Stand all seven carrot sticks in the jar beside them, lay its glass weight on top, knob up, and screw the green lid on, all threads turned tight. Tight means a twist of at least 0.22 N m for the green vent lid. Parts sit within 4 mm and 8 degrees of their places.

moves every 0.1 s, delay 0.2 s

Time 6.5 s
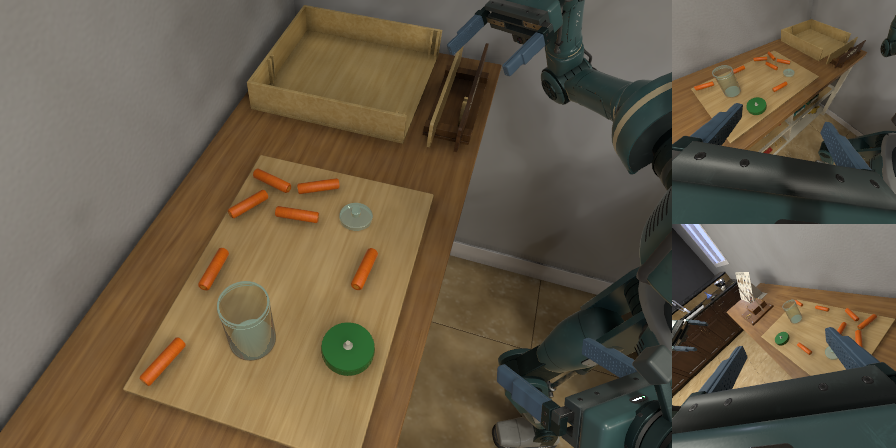C551 R553628436429537441445523580110e619675489 L556644319462550578592517534110e619659231

hold
R500497500 L500497500
R500491500e500491500 L500491500e500491500
R500483500e500483500 L500483500e500482500
R500476500e500476501 L500476500e498479500
R500474500e500474502 L500475500e496479501
R500476500e500476501 L500476500e498478500
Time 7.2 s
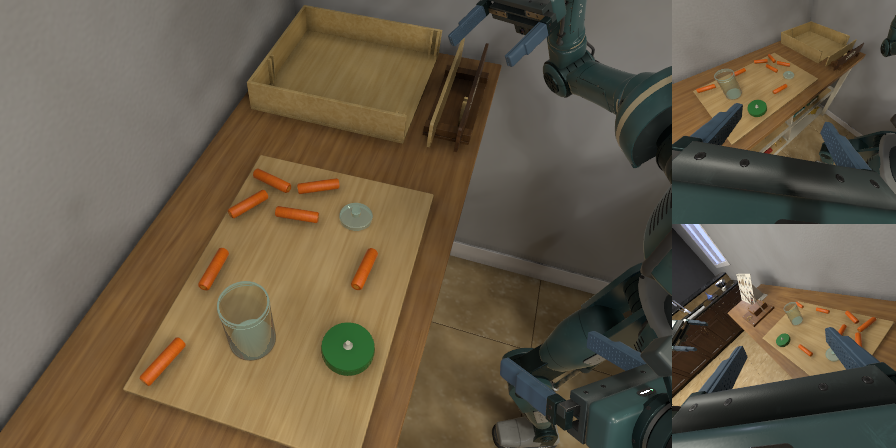C551 R553623436429537441445523580110e619671489 L556638319462550578592517534110e619655231

R500480500e500480500 L500479500e500479500
R500482500e500483499 L500482500e501480500
R500487500e500488497 L500487500e505480499
Re501495497 L500494500e505488499
R500499500
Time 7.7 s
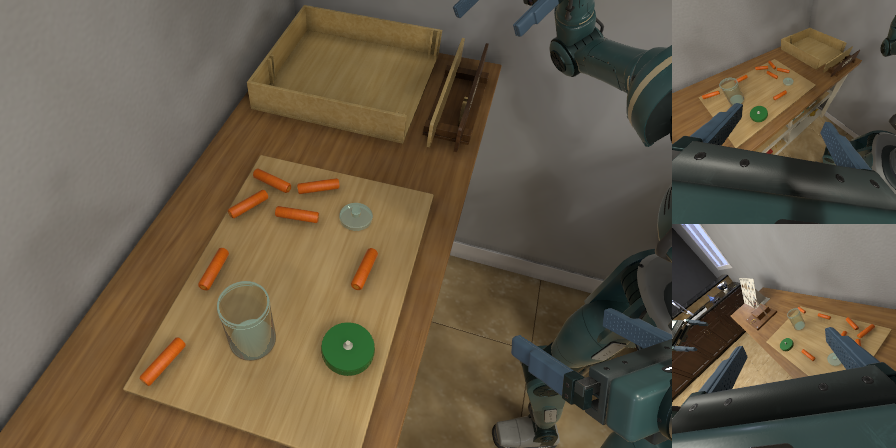C551 R553611436429537441445523580110e619659490 L556626319462550578592517534110e618644231

hold
hold
hold
B501500500
L500500500 B508503497
B520507491
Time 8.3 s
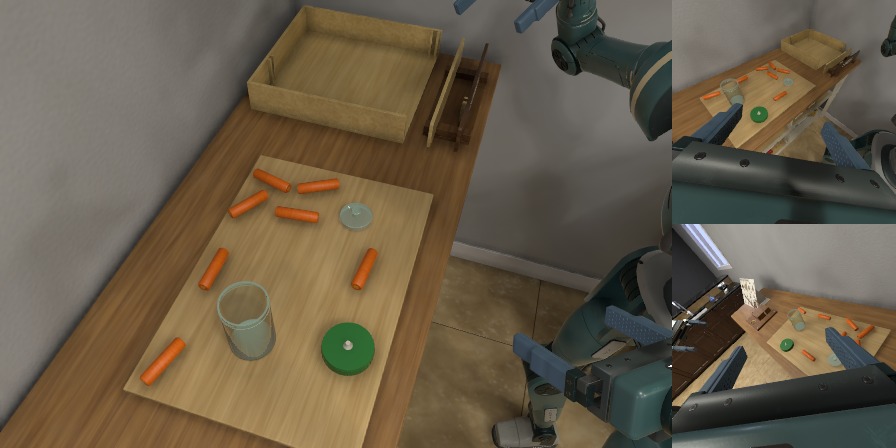C551 R553610436429537441445523580110e619657489 L556626319462550578592517534110e619641231

B533512485
B544516481
B553519477
B557520475
B558520475
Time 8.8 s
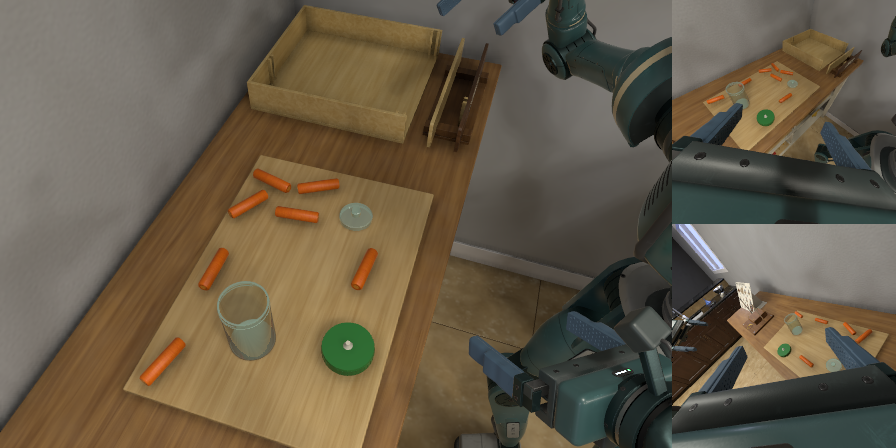C551 R544610435426537443448523582110e611657485 L542626318465550579594518531110e602641227

B554519477
B548517479
B539514483
B528509488
B515505493
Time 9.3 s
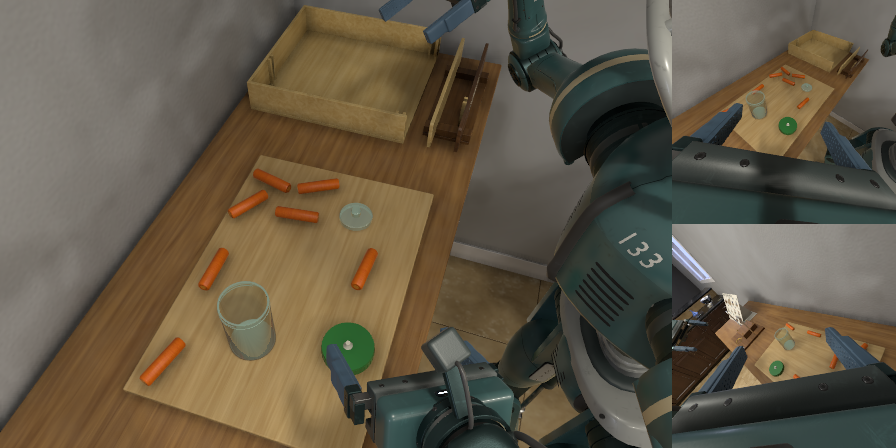C551 R521610431422537450456523587110e593657476 L508626315472550582596517522110e560641220

hold
hold
hold
hold
hold
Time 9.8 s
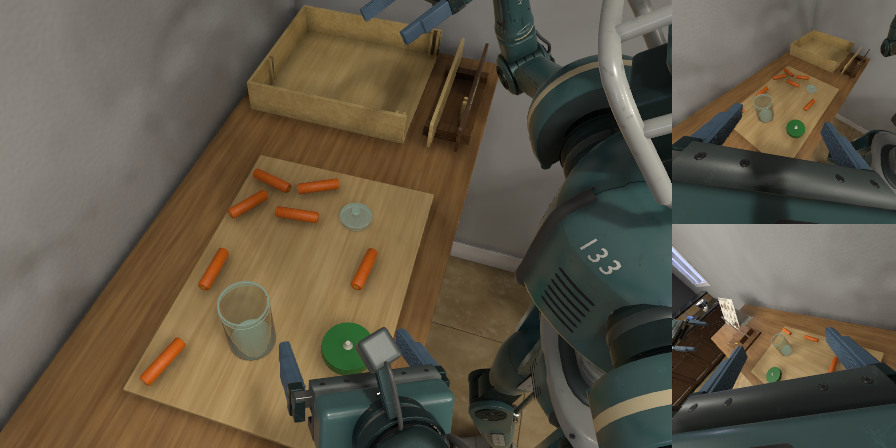C551 R516610431420537452458523588110e588657474 L500626316474550583597517519110e549641219

hold
hold
R498493497495496502460 L493502505503501501500
R494485493488490504460 L483506511508501501500
R489475488480483507460 L472513517513501501500
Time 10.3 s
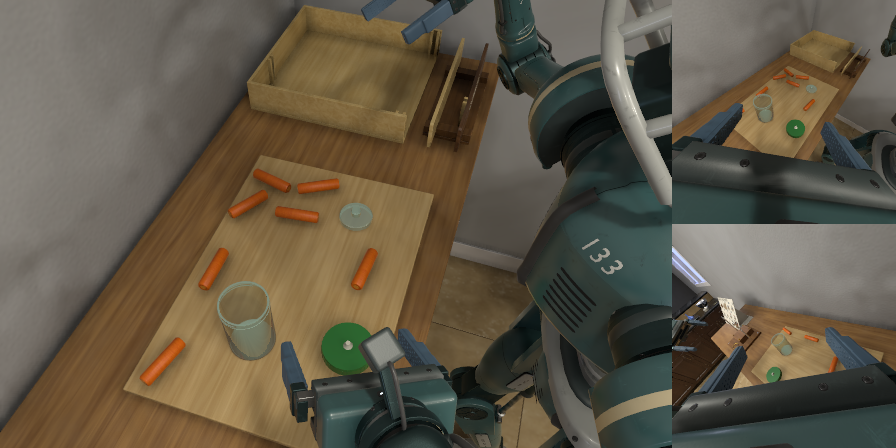C551 R516610431420537452458523588110e588657474 L500626316474550583596518520110e549641218

R486465486472477510460 L464521522516501501500
R484459489465477511460 L463531523516500501500
R481457494459479510460 L465541523514498500500
R477460502456484508466e459530473 L471547522511496499500
R473464508454489504500e458532466 L477551521509495498500
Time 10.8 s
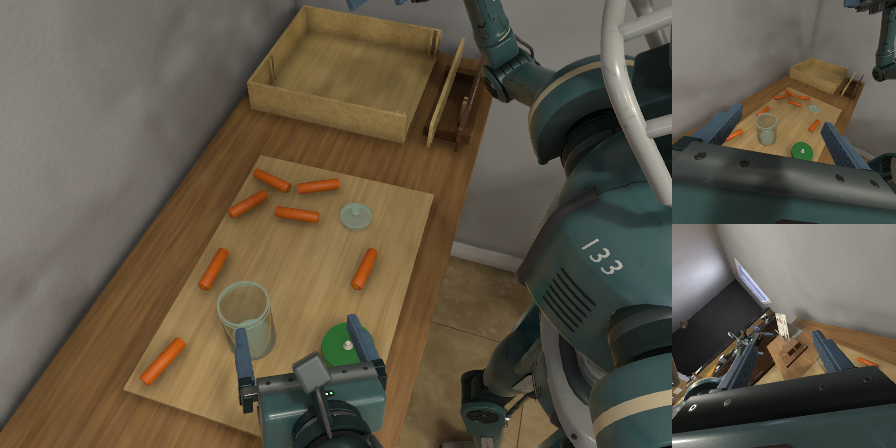C551 R510595426439499421430546554072e580661471 L485635325475529592597514521110e544656226

R467472514454494499500 L481554520506495497500
R460481519454498493500 L484556521505496497500
R453495521456501486500 L487555521504497497500
R450508520459503480500 L489555521502497497500
R451519515465504476500 L491551520501497498500
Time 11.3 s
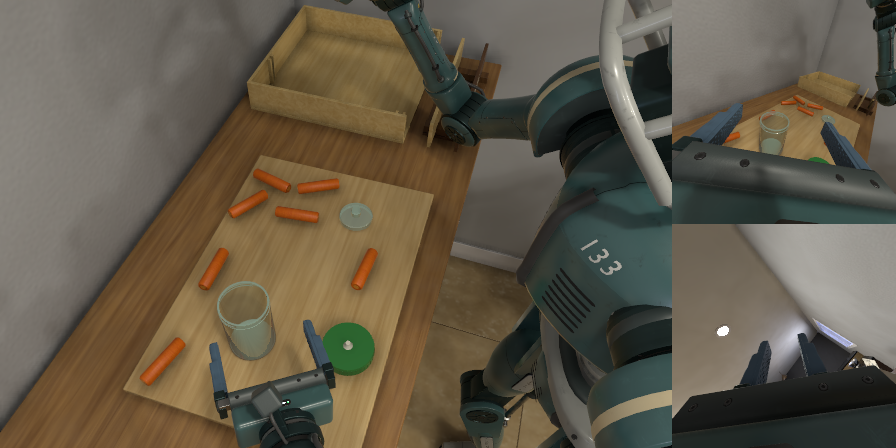C551 R493578431452435442423563493038e562676456 L473662337469515594595506530110e545675239

R455526510472503475500e528452547 L493544518501497498500
R455537505476503471500e521436547 L495536515501498498500
R454548502479503467500 L496527510500499498500
R455559498483502463500 L497517506500499499500
R462562494487499463500
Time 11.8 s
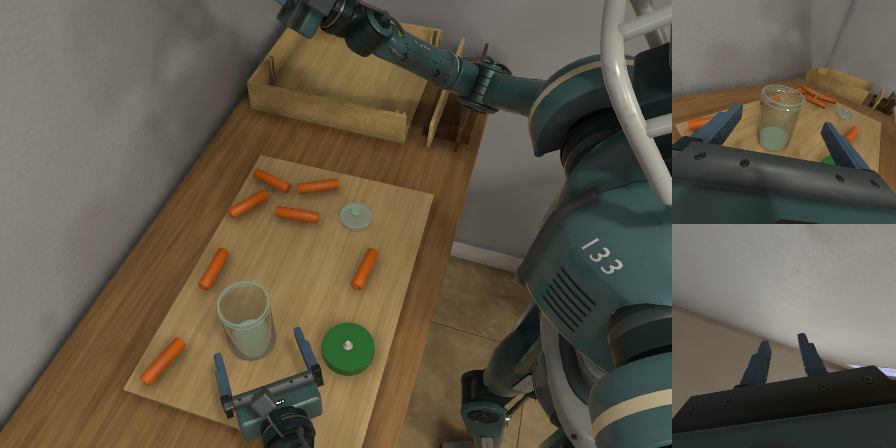C551 R467589438421441486452575454038e570661469 L468687348466513593594501535110e548687252

R469565490490496463500
R475566485493494464500
R480567482495493465500
R484567480496491466500
R489567478497489467500
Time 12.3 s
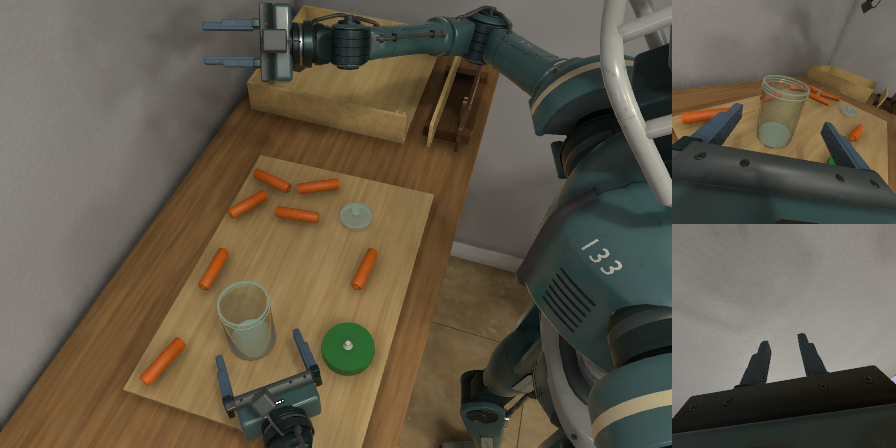C551 R447623434400501492506576435038e565641475 L467692349465514593594500535110e548689255

R493567478497487468500
R496568478497486469500
R499566478498485471500
R502565478498484473500
R504565479497484474500
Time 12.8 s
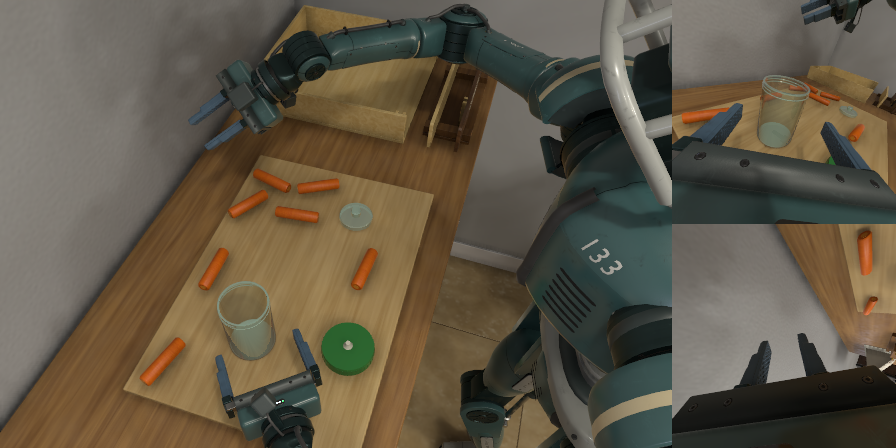C551 R442659423422556472559552438038e552638470 L467692349465514593594500535110e548689255

R505563481497484476500
R506560484496484478500
R505547487496487482500
R504533491498491488500
R502518496499495494500
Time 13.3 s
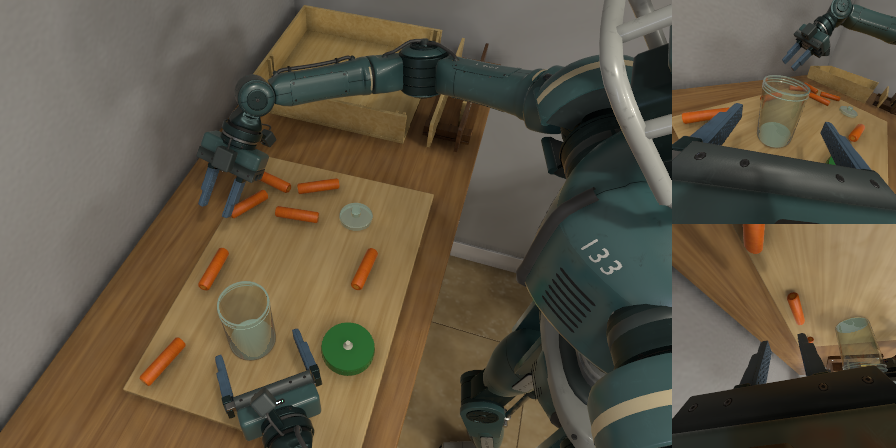C551 R444694413467580450591512460038e536647455 L467692349465514593594500535110e548689255

R501507500
hold
hold
hold
hold
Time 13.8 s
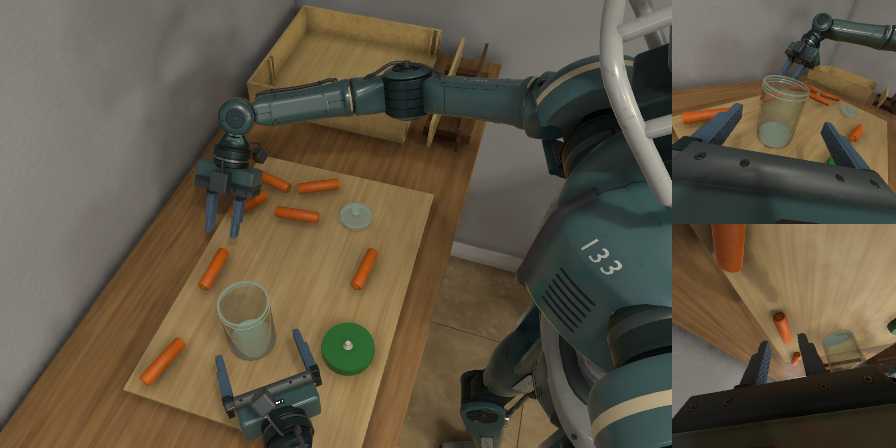C551 R445703410481582445595500468038e530650447 L467692349465514593594500535110e548689255

R499506500 L497504506
R499513499501500499500 L494509513
R498521497 L491513519
R498524496 L489514523
R498522496e496505490 L488513526
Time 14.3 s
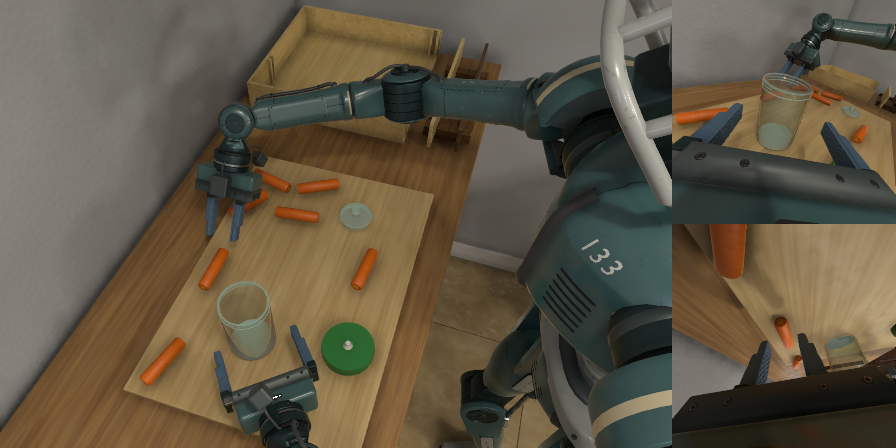C551 R445706410482582446595500468038e529651445 L466694353465514593594500535110e547690257

R498516497500500500479 L489510527
R499509498 L491508524
R500505498 L493505518500500499460
L496503511500500499460
L498501505500500500460
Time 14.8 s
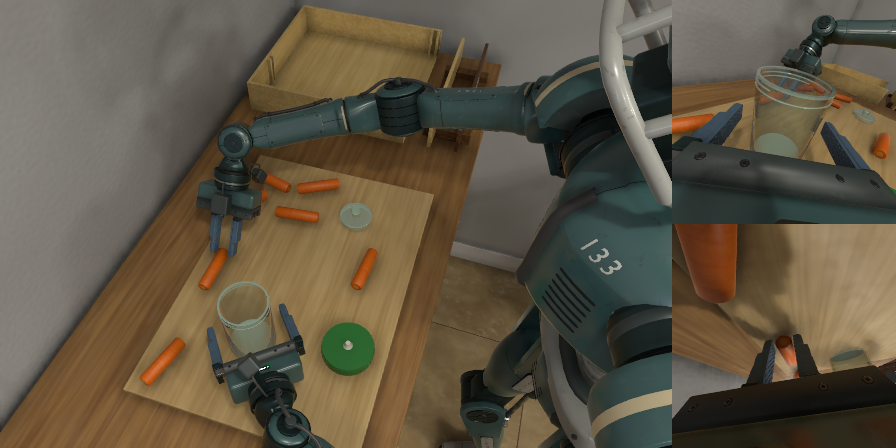C551 R444715408482582446595500468023e527654440 L460700366465514593594500535110e541691271

L499501501500500500460
R500501500500500500494 L499500500500500500468
hold
hold
hold
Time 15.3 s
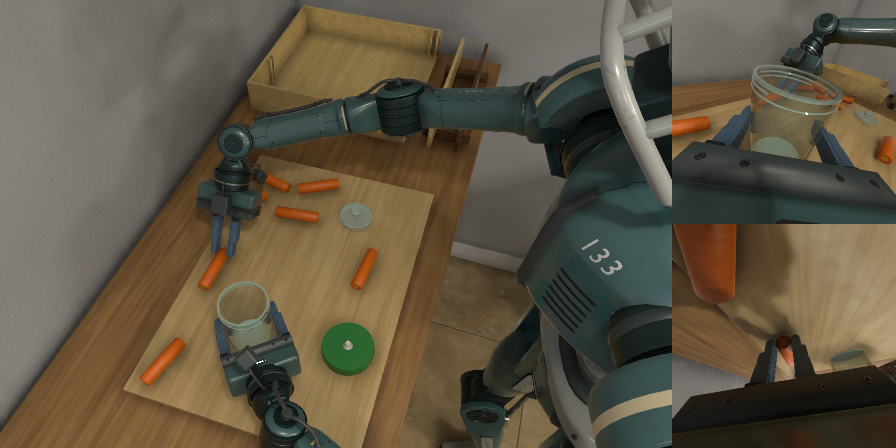C551 R444715408482582446595500468022e527654440 L459700368465514593594500535081e540691274

hold
R499493504 L499491501499499501500
R499484510500501500500 L497482504499499503500
R502468516501503498500 L493473508497500509500
R508457519503505495500 L490470513495500515500
R514449519506509492500 L485473519492499522500
R521449516509513488500e512469526 L482482523490498526500
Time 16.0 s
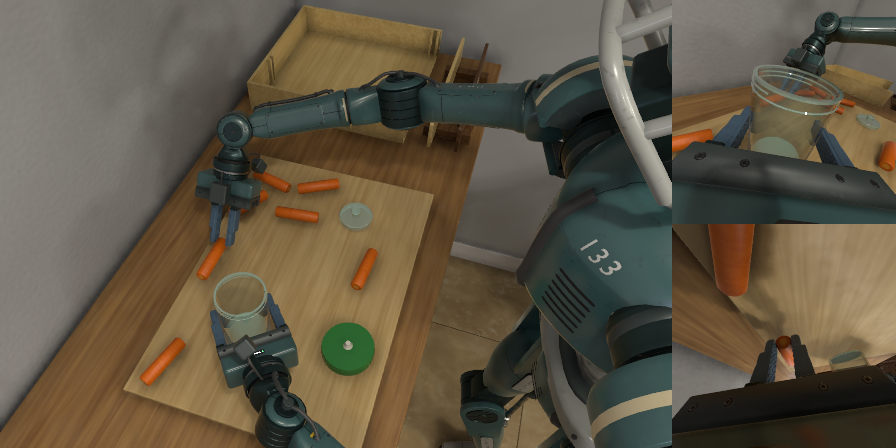C551 R444709412482583447594499466021e528651444 L458694370464514592593506536080e537689273

R527449512511517486500e511467523 L479489525489498527500
R532450507512519485500e510469518 L478492526489498528500
R536452502513520486500e509471514 L479493526489498527500
R537453497514520487500e506472508 L480493524489498525500
R537458488514520489500e501475503 L485494518490498519500
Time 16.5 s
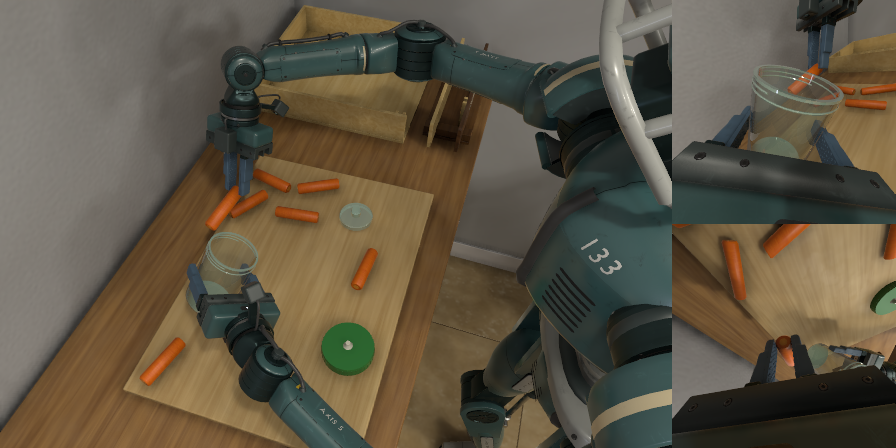C551 R456681420489594466580488442021e534635457 L448685383455511589578554533080e529685283

R535465478514520490500e493478494 L490495512493499512500
R527477468513519491500e486482485 L495496505497499506500
R517489462512517493500
R507499467508511495500
R501503477504506498500
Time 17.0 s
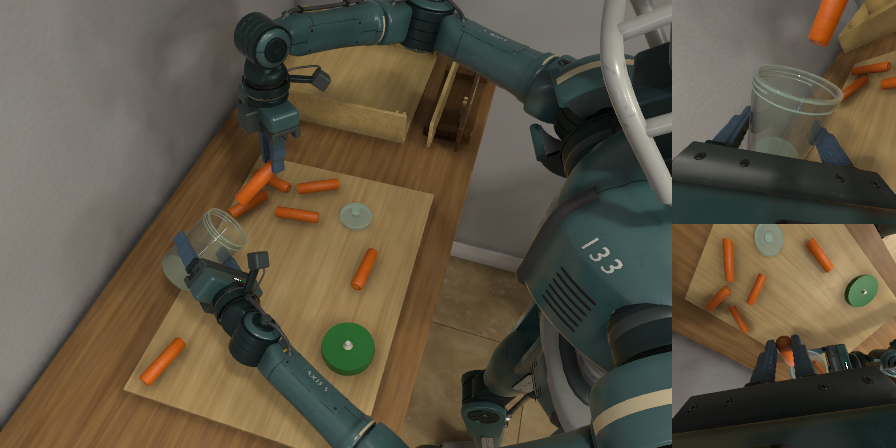C551 R474661411500600494551495414021e534622457 L441682392450509586557579525080e524681293

R499504489
hold
R500500499
R500499499500500500500 L500500500500500501500
hold
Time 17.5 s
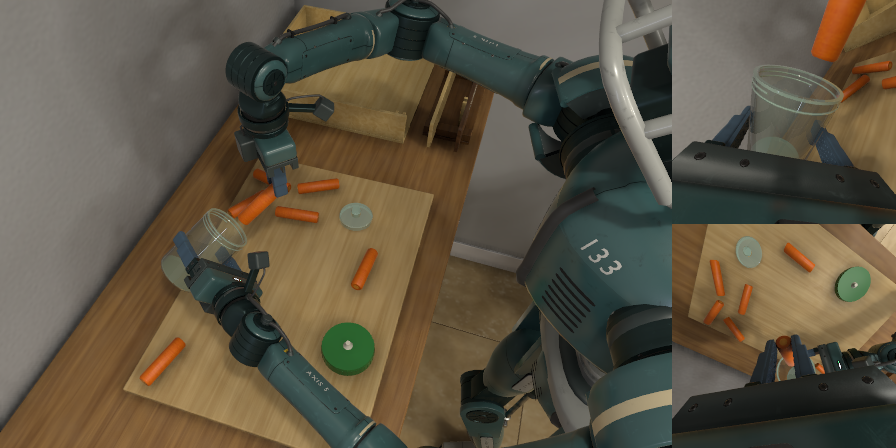C551 R475662401504600502541500409021e527621450 L441682392450509586556579525080e524681293

hold
R499503499501500499500
R496506497
R492511494501501499500
R487515493501501499500
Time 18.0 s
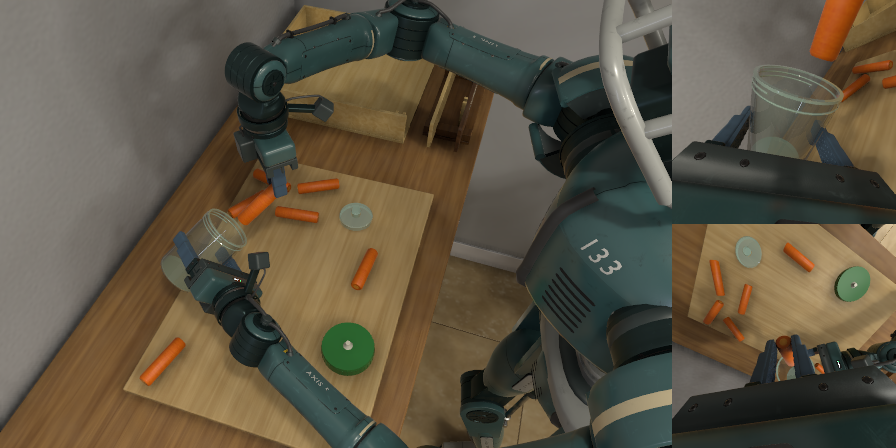C551 R475662401505600502541500409021e527621449 L441682392449508586556579525080e525681293

R483518491
R480518491501500500500
R480517492
R483516492
R488514494
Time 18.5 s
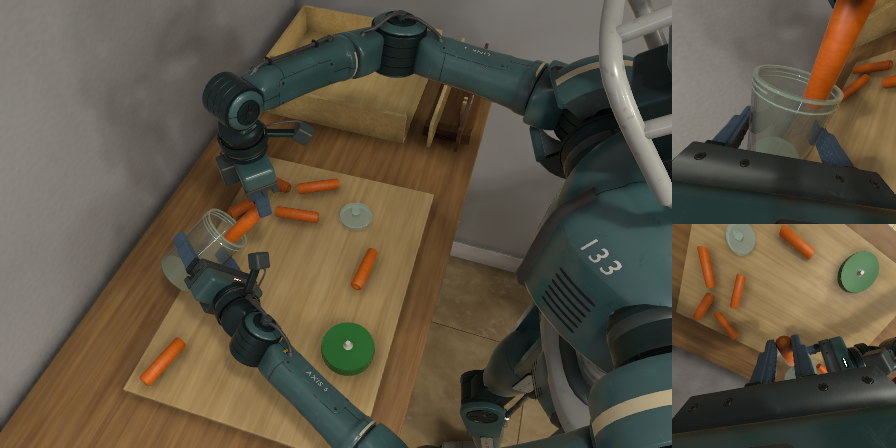C551 R467670397507600504540501408021e522624441 L441682392449508586556579525080e525681293

R492509497500500500510
R496502499
R499498499
hold
hold
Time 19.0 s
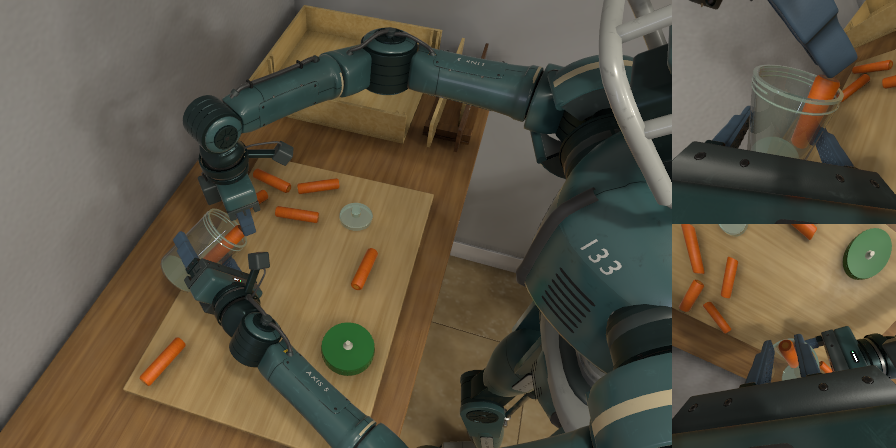C551 R461676394507600505540501408031e519627435 L441682392449508586556579525080e525681293

hold
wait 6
R511498506500501501507
R522497513500503503500
R533500524500508508500e527499546
R540504531501513513500
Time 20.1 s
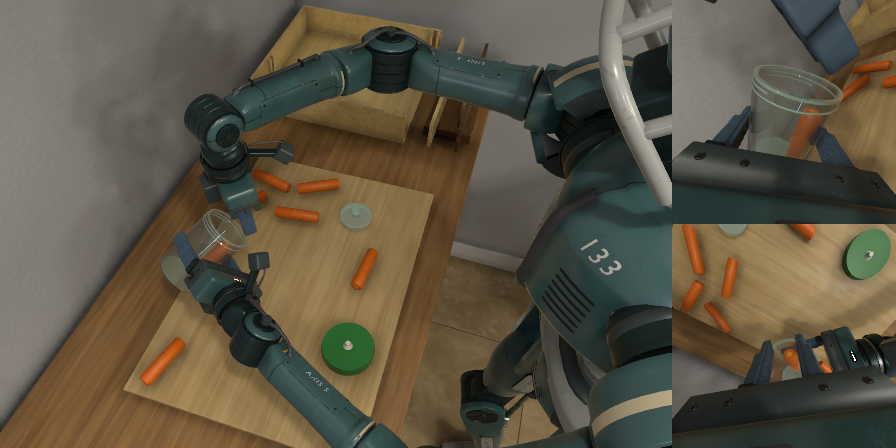C551 R463676395506600505539502408033e520627437 L441682391449508586556579525080e525681293

R542512537501516517500
R539520540500518519500
R535529541498519519500
R530535540497518520500
R520541536496517520500
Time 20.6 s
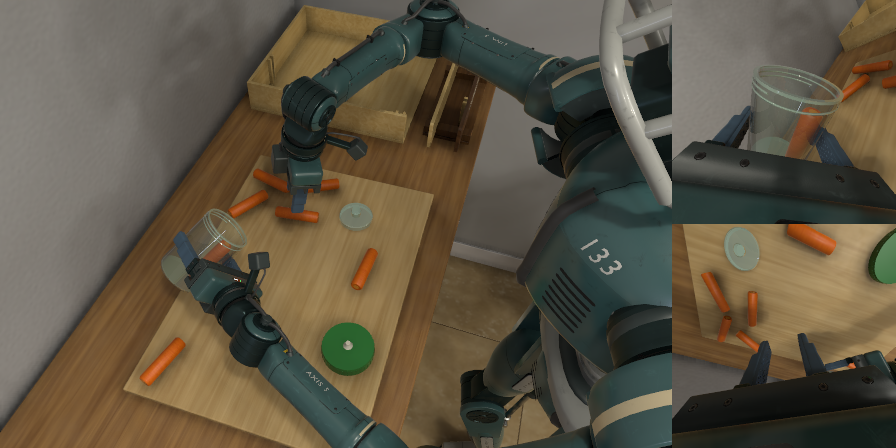C551 R483680412482598507514510402038e542629464 L441682391450508586556579525080e525681293

R509543530495516518500
R499538520496512514500
R493528510497508510500
R493515504
hold
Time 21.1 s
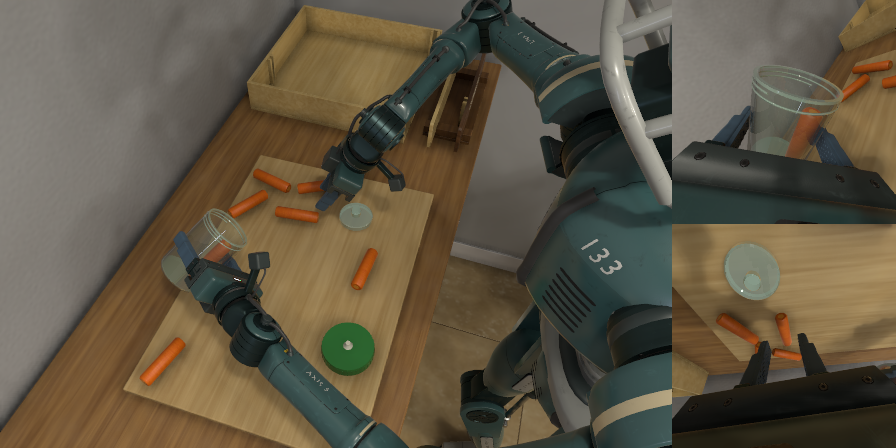C551 R492701429453587511482502402038e568636477 L441682392449508586556579525080e525681293

R500500500500500500500
hold
hold
R499504500
R498509500
R498516500e495503498
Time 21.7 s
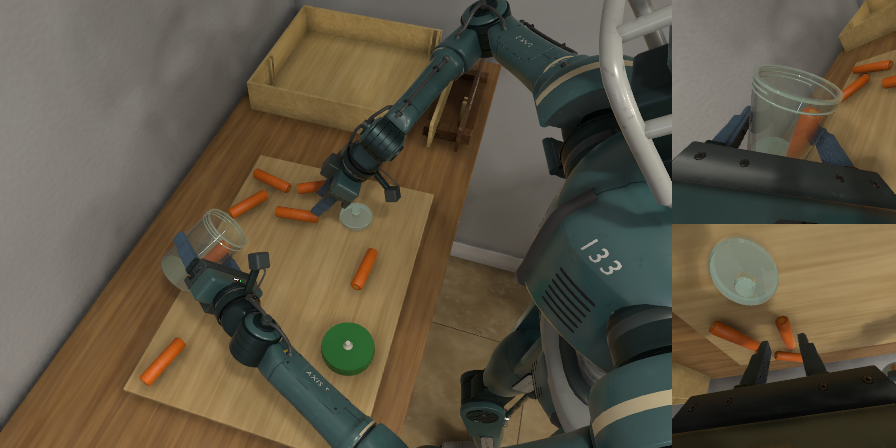C551 R490705430449586511479500402038e568638476 L441682392449508586556579525080e525681293

R497520499e493504497
R496517500
R497513500500500500479
R499509500
R500505500
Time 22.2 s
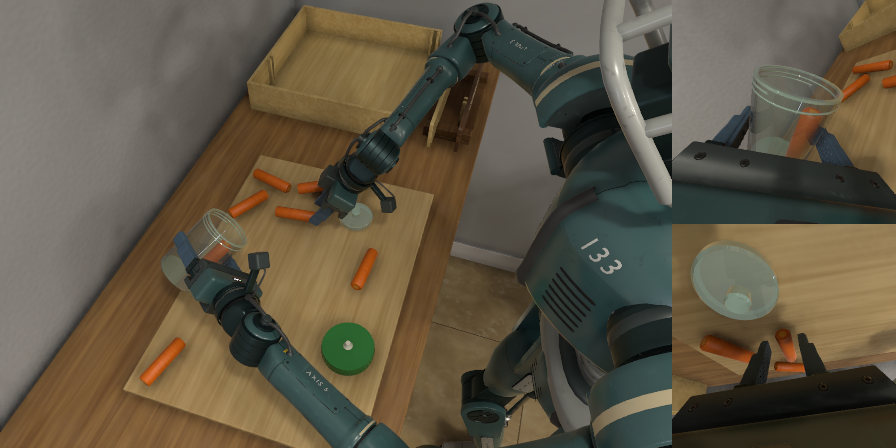C551 R488713430449586511479500402038e565640475 L441682392449508586556579525080e525681293

hold
R500501500
hold
R500501500500500500494
R500500500
R500493500
R500482500
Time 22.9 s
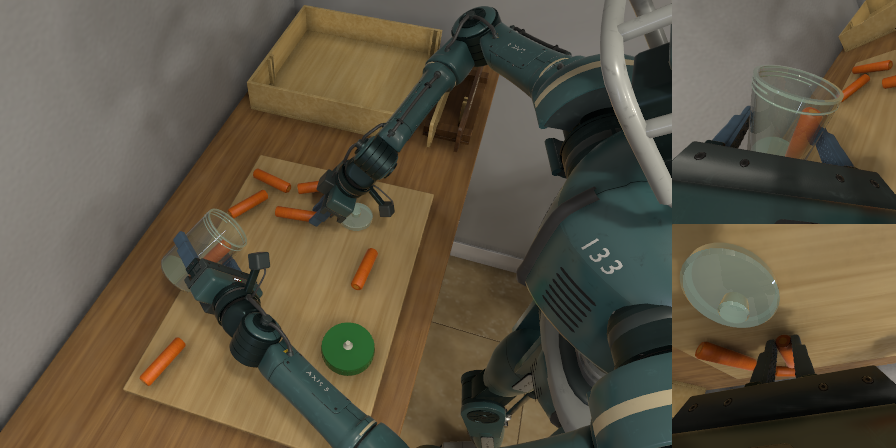C551 R488715430449586511479500402022e564641475 L441682391449508586556579525080e525681293

R500466499
R501453498
R501445497501499499500
R501442496501497496500
R502442495502494492500
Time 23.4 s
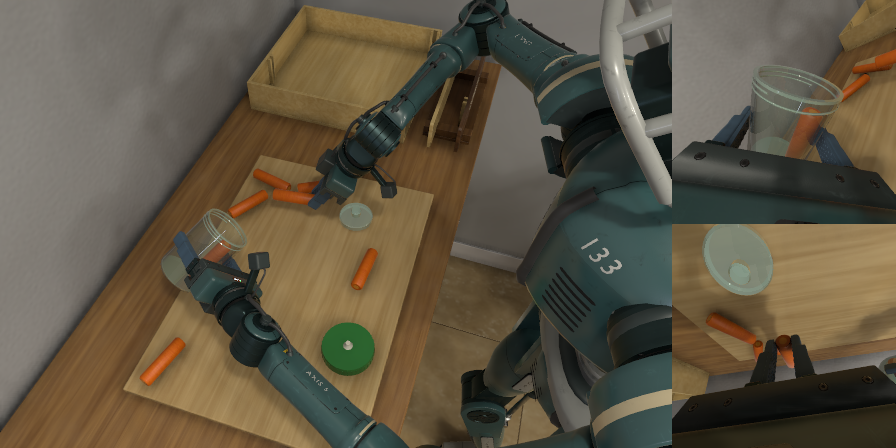C551 R488699429450586511479500402021e566637476 L441682392449508586556579525080e525681293

R502442494504491489500e485478497
R502442492504489486500
R502442490504488485500
R501444487503488485500
R498444484503487485500
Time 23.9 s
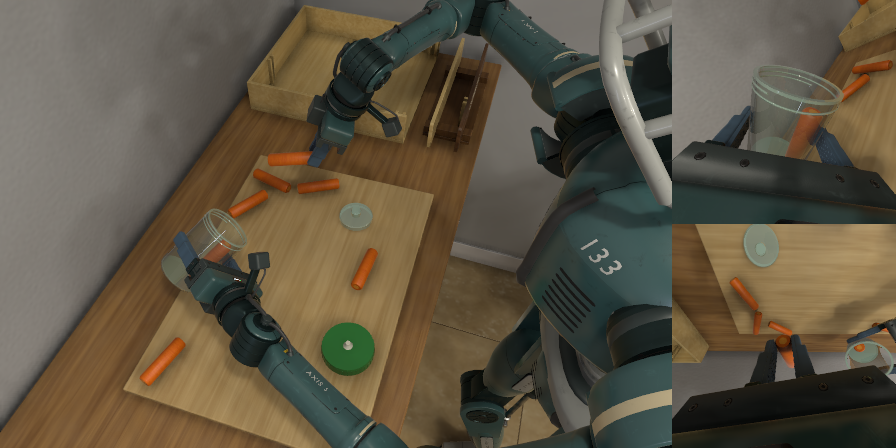C551 R489667426465593509494508400021e561627475 L441682392449508586556579525080e525681293

R492452478502487484500
R486463473501487484500e461469468
R479486471501487485500e466468466
R474508472500487486500e470474465
R473528477499488488500e471494468
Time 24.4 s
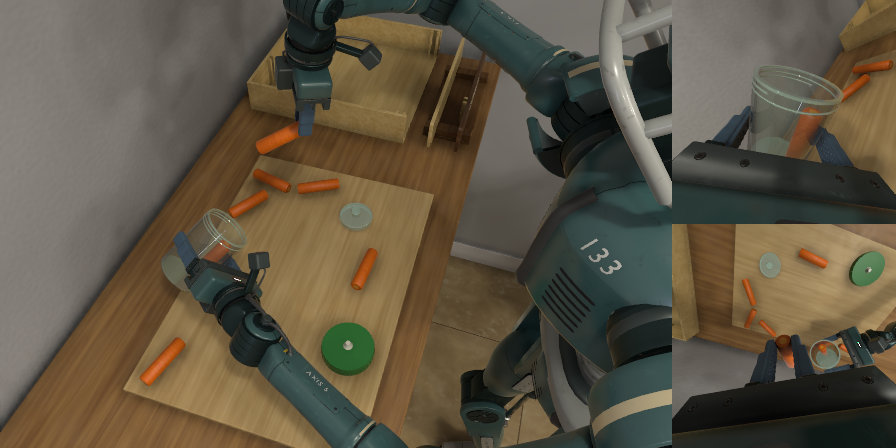C551 R484643415492599507521508403021e542614463 L441682392449508586556579525080e524681293

R475537483499490490500e474511473
R482535489499494494500e481514481
R489525494499497497500
R495512497
R498504499500500500500
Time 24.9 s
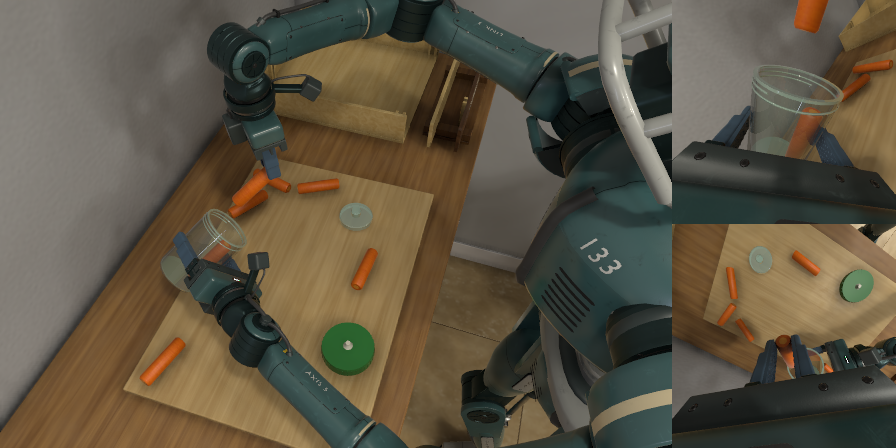C551 R472657405510599506539501408021e527611447 L441682391449508586556579525080e525681293

hold
hold
R498503499
R495507498
R491512496
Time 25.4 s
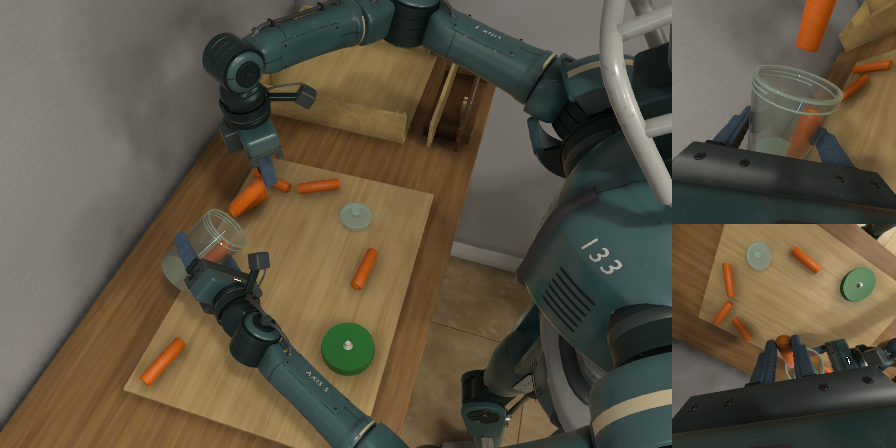C551 R471660405510599505540501408021e526612446 L441682392449508586556579525080e525681293

R486516494
R482517492
R480518491
R480518491
R482518492
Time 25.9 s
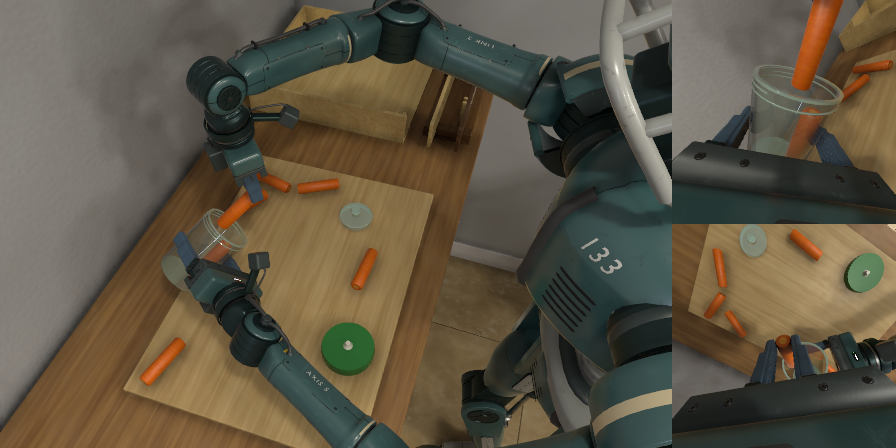C551 R464667402511599505540501408021e522616441 L441682392449508586556579525080e525681293

R487514495
R492510497500500501510
R496503499
R498499500
hold
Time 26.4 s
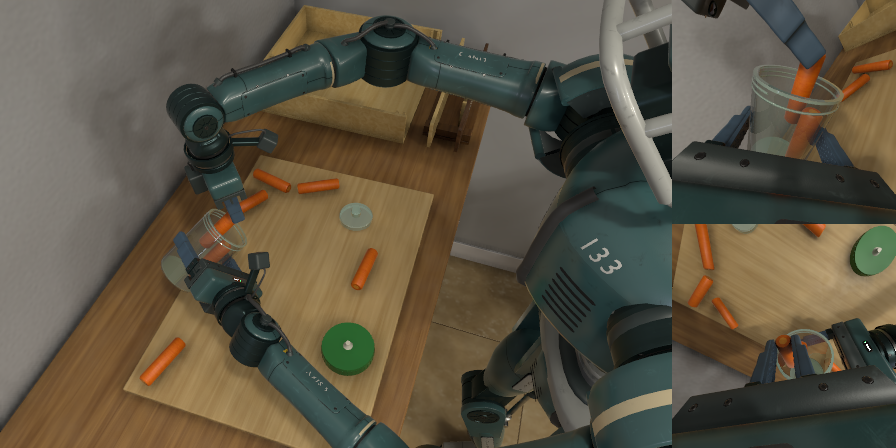C551 R457675399510599505540501408026e517620432 L441682392449509586556579525080e525681293

hold
R501499500
hold
hold
hold
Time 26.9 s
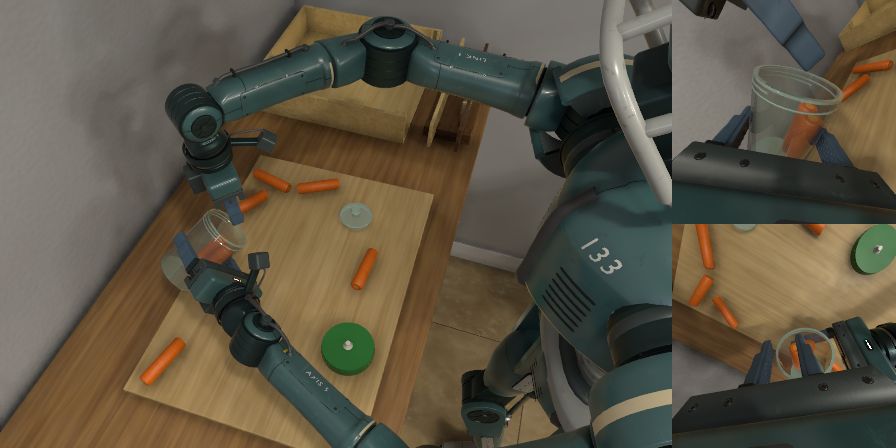C551 R456674399510599505540501408031e517620431 L441682392449508586556579525080e525681293

R507498505500500501507
R515496512500501503500
R523497522498503507500e523495544
R529501530497504512500
R533507537495506518500
R535511541493508522500
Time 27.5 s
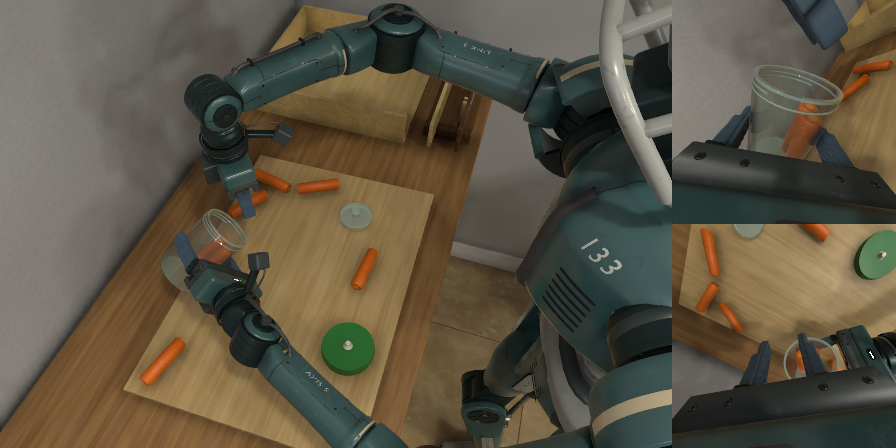C551 R462673404504600504538502407038e523619443 L441682391450508586556579525080e525681293

R534515542492508523500
R533518542492507522500
R532521541493506519500
R532523542494505516500
R531526542495504511500
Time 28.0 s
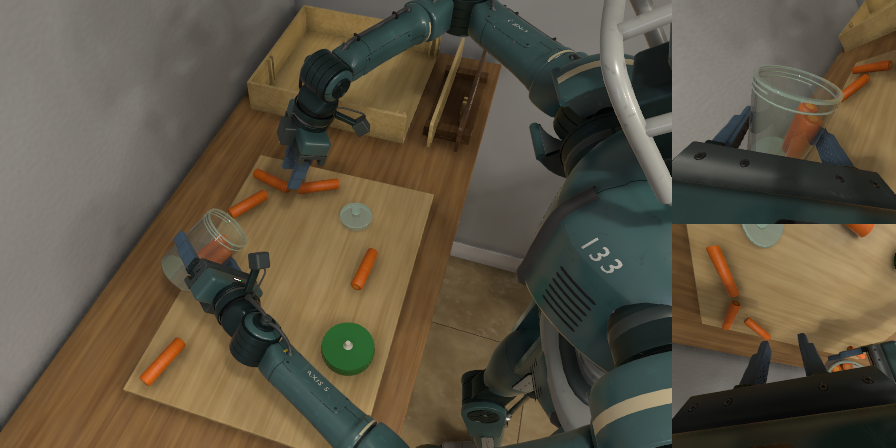C551 R480680425466594495524503403038e558625474 L441682392450508586556579525080e525681293

R530530541497502505500
R527534537
R522536533500500500500
R514530523
R508522514
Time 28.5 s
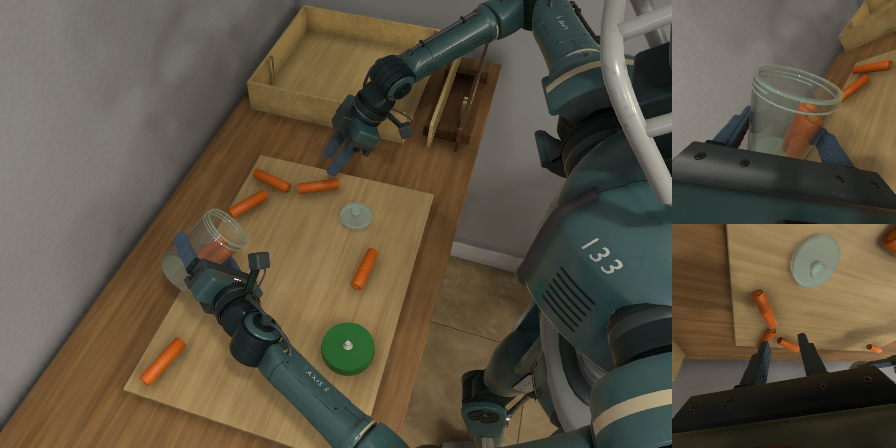C551 R497695447450586491518500402038e591627480 L441682391449508586556579525080e525681293

R502511506
hold
R500500500
hold
hold
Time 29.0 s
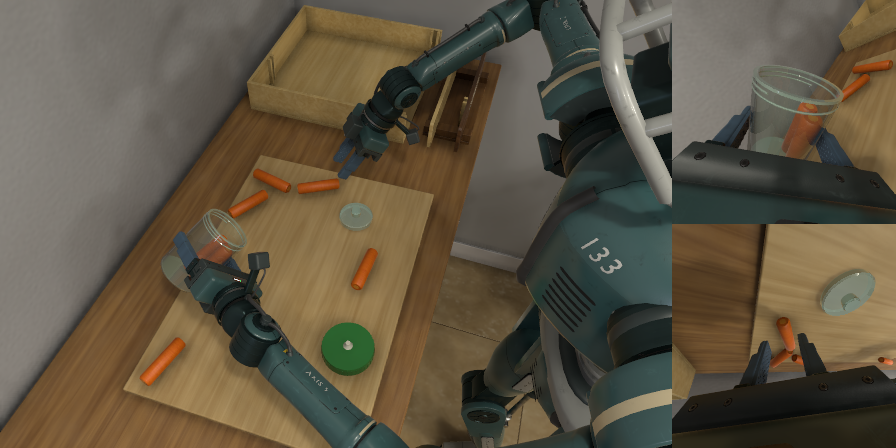C551 R501705454450586491518500402038e594627480 L441682391449508586556579525080e525681293

R499504499
R499509498
R498515498
R497518498
R497517498501500501500
R498513499501500501479
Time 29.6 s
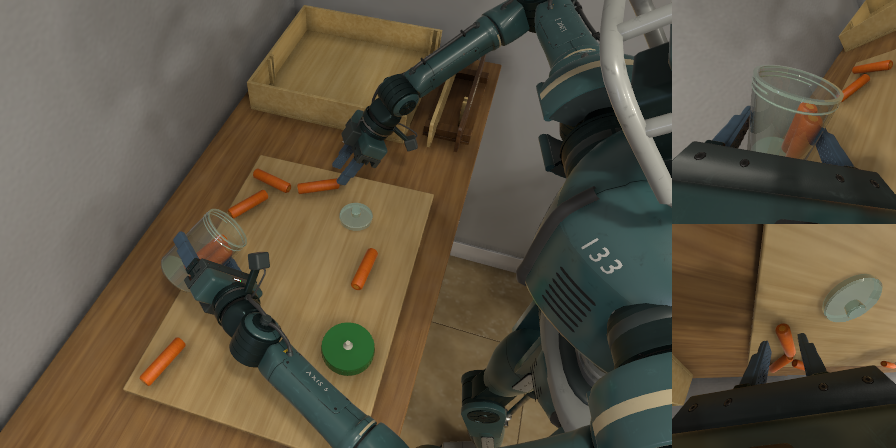C551 R500710453450586491518500402038e591628480 L441682392449508586556579525080e525681293

R498508499
R499504500
R500502500
hold
hold
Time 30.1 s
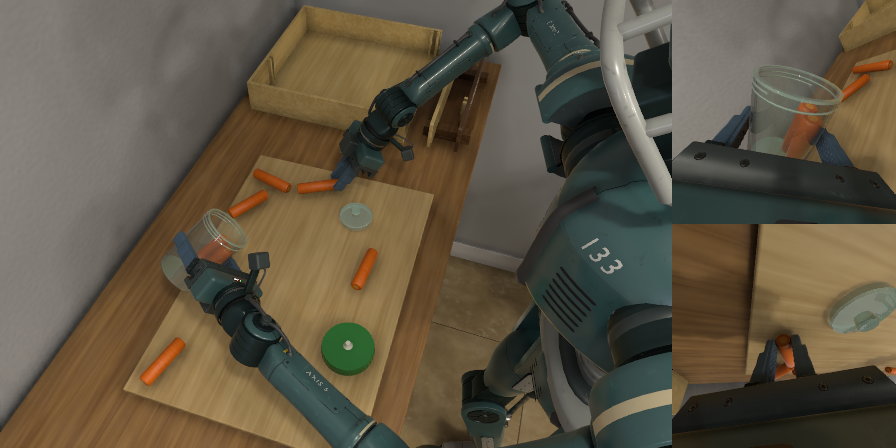C551 R499715453449585491518501402022e588630480 L441682391449508586556579525080e525681293

R501492500500500499494
R501480499
R500461497
R501447495
R503440492500500499500
R504438488500500496500 L501499501500501500500
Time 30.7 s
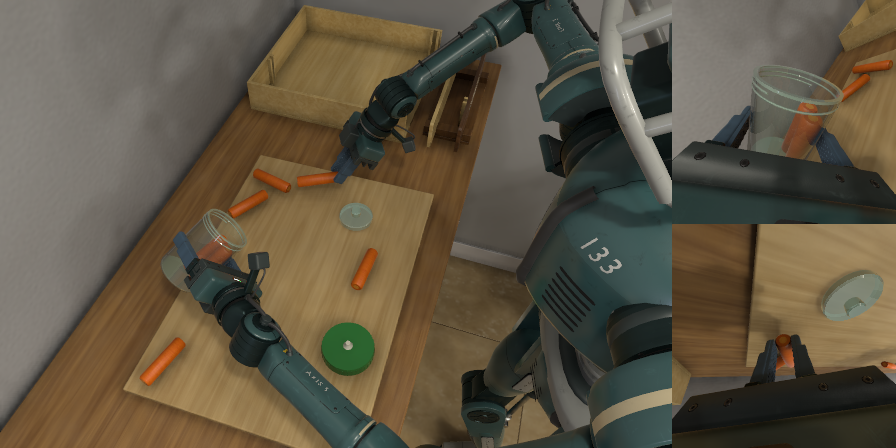C551 R499706452450586492518501402021e591628480 L441682392449508586556579525080e525681293

R504439484501500492500 L506500507500503500500
R504440481502500489500 L513501514500506500500
R505442478502500487500 L522503525500511500500
R505443474502500486500e456490498 L528504532500514500500e501499511
R503446469502501486500 L525503528500512500500e502500518
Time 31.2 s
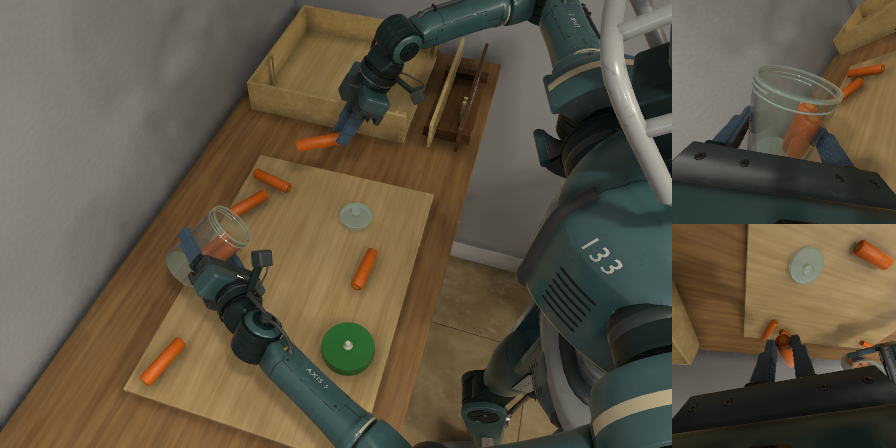C551 R501674445459591493518500402021e592625480 L444682394454509588557579522080e525681295

R501444463503501485500 L517502518499509500500
R497454456503500484500 L509500509500505500500
R492470453503500485500
R484491454503500485500
R478511458502500486500
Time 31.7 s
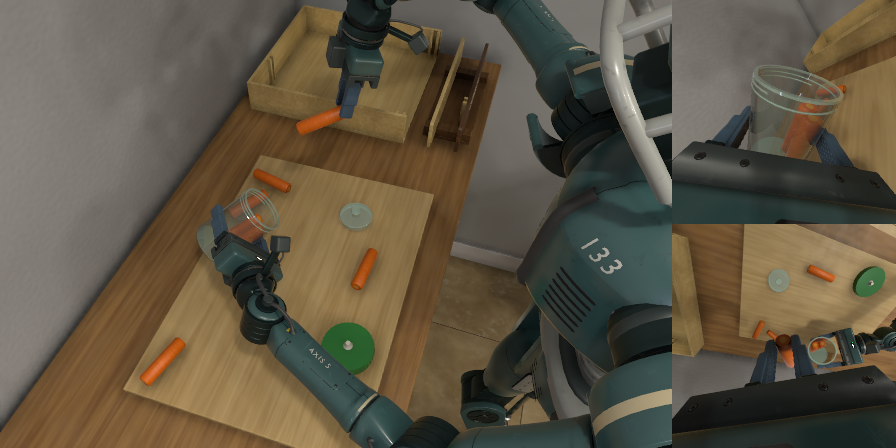C551 R501646428484599497517500401021e564616476 L454684406471509595560579511080e526681302

R475530469502500488500
R475540480502500490500
R481535489501500494500
R487525495500500497500
R494512498
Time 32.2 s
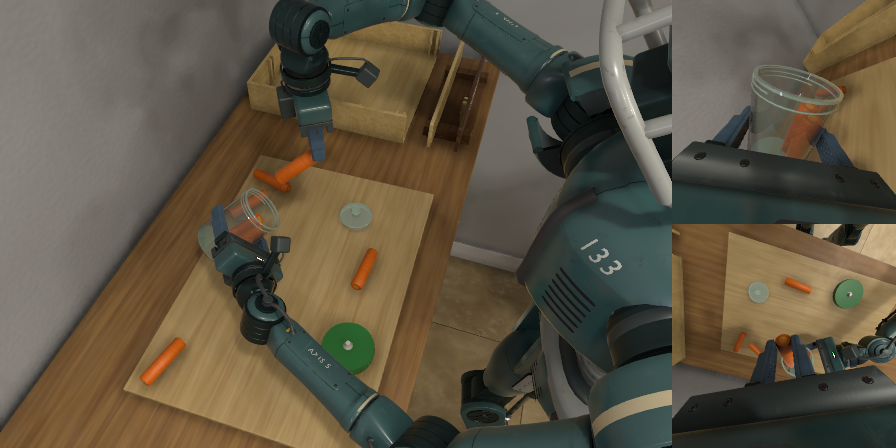C551 R490653409510600502517501401021e537613459 L454684406471509595561579511080e526681302

R498504500
hold
hold
R498502499
R496505498
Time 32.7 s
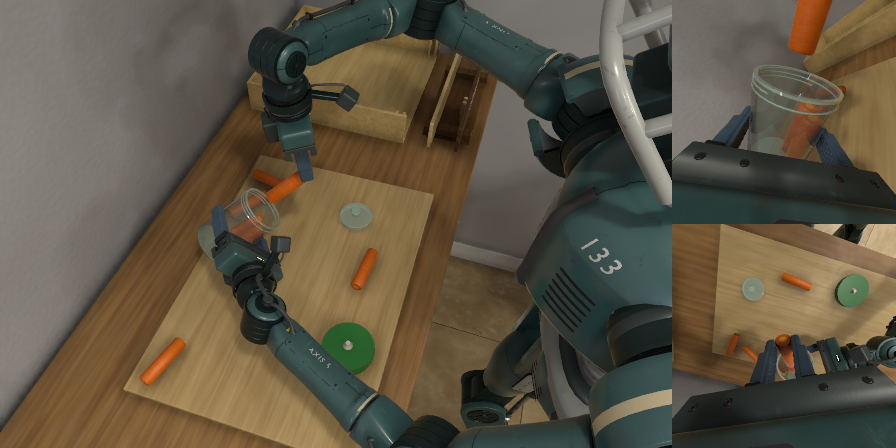C551 R486660408512599502517500401021e534616457 L454684406471509595561579511080e526681302

R491510497
R487513496500500501500
R483515495
R480516496
R480516496
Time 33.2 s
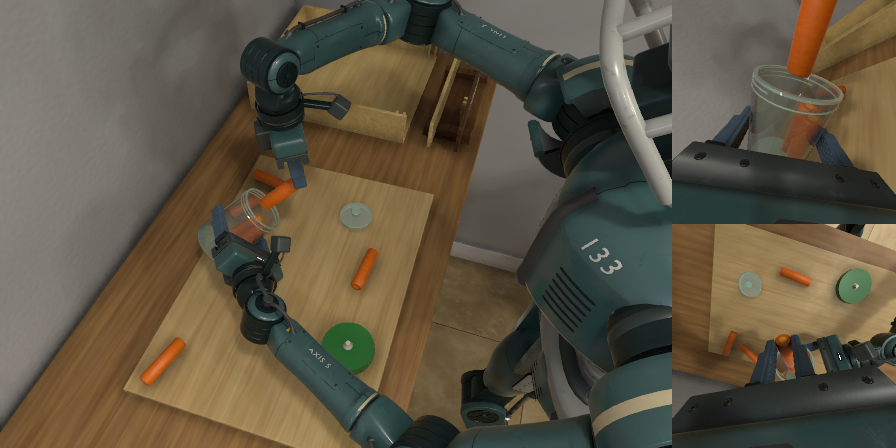C551 R483664406512599502517500401021e532618455 L454684406471509595561579511080e526681302

R481516496e490502487
R483515497e492503489
R484513497
R488511498
R493507498500500500510
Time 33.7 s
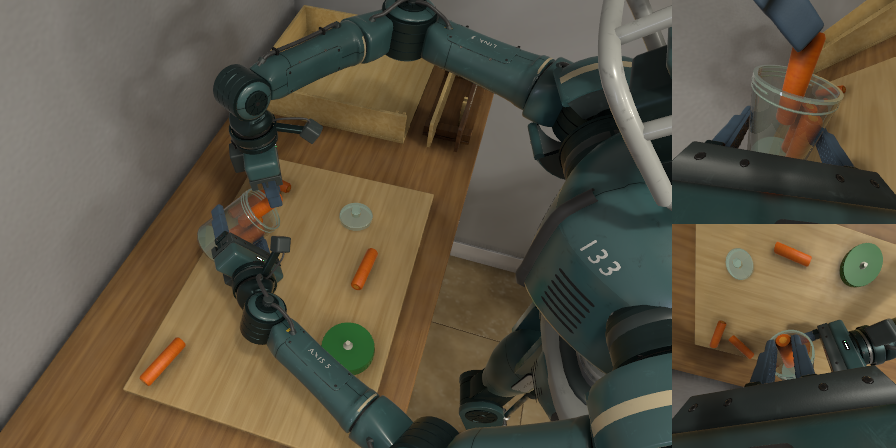C551 R472673404512599502517500402021e526621448 L454684406471509595561579511080e526681302

R497502499
R499498499
hold
hold
hold
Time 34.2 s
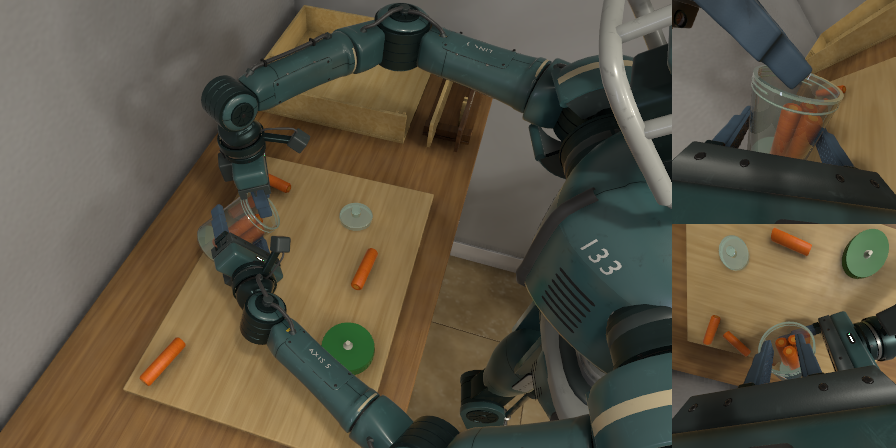C551 R469676404512599502517500402031e524622445 L454684406471509595561579511080e526681302

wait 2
R510498506501501501507
R521498513502503503500
R529502526504509509500
R532509539506516514500
R526519548507520518500e547504544
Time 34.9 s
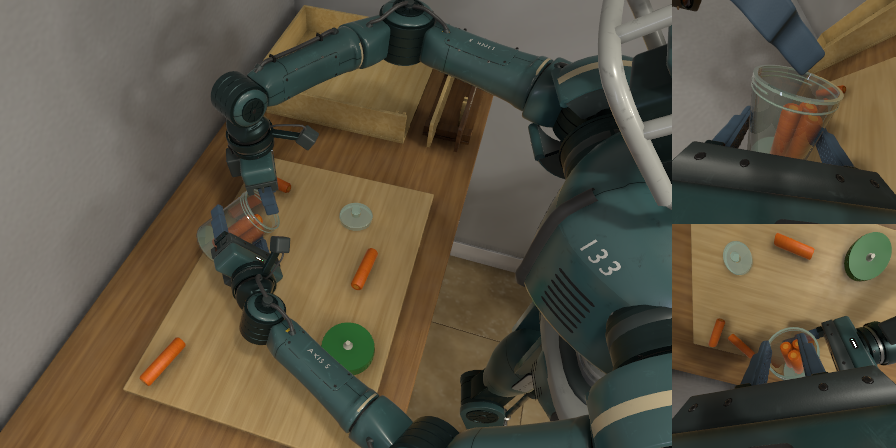C551 R473675406510599503515502401038e527622450 L454684406471509595561579511080e526681302

R516527552507522521500e548509538
R506533553506523522500e545512531
R498537551504522523500
R488540547502521524500
R481539540501519523500
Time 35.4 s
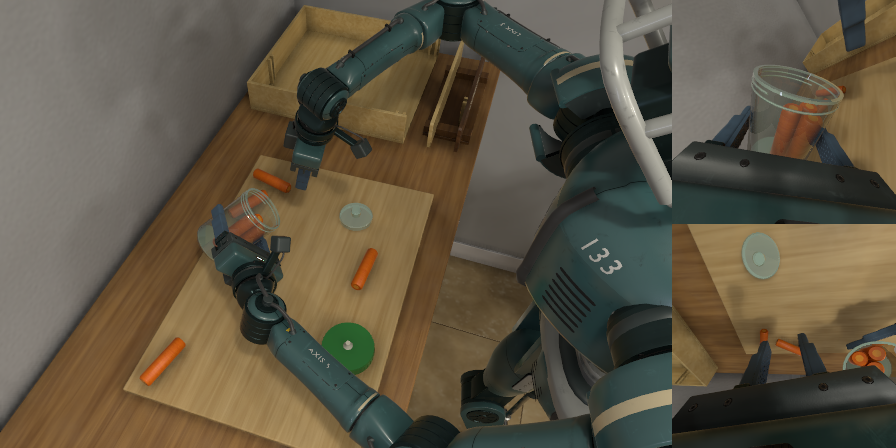C551 R484686431479596518476513404038e552626471 L454684406471509595561579511080e526681302

R480532526500513517500
R483523514500508511500
R490511505500504506500
R497503501
hold
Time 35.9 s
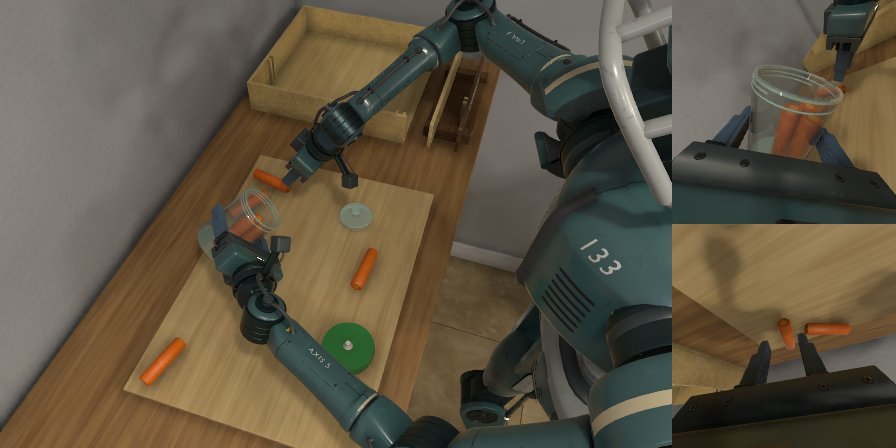C551 R476705449455584529447501415038e559634474 L454684406471509595561579511080e526681302

hold
hold
hold
R499499500
hold
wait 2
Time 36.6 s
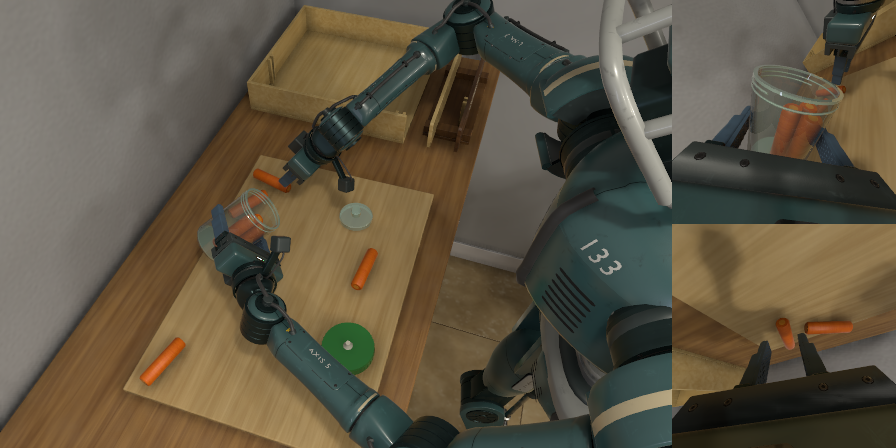C551 R475705450453583530446500416038e559635474 L454684406471509595561579511080e526681302

R499505500
R497510501
R495516502
R494519503500499500500
R496517503
R497513502500499500479
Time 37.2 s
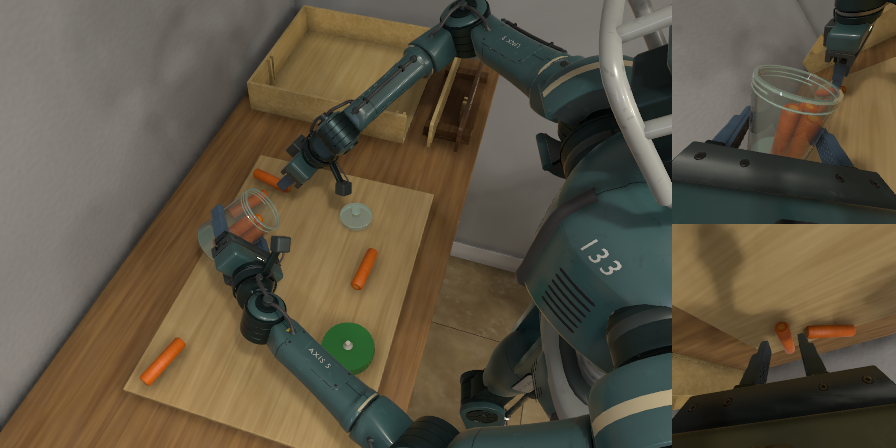C551 R474710450453583530446500416038e557636473 L454684406471509595561579511080e526681302

R498508501
R499505500e496499498
R500502500
hold
hold
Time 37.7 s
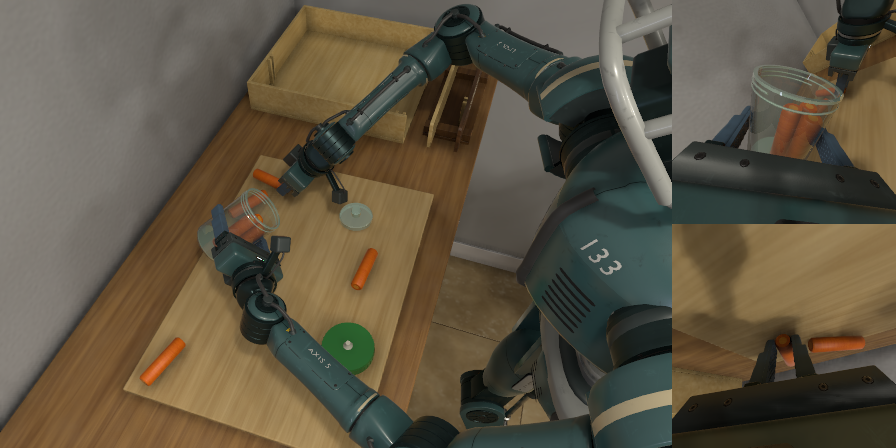C551 R472716451453583529447500415022e555638471 L454684406471509595561579511080e526681302

R501491500500500500494
R502478499
R503459497
R505446494500500499500
R508440490500499497500
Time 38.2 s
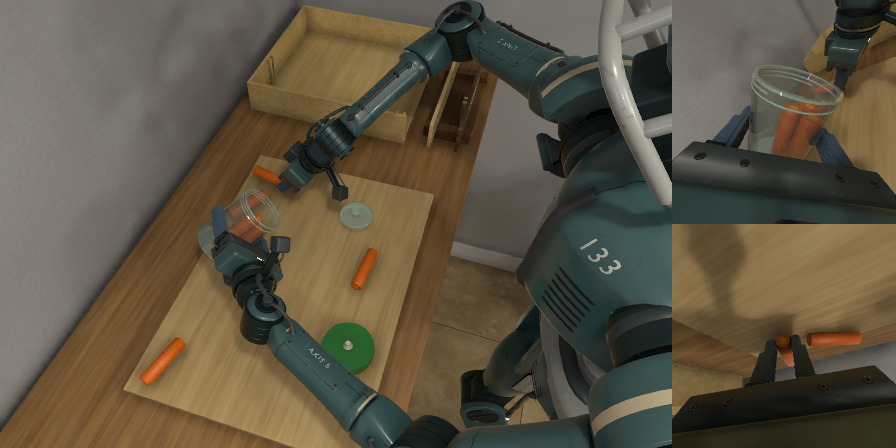C551 R472711451453583529447500415022e556636472 L454685406471509595561579511080e526681302

R511439487500497495500e505477504
R514440484501493491500
R516441480501489487500
R519444476500487485500
R521445473499486484500
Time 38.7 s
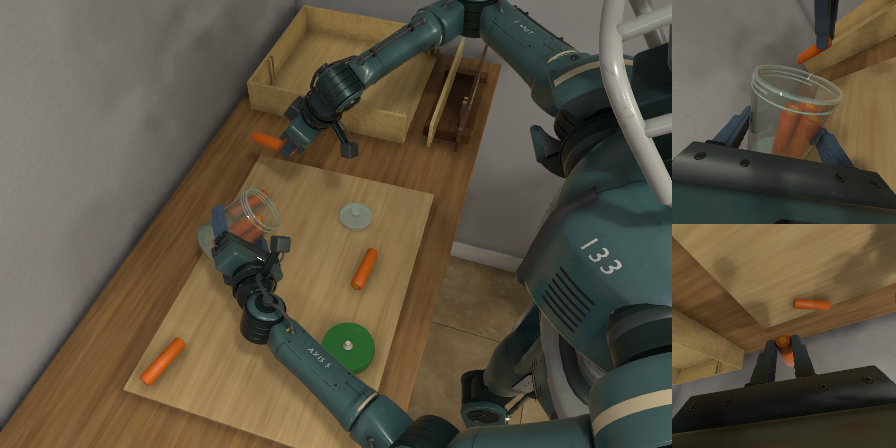C551 R477680445458587527452504413022e560626475 L454684406471509595561579511080e526681302

R523447469498485484500
R523450464498485484500e481475487
R523456458497484484500
R521465453496484484500e476474480
R514484450495484485500e474478477
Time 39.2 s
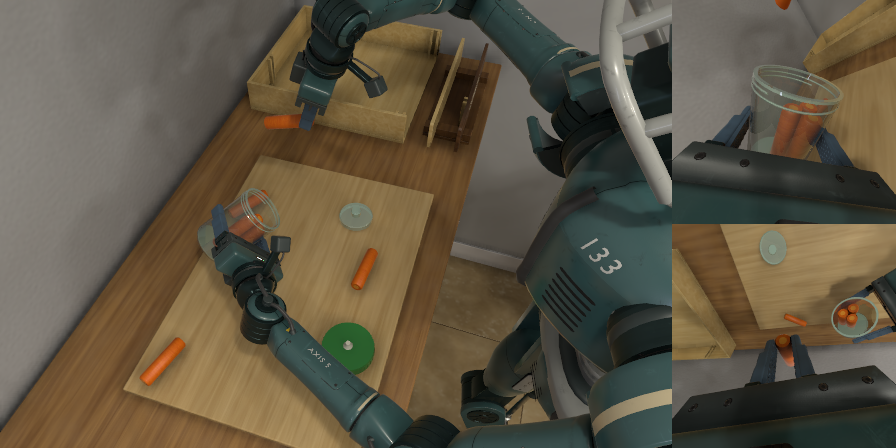C551 R488651430478596516478512403022e553615471 L454684406471509595561579511080e526681302

R504505451495485486500e471491476
R493528462495486488500e472507479
R485540474495488490500e476515483
R485537485496492494500
R489525493498496498500
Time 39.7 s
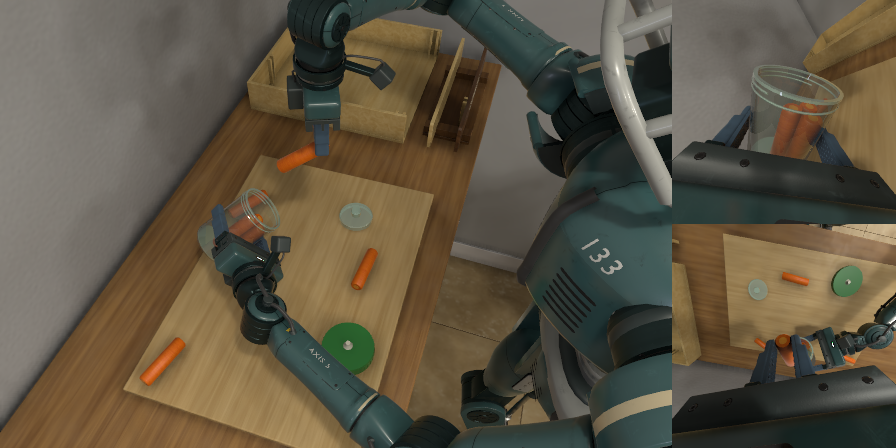C551 R492648405502600505509505401022e539608459 L454684406471509595561579511080e526681302

R494513497
R499504499500500500500
hold
hold
hold
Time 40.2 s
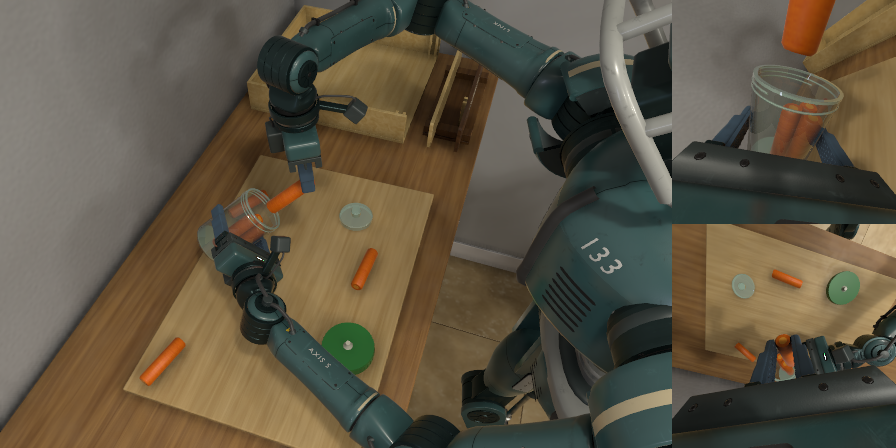C551 R487660401507600502517500402022e533613455 L454684406471509595561579511080e526680302

hold
R497503500
R494507499
R489512497500500499500
R484516496
R480518495
R478518495
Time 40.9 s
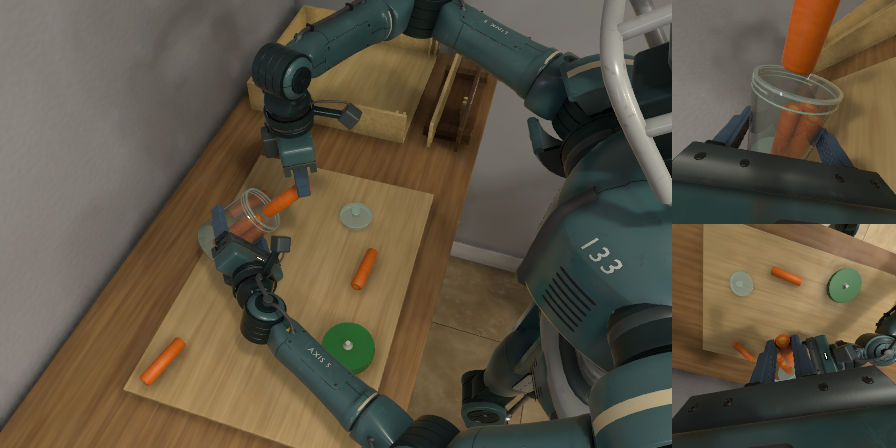C551 R484663401508600501517500402022e532614454 L454684406471509595561579511080e526680302

R479518495
R482518496
R487515497
R492510498500500500510
R496504498
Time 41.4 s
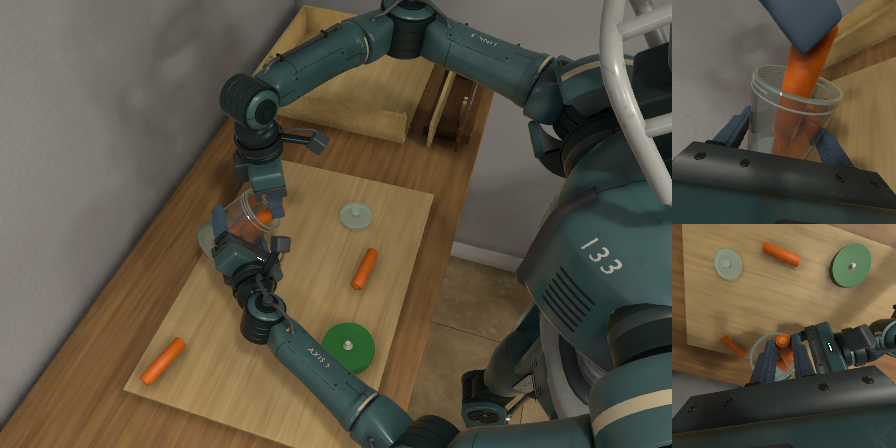C551 R474673398509600501517500402022e526619447 L454684406471509595561579511080e526680302

R499499499
R500497500
hold
hold
R500500500
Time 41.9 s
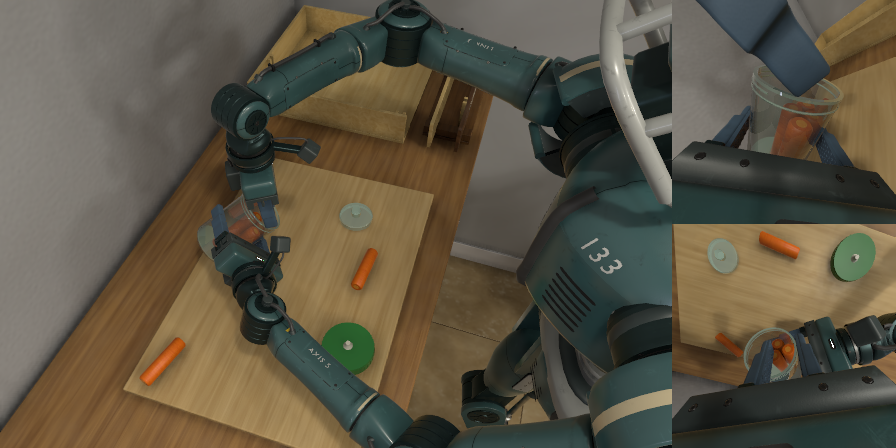C551 R471675398509600501518500402032e524620445 L454684406471509595561579511080e526680302

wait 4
R501500500
hold
R501500500
hold
hold
R504498506499499501506
R508498514498498503500e512495517
R509501527496495506500e523499530
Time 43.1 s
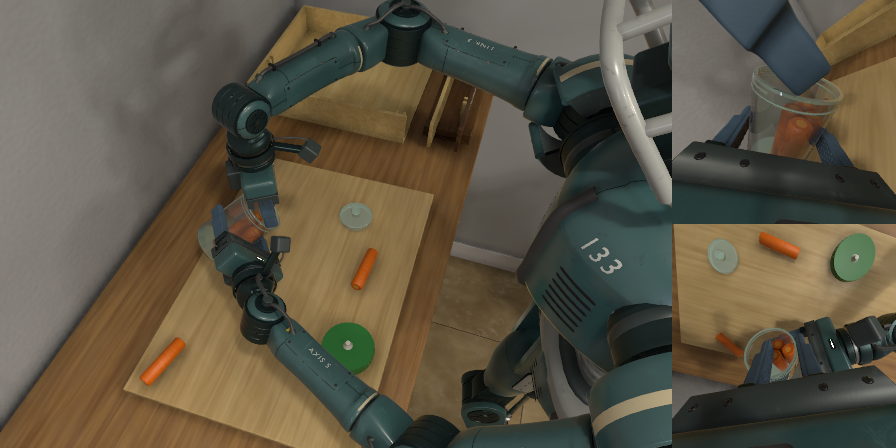C551 R472675398509600501518500402032e524620445 L454684406471509595561579511080e526681302

R507506538494492509500
R501513546492489512500 L500500500
R495520548491487514500
R491525548491487516500
R488527546492487517500
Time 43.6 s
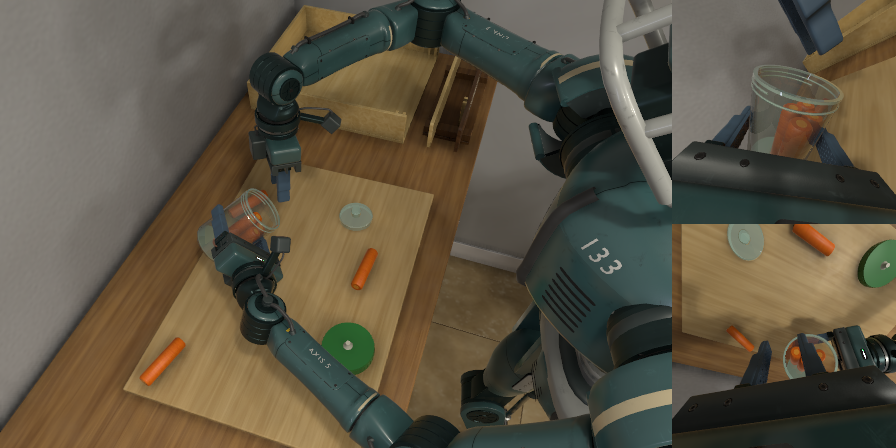C551 R474678416493599491532493405038e538623461 L454685406471509595561579511080e526681302

R486529544492487518500
R485531540493487518500
R485535536495488518500e517514507
R485534527496490516500
R488528518497493512500
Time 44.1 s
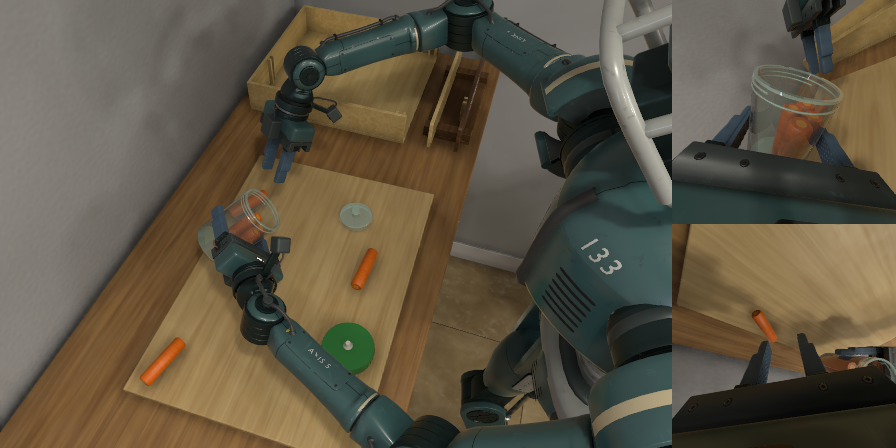C551 R467695440467590471556494417038e557633473 L454685406471509595561579511080e526681302

R493520509498496507500
R497510503
hold
hold
R500499500
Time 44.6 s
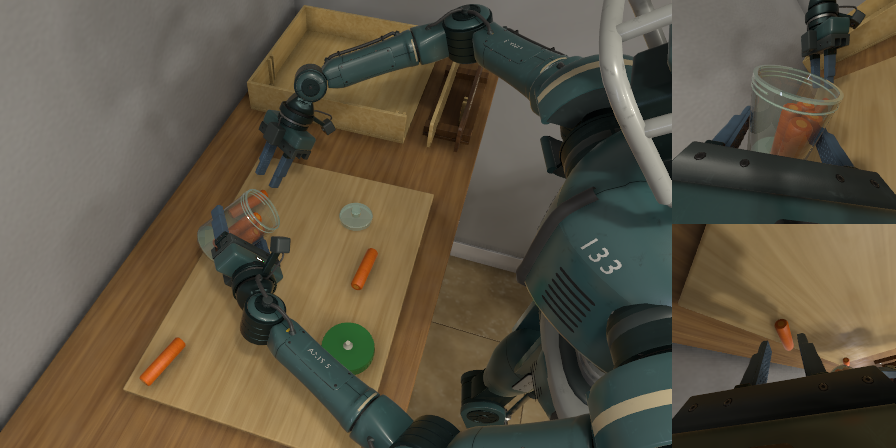C551 R463706447457583464564500423038e559639473 L454685406471509595561579511080e526681302

hold
hold
hold
L501498500
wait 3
R499504499
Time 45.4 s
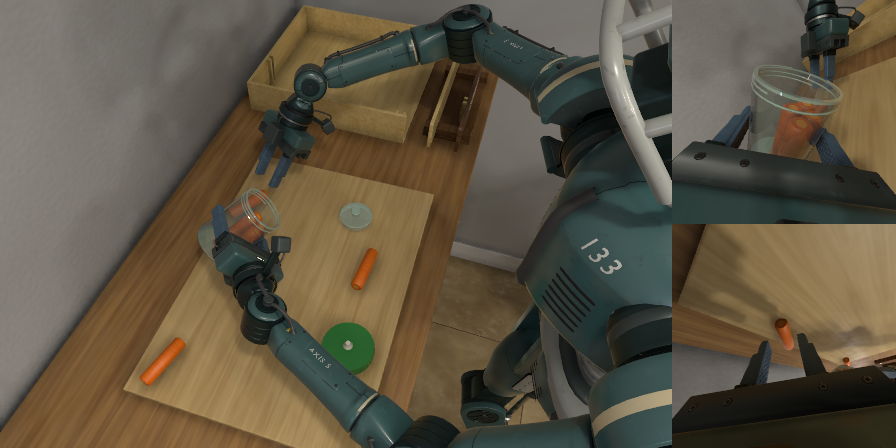C551 R463706447457583464563500423038e559639473 L454685406471509595561579511080e526681302

R498510498500499501500
R496516496
R495518495
R496516496
R497512498501500500480
R499508499
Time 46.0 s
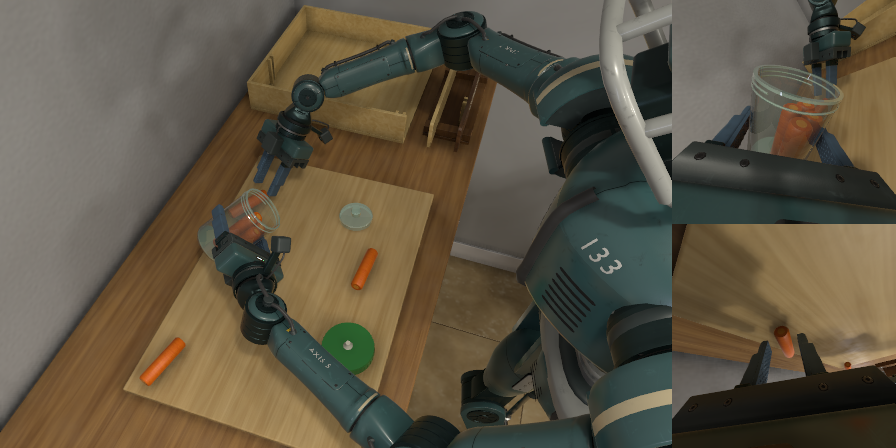C551 R461712445457582464564500423038e556642471 L454685406471509595561579511080e526681302

R500505499
hold
hold
hold
R501494503500500500494
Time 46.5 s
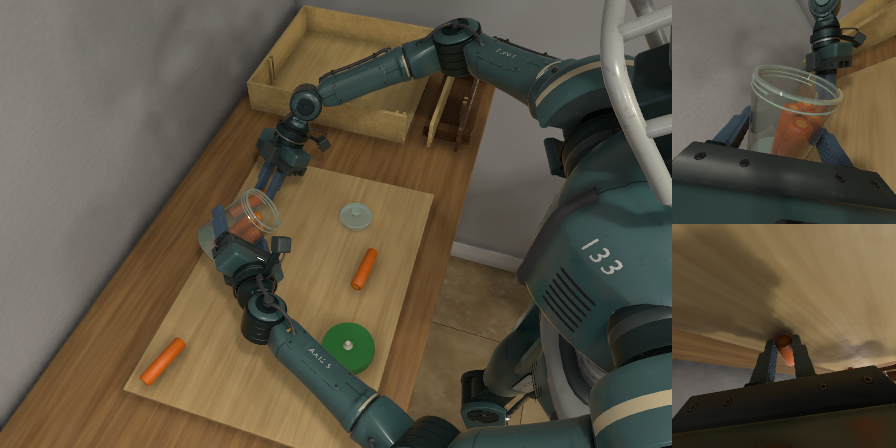C551 R461716445456583464564501423022e555644470 L455684406471509595561579511080e526681302

R502484507
R505467508500500499500
R510454508500502496500e511477510
R516448501501504493500e512473510
R521447494503506489500
R525449486504509487500
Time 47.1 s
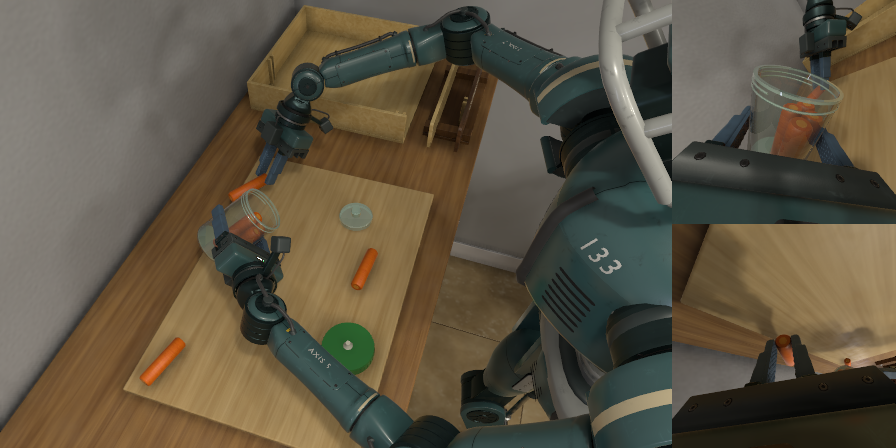C551 R463703448458584465563499423022e558638473 L454685406471509595561579511080e526681302

R527451481505510485500
R527455476505510485500
R526457471506511485500
R526460466506511485500
R525462461507511486500e475479487
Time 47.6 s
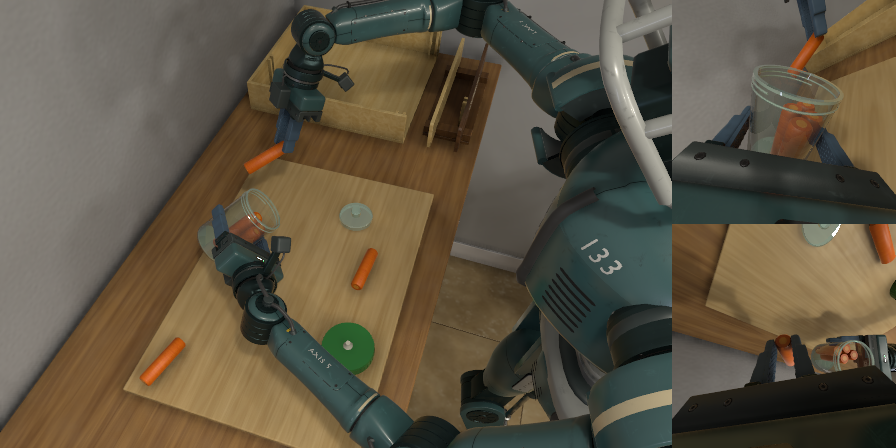C551 R476676440474594477549492413022e561627475 L454684406471509595561579511080e526681302

R521468456507512486500e469478482
R516475452508512487500e463481476
R508486450507510488500e459485470
R500495452506508491500e461488467
R495502464504505494500e470493472
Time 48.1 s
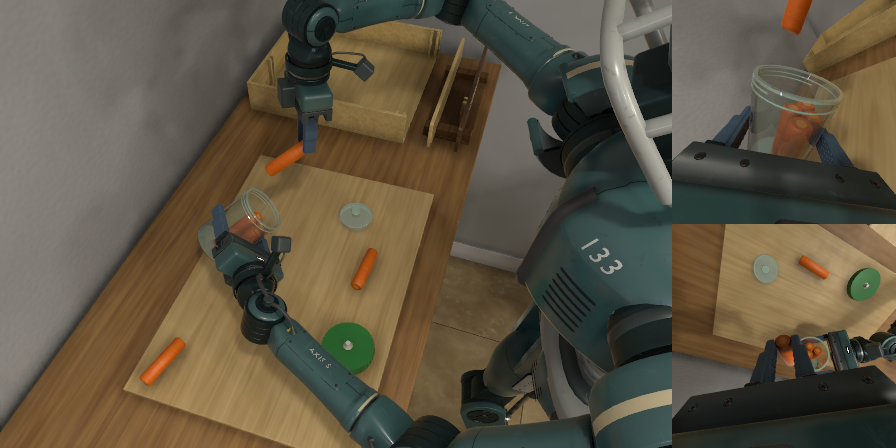C551 R487658419496600494527495404022e547616467 L454684406471509595561579511080e526681302

R494504477502503497500
R497504489
hold
hold
hold
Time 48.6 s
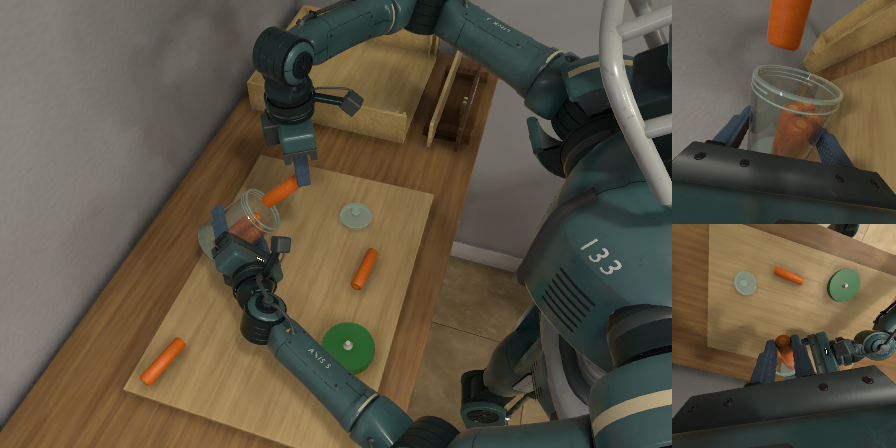C551 R485658402507600501517500402022e533613455 L454685406471509595561579511080e526681302

R498503498
R495507497
R489512496
R484515495
R480517495
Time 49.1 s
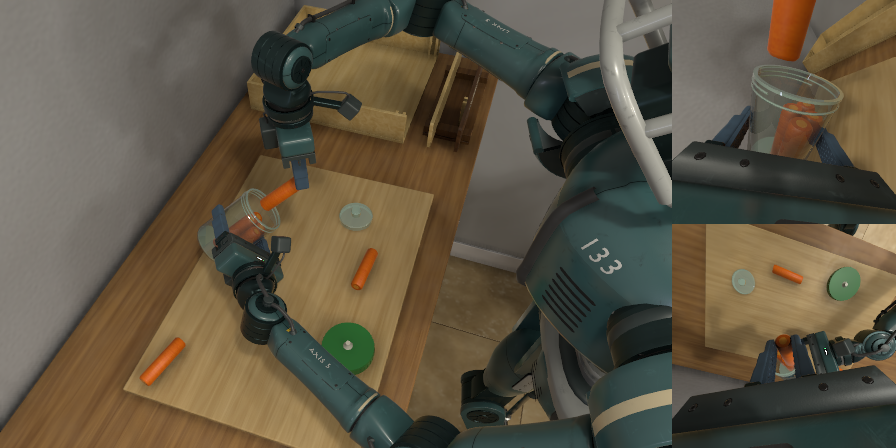C551 R484659402506600501518500402022e533614455 L454685406471509595561579511080e526681302

R478518495
R478519495
R480517497
R485513498
R490508498500500500510
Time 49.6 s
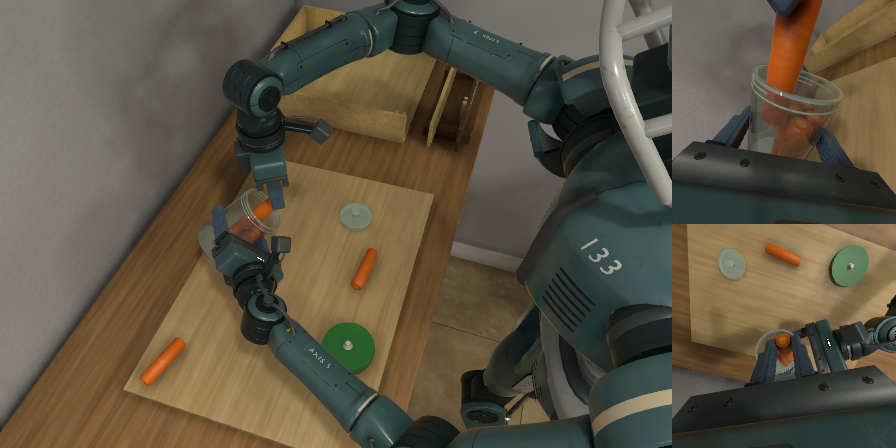C551 R474669399507600501518500402022e527618448 L454685406471509595561579511080e526681302

hold
R499499500
R500497500
hold
hold
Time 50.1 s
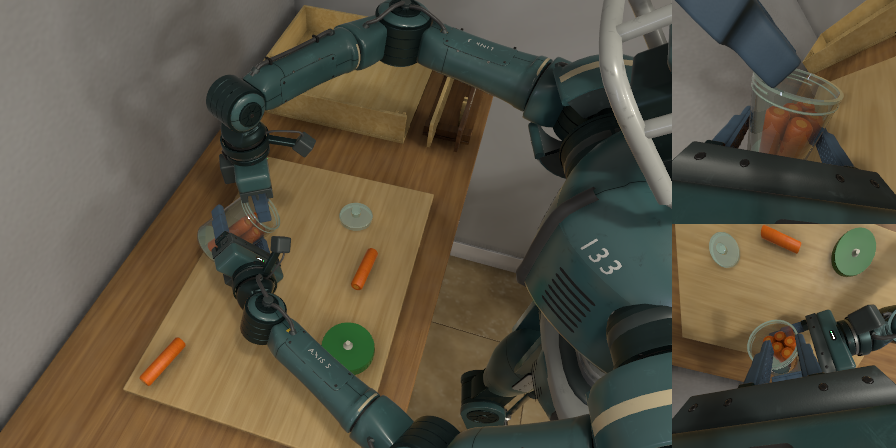C551 R469673399507600501518500402032e524620445 L454685406471509595561579511080e526681302

hold
R511498503499498501506
R524498506497494502500e516497523
R538503510493486504500
R549511512490479507500 L501499500
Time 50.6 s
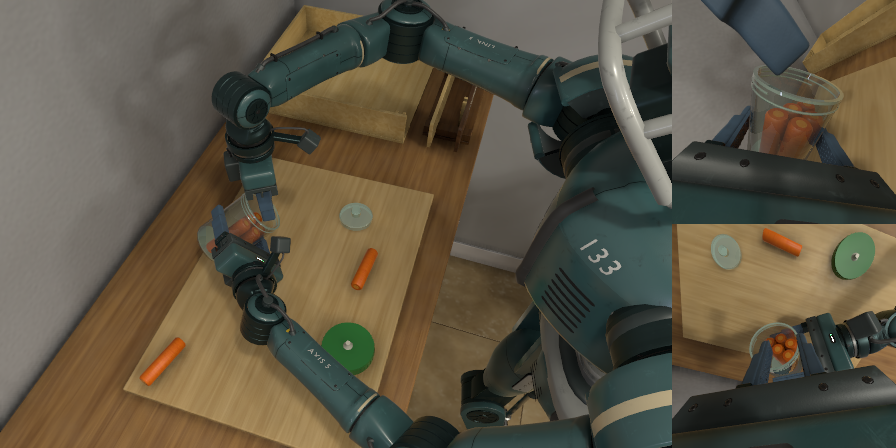C551 R472672399506600500520499402038e525620446 L454685406471509595561579511080e526681302

R554522514488474510500
R552529513487471512500
R549535512487470513500
R545539511489471514500
R540544508490472516500
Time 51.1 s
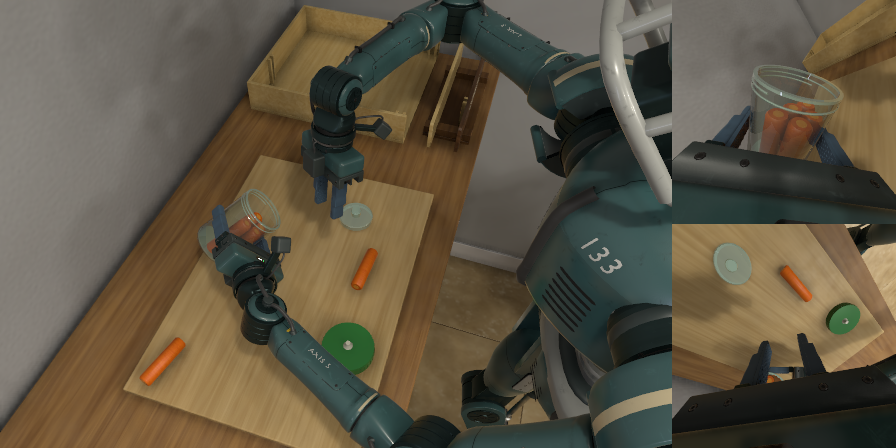C551 R498682406493598479561488422038e550626470 L455685406471509595561579511080e526681302

R533545505491474516500
R523538503494480513500
R512527500496488509500
R505515499498495504500
hold
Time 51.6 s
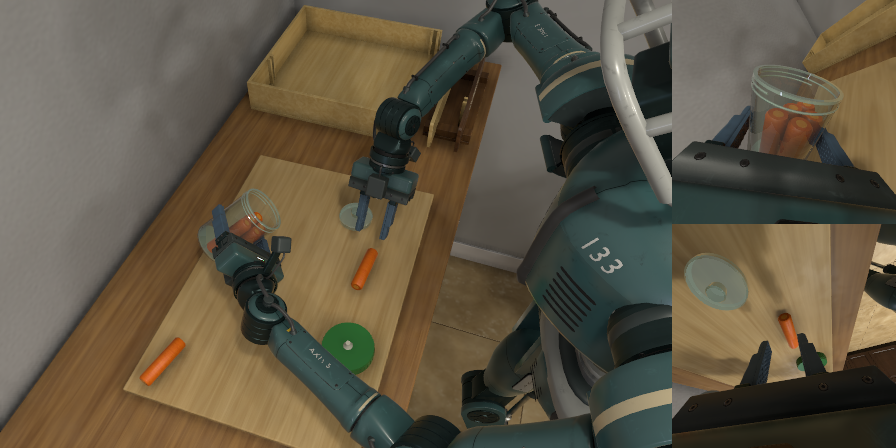C551 R516703409482589458591499458038e578632479 L455685406471509595561579511080e526681302

hold
R500499500500500500500
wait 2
R500504498
R499510496
R499516495500499499500
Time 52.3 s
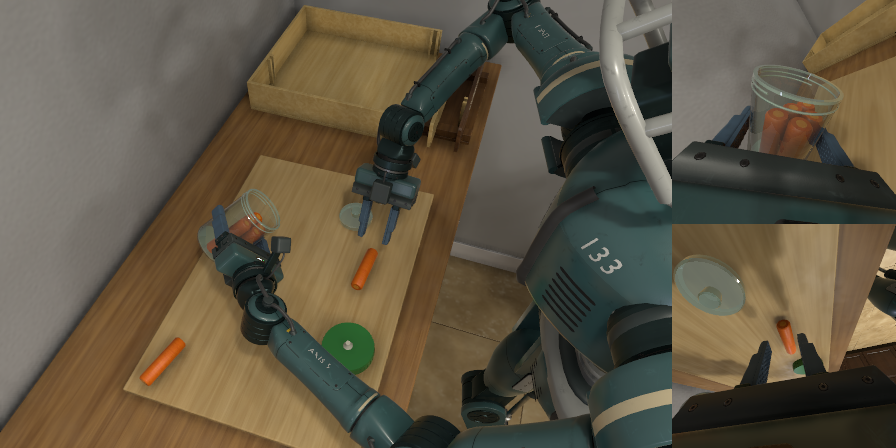C551 R516706408481588457592500460038e580632479 L454685406471509595561579511080e526681302

R498519495
R499517495e489504498
R499512496500500500480
R499507498
R500504499
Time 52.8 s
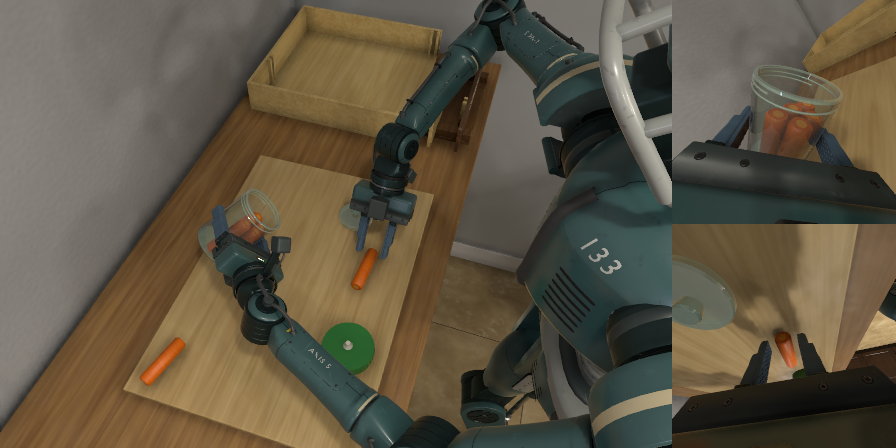C551 R515715406482588457592499461038e574635478 L454685406471509595561579511080e526681302

hold
hold
hold
R501501500501500500494
hold
R500501500500500500500
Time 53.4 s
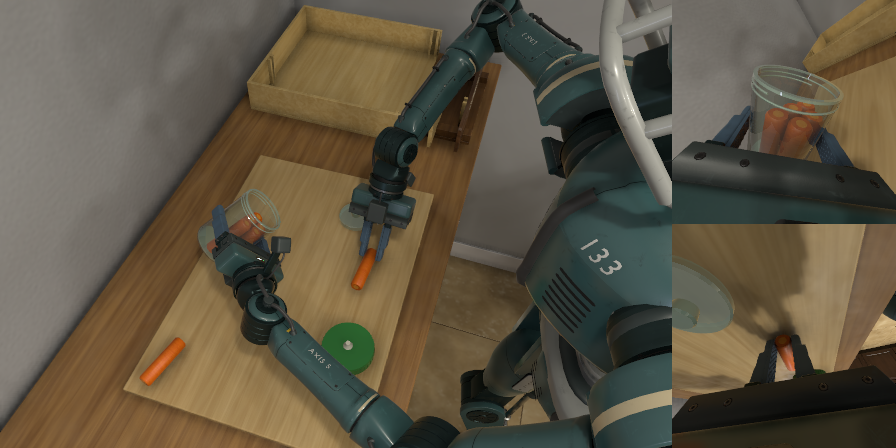C551 R515716405482588457592500461022e573636478 L454685406471509595561579511080e526681302

hold
hold
R500492500
R500481500
R500463500
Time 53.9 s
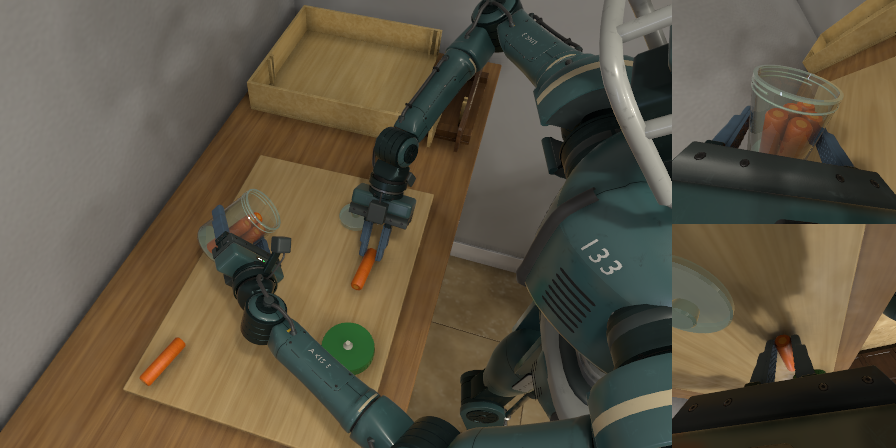C551 R515716405482588457592500461022e573636478 L455685406471509595561579511080e526681302

R500450501500501500500
R499443501501503498500
R498440501502505495500
R497440501503509491500
R497440502505514488500
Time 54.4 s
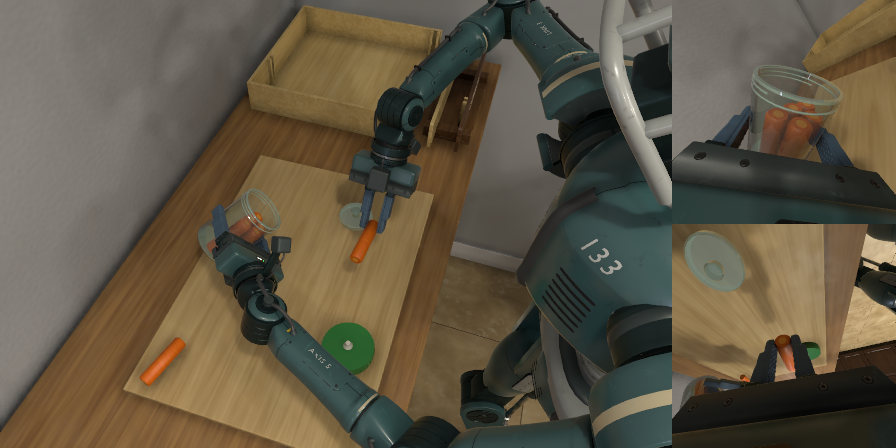C551 R515692406482589459591498458022e578631479 L455685406471509595561579511080e526681302

R496441503507518486500e472483494 Le501500500
R494441503508519485500e465478490
R490441503509520486500
R486443503509521487500
R478451502510521488500
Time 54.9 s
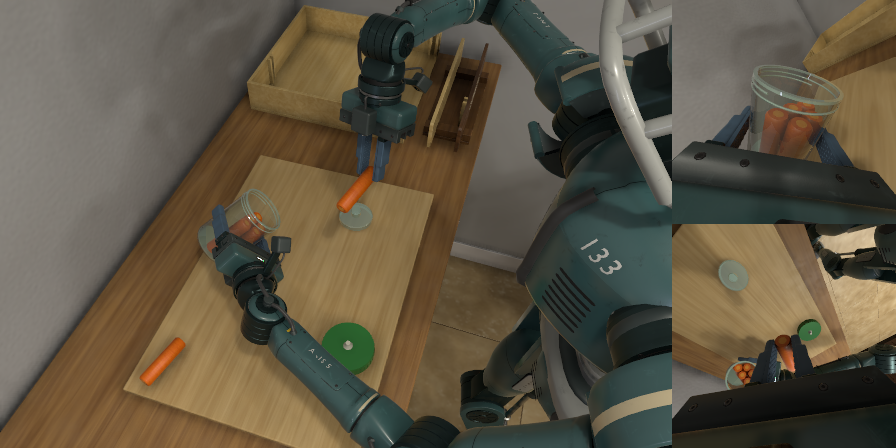C551 R512659408494596473572486433022e567622477 L455685406471509595561579511080e526681302

R470461502511521488500
R462484500512521489500e459478469
R458507499512521491500e465480469
R461527498512519493500e470490472
R468537498510515495500e475502477
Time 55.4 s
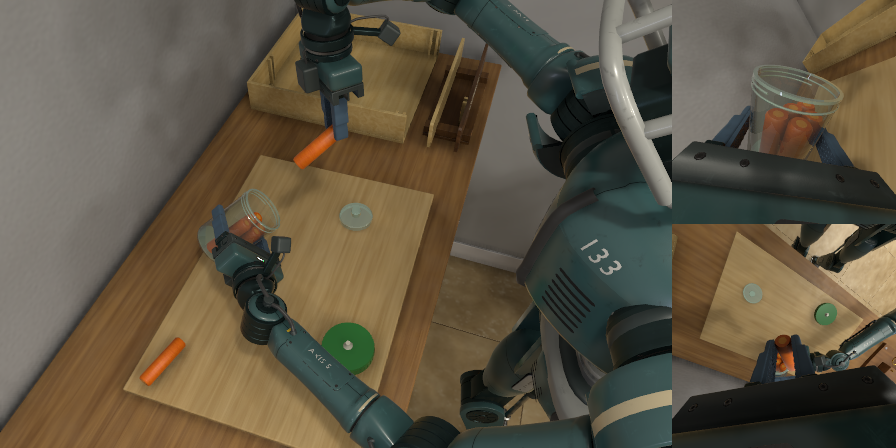C551 R496641409510599493537489408022e545609464 L454685406471509595561579511080e526681302

R477535499506510497500
R486525499503505499500
R494513500
hold
R500501500
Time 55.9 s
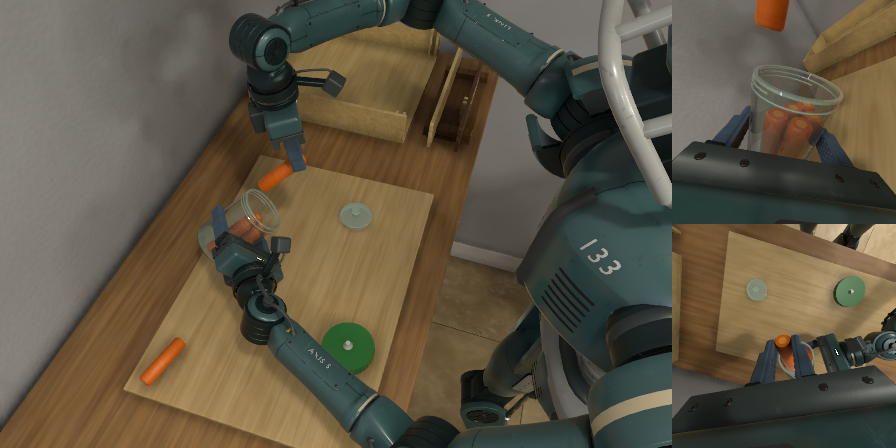C551 R483656408517598503517500401022e533609453 L454685406471509595561579511080e526681302

hold
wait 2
R500502499
R498506498
R493511497501501499500
R488514497
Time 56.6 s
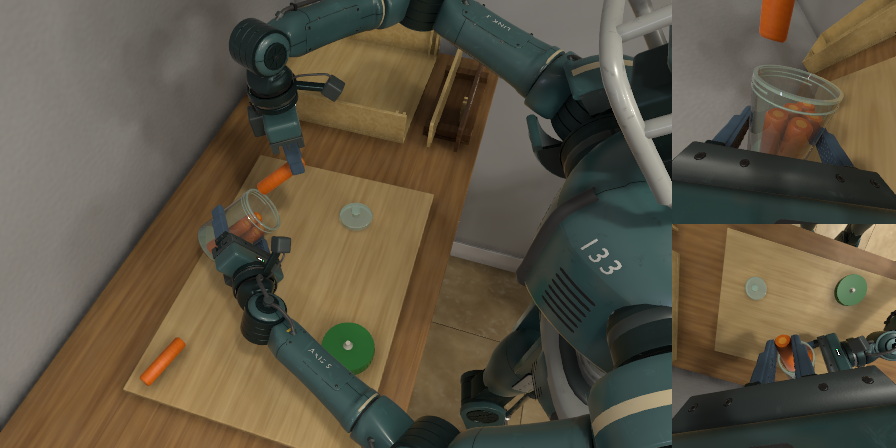C551 R483657408517599503518500402022e532610453 L454685406471509595561579511080e526681302

R484516496
R482516496
R481516498
R481516499
R484516501
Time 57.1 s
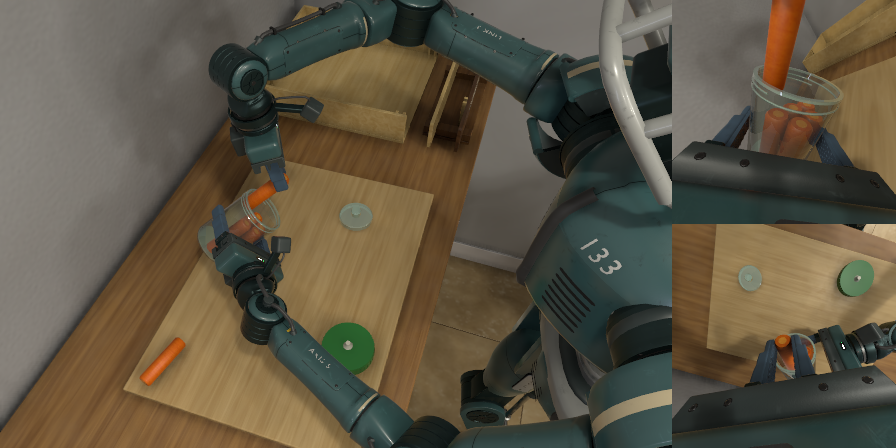C551 R475665406518598504517500401022e527613448 L454685406471509595561579511080e526681302

R487515504
R491511505
R494507504500500500510
R497502501
R499499500
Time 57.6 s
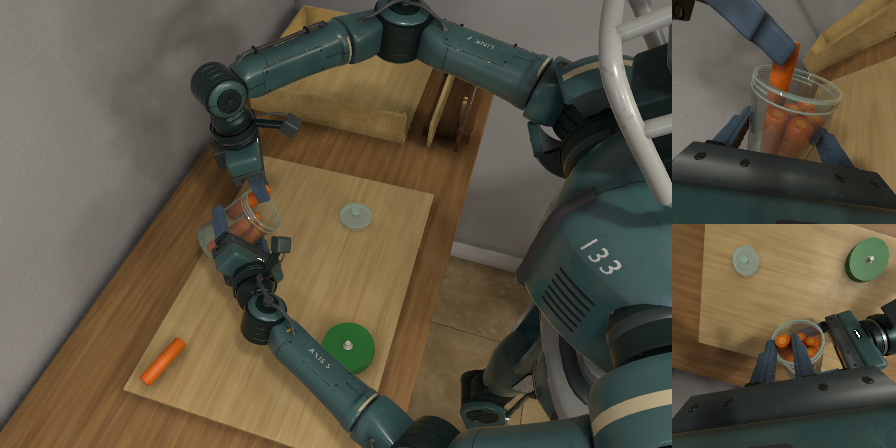C551 R468673408518598503517500401022e523617443 L454685406471509595561579511080e526681302

hold
hold
hold
R500499500
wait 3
R509493501
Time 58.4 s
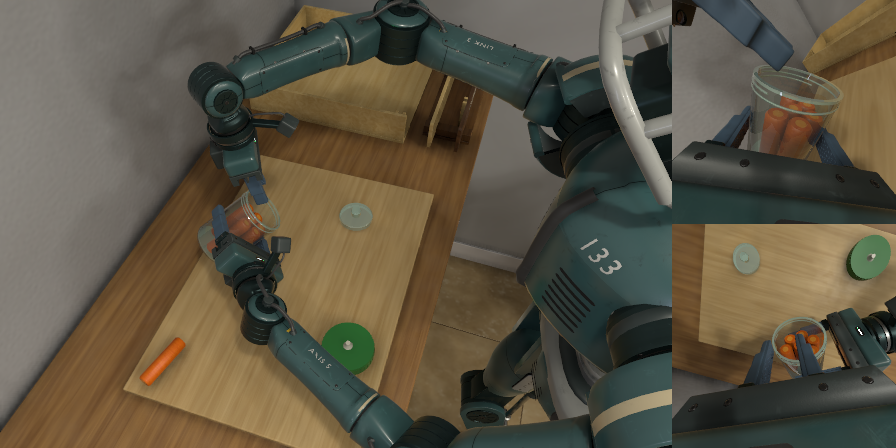C551 R467673408518598504517500401032e523618443 L454685406471509595561579511080e526681302

R517487503e510490514
R521484504 L501498498
R520485503 L501499494500499500500
R512490502 L502500482500496500500
R504496500500500500506 L504499470500492500500
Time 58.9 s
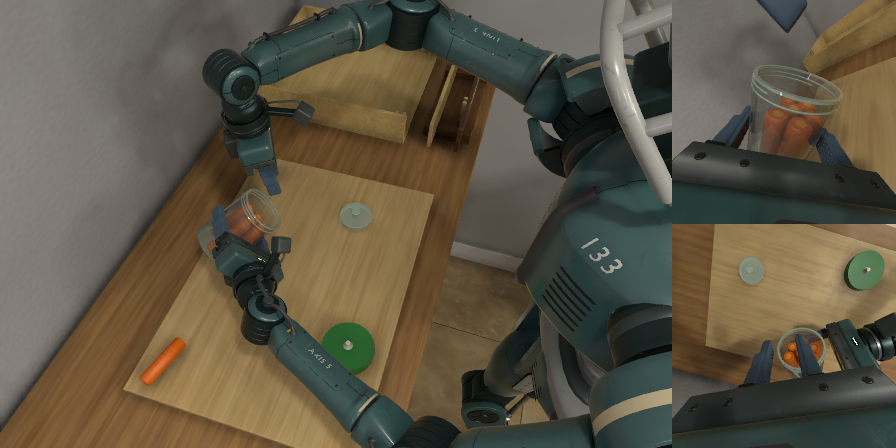C551 R474667410518598504517501401032e527615447 L455684406471509595561579511080e526681302

R501499496500499500500 L505499457500489500500
R500501491499498501500 L507498450500488501500e517514451
R491508479495494504500 L509498446500488501500e527517458
R480516466490489508500 L509498446500488500500e537520468
R469525459486484512500 L507498446501487500500
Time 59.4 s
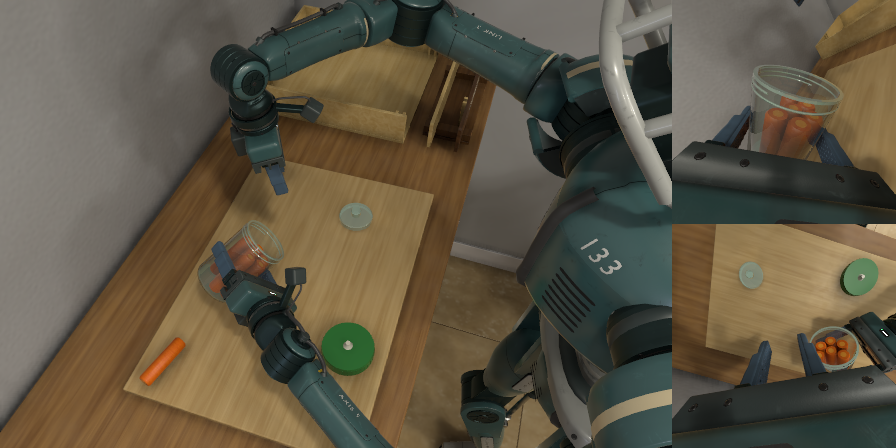C551 R475666407516599502519499402038e528614449 L457685385454510588558579521080e531687283

R462531457484481515500 L507499446501487501500
R459534458485480518500 L507499448500487501500
R458534459485480520500e489525483 L506499452500488500500
R459535460486480521500 L505499463500491500500
R459537461488480522500 L503499475500494501500
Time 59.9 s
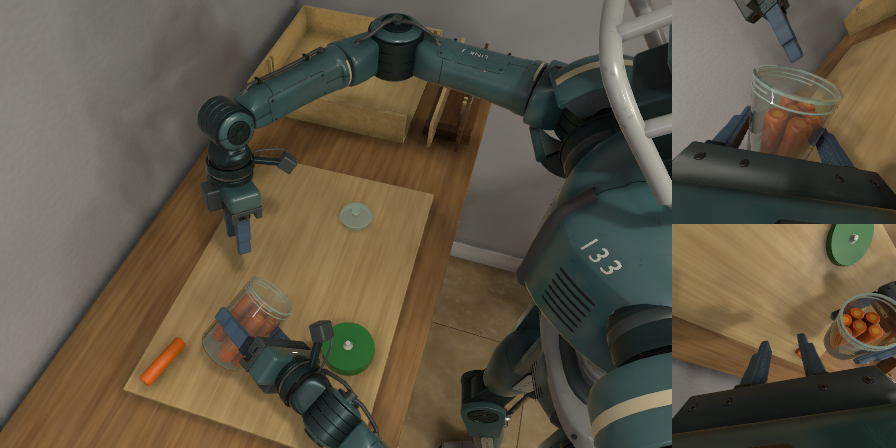C551 R457682385494597478552484416038e522625441 L461685356435510575551579534080e552696269

R461538464489482523500 L500499488
R465539467490484522500
R474532476494488518500
R484524485497493512500
R492512493498497506500 L501498500
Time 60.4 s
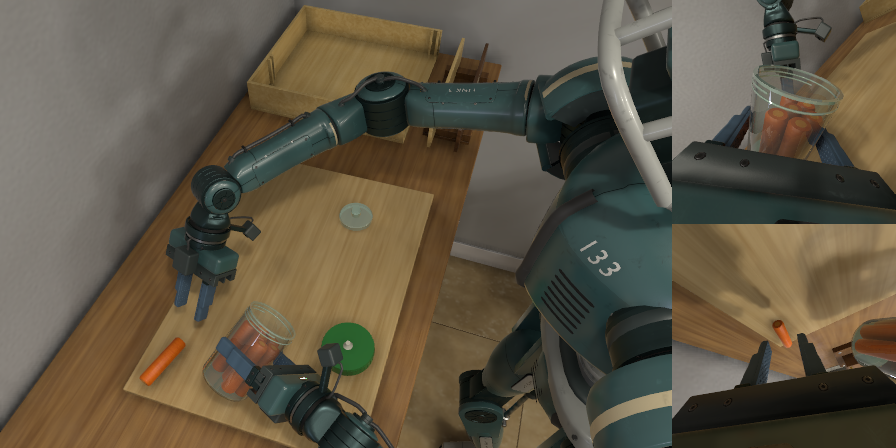C551 R437702365471583453581495441038e518642429 L462685347430509570549579538080e561699266

hold
hold
hold
hold
R498504499 L500499500
R497509497
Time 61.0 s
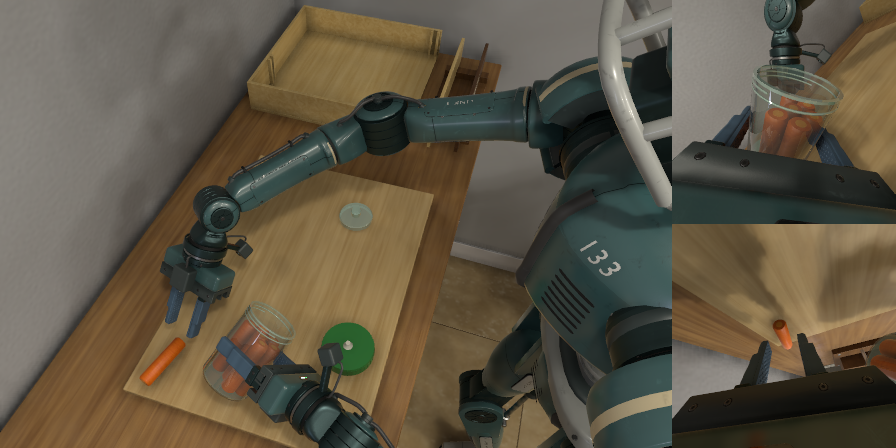C551 R433706363467580450583500445038e518648424 L462685347430509570549579538080e561699266

R495515495
R494518494
R495517495500499500500
R496512496500499500480
R499508498
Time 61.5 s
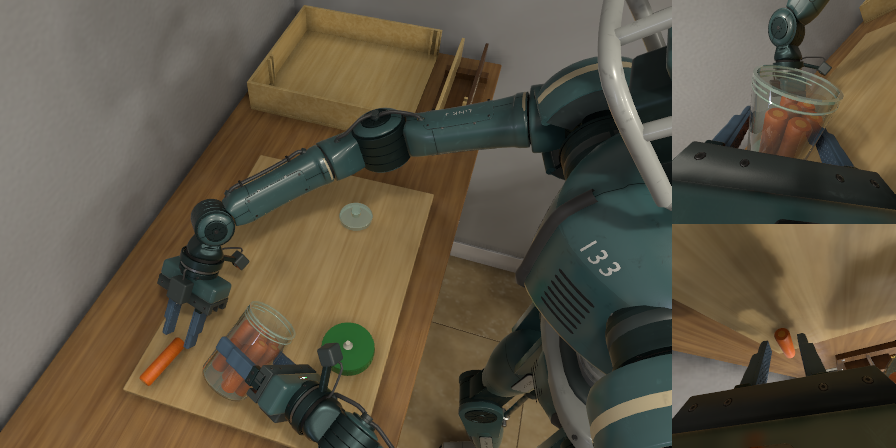C551 R431713360467580450583500445038e517651417 L462685347430509570549579538080e561699266

R500504499
R500502500
hold
hold
R499494504501500500494
R499483510e500489514
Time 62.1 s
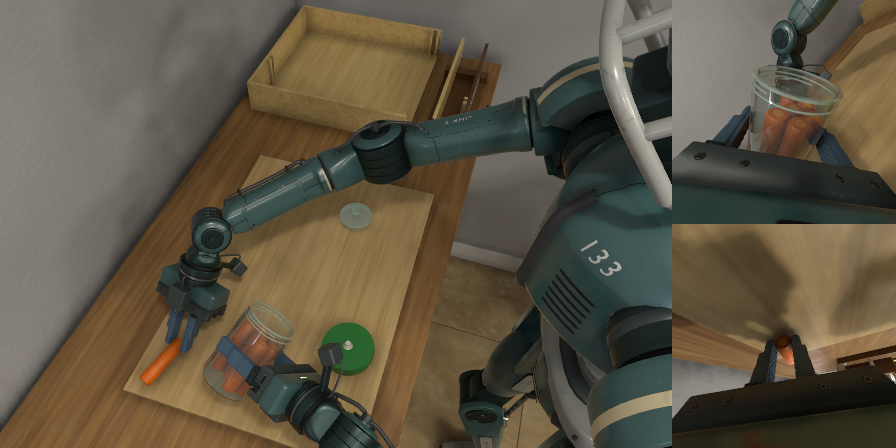C551 R430716360467580449584500445022e517653412 L462685347430509570549579538080e561699266

R502467516501501499500e501480528
R509456520501501498500e501475538
R518451521504503495500
R527450521507504492500
R534451518509505490500
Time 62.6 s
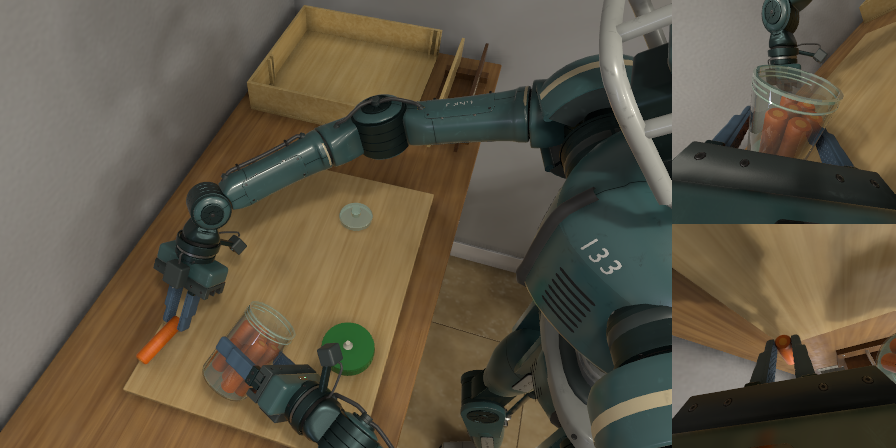C551 R431704366468581451583500444022e517646423 L462685347430509570549579538080e561698266

R539453516510506489500
R543455513511507488500e507463520
R545457510511507489500e507463514
R548459506511507489500e507467510
R550461503511507489500e506469505
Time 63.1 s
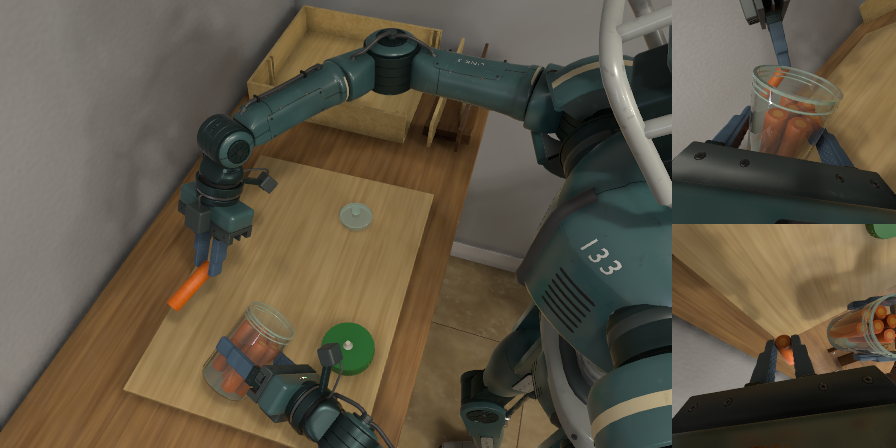C551 R450678375479592469576496435022e521627439 L462685347430509570549579538080e561698266

R550464496512507490500e503470497
R550470488512507490500e499473489
R544480477511506491500e494478479
R535490470509505493500
R522499471506504495500
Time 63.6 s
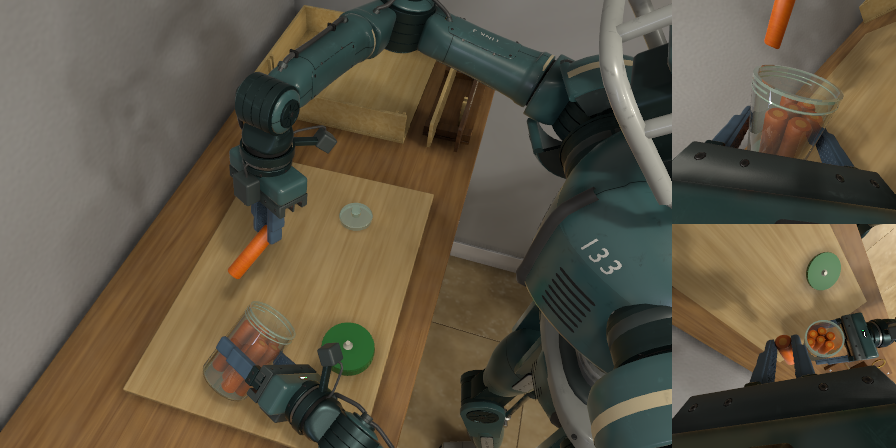C551 R476658375493599491566498425022e523610441 L462685347430509570549579538080e561698266

R511503478503502497500
R504503488
hold
hold
hold
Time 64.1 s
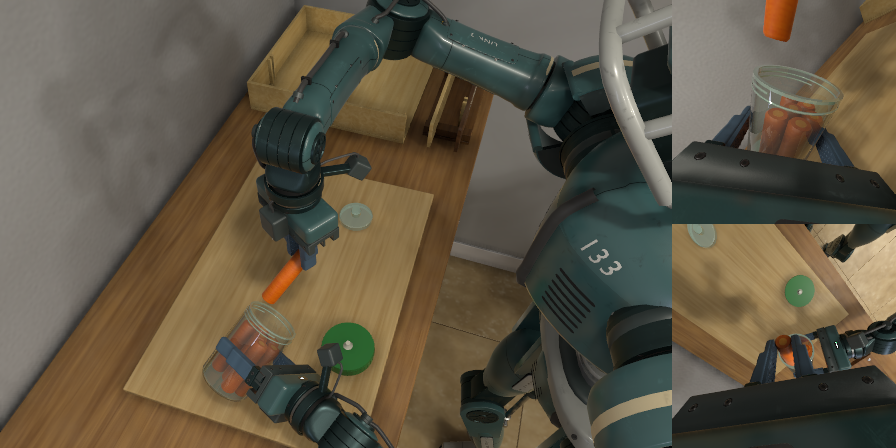C551 R486657363501600501562500421022e519606429 L462685347430509570549579538080e561698266

R498503498
R495508496
R491513493
R488516490
R485518487
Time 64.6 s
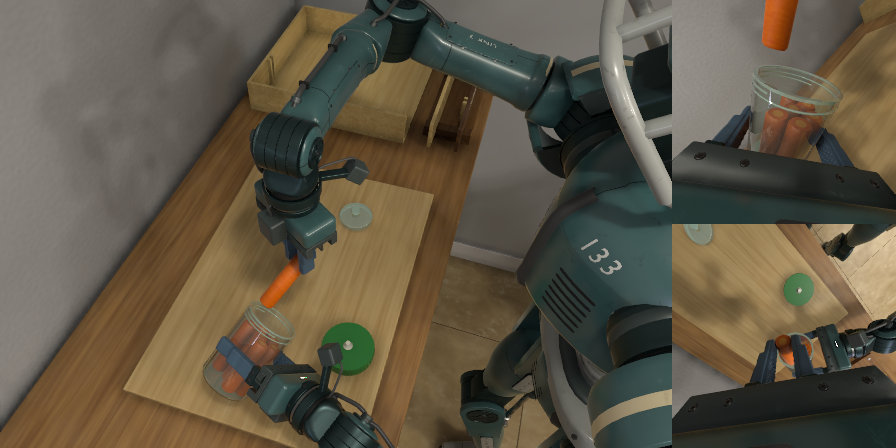C551 R485658362501600501561500421022e518607428 L462685347430509570549579538080e561698266

R483519485
R482518486
R483517488
R487514491
R491509494500500501510
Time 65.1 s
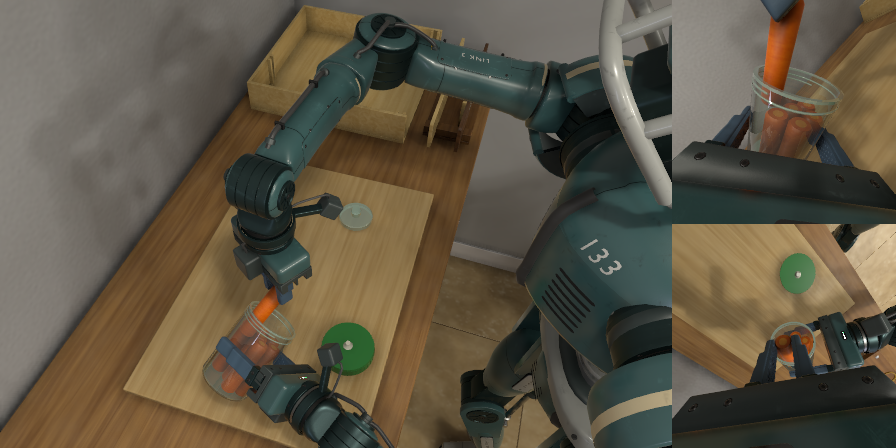C551 R477668355502600501562500421022e514613419 L462685347430509570549579538080e561698266

hold
R499498500
hold
hold
hold
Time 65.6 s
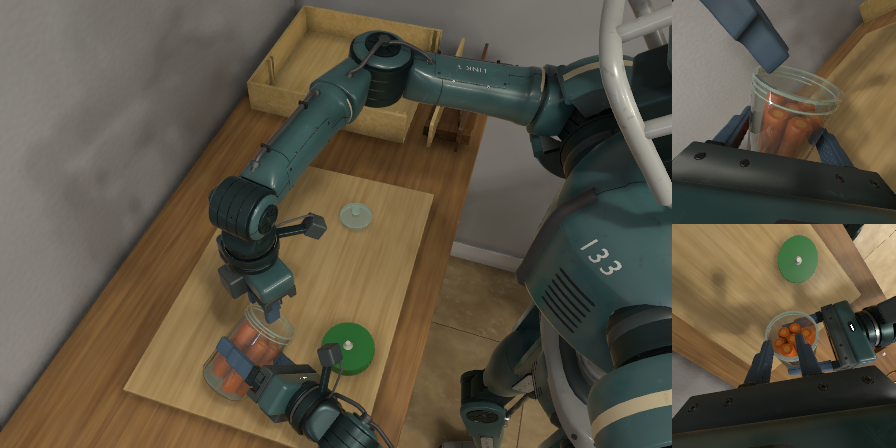C551 R472672352501600501562500421032e513616415 L462685347430509570549579538080e561698266

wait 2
R503496510500500500510e502494509
R506492523e506492524
R510490541498501501500e512493544 L501499502501500499500
R513492553497501503500e519496557 L501500505502502497500
R515496559496501506500e527500564 L500502513507505491500
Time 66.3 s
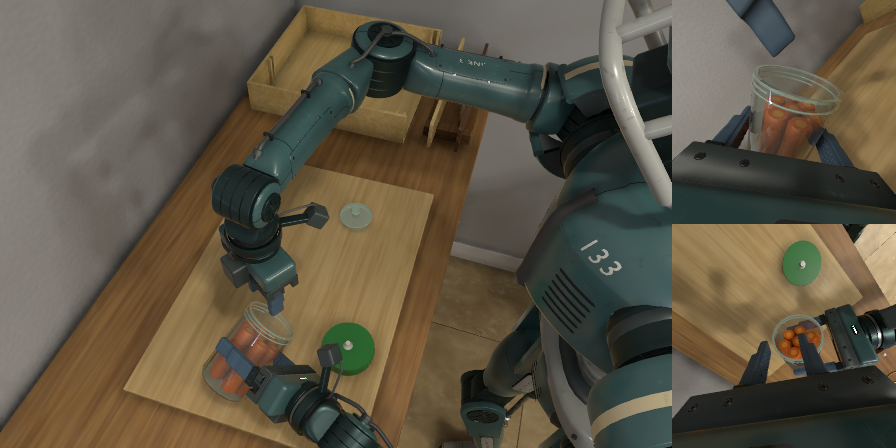C551 R473670357500600501562501421042e514614420 L462685347430509570549579538080e561698266

R517502559495500507500e534505564 L500503522511508485500
R518508559495500507500e541510562 L501504529514510480500
R520512559495501507500e548513558 L501505531515511477500
R521515558494501507500e554514552 L500509530514511475500
R521518556494501507500 L499510527513511475500e477493514
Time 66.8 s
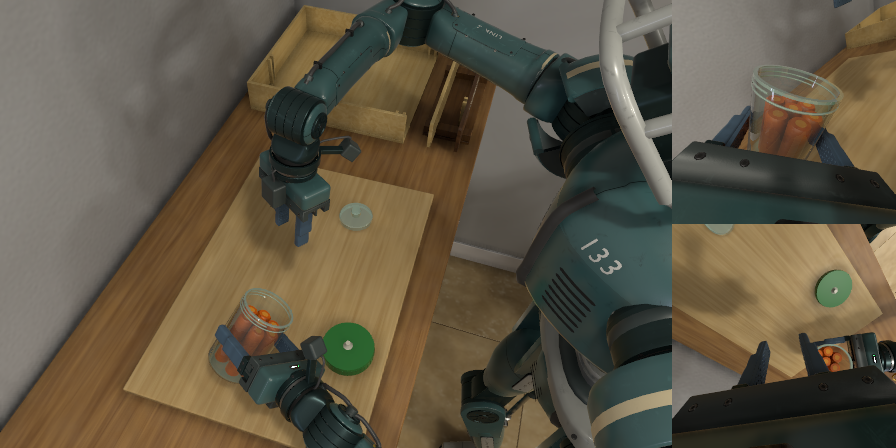C551 R482670387490599493561501420042e531615453 L462687356441512580569560542080e554696268

R522522555495501507500 L498509519510509480500
R523524553495501508500 L497507511507505485500
R525528550495501508500 L495504503507502482500
R526532545494501507500 L492499498510501476500
R526538534495501507500 L492499496510500475500
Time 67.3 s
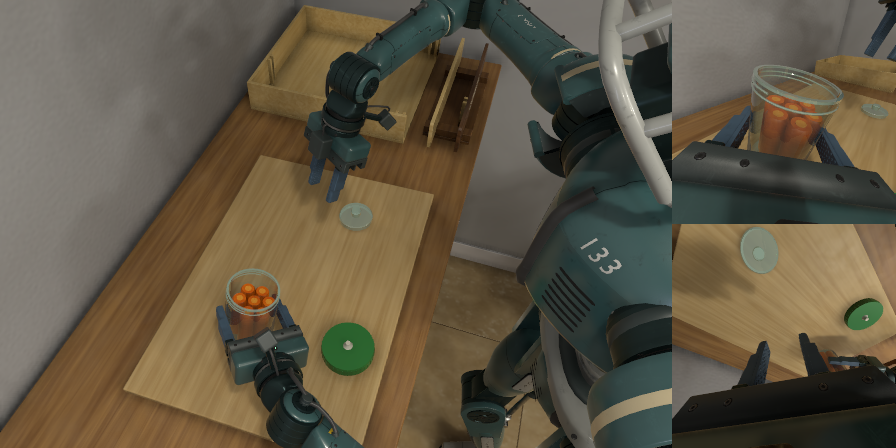C551 R494680417476595483559501419042e564623476 L461692368462515591592518536080e544694275

R526541523495501507500 L493499497509499478500
R522535510496500505500 L496499498505499488500
R515524500 L499499499502500496500
R507513497
R502504499500500500500 L500499500500500502500
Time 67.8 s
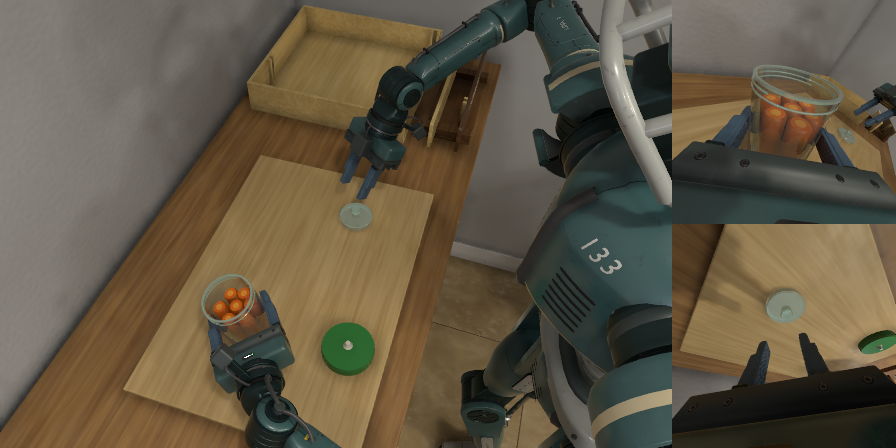C551 R508700433463589474558500419042e591628480 L458693367468515594591477535080e540692277

L503498501497500508500
L505498502494500514500
L505498501494500515500
L504499501496500512500
L503502501
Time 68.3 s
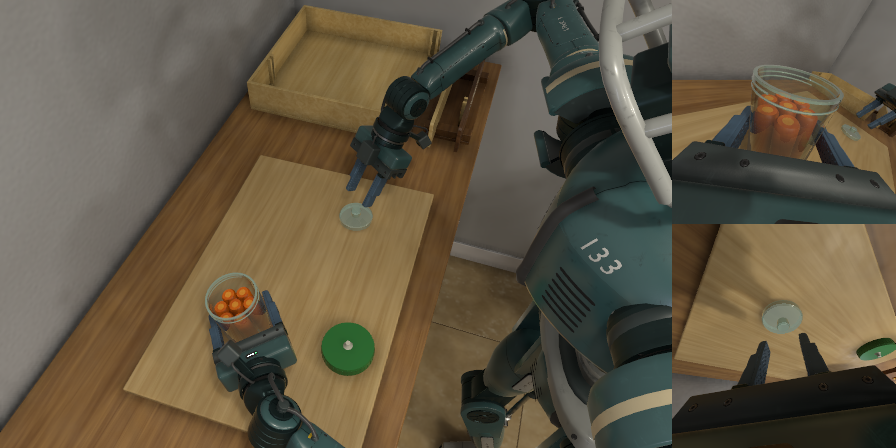C551 R510703432463589473559500419042e592628480 L459693368467515593593488535080e540692276

L502506500
L500510500
L500513500
L500512500500500501500
L501509499
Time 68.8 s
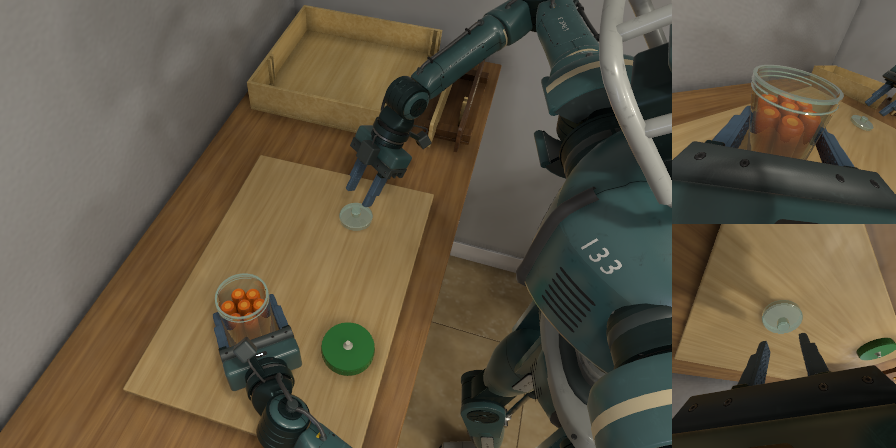C551 R510703432463589473558500419042e592628480 L460695368465515592593499536080e542693276

L501505500
L500503500
hold
hold
R499505499
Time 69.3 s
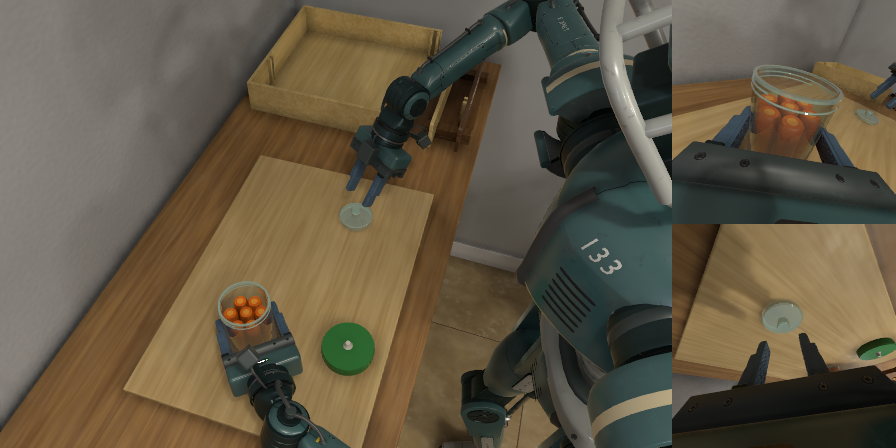C551 R510703432463589473558500419042e592628480 L460700368465515592593500536080e544694278

R498510498
R498515497
R497518497
R497517497500501500500
R498512498500501501471
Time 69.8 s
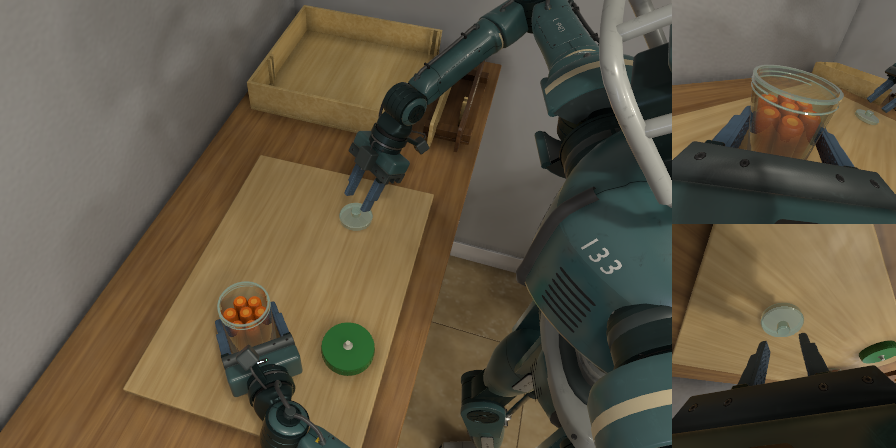C551 R509707431463589473558500419042e589628480 L459700368465515592593500536080e544694278

R500507499
R499504500500500500500
hold
hold
hold
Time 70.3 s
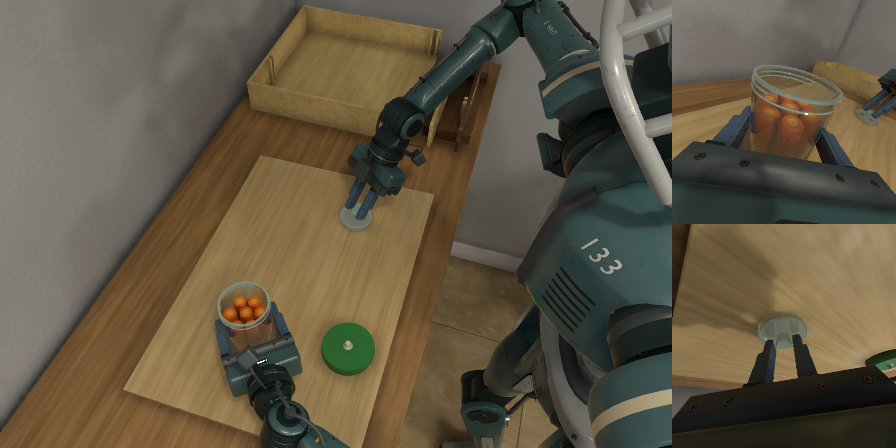C551 R508713430463589474558500418021e585630480 L459700368465515592593500536080e543694278

hold
R500501500500500500490
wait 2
R500491498
R498480496
R493466489
R488455482
R482453473
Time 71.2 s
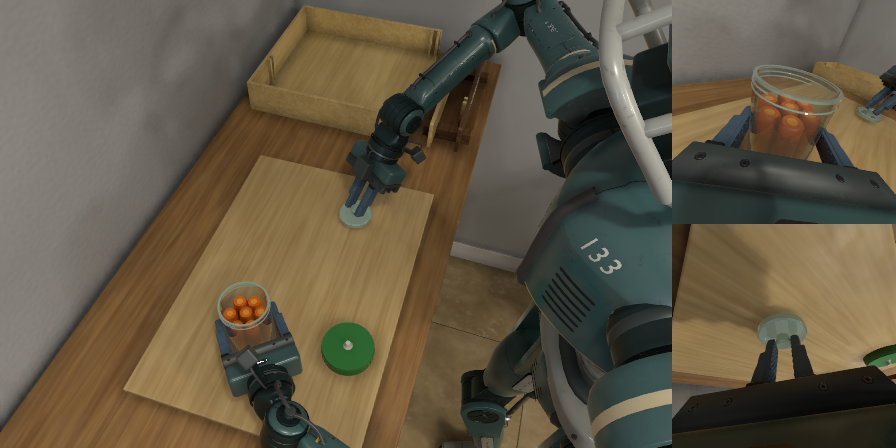C551 R507709429463589474558500418020e586629480 L459700368465515592593500536080e544694278

R477455465e465494497
R473461459500501500500e453492493
R471466456500503500500e447491486
R469472454499505500500e442489479
R467476452499507500500
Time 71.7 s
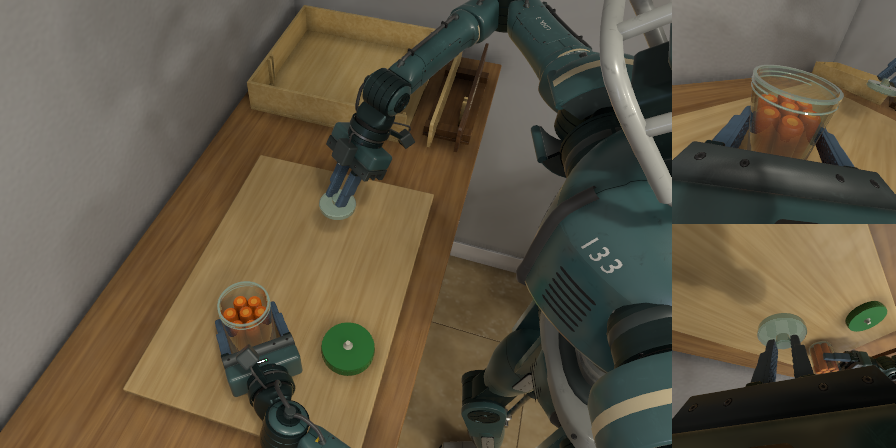C551 R497686414463589474557500418020e572627479 L459700368465515592593500536080e544694278

R466480451500508500500
R467483451500509501500
R466487450499510501500
R466491450499510501500
R468499452500509500500e459496450
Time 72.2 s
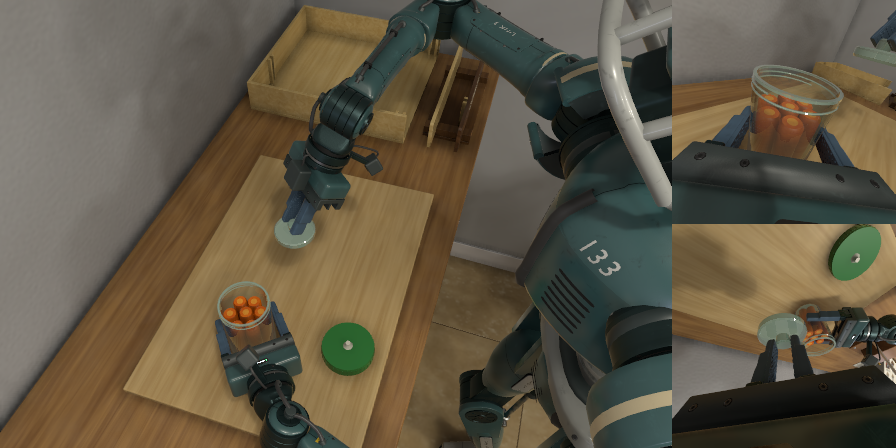C551 R479674389460589480546500411020e541621463 L459700368465515592593500536080e543695278

R471505457500508500500e468497454
R479508469499506501500
R487509481499504501500
R494506492 L501499500
hold
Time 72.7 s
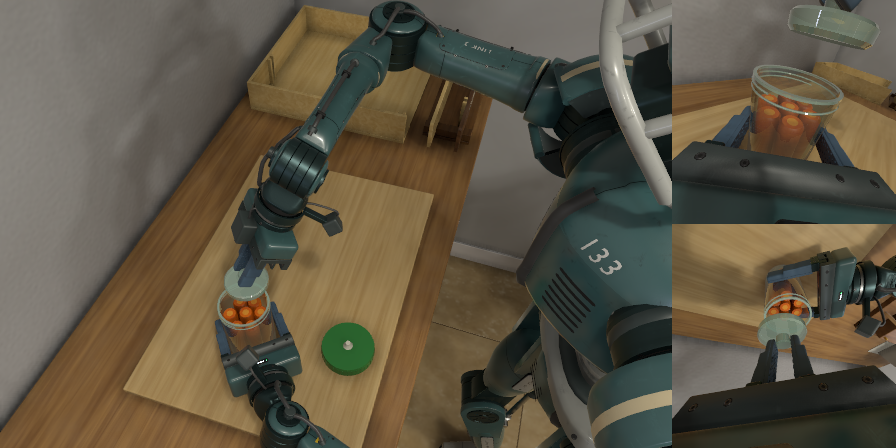C551 R462674365457589486531500405020e521619439 L459700368465515592593500536080e544694278

hold
hold
hold
R501502500
R501505500
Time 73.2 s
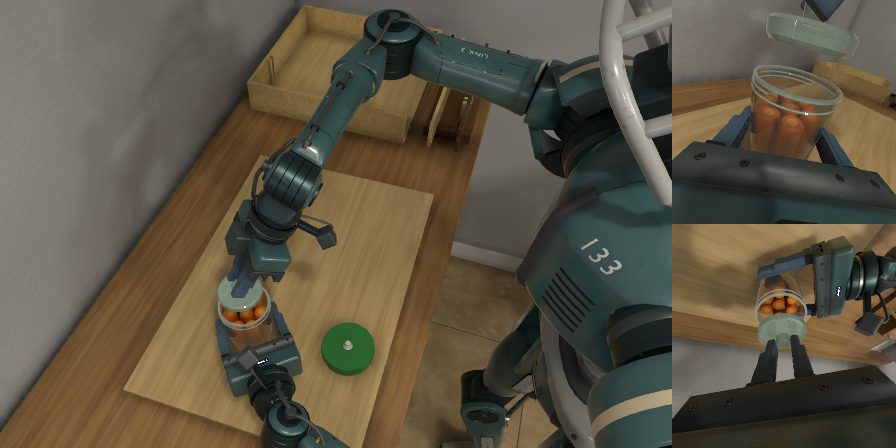C551 R460676363456589486529500404020e520620437 L460700368465515592593500536080e544694278

R502510500
R502514500
R502518500
R501520500
R501519500
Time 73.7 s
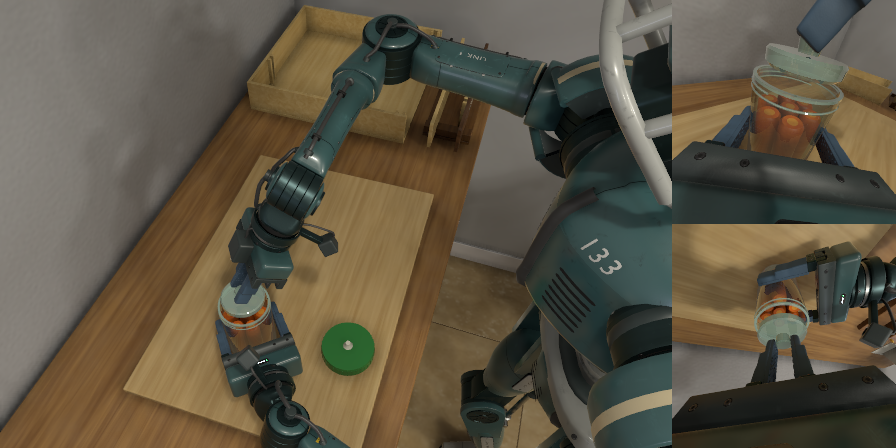C551 R461681363457589487530500404020e519623437 L460700368465515592593500536080e544694278

R500516500
R500511500
R501506500500500500510
R501500500
R502498500
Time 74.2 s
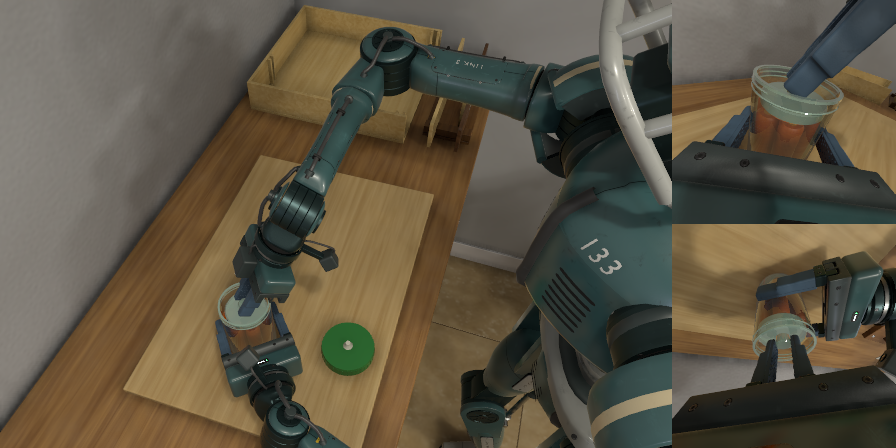C551 R461690363457589486530500404020e519628437 L460700368465515592593500536080e544694278

R501498501
hold
hold
hold
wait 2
R501491500
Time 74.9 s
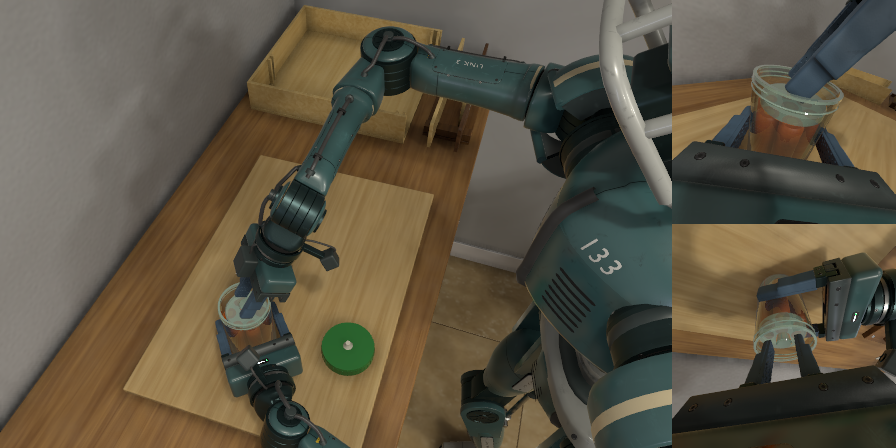C551 R462689363457589486530500404030e519628437 L460700368465515592593500536080e544694278

R504481499500500500540e501488501
R513472498501500499540e501480501
R525471496502498497540
R540487494504495493540
R552509493507492488540
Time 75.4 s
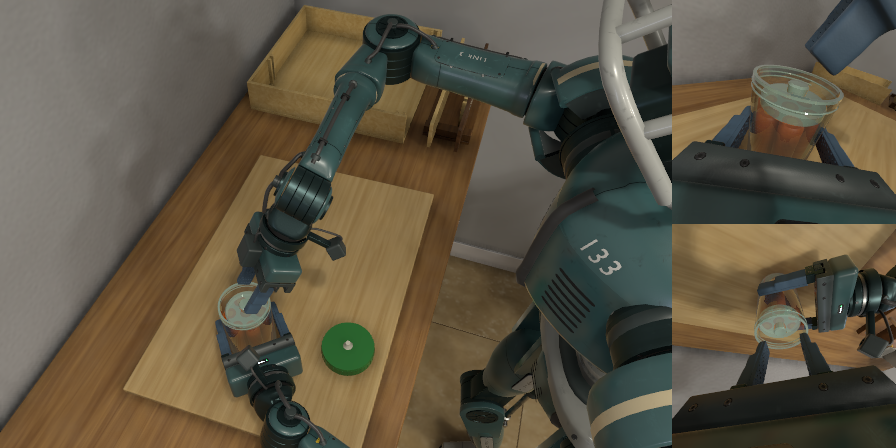C551 R465680363458590487530500405048e520623437 L460700368465515592593500536080e544694278

R555528493509490484540
R553540493509489483539e493511486
R548548494508489483500
R541549495507489484500
R527539497505492487500
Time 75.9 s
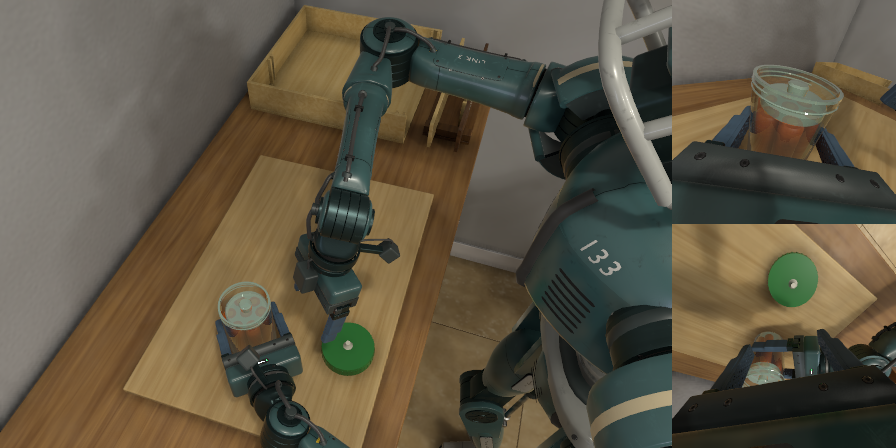C551 R492691359483598495546503411093e519623435 L460700368465515592593500536080e544695277

R516528498503495492500
R507514499501498496500
R502504500
hold
hold
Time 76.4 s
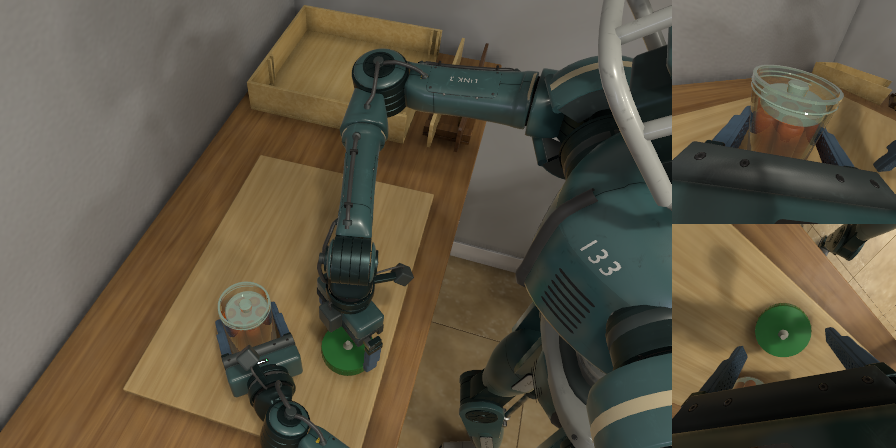C551 R503706358500600500556500417110e516633429 L460700368465515592593500536080e544695278

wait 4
R499505501
R499510501
R500517501
R501520500
R501518500
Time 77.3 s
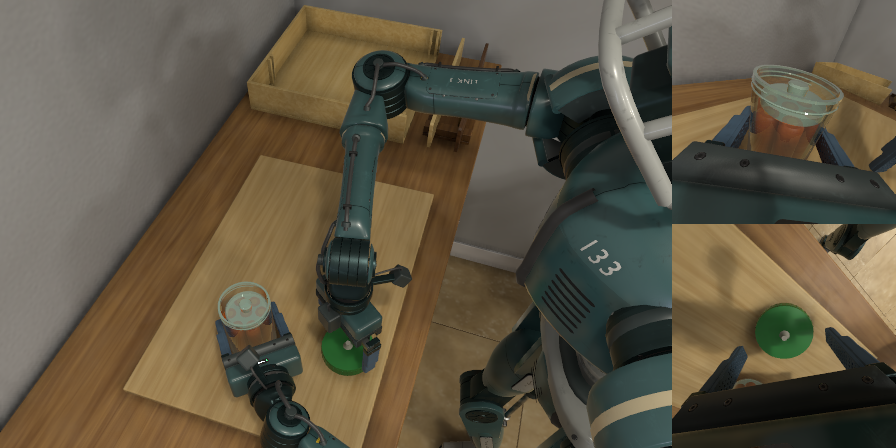C551 R502708358500600500555500417110e517634429 L460700368465515592593500536080e544695277

R500513500500500500474
R500508500
R500505500
hold
hold
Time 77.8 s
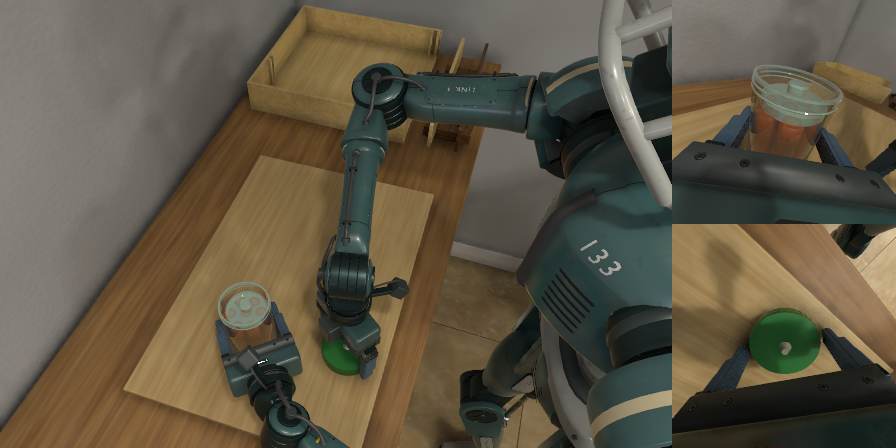C551 R503717358500600500555500417097e517639428 L460700368465515592593500536080e544695277

hold
R500501500500500500493
R500501500500500500504
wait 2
R500491500500498500500e499490501
R499479500500494500500e499485503
R498465501500482501500e499478504
R498458501501469500500
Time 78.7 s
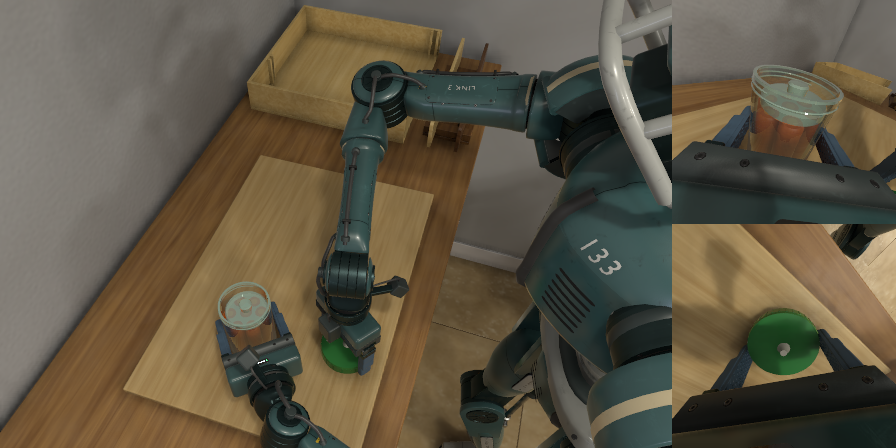C551 R502714358500600500557500418089e517637428 L460700368465515592593500536080e544694278

R495457501501458500500
R493459501501450500500
R490462502501447500500
R488464503501446500500e502479503
R485465503500446500500
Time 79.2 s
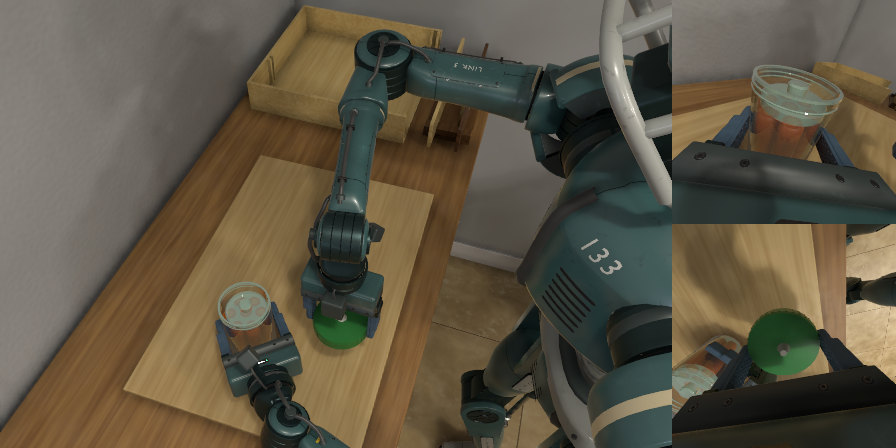C551 R500693359500600500597500475089e517625431 L460700368465515592593500536080e544694278

R483467503500447501500
R479470504501447501500
R475473505501446501500e500490497
R471478505501446500500e499491494
R468485506501445500500
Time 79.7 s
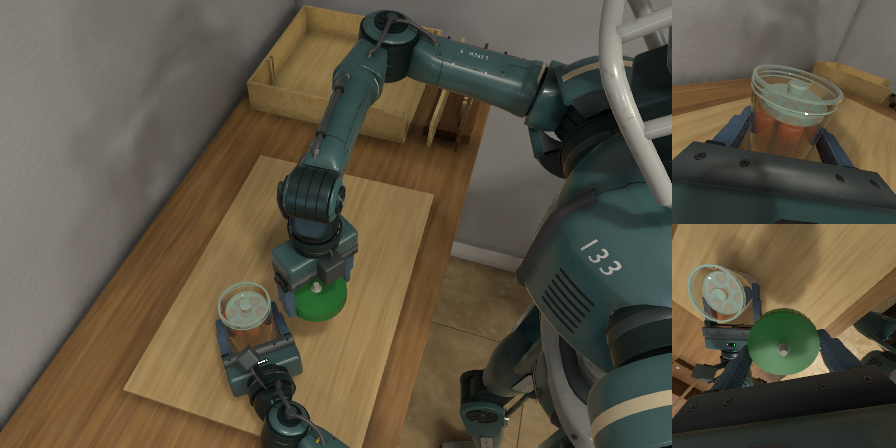C551 R490675361500600500574500568089e517617431 L460700368465515592593500536080e544694278

R466493506500445501500
R465501507500446501500
R469512506501450501500e496507489
R474521505501455501500
R482523504500466501500
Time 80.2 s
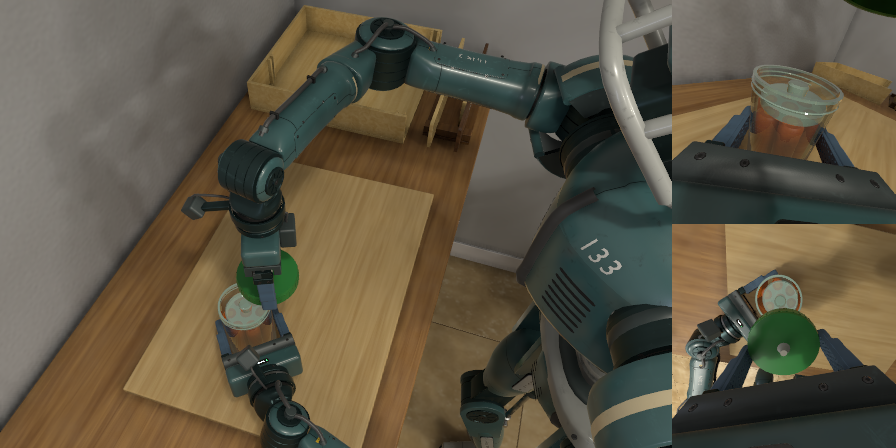C551 R472671364501600500483500599089e516617426 L460700368465515592593500536080e544694278

R490520502500480501500
R496511501500491501500
hold
hold
hold
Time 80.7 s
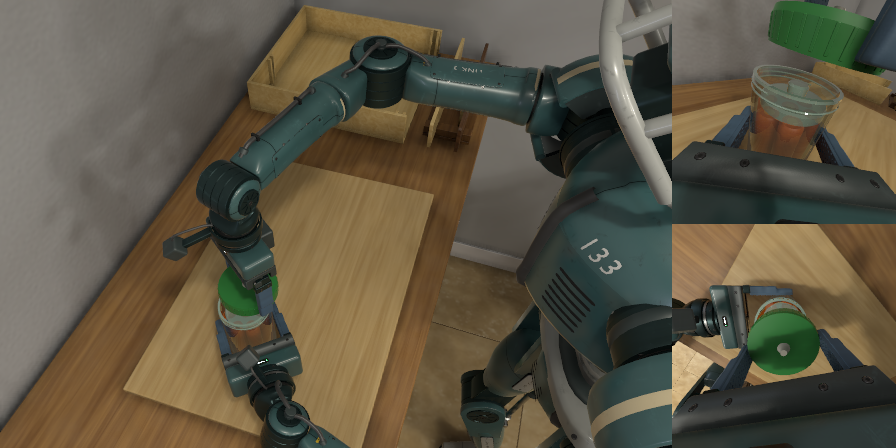C551 R465680366500600500443500582089e514623423 L460700368465515592593500536080e544694278

hold
R498501499
R497504497
R495509496
R494511495
R496512496
R498511498
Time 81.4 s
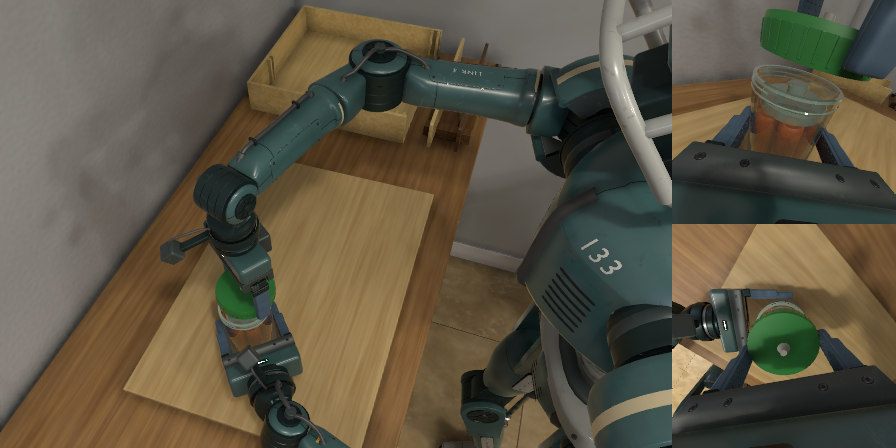C551 R464682365500600500443500582089e514624421 L460700368465515592593500536080e544694278

R499510499
R500509499
R500506500
R500504501500502500500
R500502501500515500500
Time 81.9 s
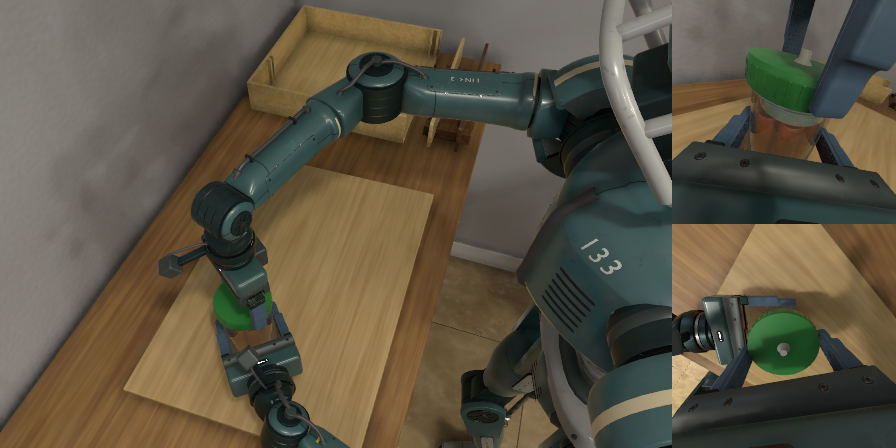C551 R462688363500600500443500582089e513627419 L460700368465515592593500536081e544694278

R500502501500530500500e499498499
R500502501500542500500
R500502501500550500500
R500502501500553500500e500500500
R500502501499553500500
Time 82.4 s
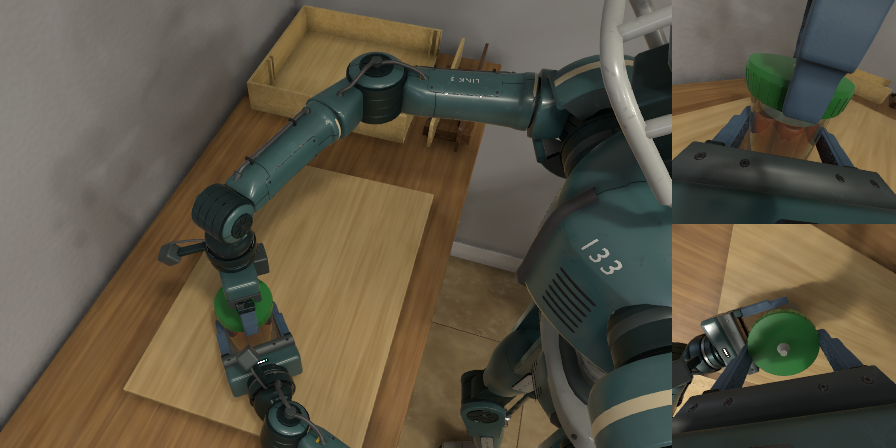C551 R462688363500600500478500597089e513627419 L460700368465515592593500536080e543694278

R500502501499552500500
R500502501499553500500e500499501
R500501501499554500500
R500501501499553500500 L500499499501500499500
R500501501499553500500e500501501
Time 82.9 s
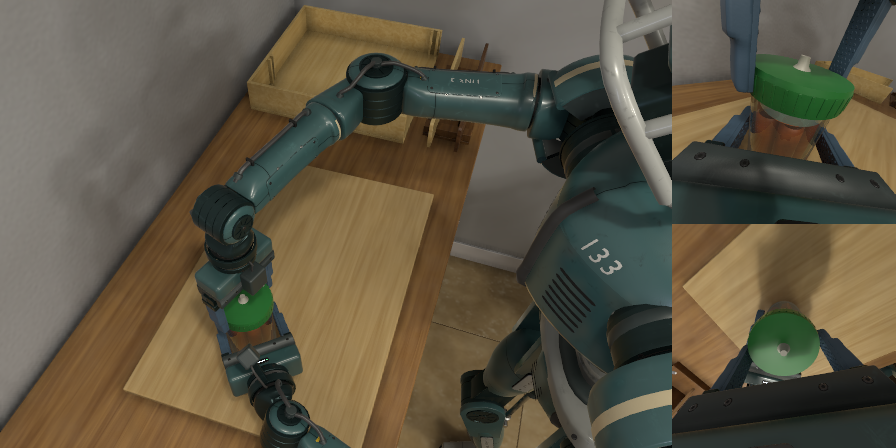C551 R462689363500600500568500573089e513627418 L460700368465516592593501536080e543694278

R500501501499554500500
R500501502499554500500e500498502
R500501502499553500500
R500501502500553500500
R500501502500552500500e500498502
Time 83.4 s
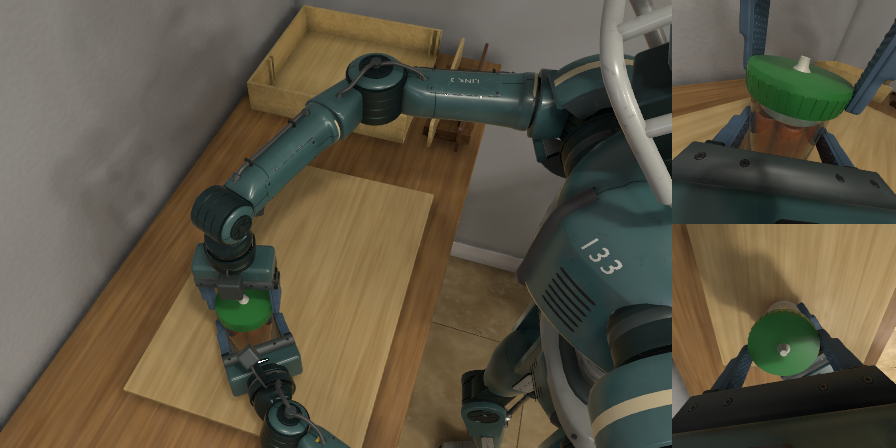C551 R462689363500600500599500484089e513627418 L460700368465515592594501535080e543694278

R501500502500553500500
R501500502500554500500
R501500502500553500500
R501500501500553500500e499498500
R501500501500553500500
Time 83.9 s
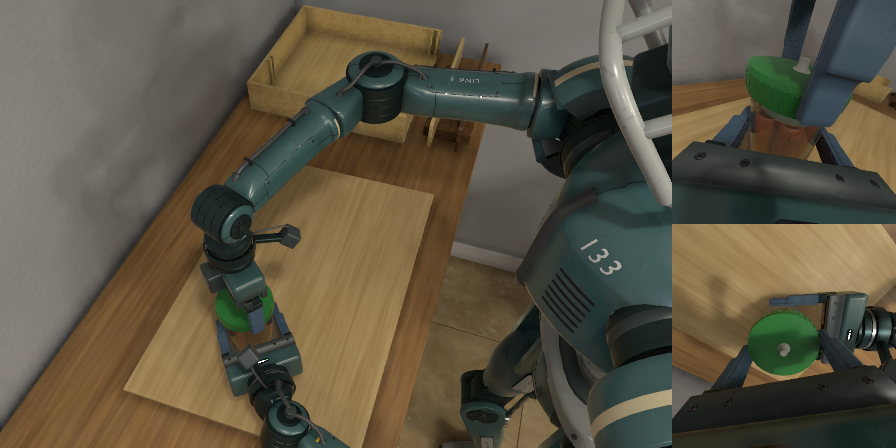C551 R462689363500600499542499409089e513626418 L460700368465515592594501535080e543694278

R501499501500553499500
R501499501500553499500e500498501
R502499500499554500500
R502499500499553500500e499498501
R501499500499552500500
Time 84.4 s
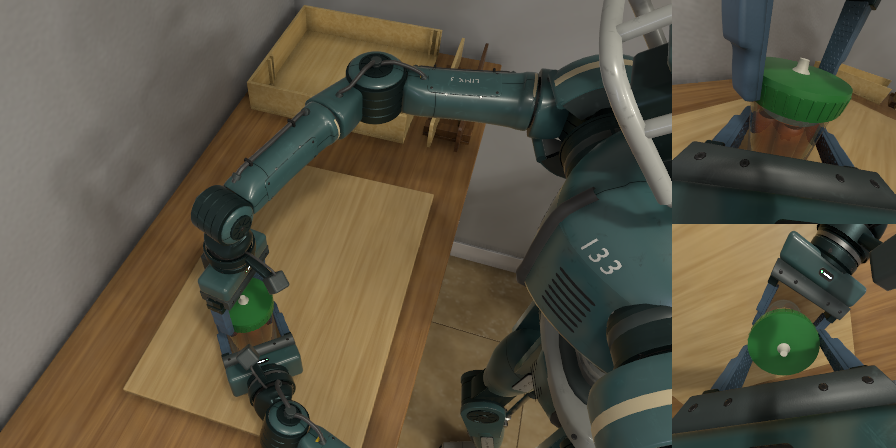C551 R462689363500600500448500414089e513626418 L460700368465515592594500535080e543694278

R501499500499553500500e501496500
R501499500499552500500
R500498500499546500500
R500498500499537501500
R500498500499522501500 L500499500
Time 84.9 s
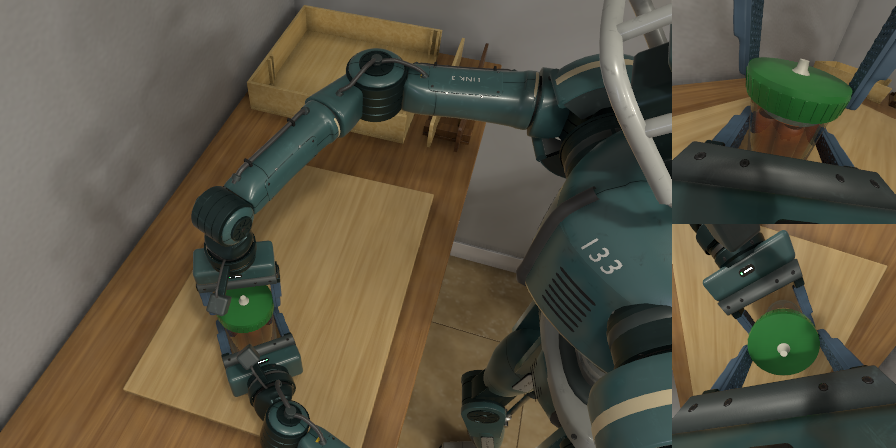C551 R462689364500600501400500495089e513625418 L460700368465515592594501535080e543694278

hold
hold
hold
R500499500500500501510
R500499500500500501509
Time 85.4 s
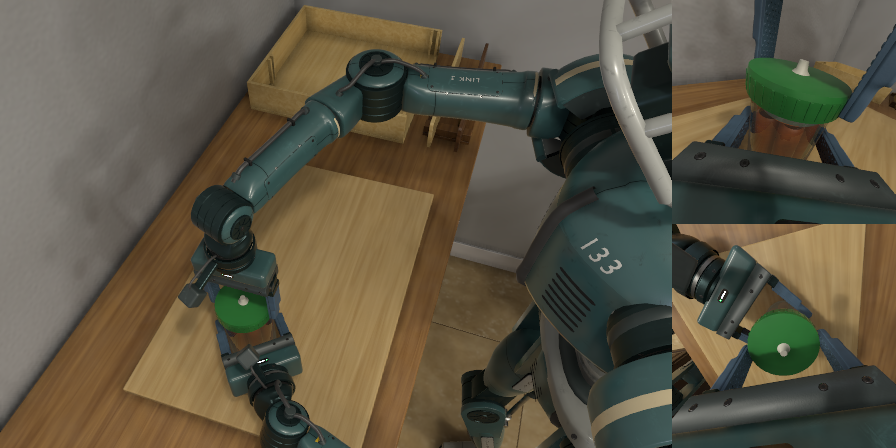C551 R462689363500600500405500530089e513626418 L460700368465515592593500535080e543694278

hold
hold
R501500500500492500500
R501500500500479500500
R501500500501466500500e500499498
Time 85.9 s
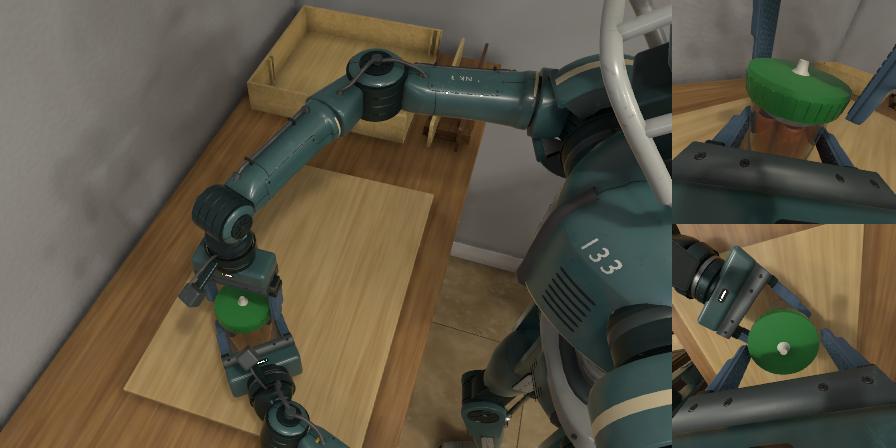C551 R462689363500600500404500529098e513625419 L460700368465515592593500536080e544694278

R500500500501456500500
R500499499500453500500
R500500500500452500500e500499499
R501500501501451501500
R501499500501451501500
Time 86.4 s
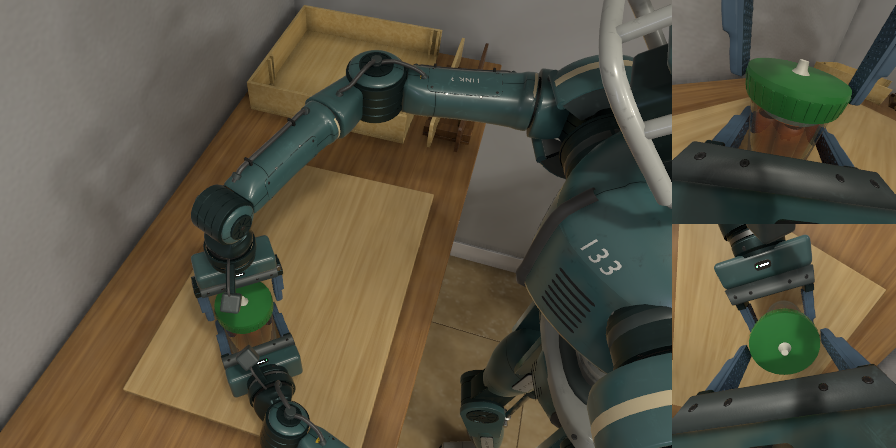C551 R462689363500600500409500458098e513626418 L460700368465515592593500536080e543694278

R500500500500451500500
R500500500500451500500e500500499
R501500500501451500500
R501499500501451500500
R500500500501451500500
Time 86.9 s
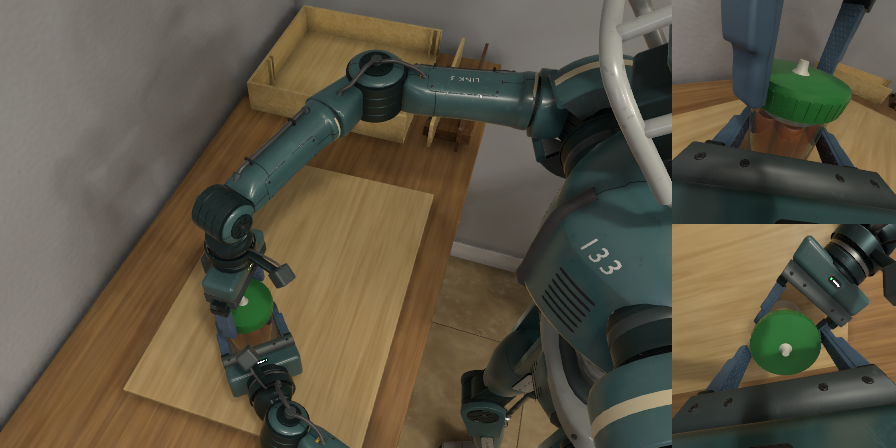C551 R462689364500600500478500402098e513626419 L460700368465515592593500536080e543694278

R500500500501451500500e500499500
R500500500500451500500
R500499500500451501500
R501500500500455501500
R501500500501460500500e500497500
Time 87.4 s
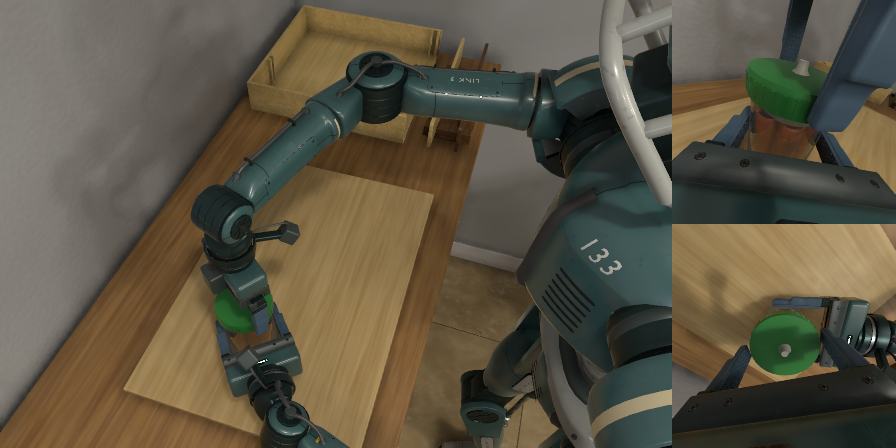C551 R462689363500600500564500424098e513626418 L460700368465515592593500536080e543694278

R500500500501470500486
R500499499500482500500
R501500500500493500500
R501500500500498500500
R501500500500508500500
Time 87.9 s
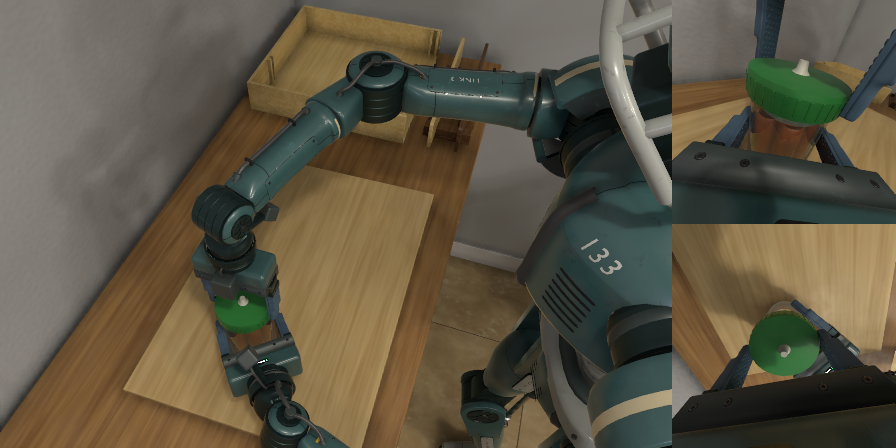C551 R462689363500600500595500469089e513626419 L460700368465515592593500536080e543694278

R500500500500523500494
R500500500500537500500
R500500500499546500500e499498500
R500500500499551500500
R500500500499553500500
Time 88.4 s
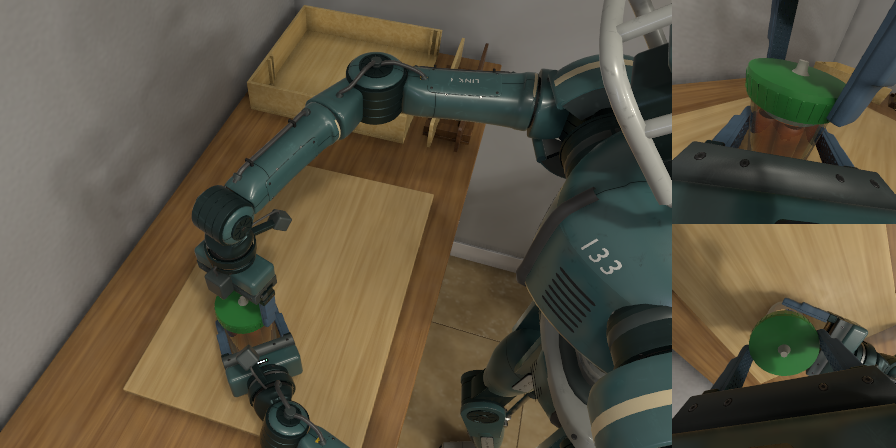C551 R462689363500600500576500435088e513627418 L460700368465515592593500536080e543694278

R500499500499553500500
R500499500499553500500e500498502
R500499501499554500500
R500499500499553500500
R500499500499553501500e500498503
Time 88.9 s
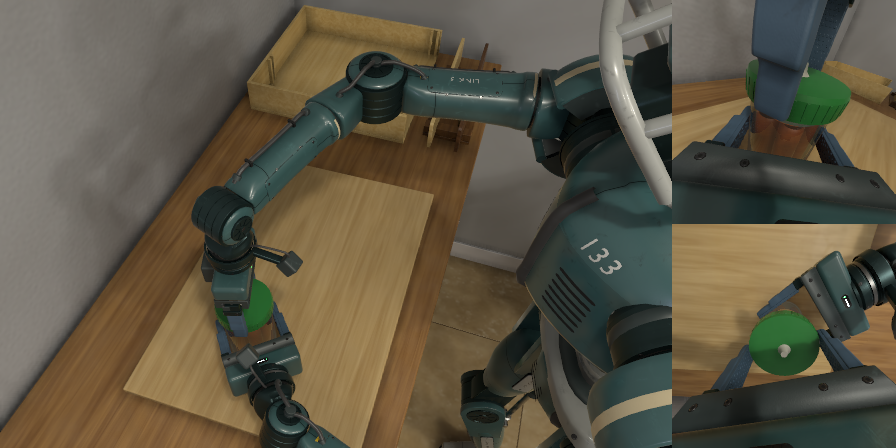C551 R462689363500600501488501401088e513626418 L460700368465516592594500535080e543694277

R500499501499553501500
R499499501499550501500
R499499501499545501500e500498503
R499498501499532501500
R500499500499517500500
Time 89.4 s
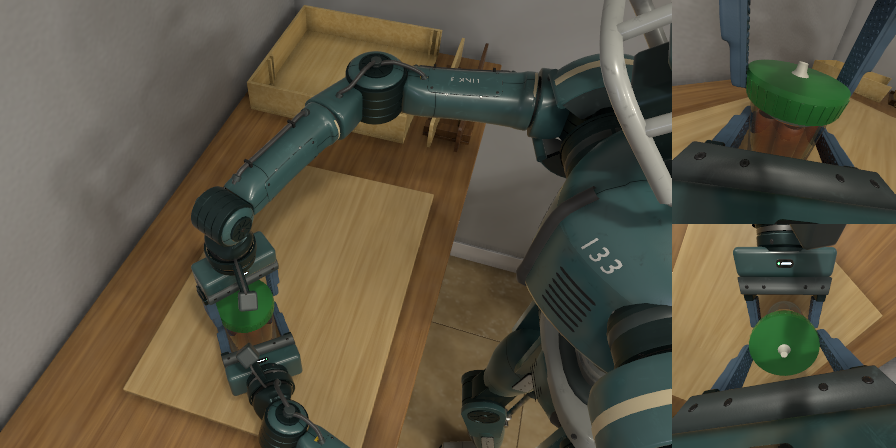C551 R462689363500600501413501451089e513626418 L460700368466516593594501534081e543693278

L498499499501494500500
R500499500500504501492
hold
R500499500500502500504
R501499500500502500500
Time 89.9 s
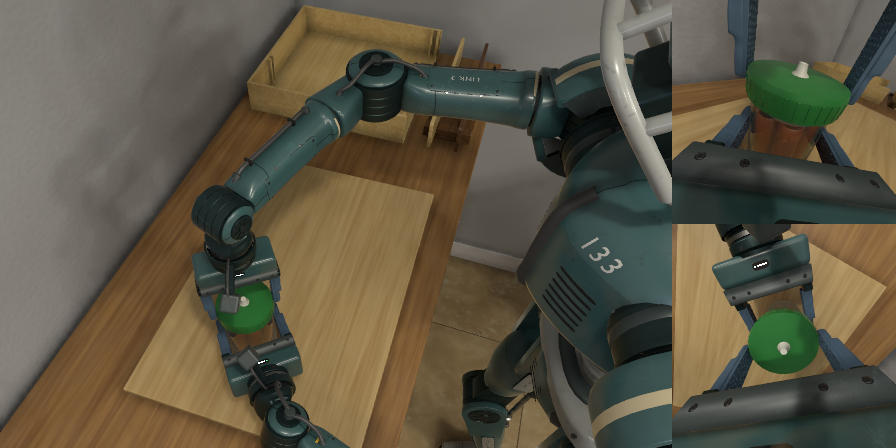C551 R462689363500600500405500469089e513626418 L460700368465515593594500535080e544694278

hold
hold
hold
R500500500500512500500
R500499500500523500500
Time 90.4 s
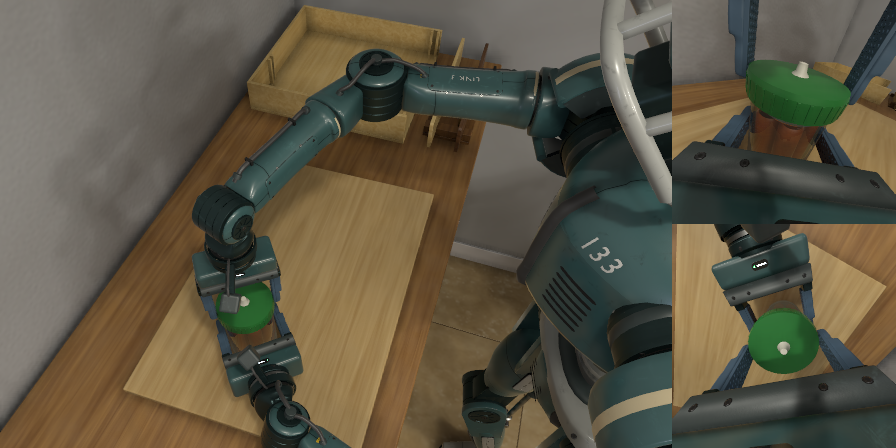C551 R462689363500600500405500469089e513625418 L460700368465515592593500535080e544694278

R501499500499531500500e499498500
R500500500499535500500 Le501503502
R500500500499534500500 L499499500
R500500500500527501500 L500499500500497499500
R500499500500518501500 L499499500
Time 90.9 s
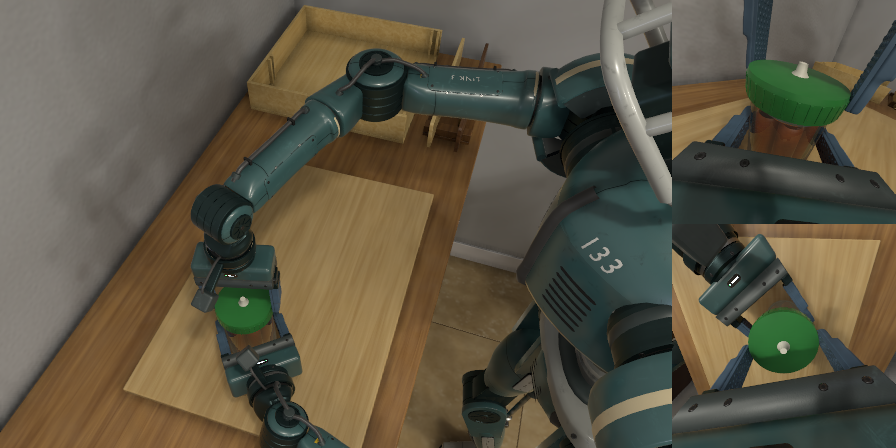C551 R462689363500600500401500513089e513625418 L460700368465515592594500535080e544694278

hold
R500500500
hold
R500499500500502500510 L500500500500500500510
R500500500500502500509
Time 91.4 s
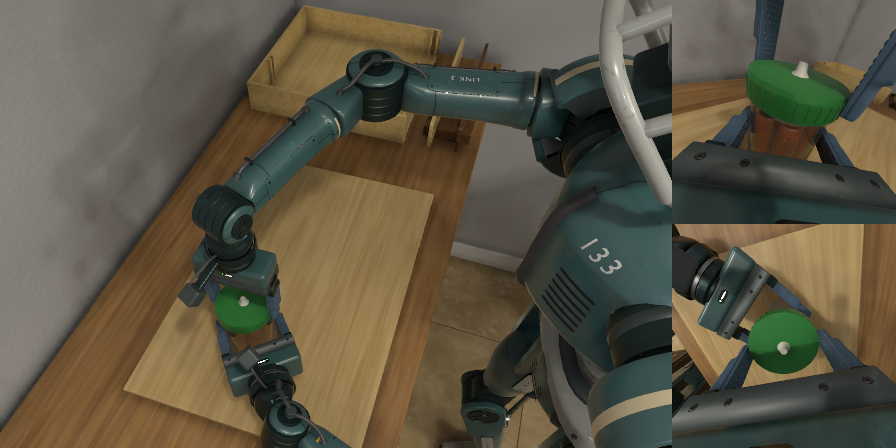C551 R462689364500600500405500531089e513626419 L460700368465515592593500536080e544694278

hold
hold
R500499500500500500510 L501501498500500500517
R500494500e501493501 L503499493
R500487500 L505496487
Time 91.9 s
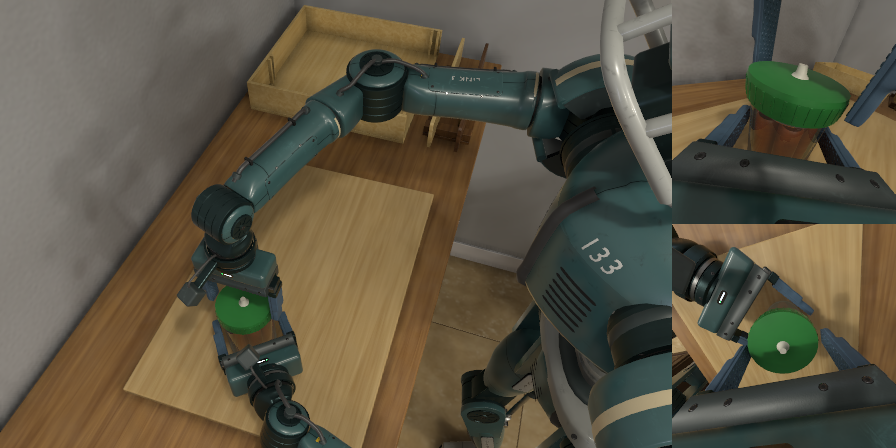C551 R462689364500600500406500533098e513626418 L460700368465515592593500536095e544694278

R501477499 L508490478
R501469500 L511485471
R500464500 L512480469
R501466500 L512479472
R501474500 L509482478
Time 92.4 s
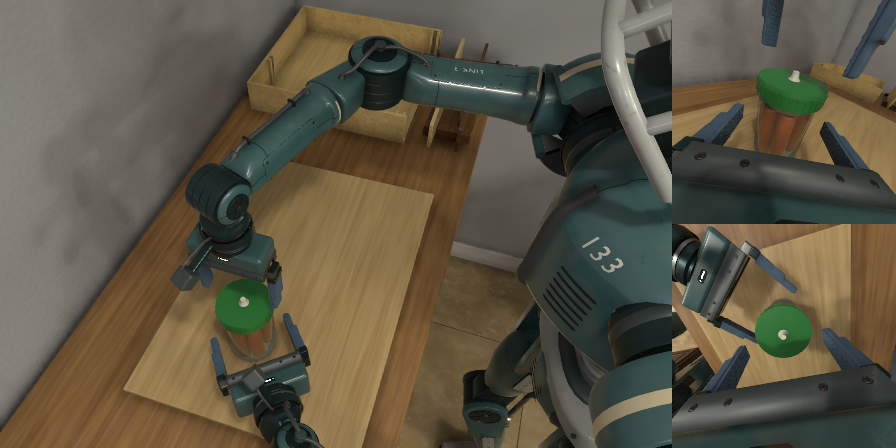C551 R462678364500600500405500533107e513620419 L464695357465515592593500536107e547693270

R500484500 L506488485
R499492500 L502494493
R500498500 L500498498
R500500500
hold
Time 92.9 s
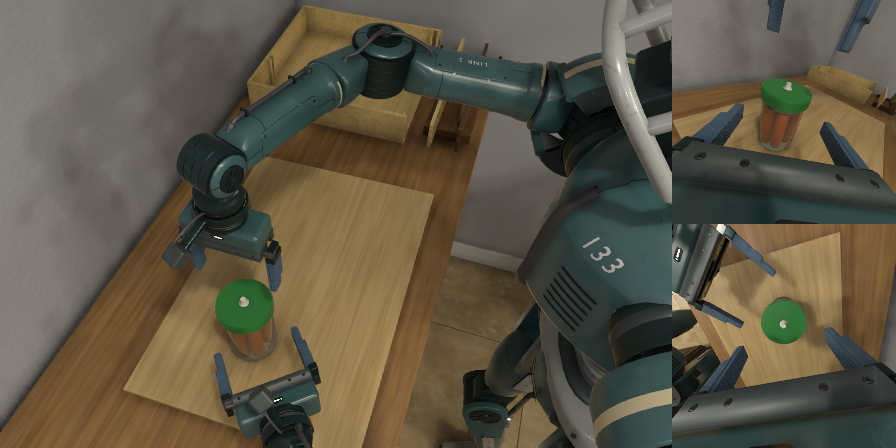C551 R462668363500600500405500533108e514615418 L467688348465515592593500535107e551691260

hold
hold
hold
hold
hold
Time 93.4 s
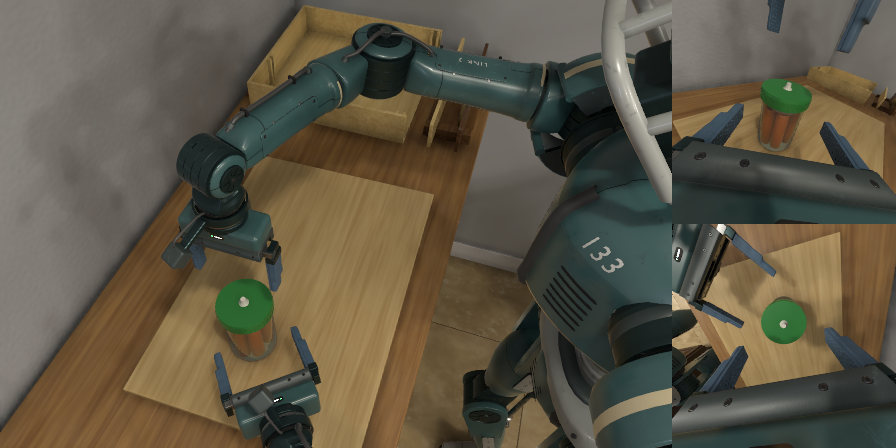C551 R462668363500600500405500533108e514615418 L467688348465515592594500535107e551691260

hold
hold
hold
hold
hold
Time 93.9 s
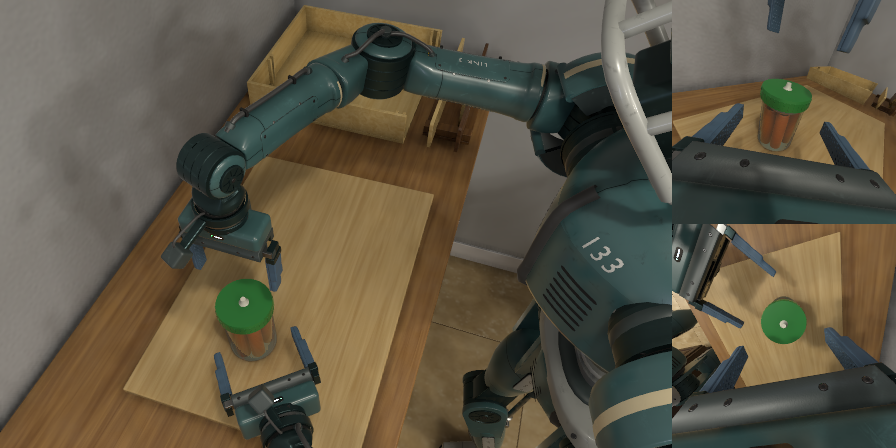C551 R462668363500600500405500533108e514615418 L467688348465515592594500535107e551691260

done
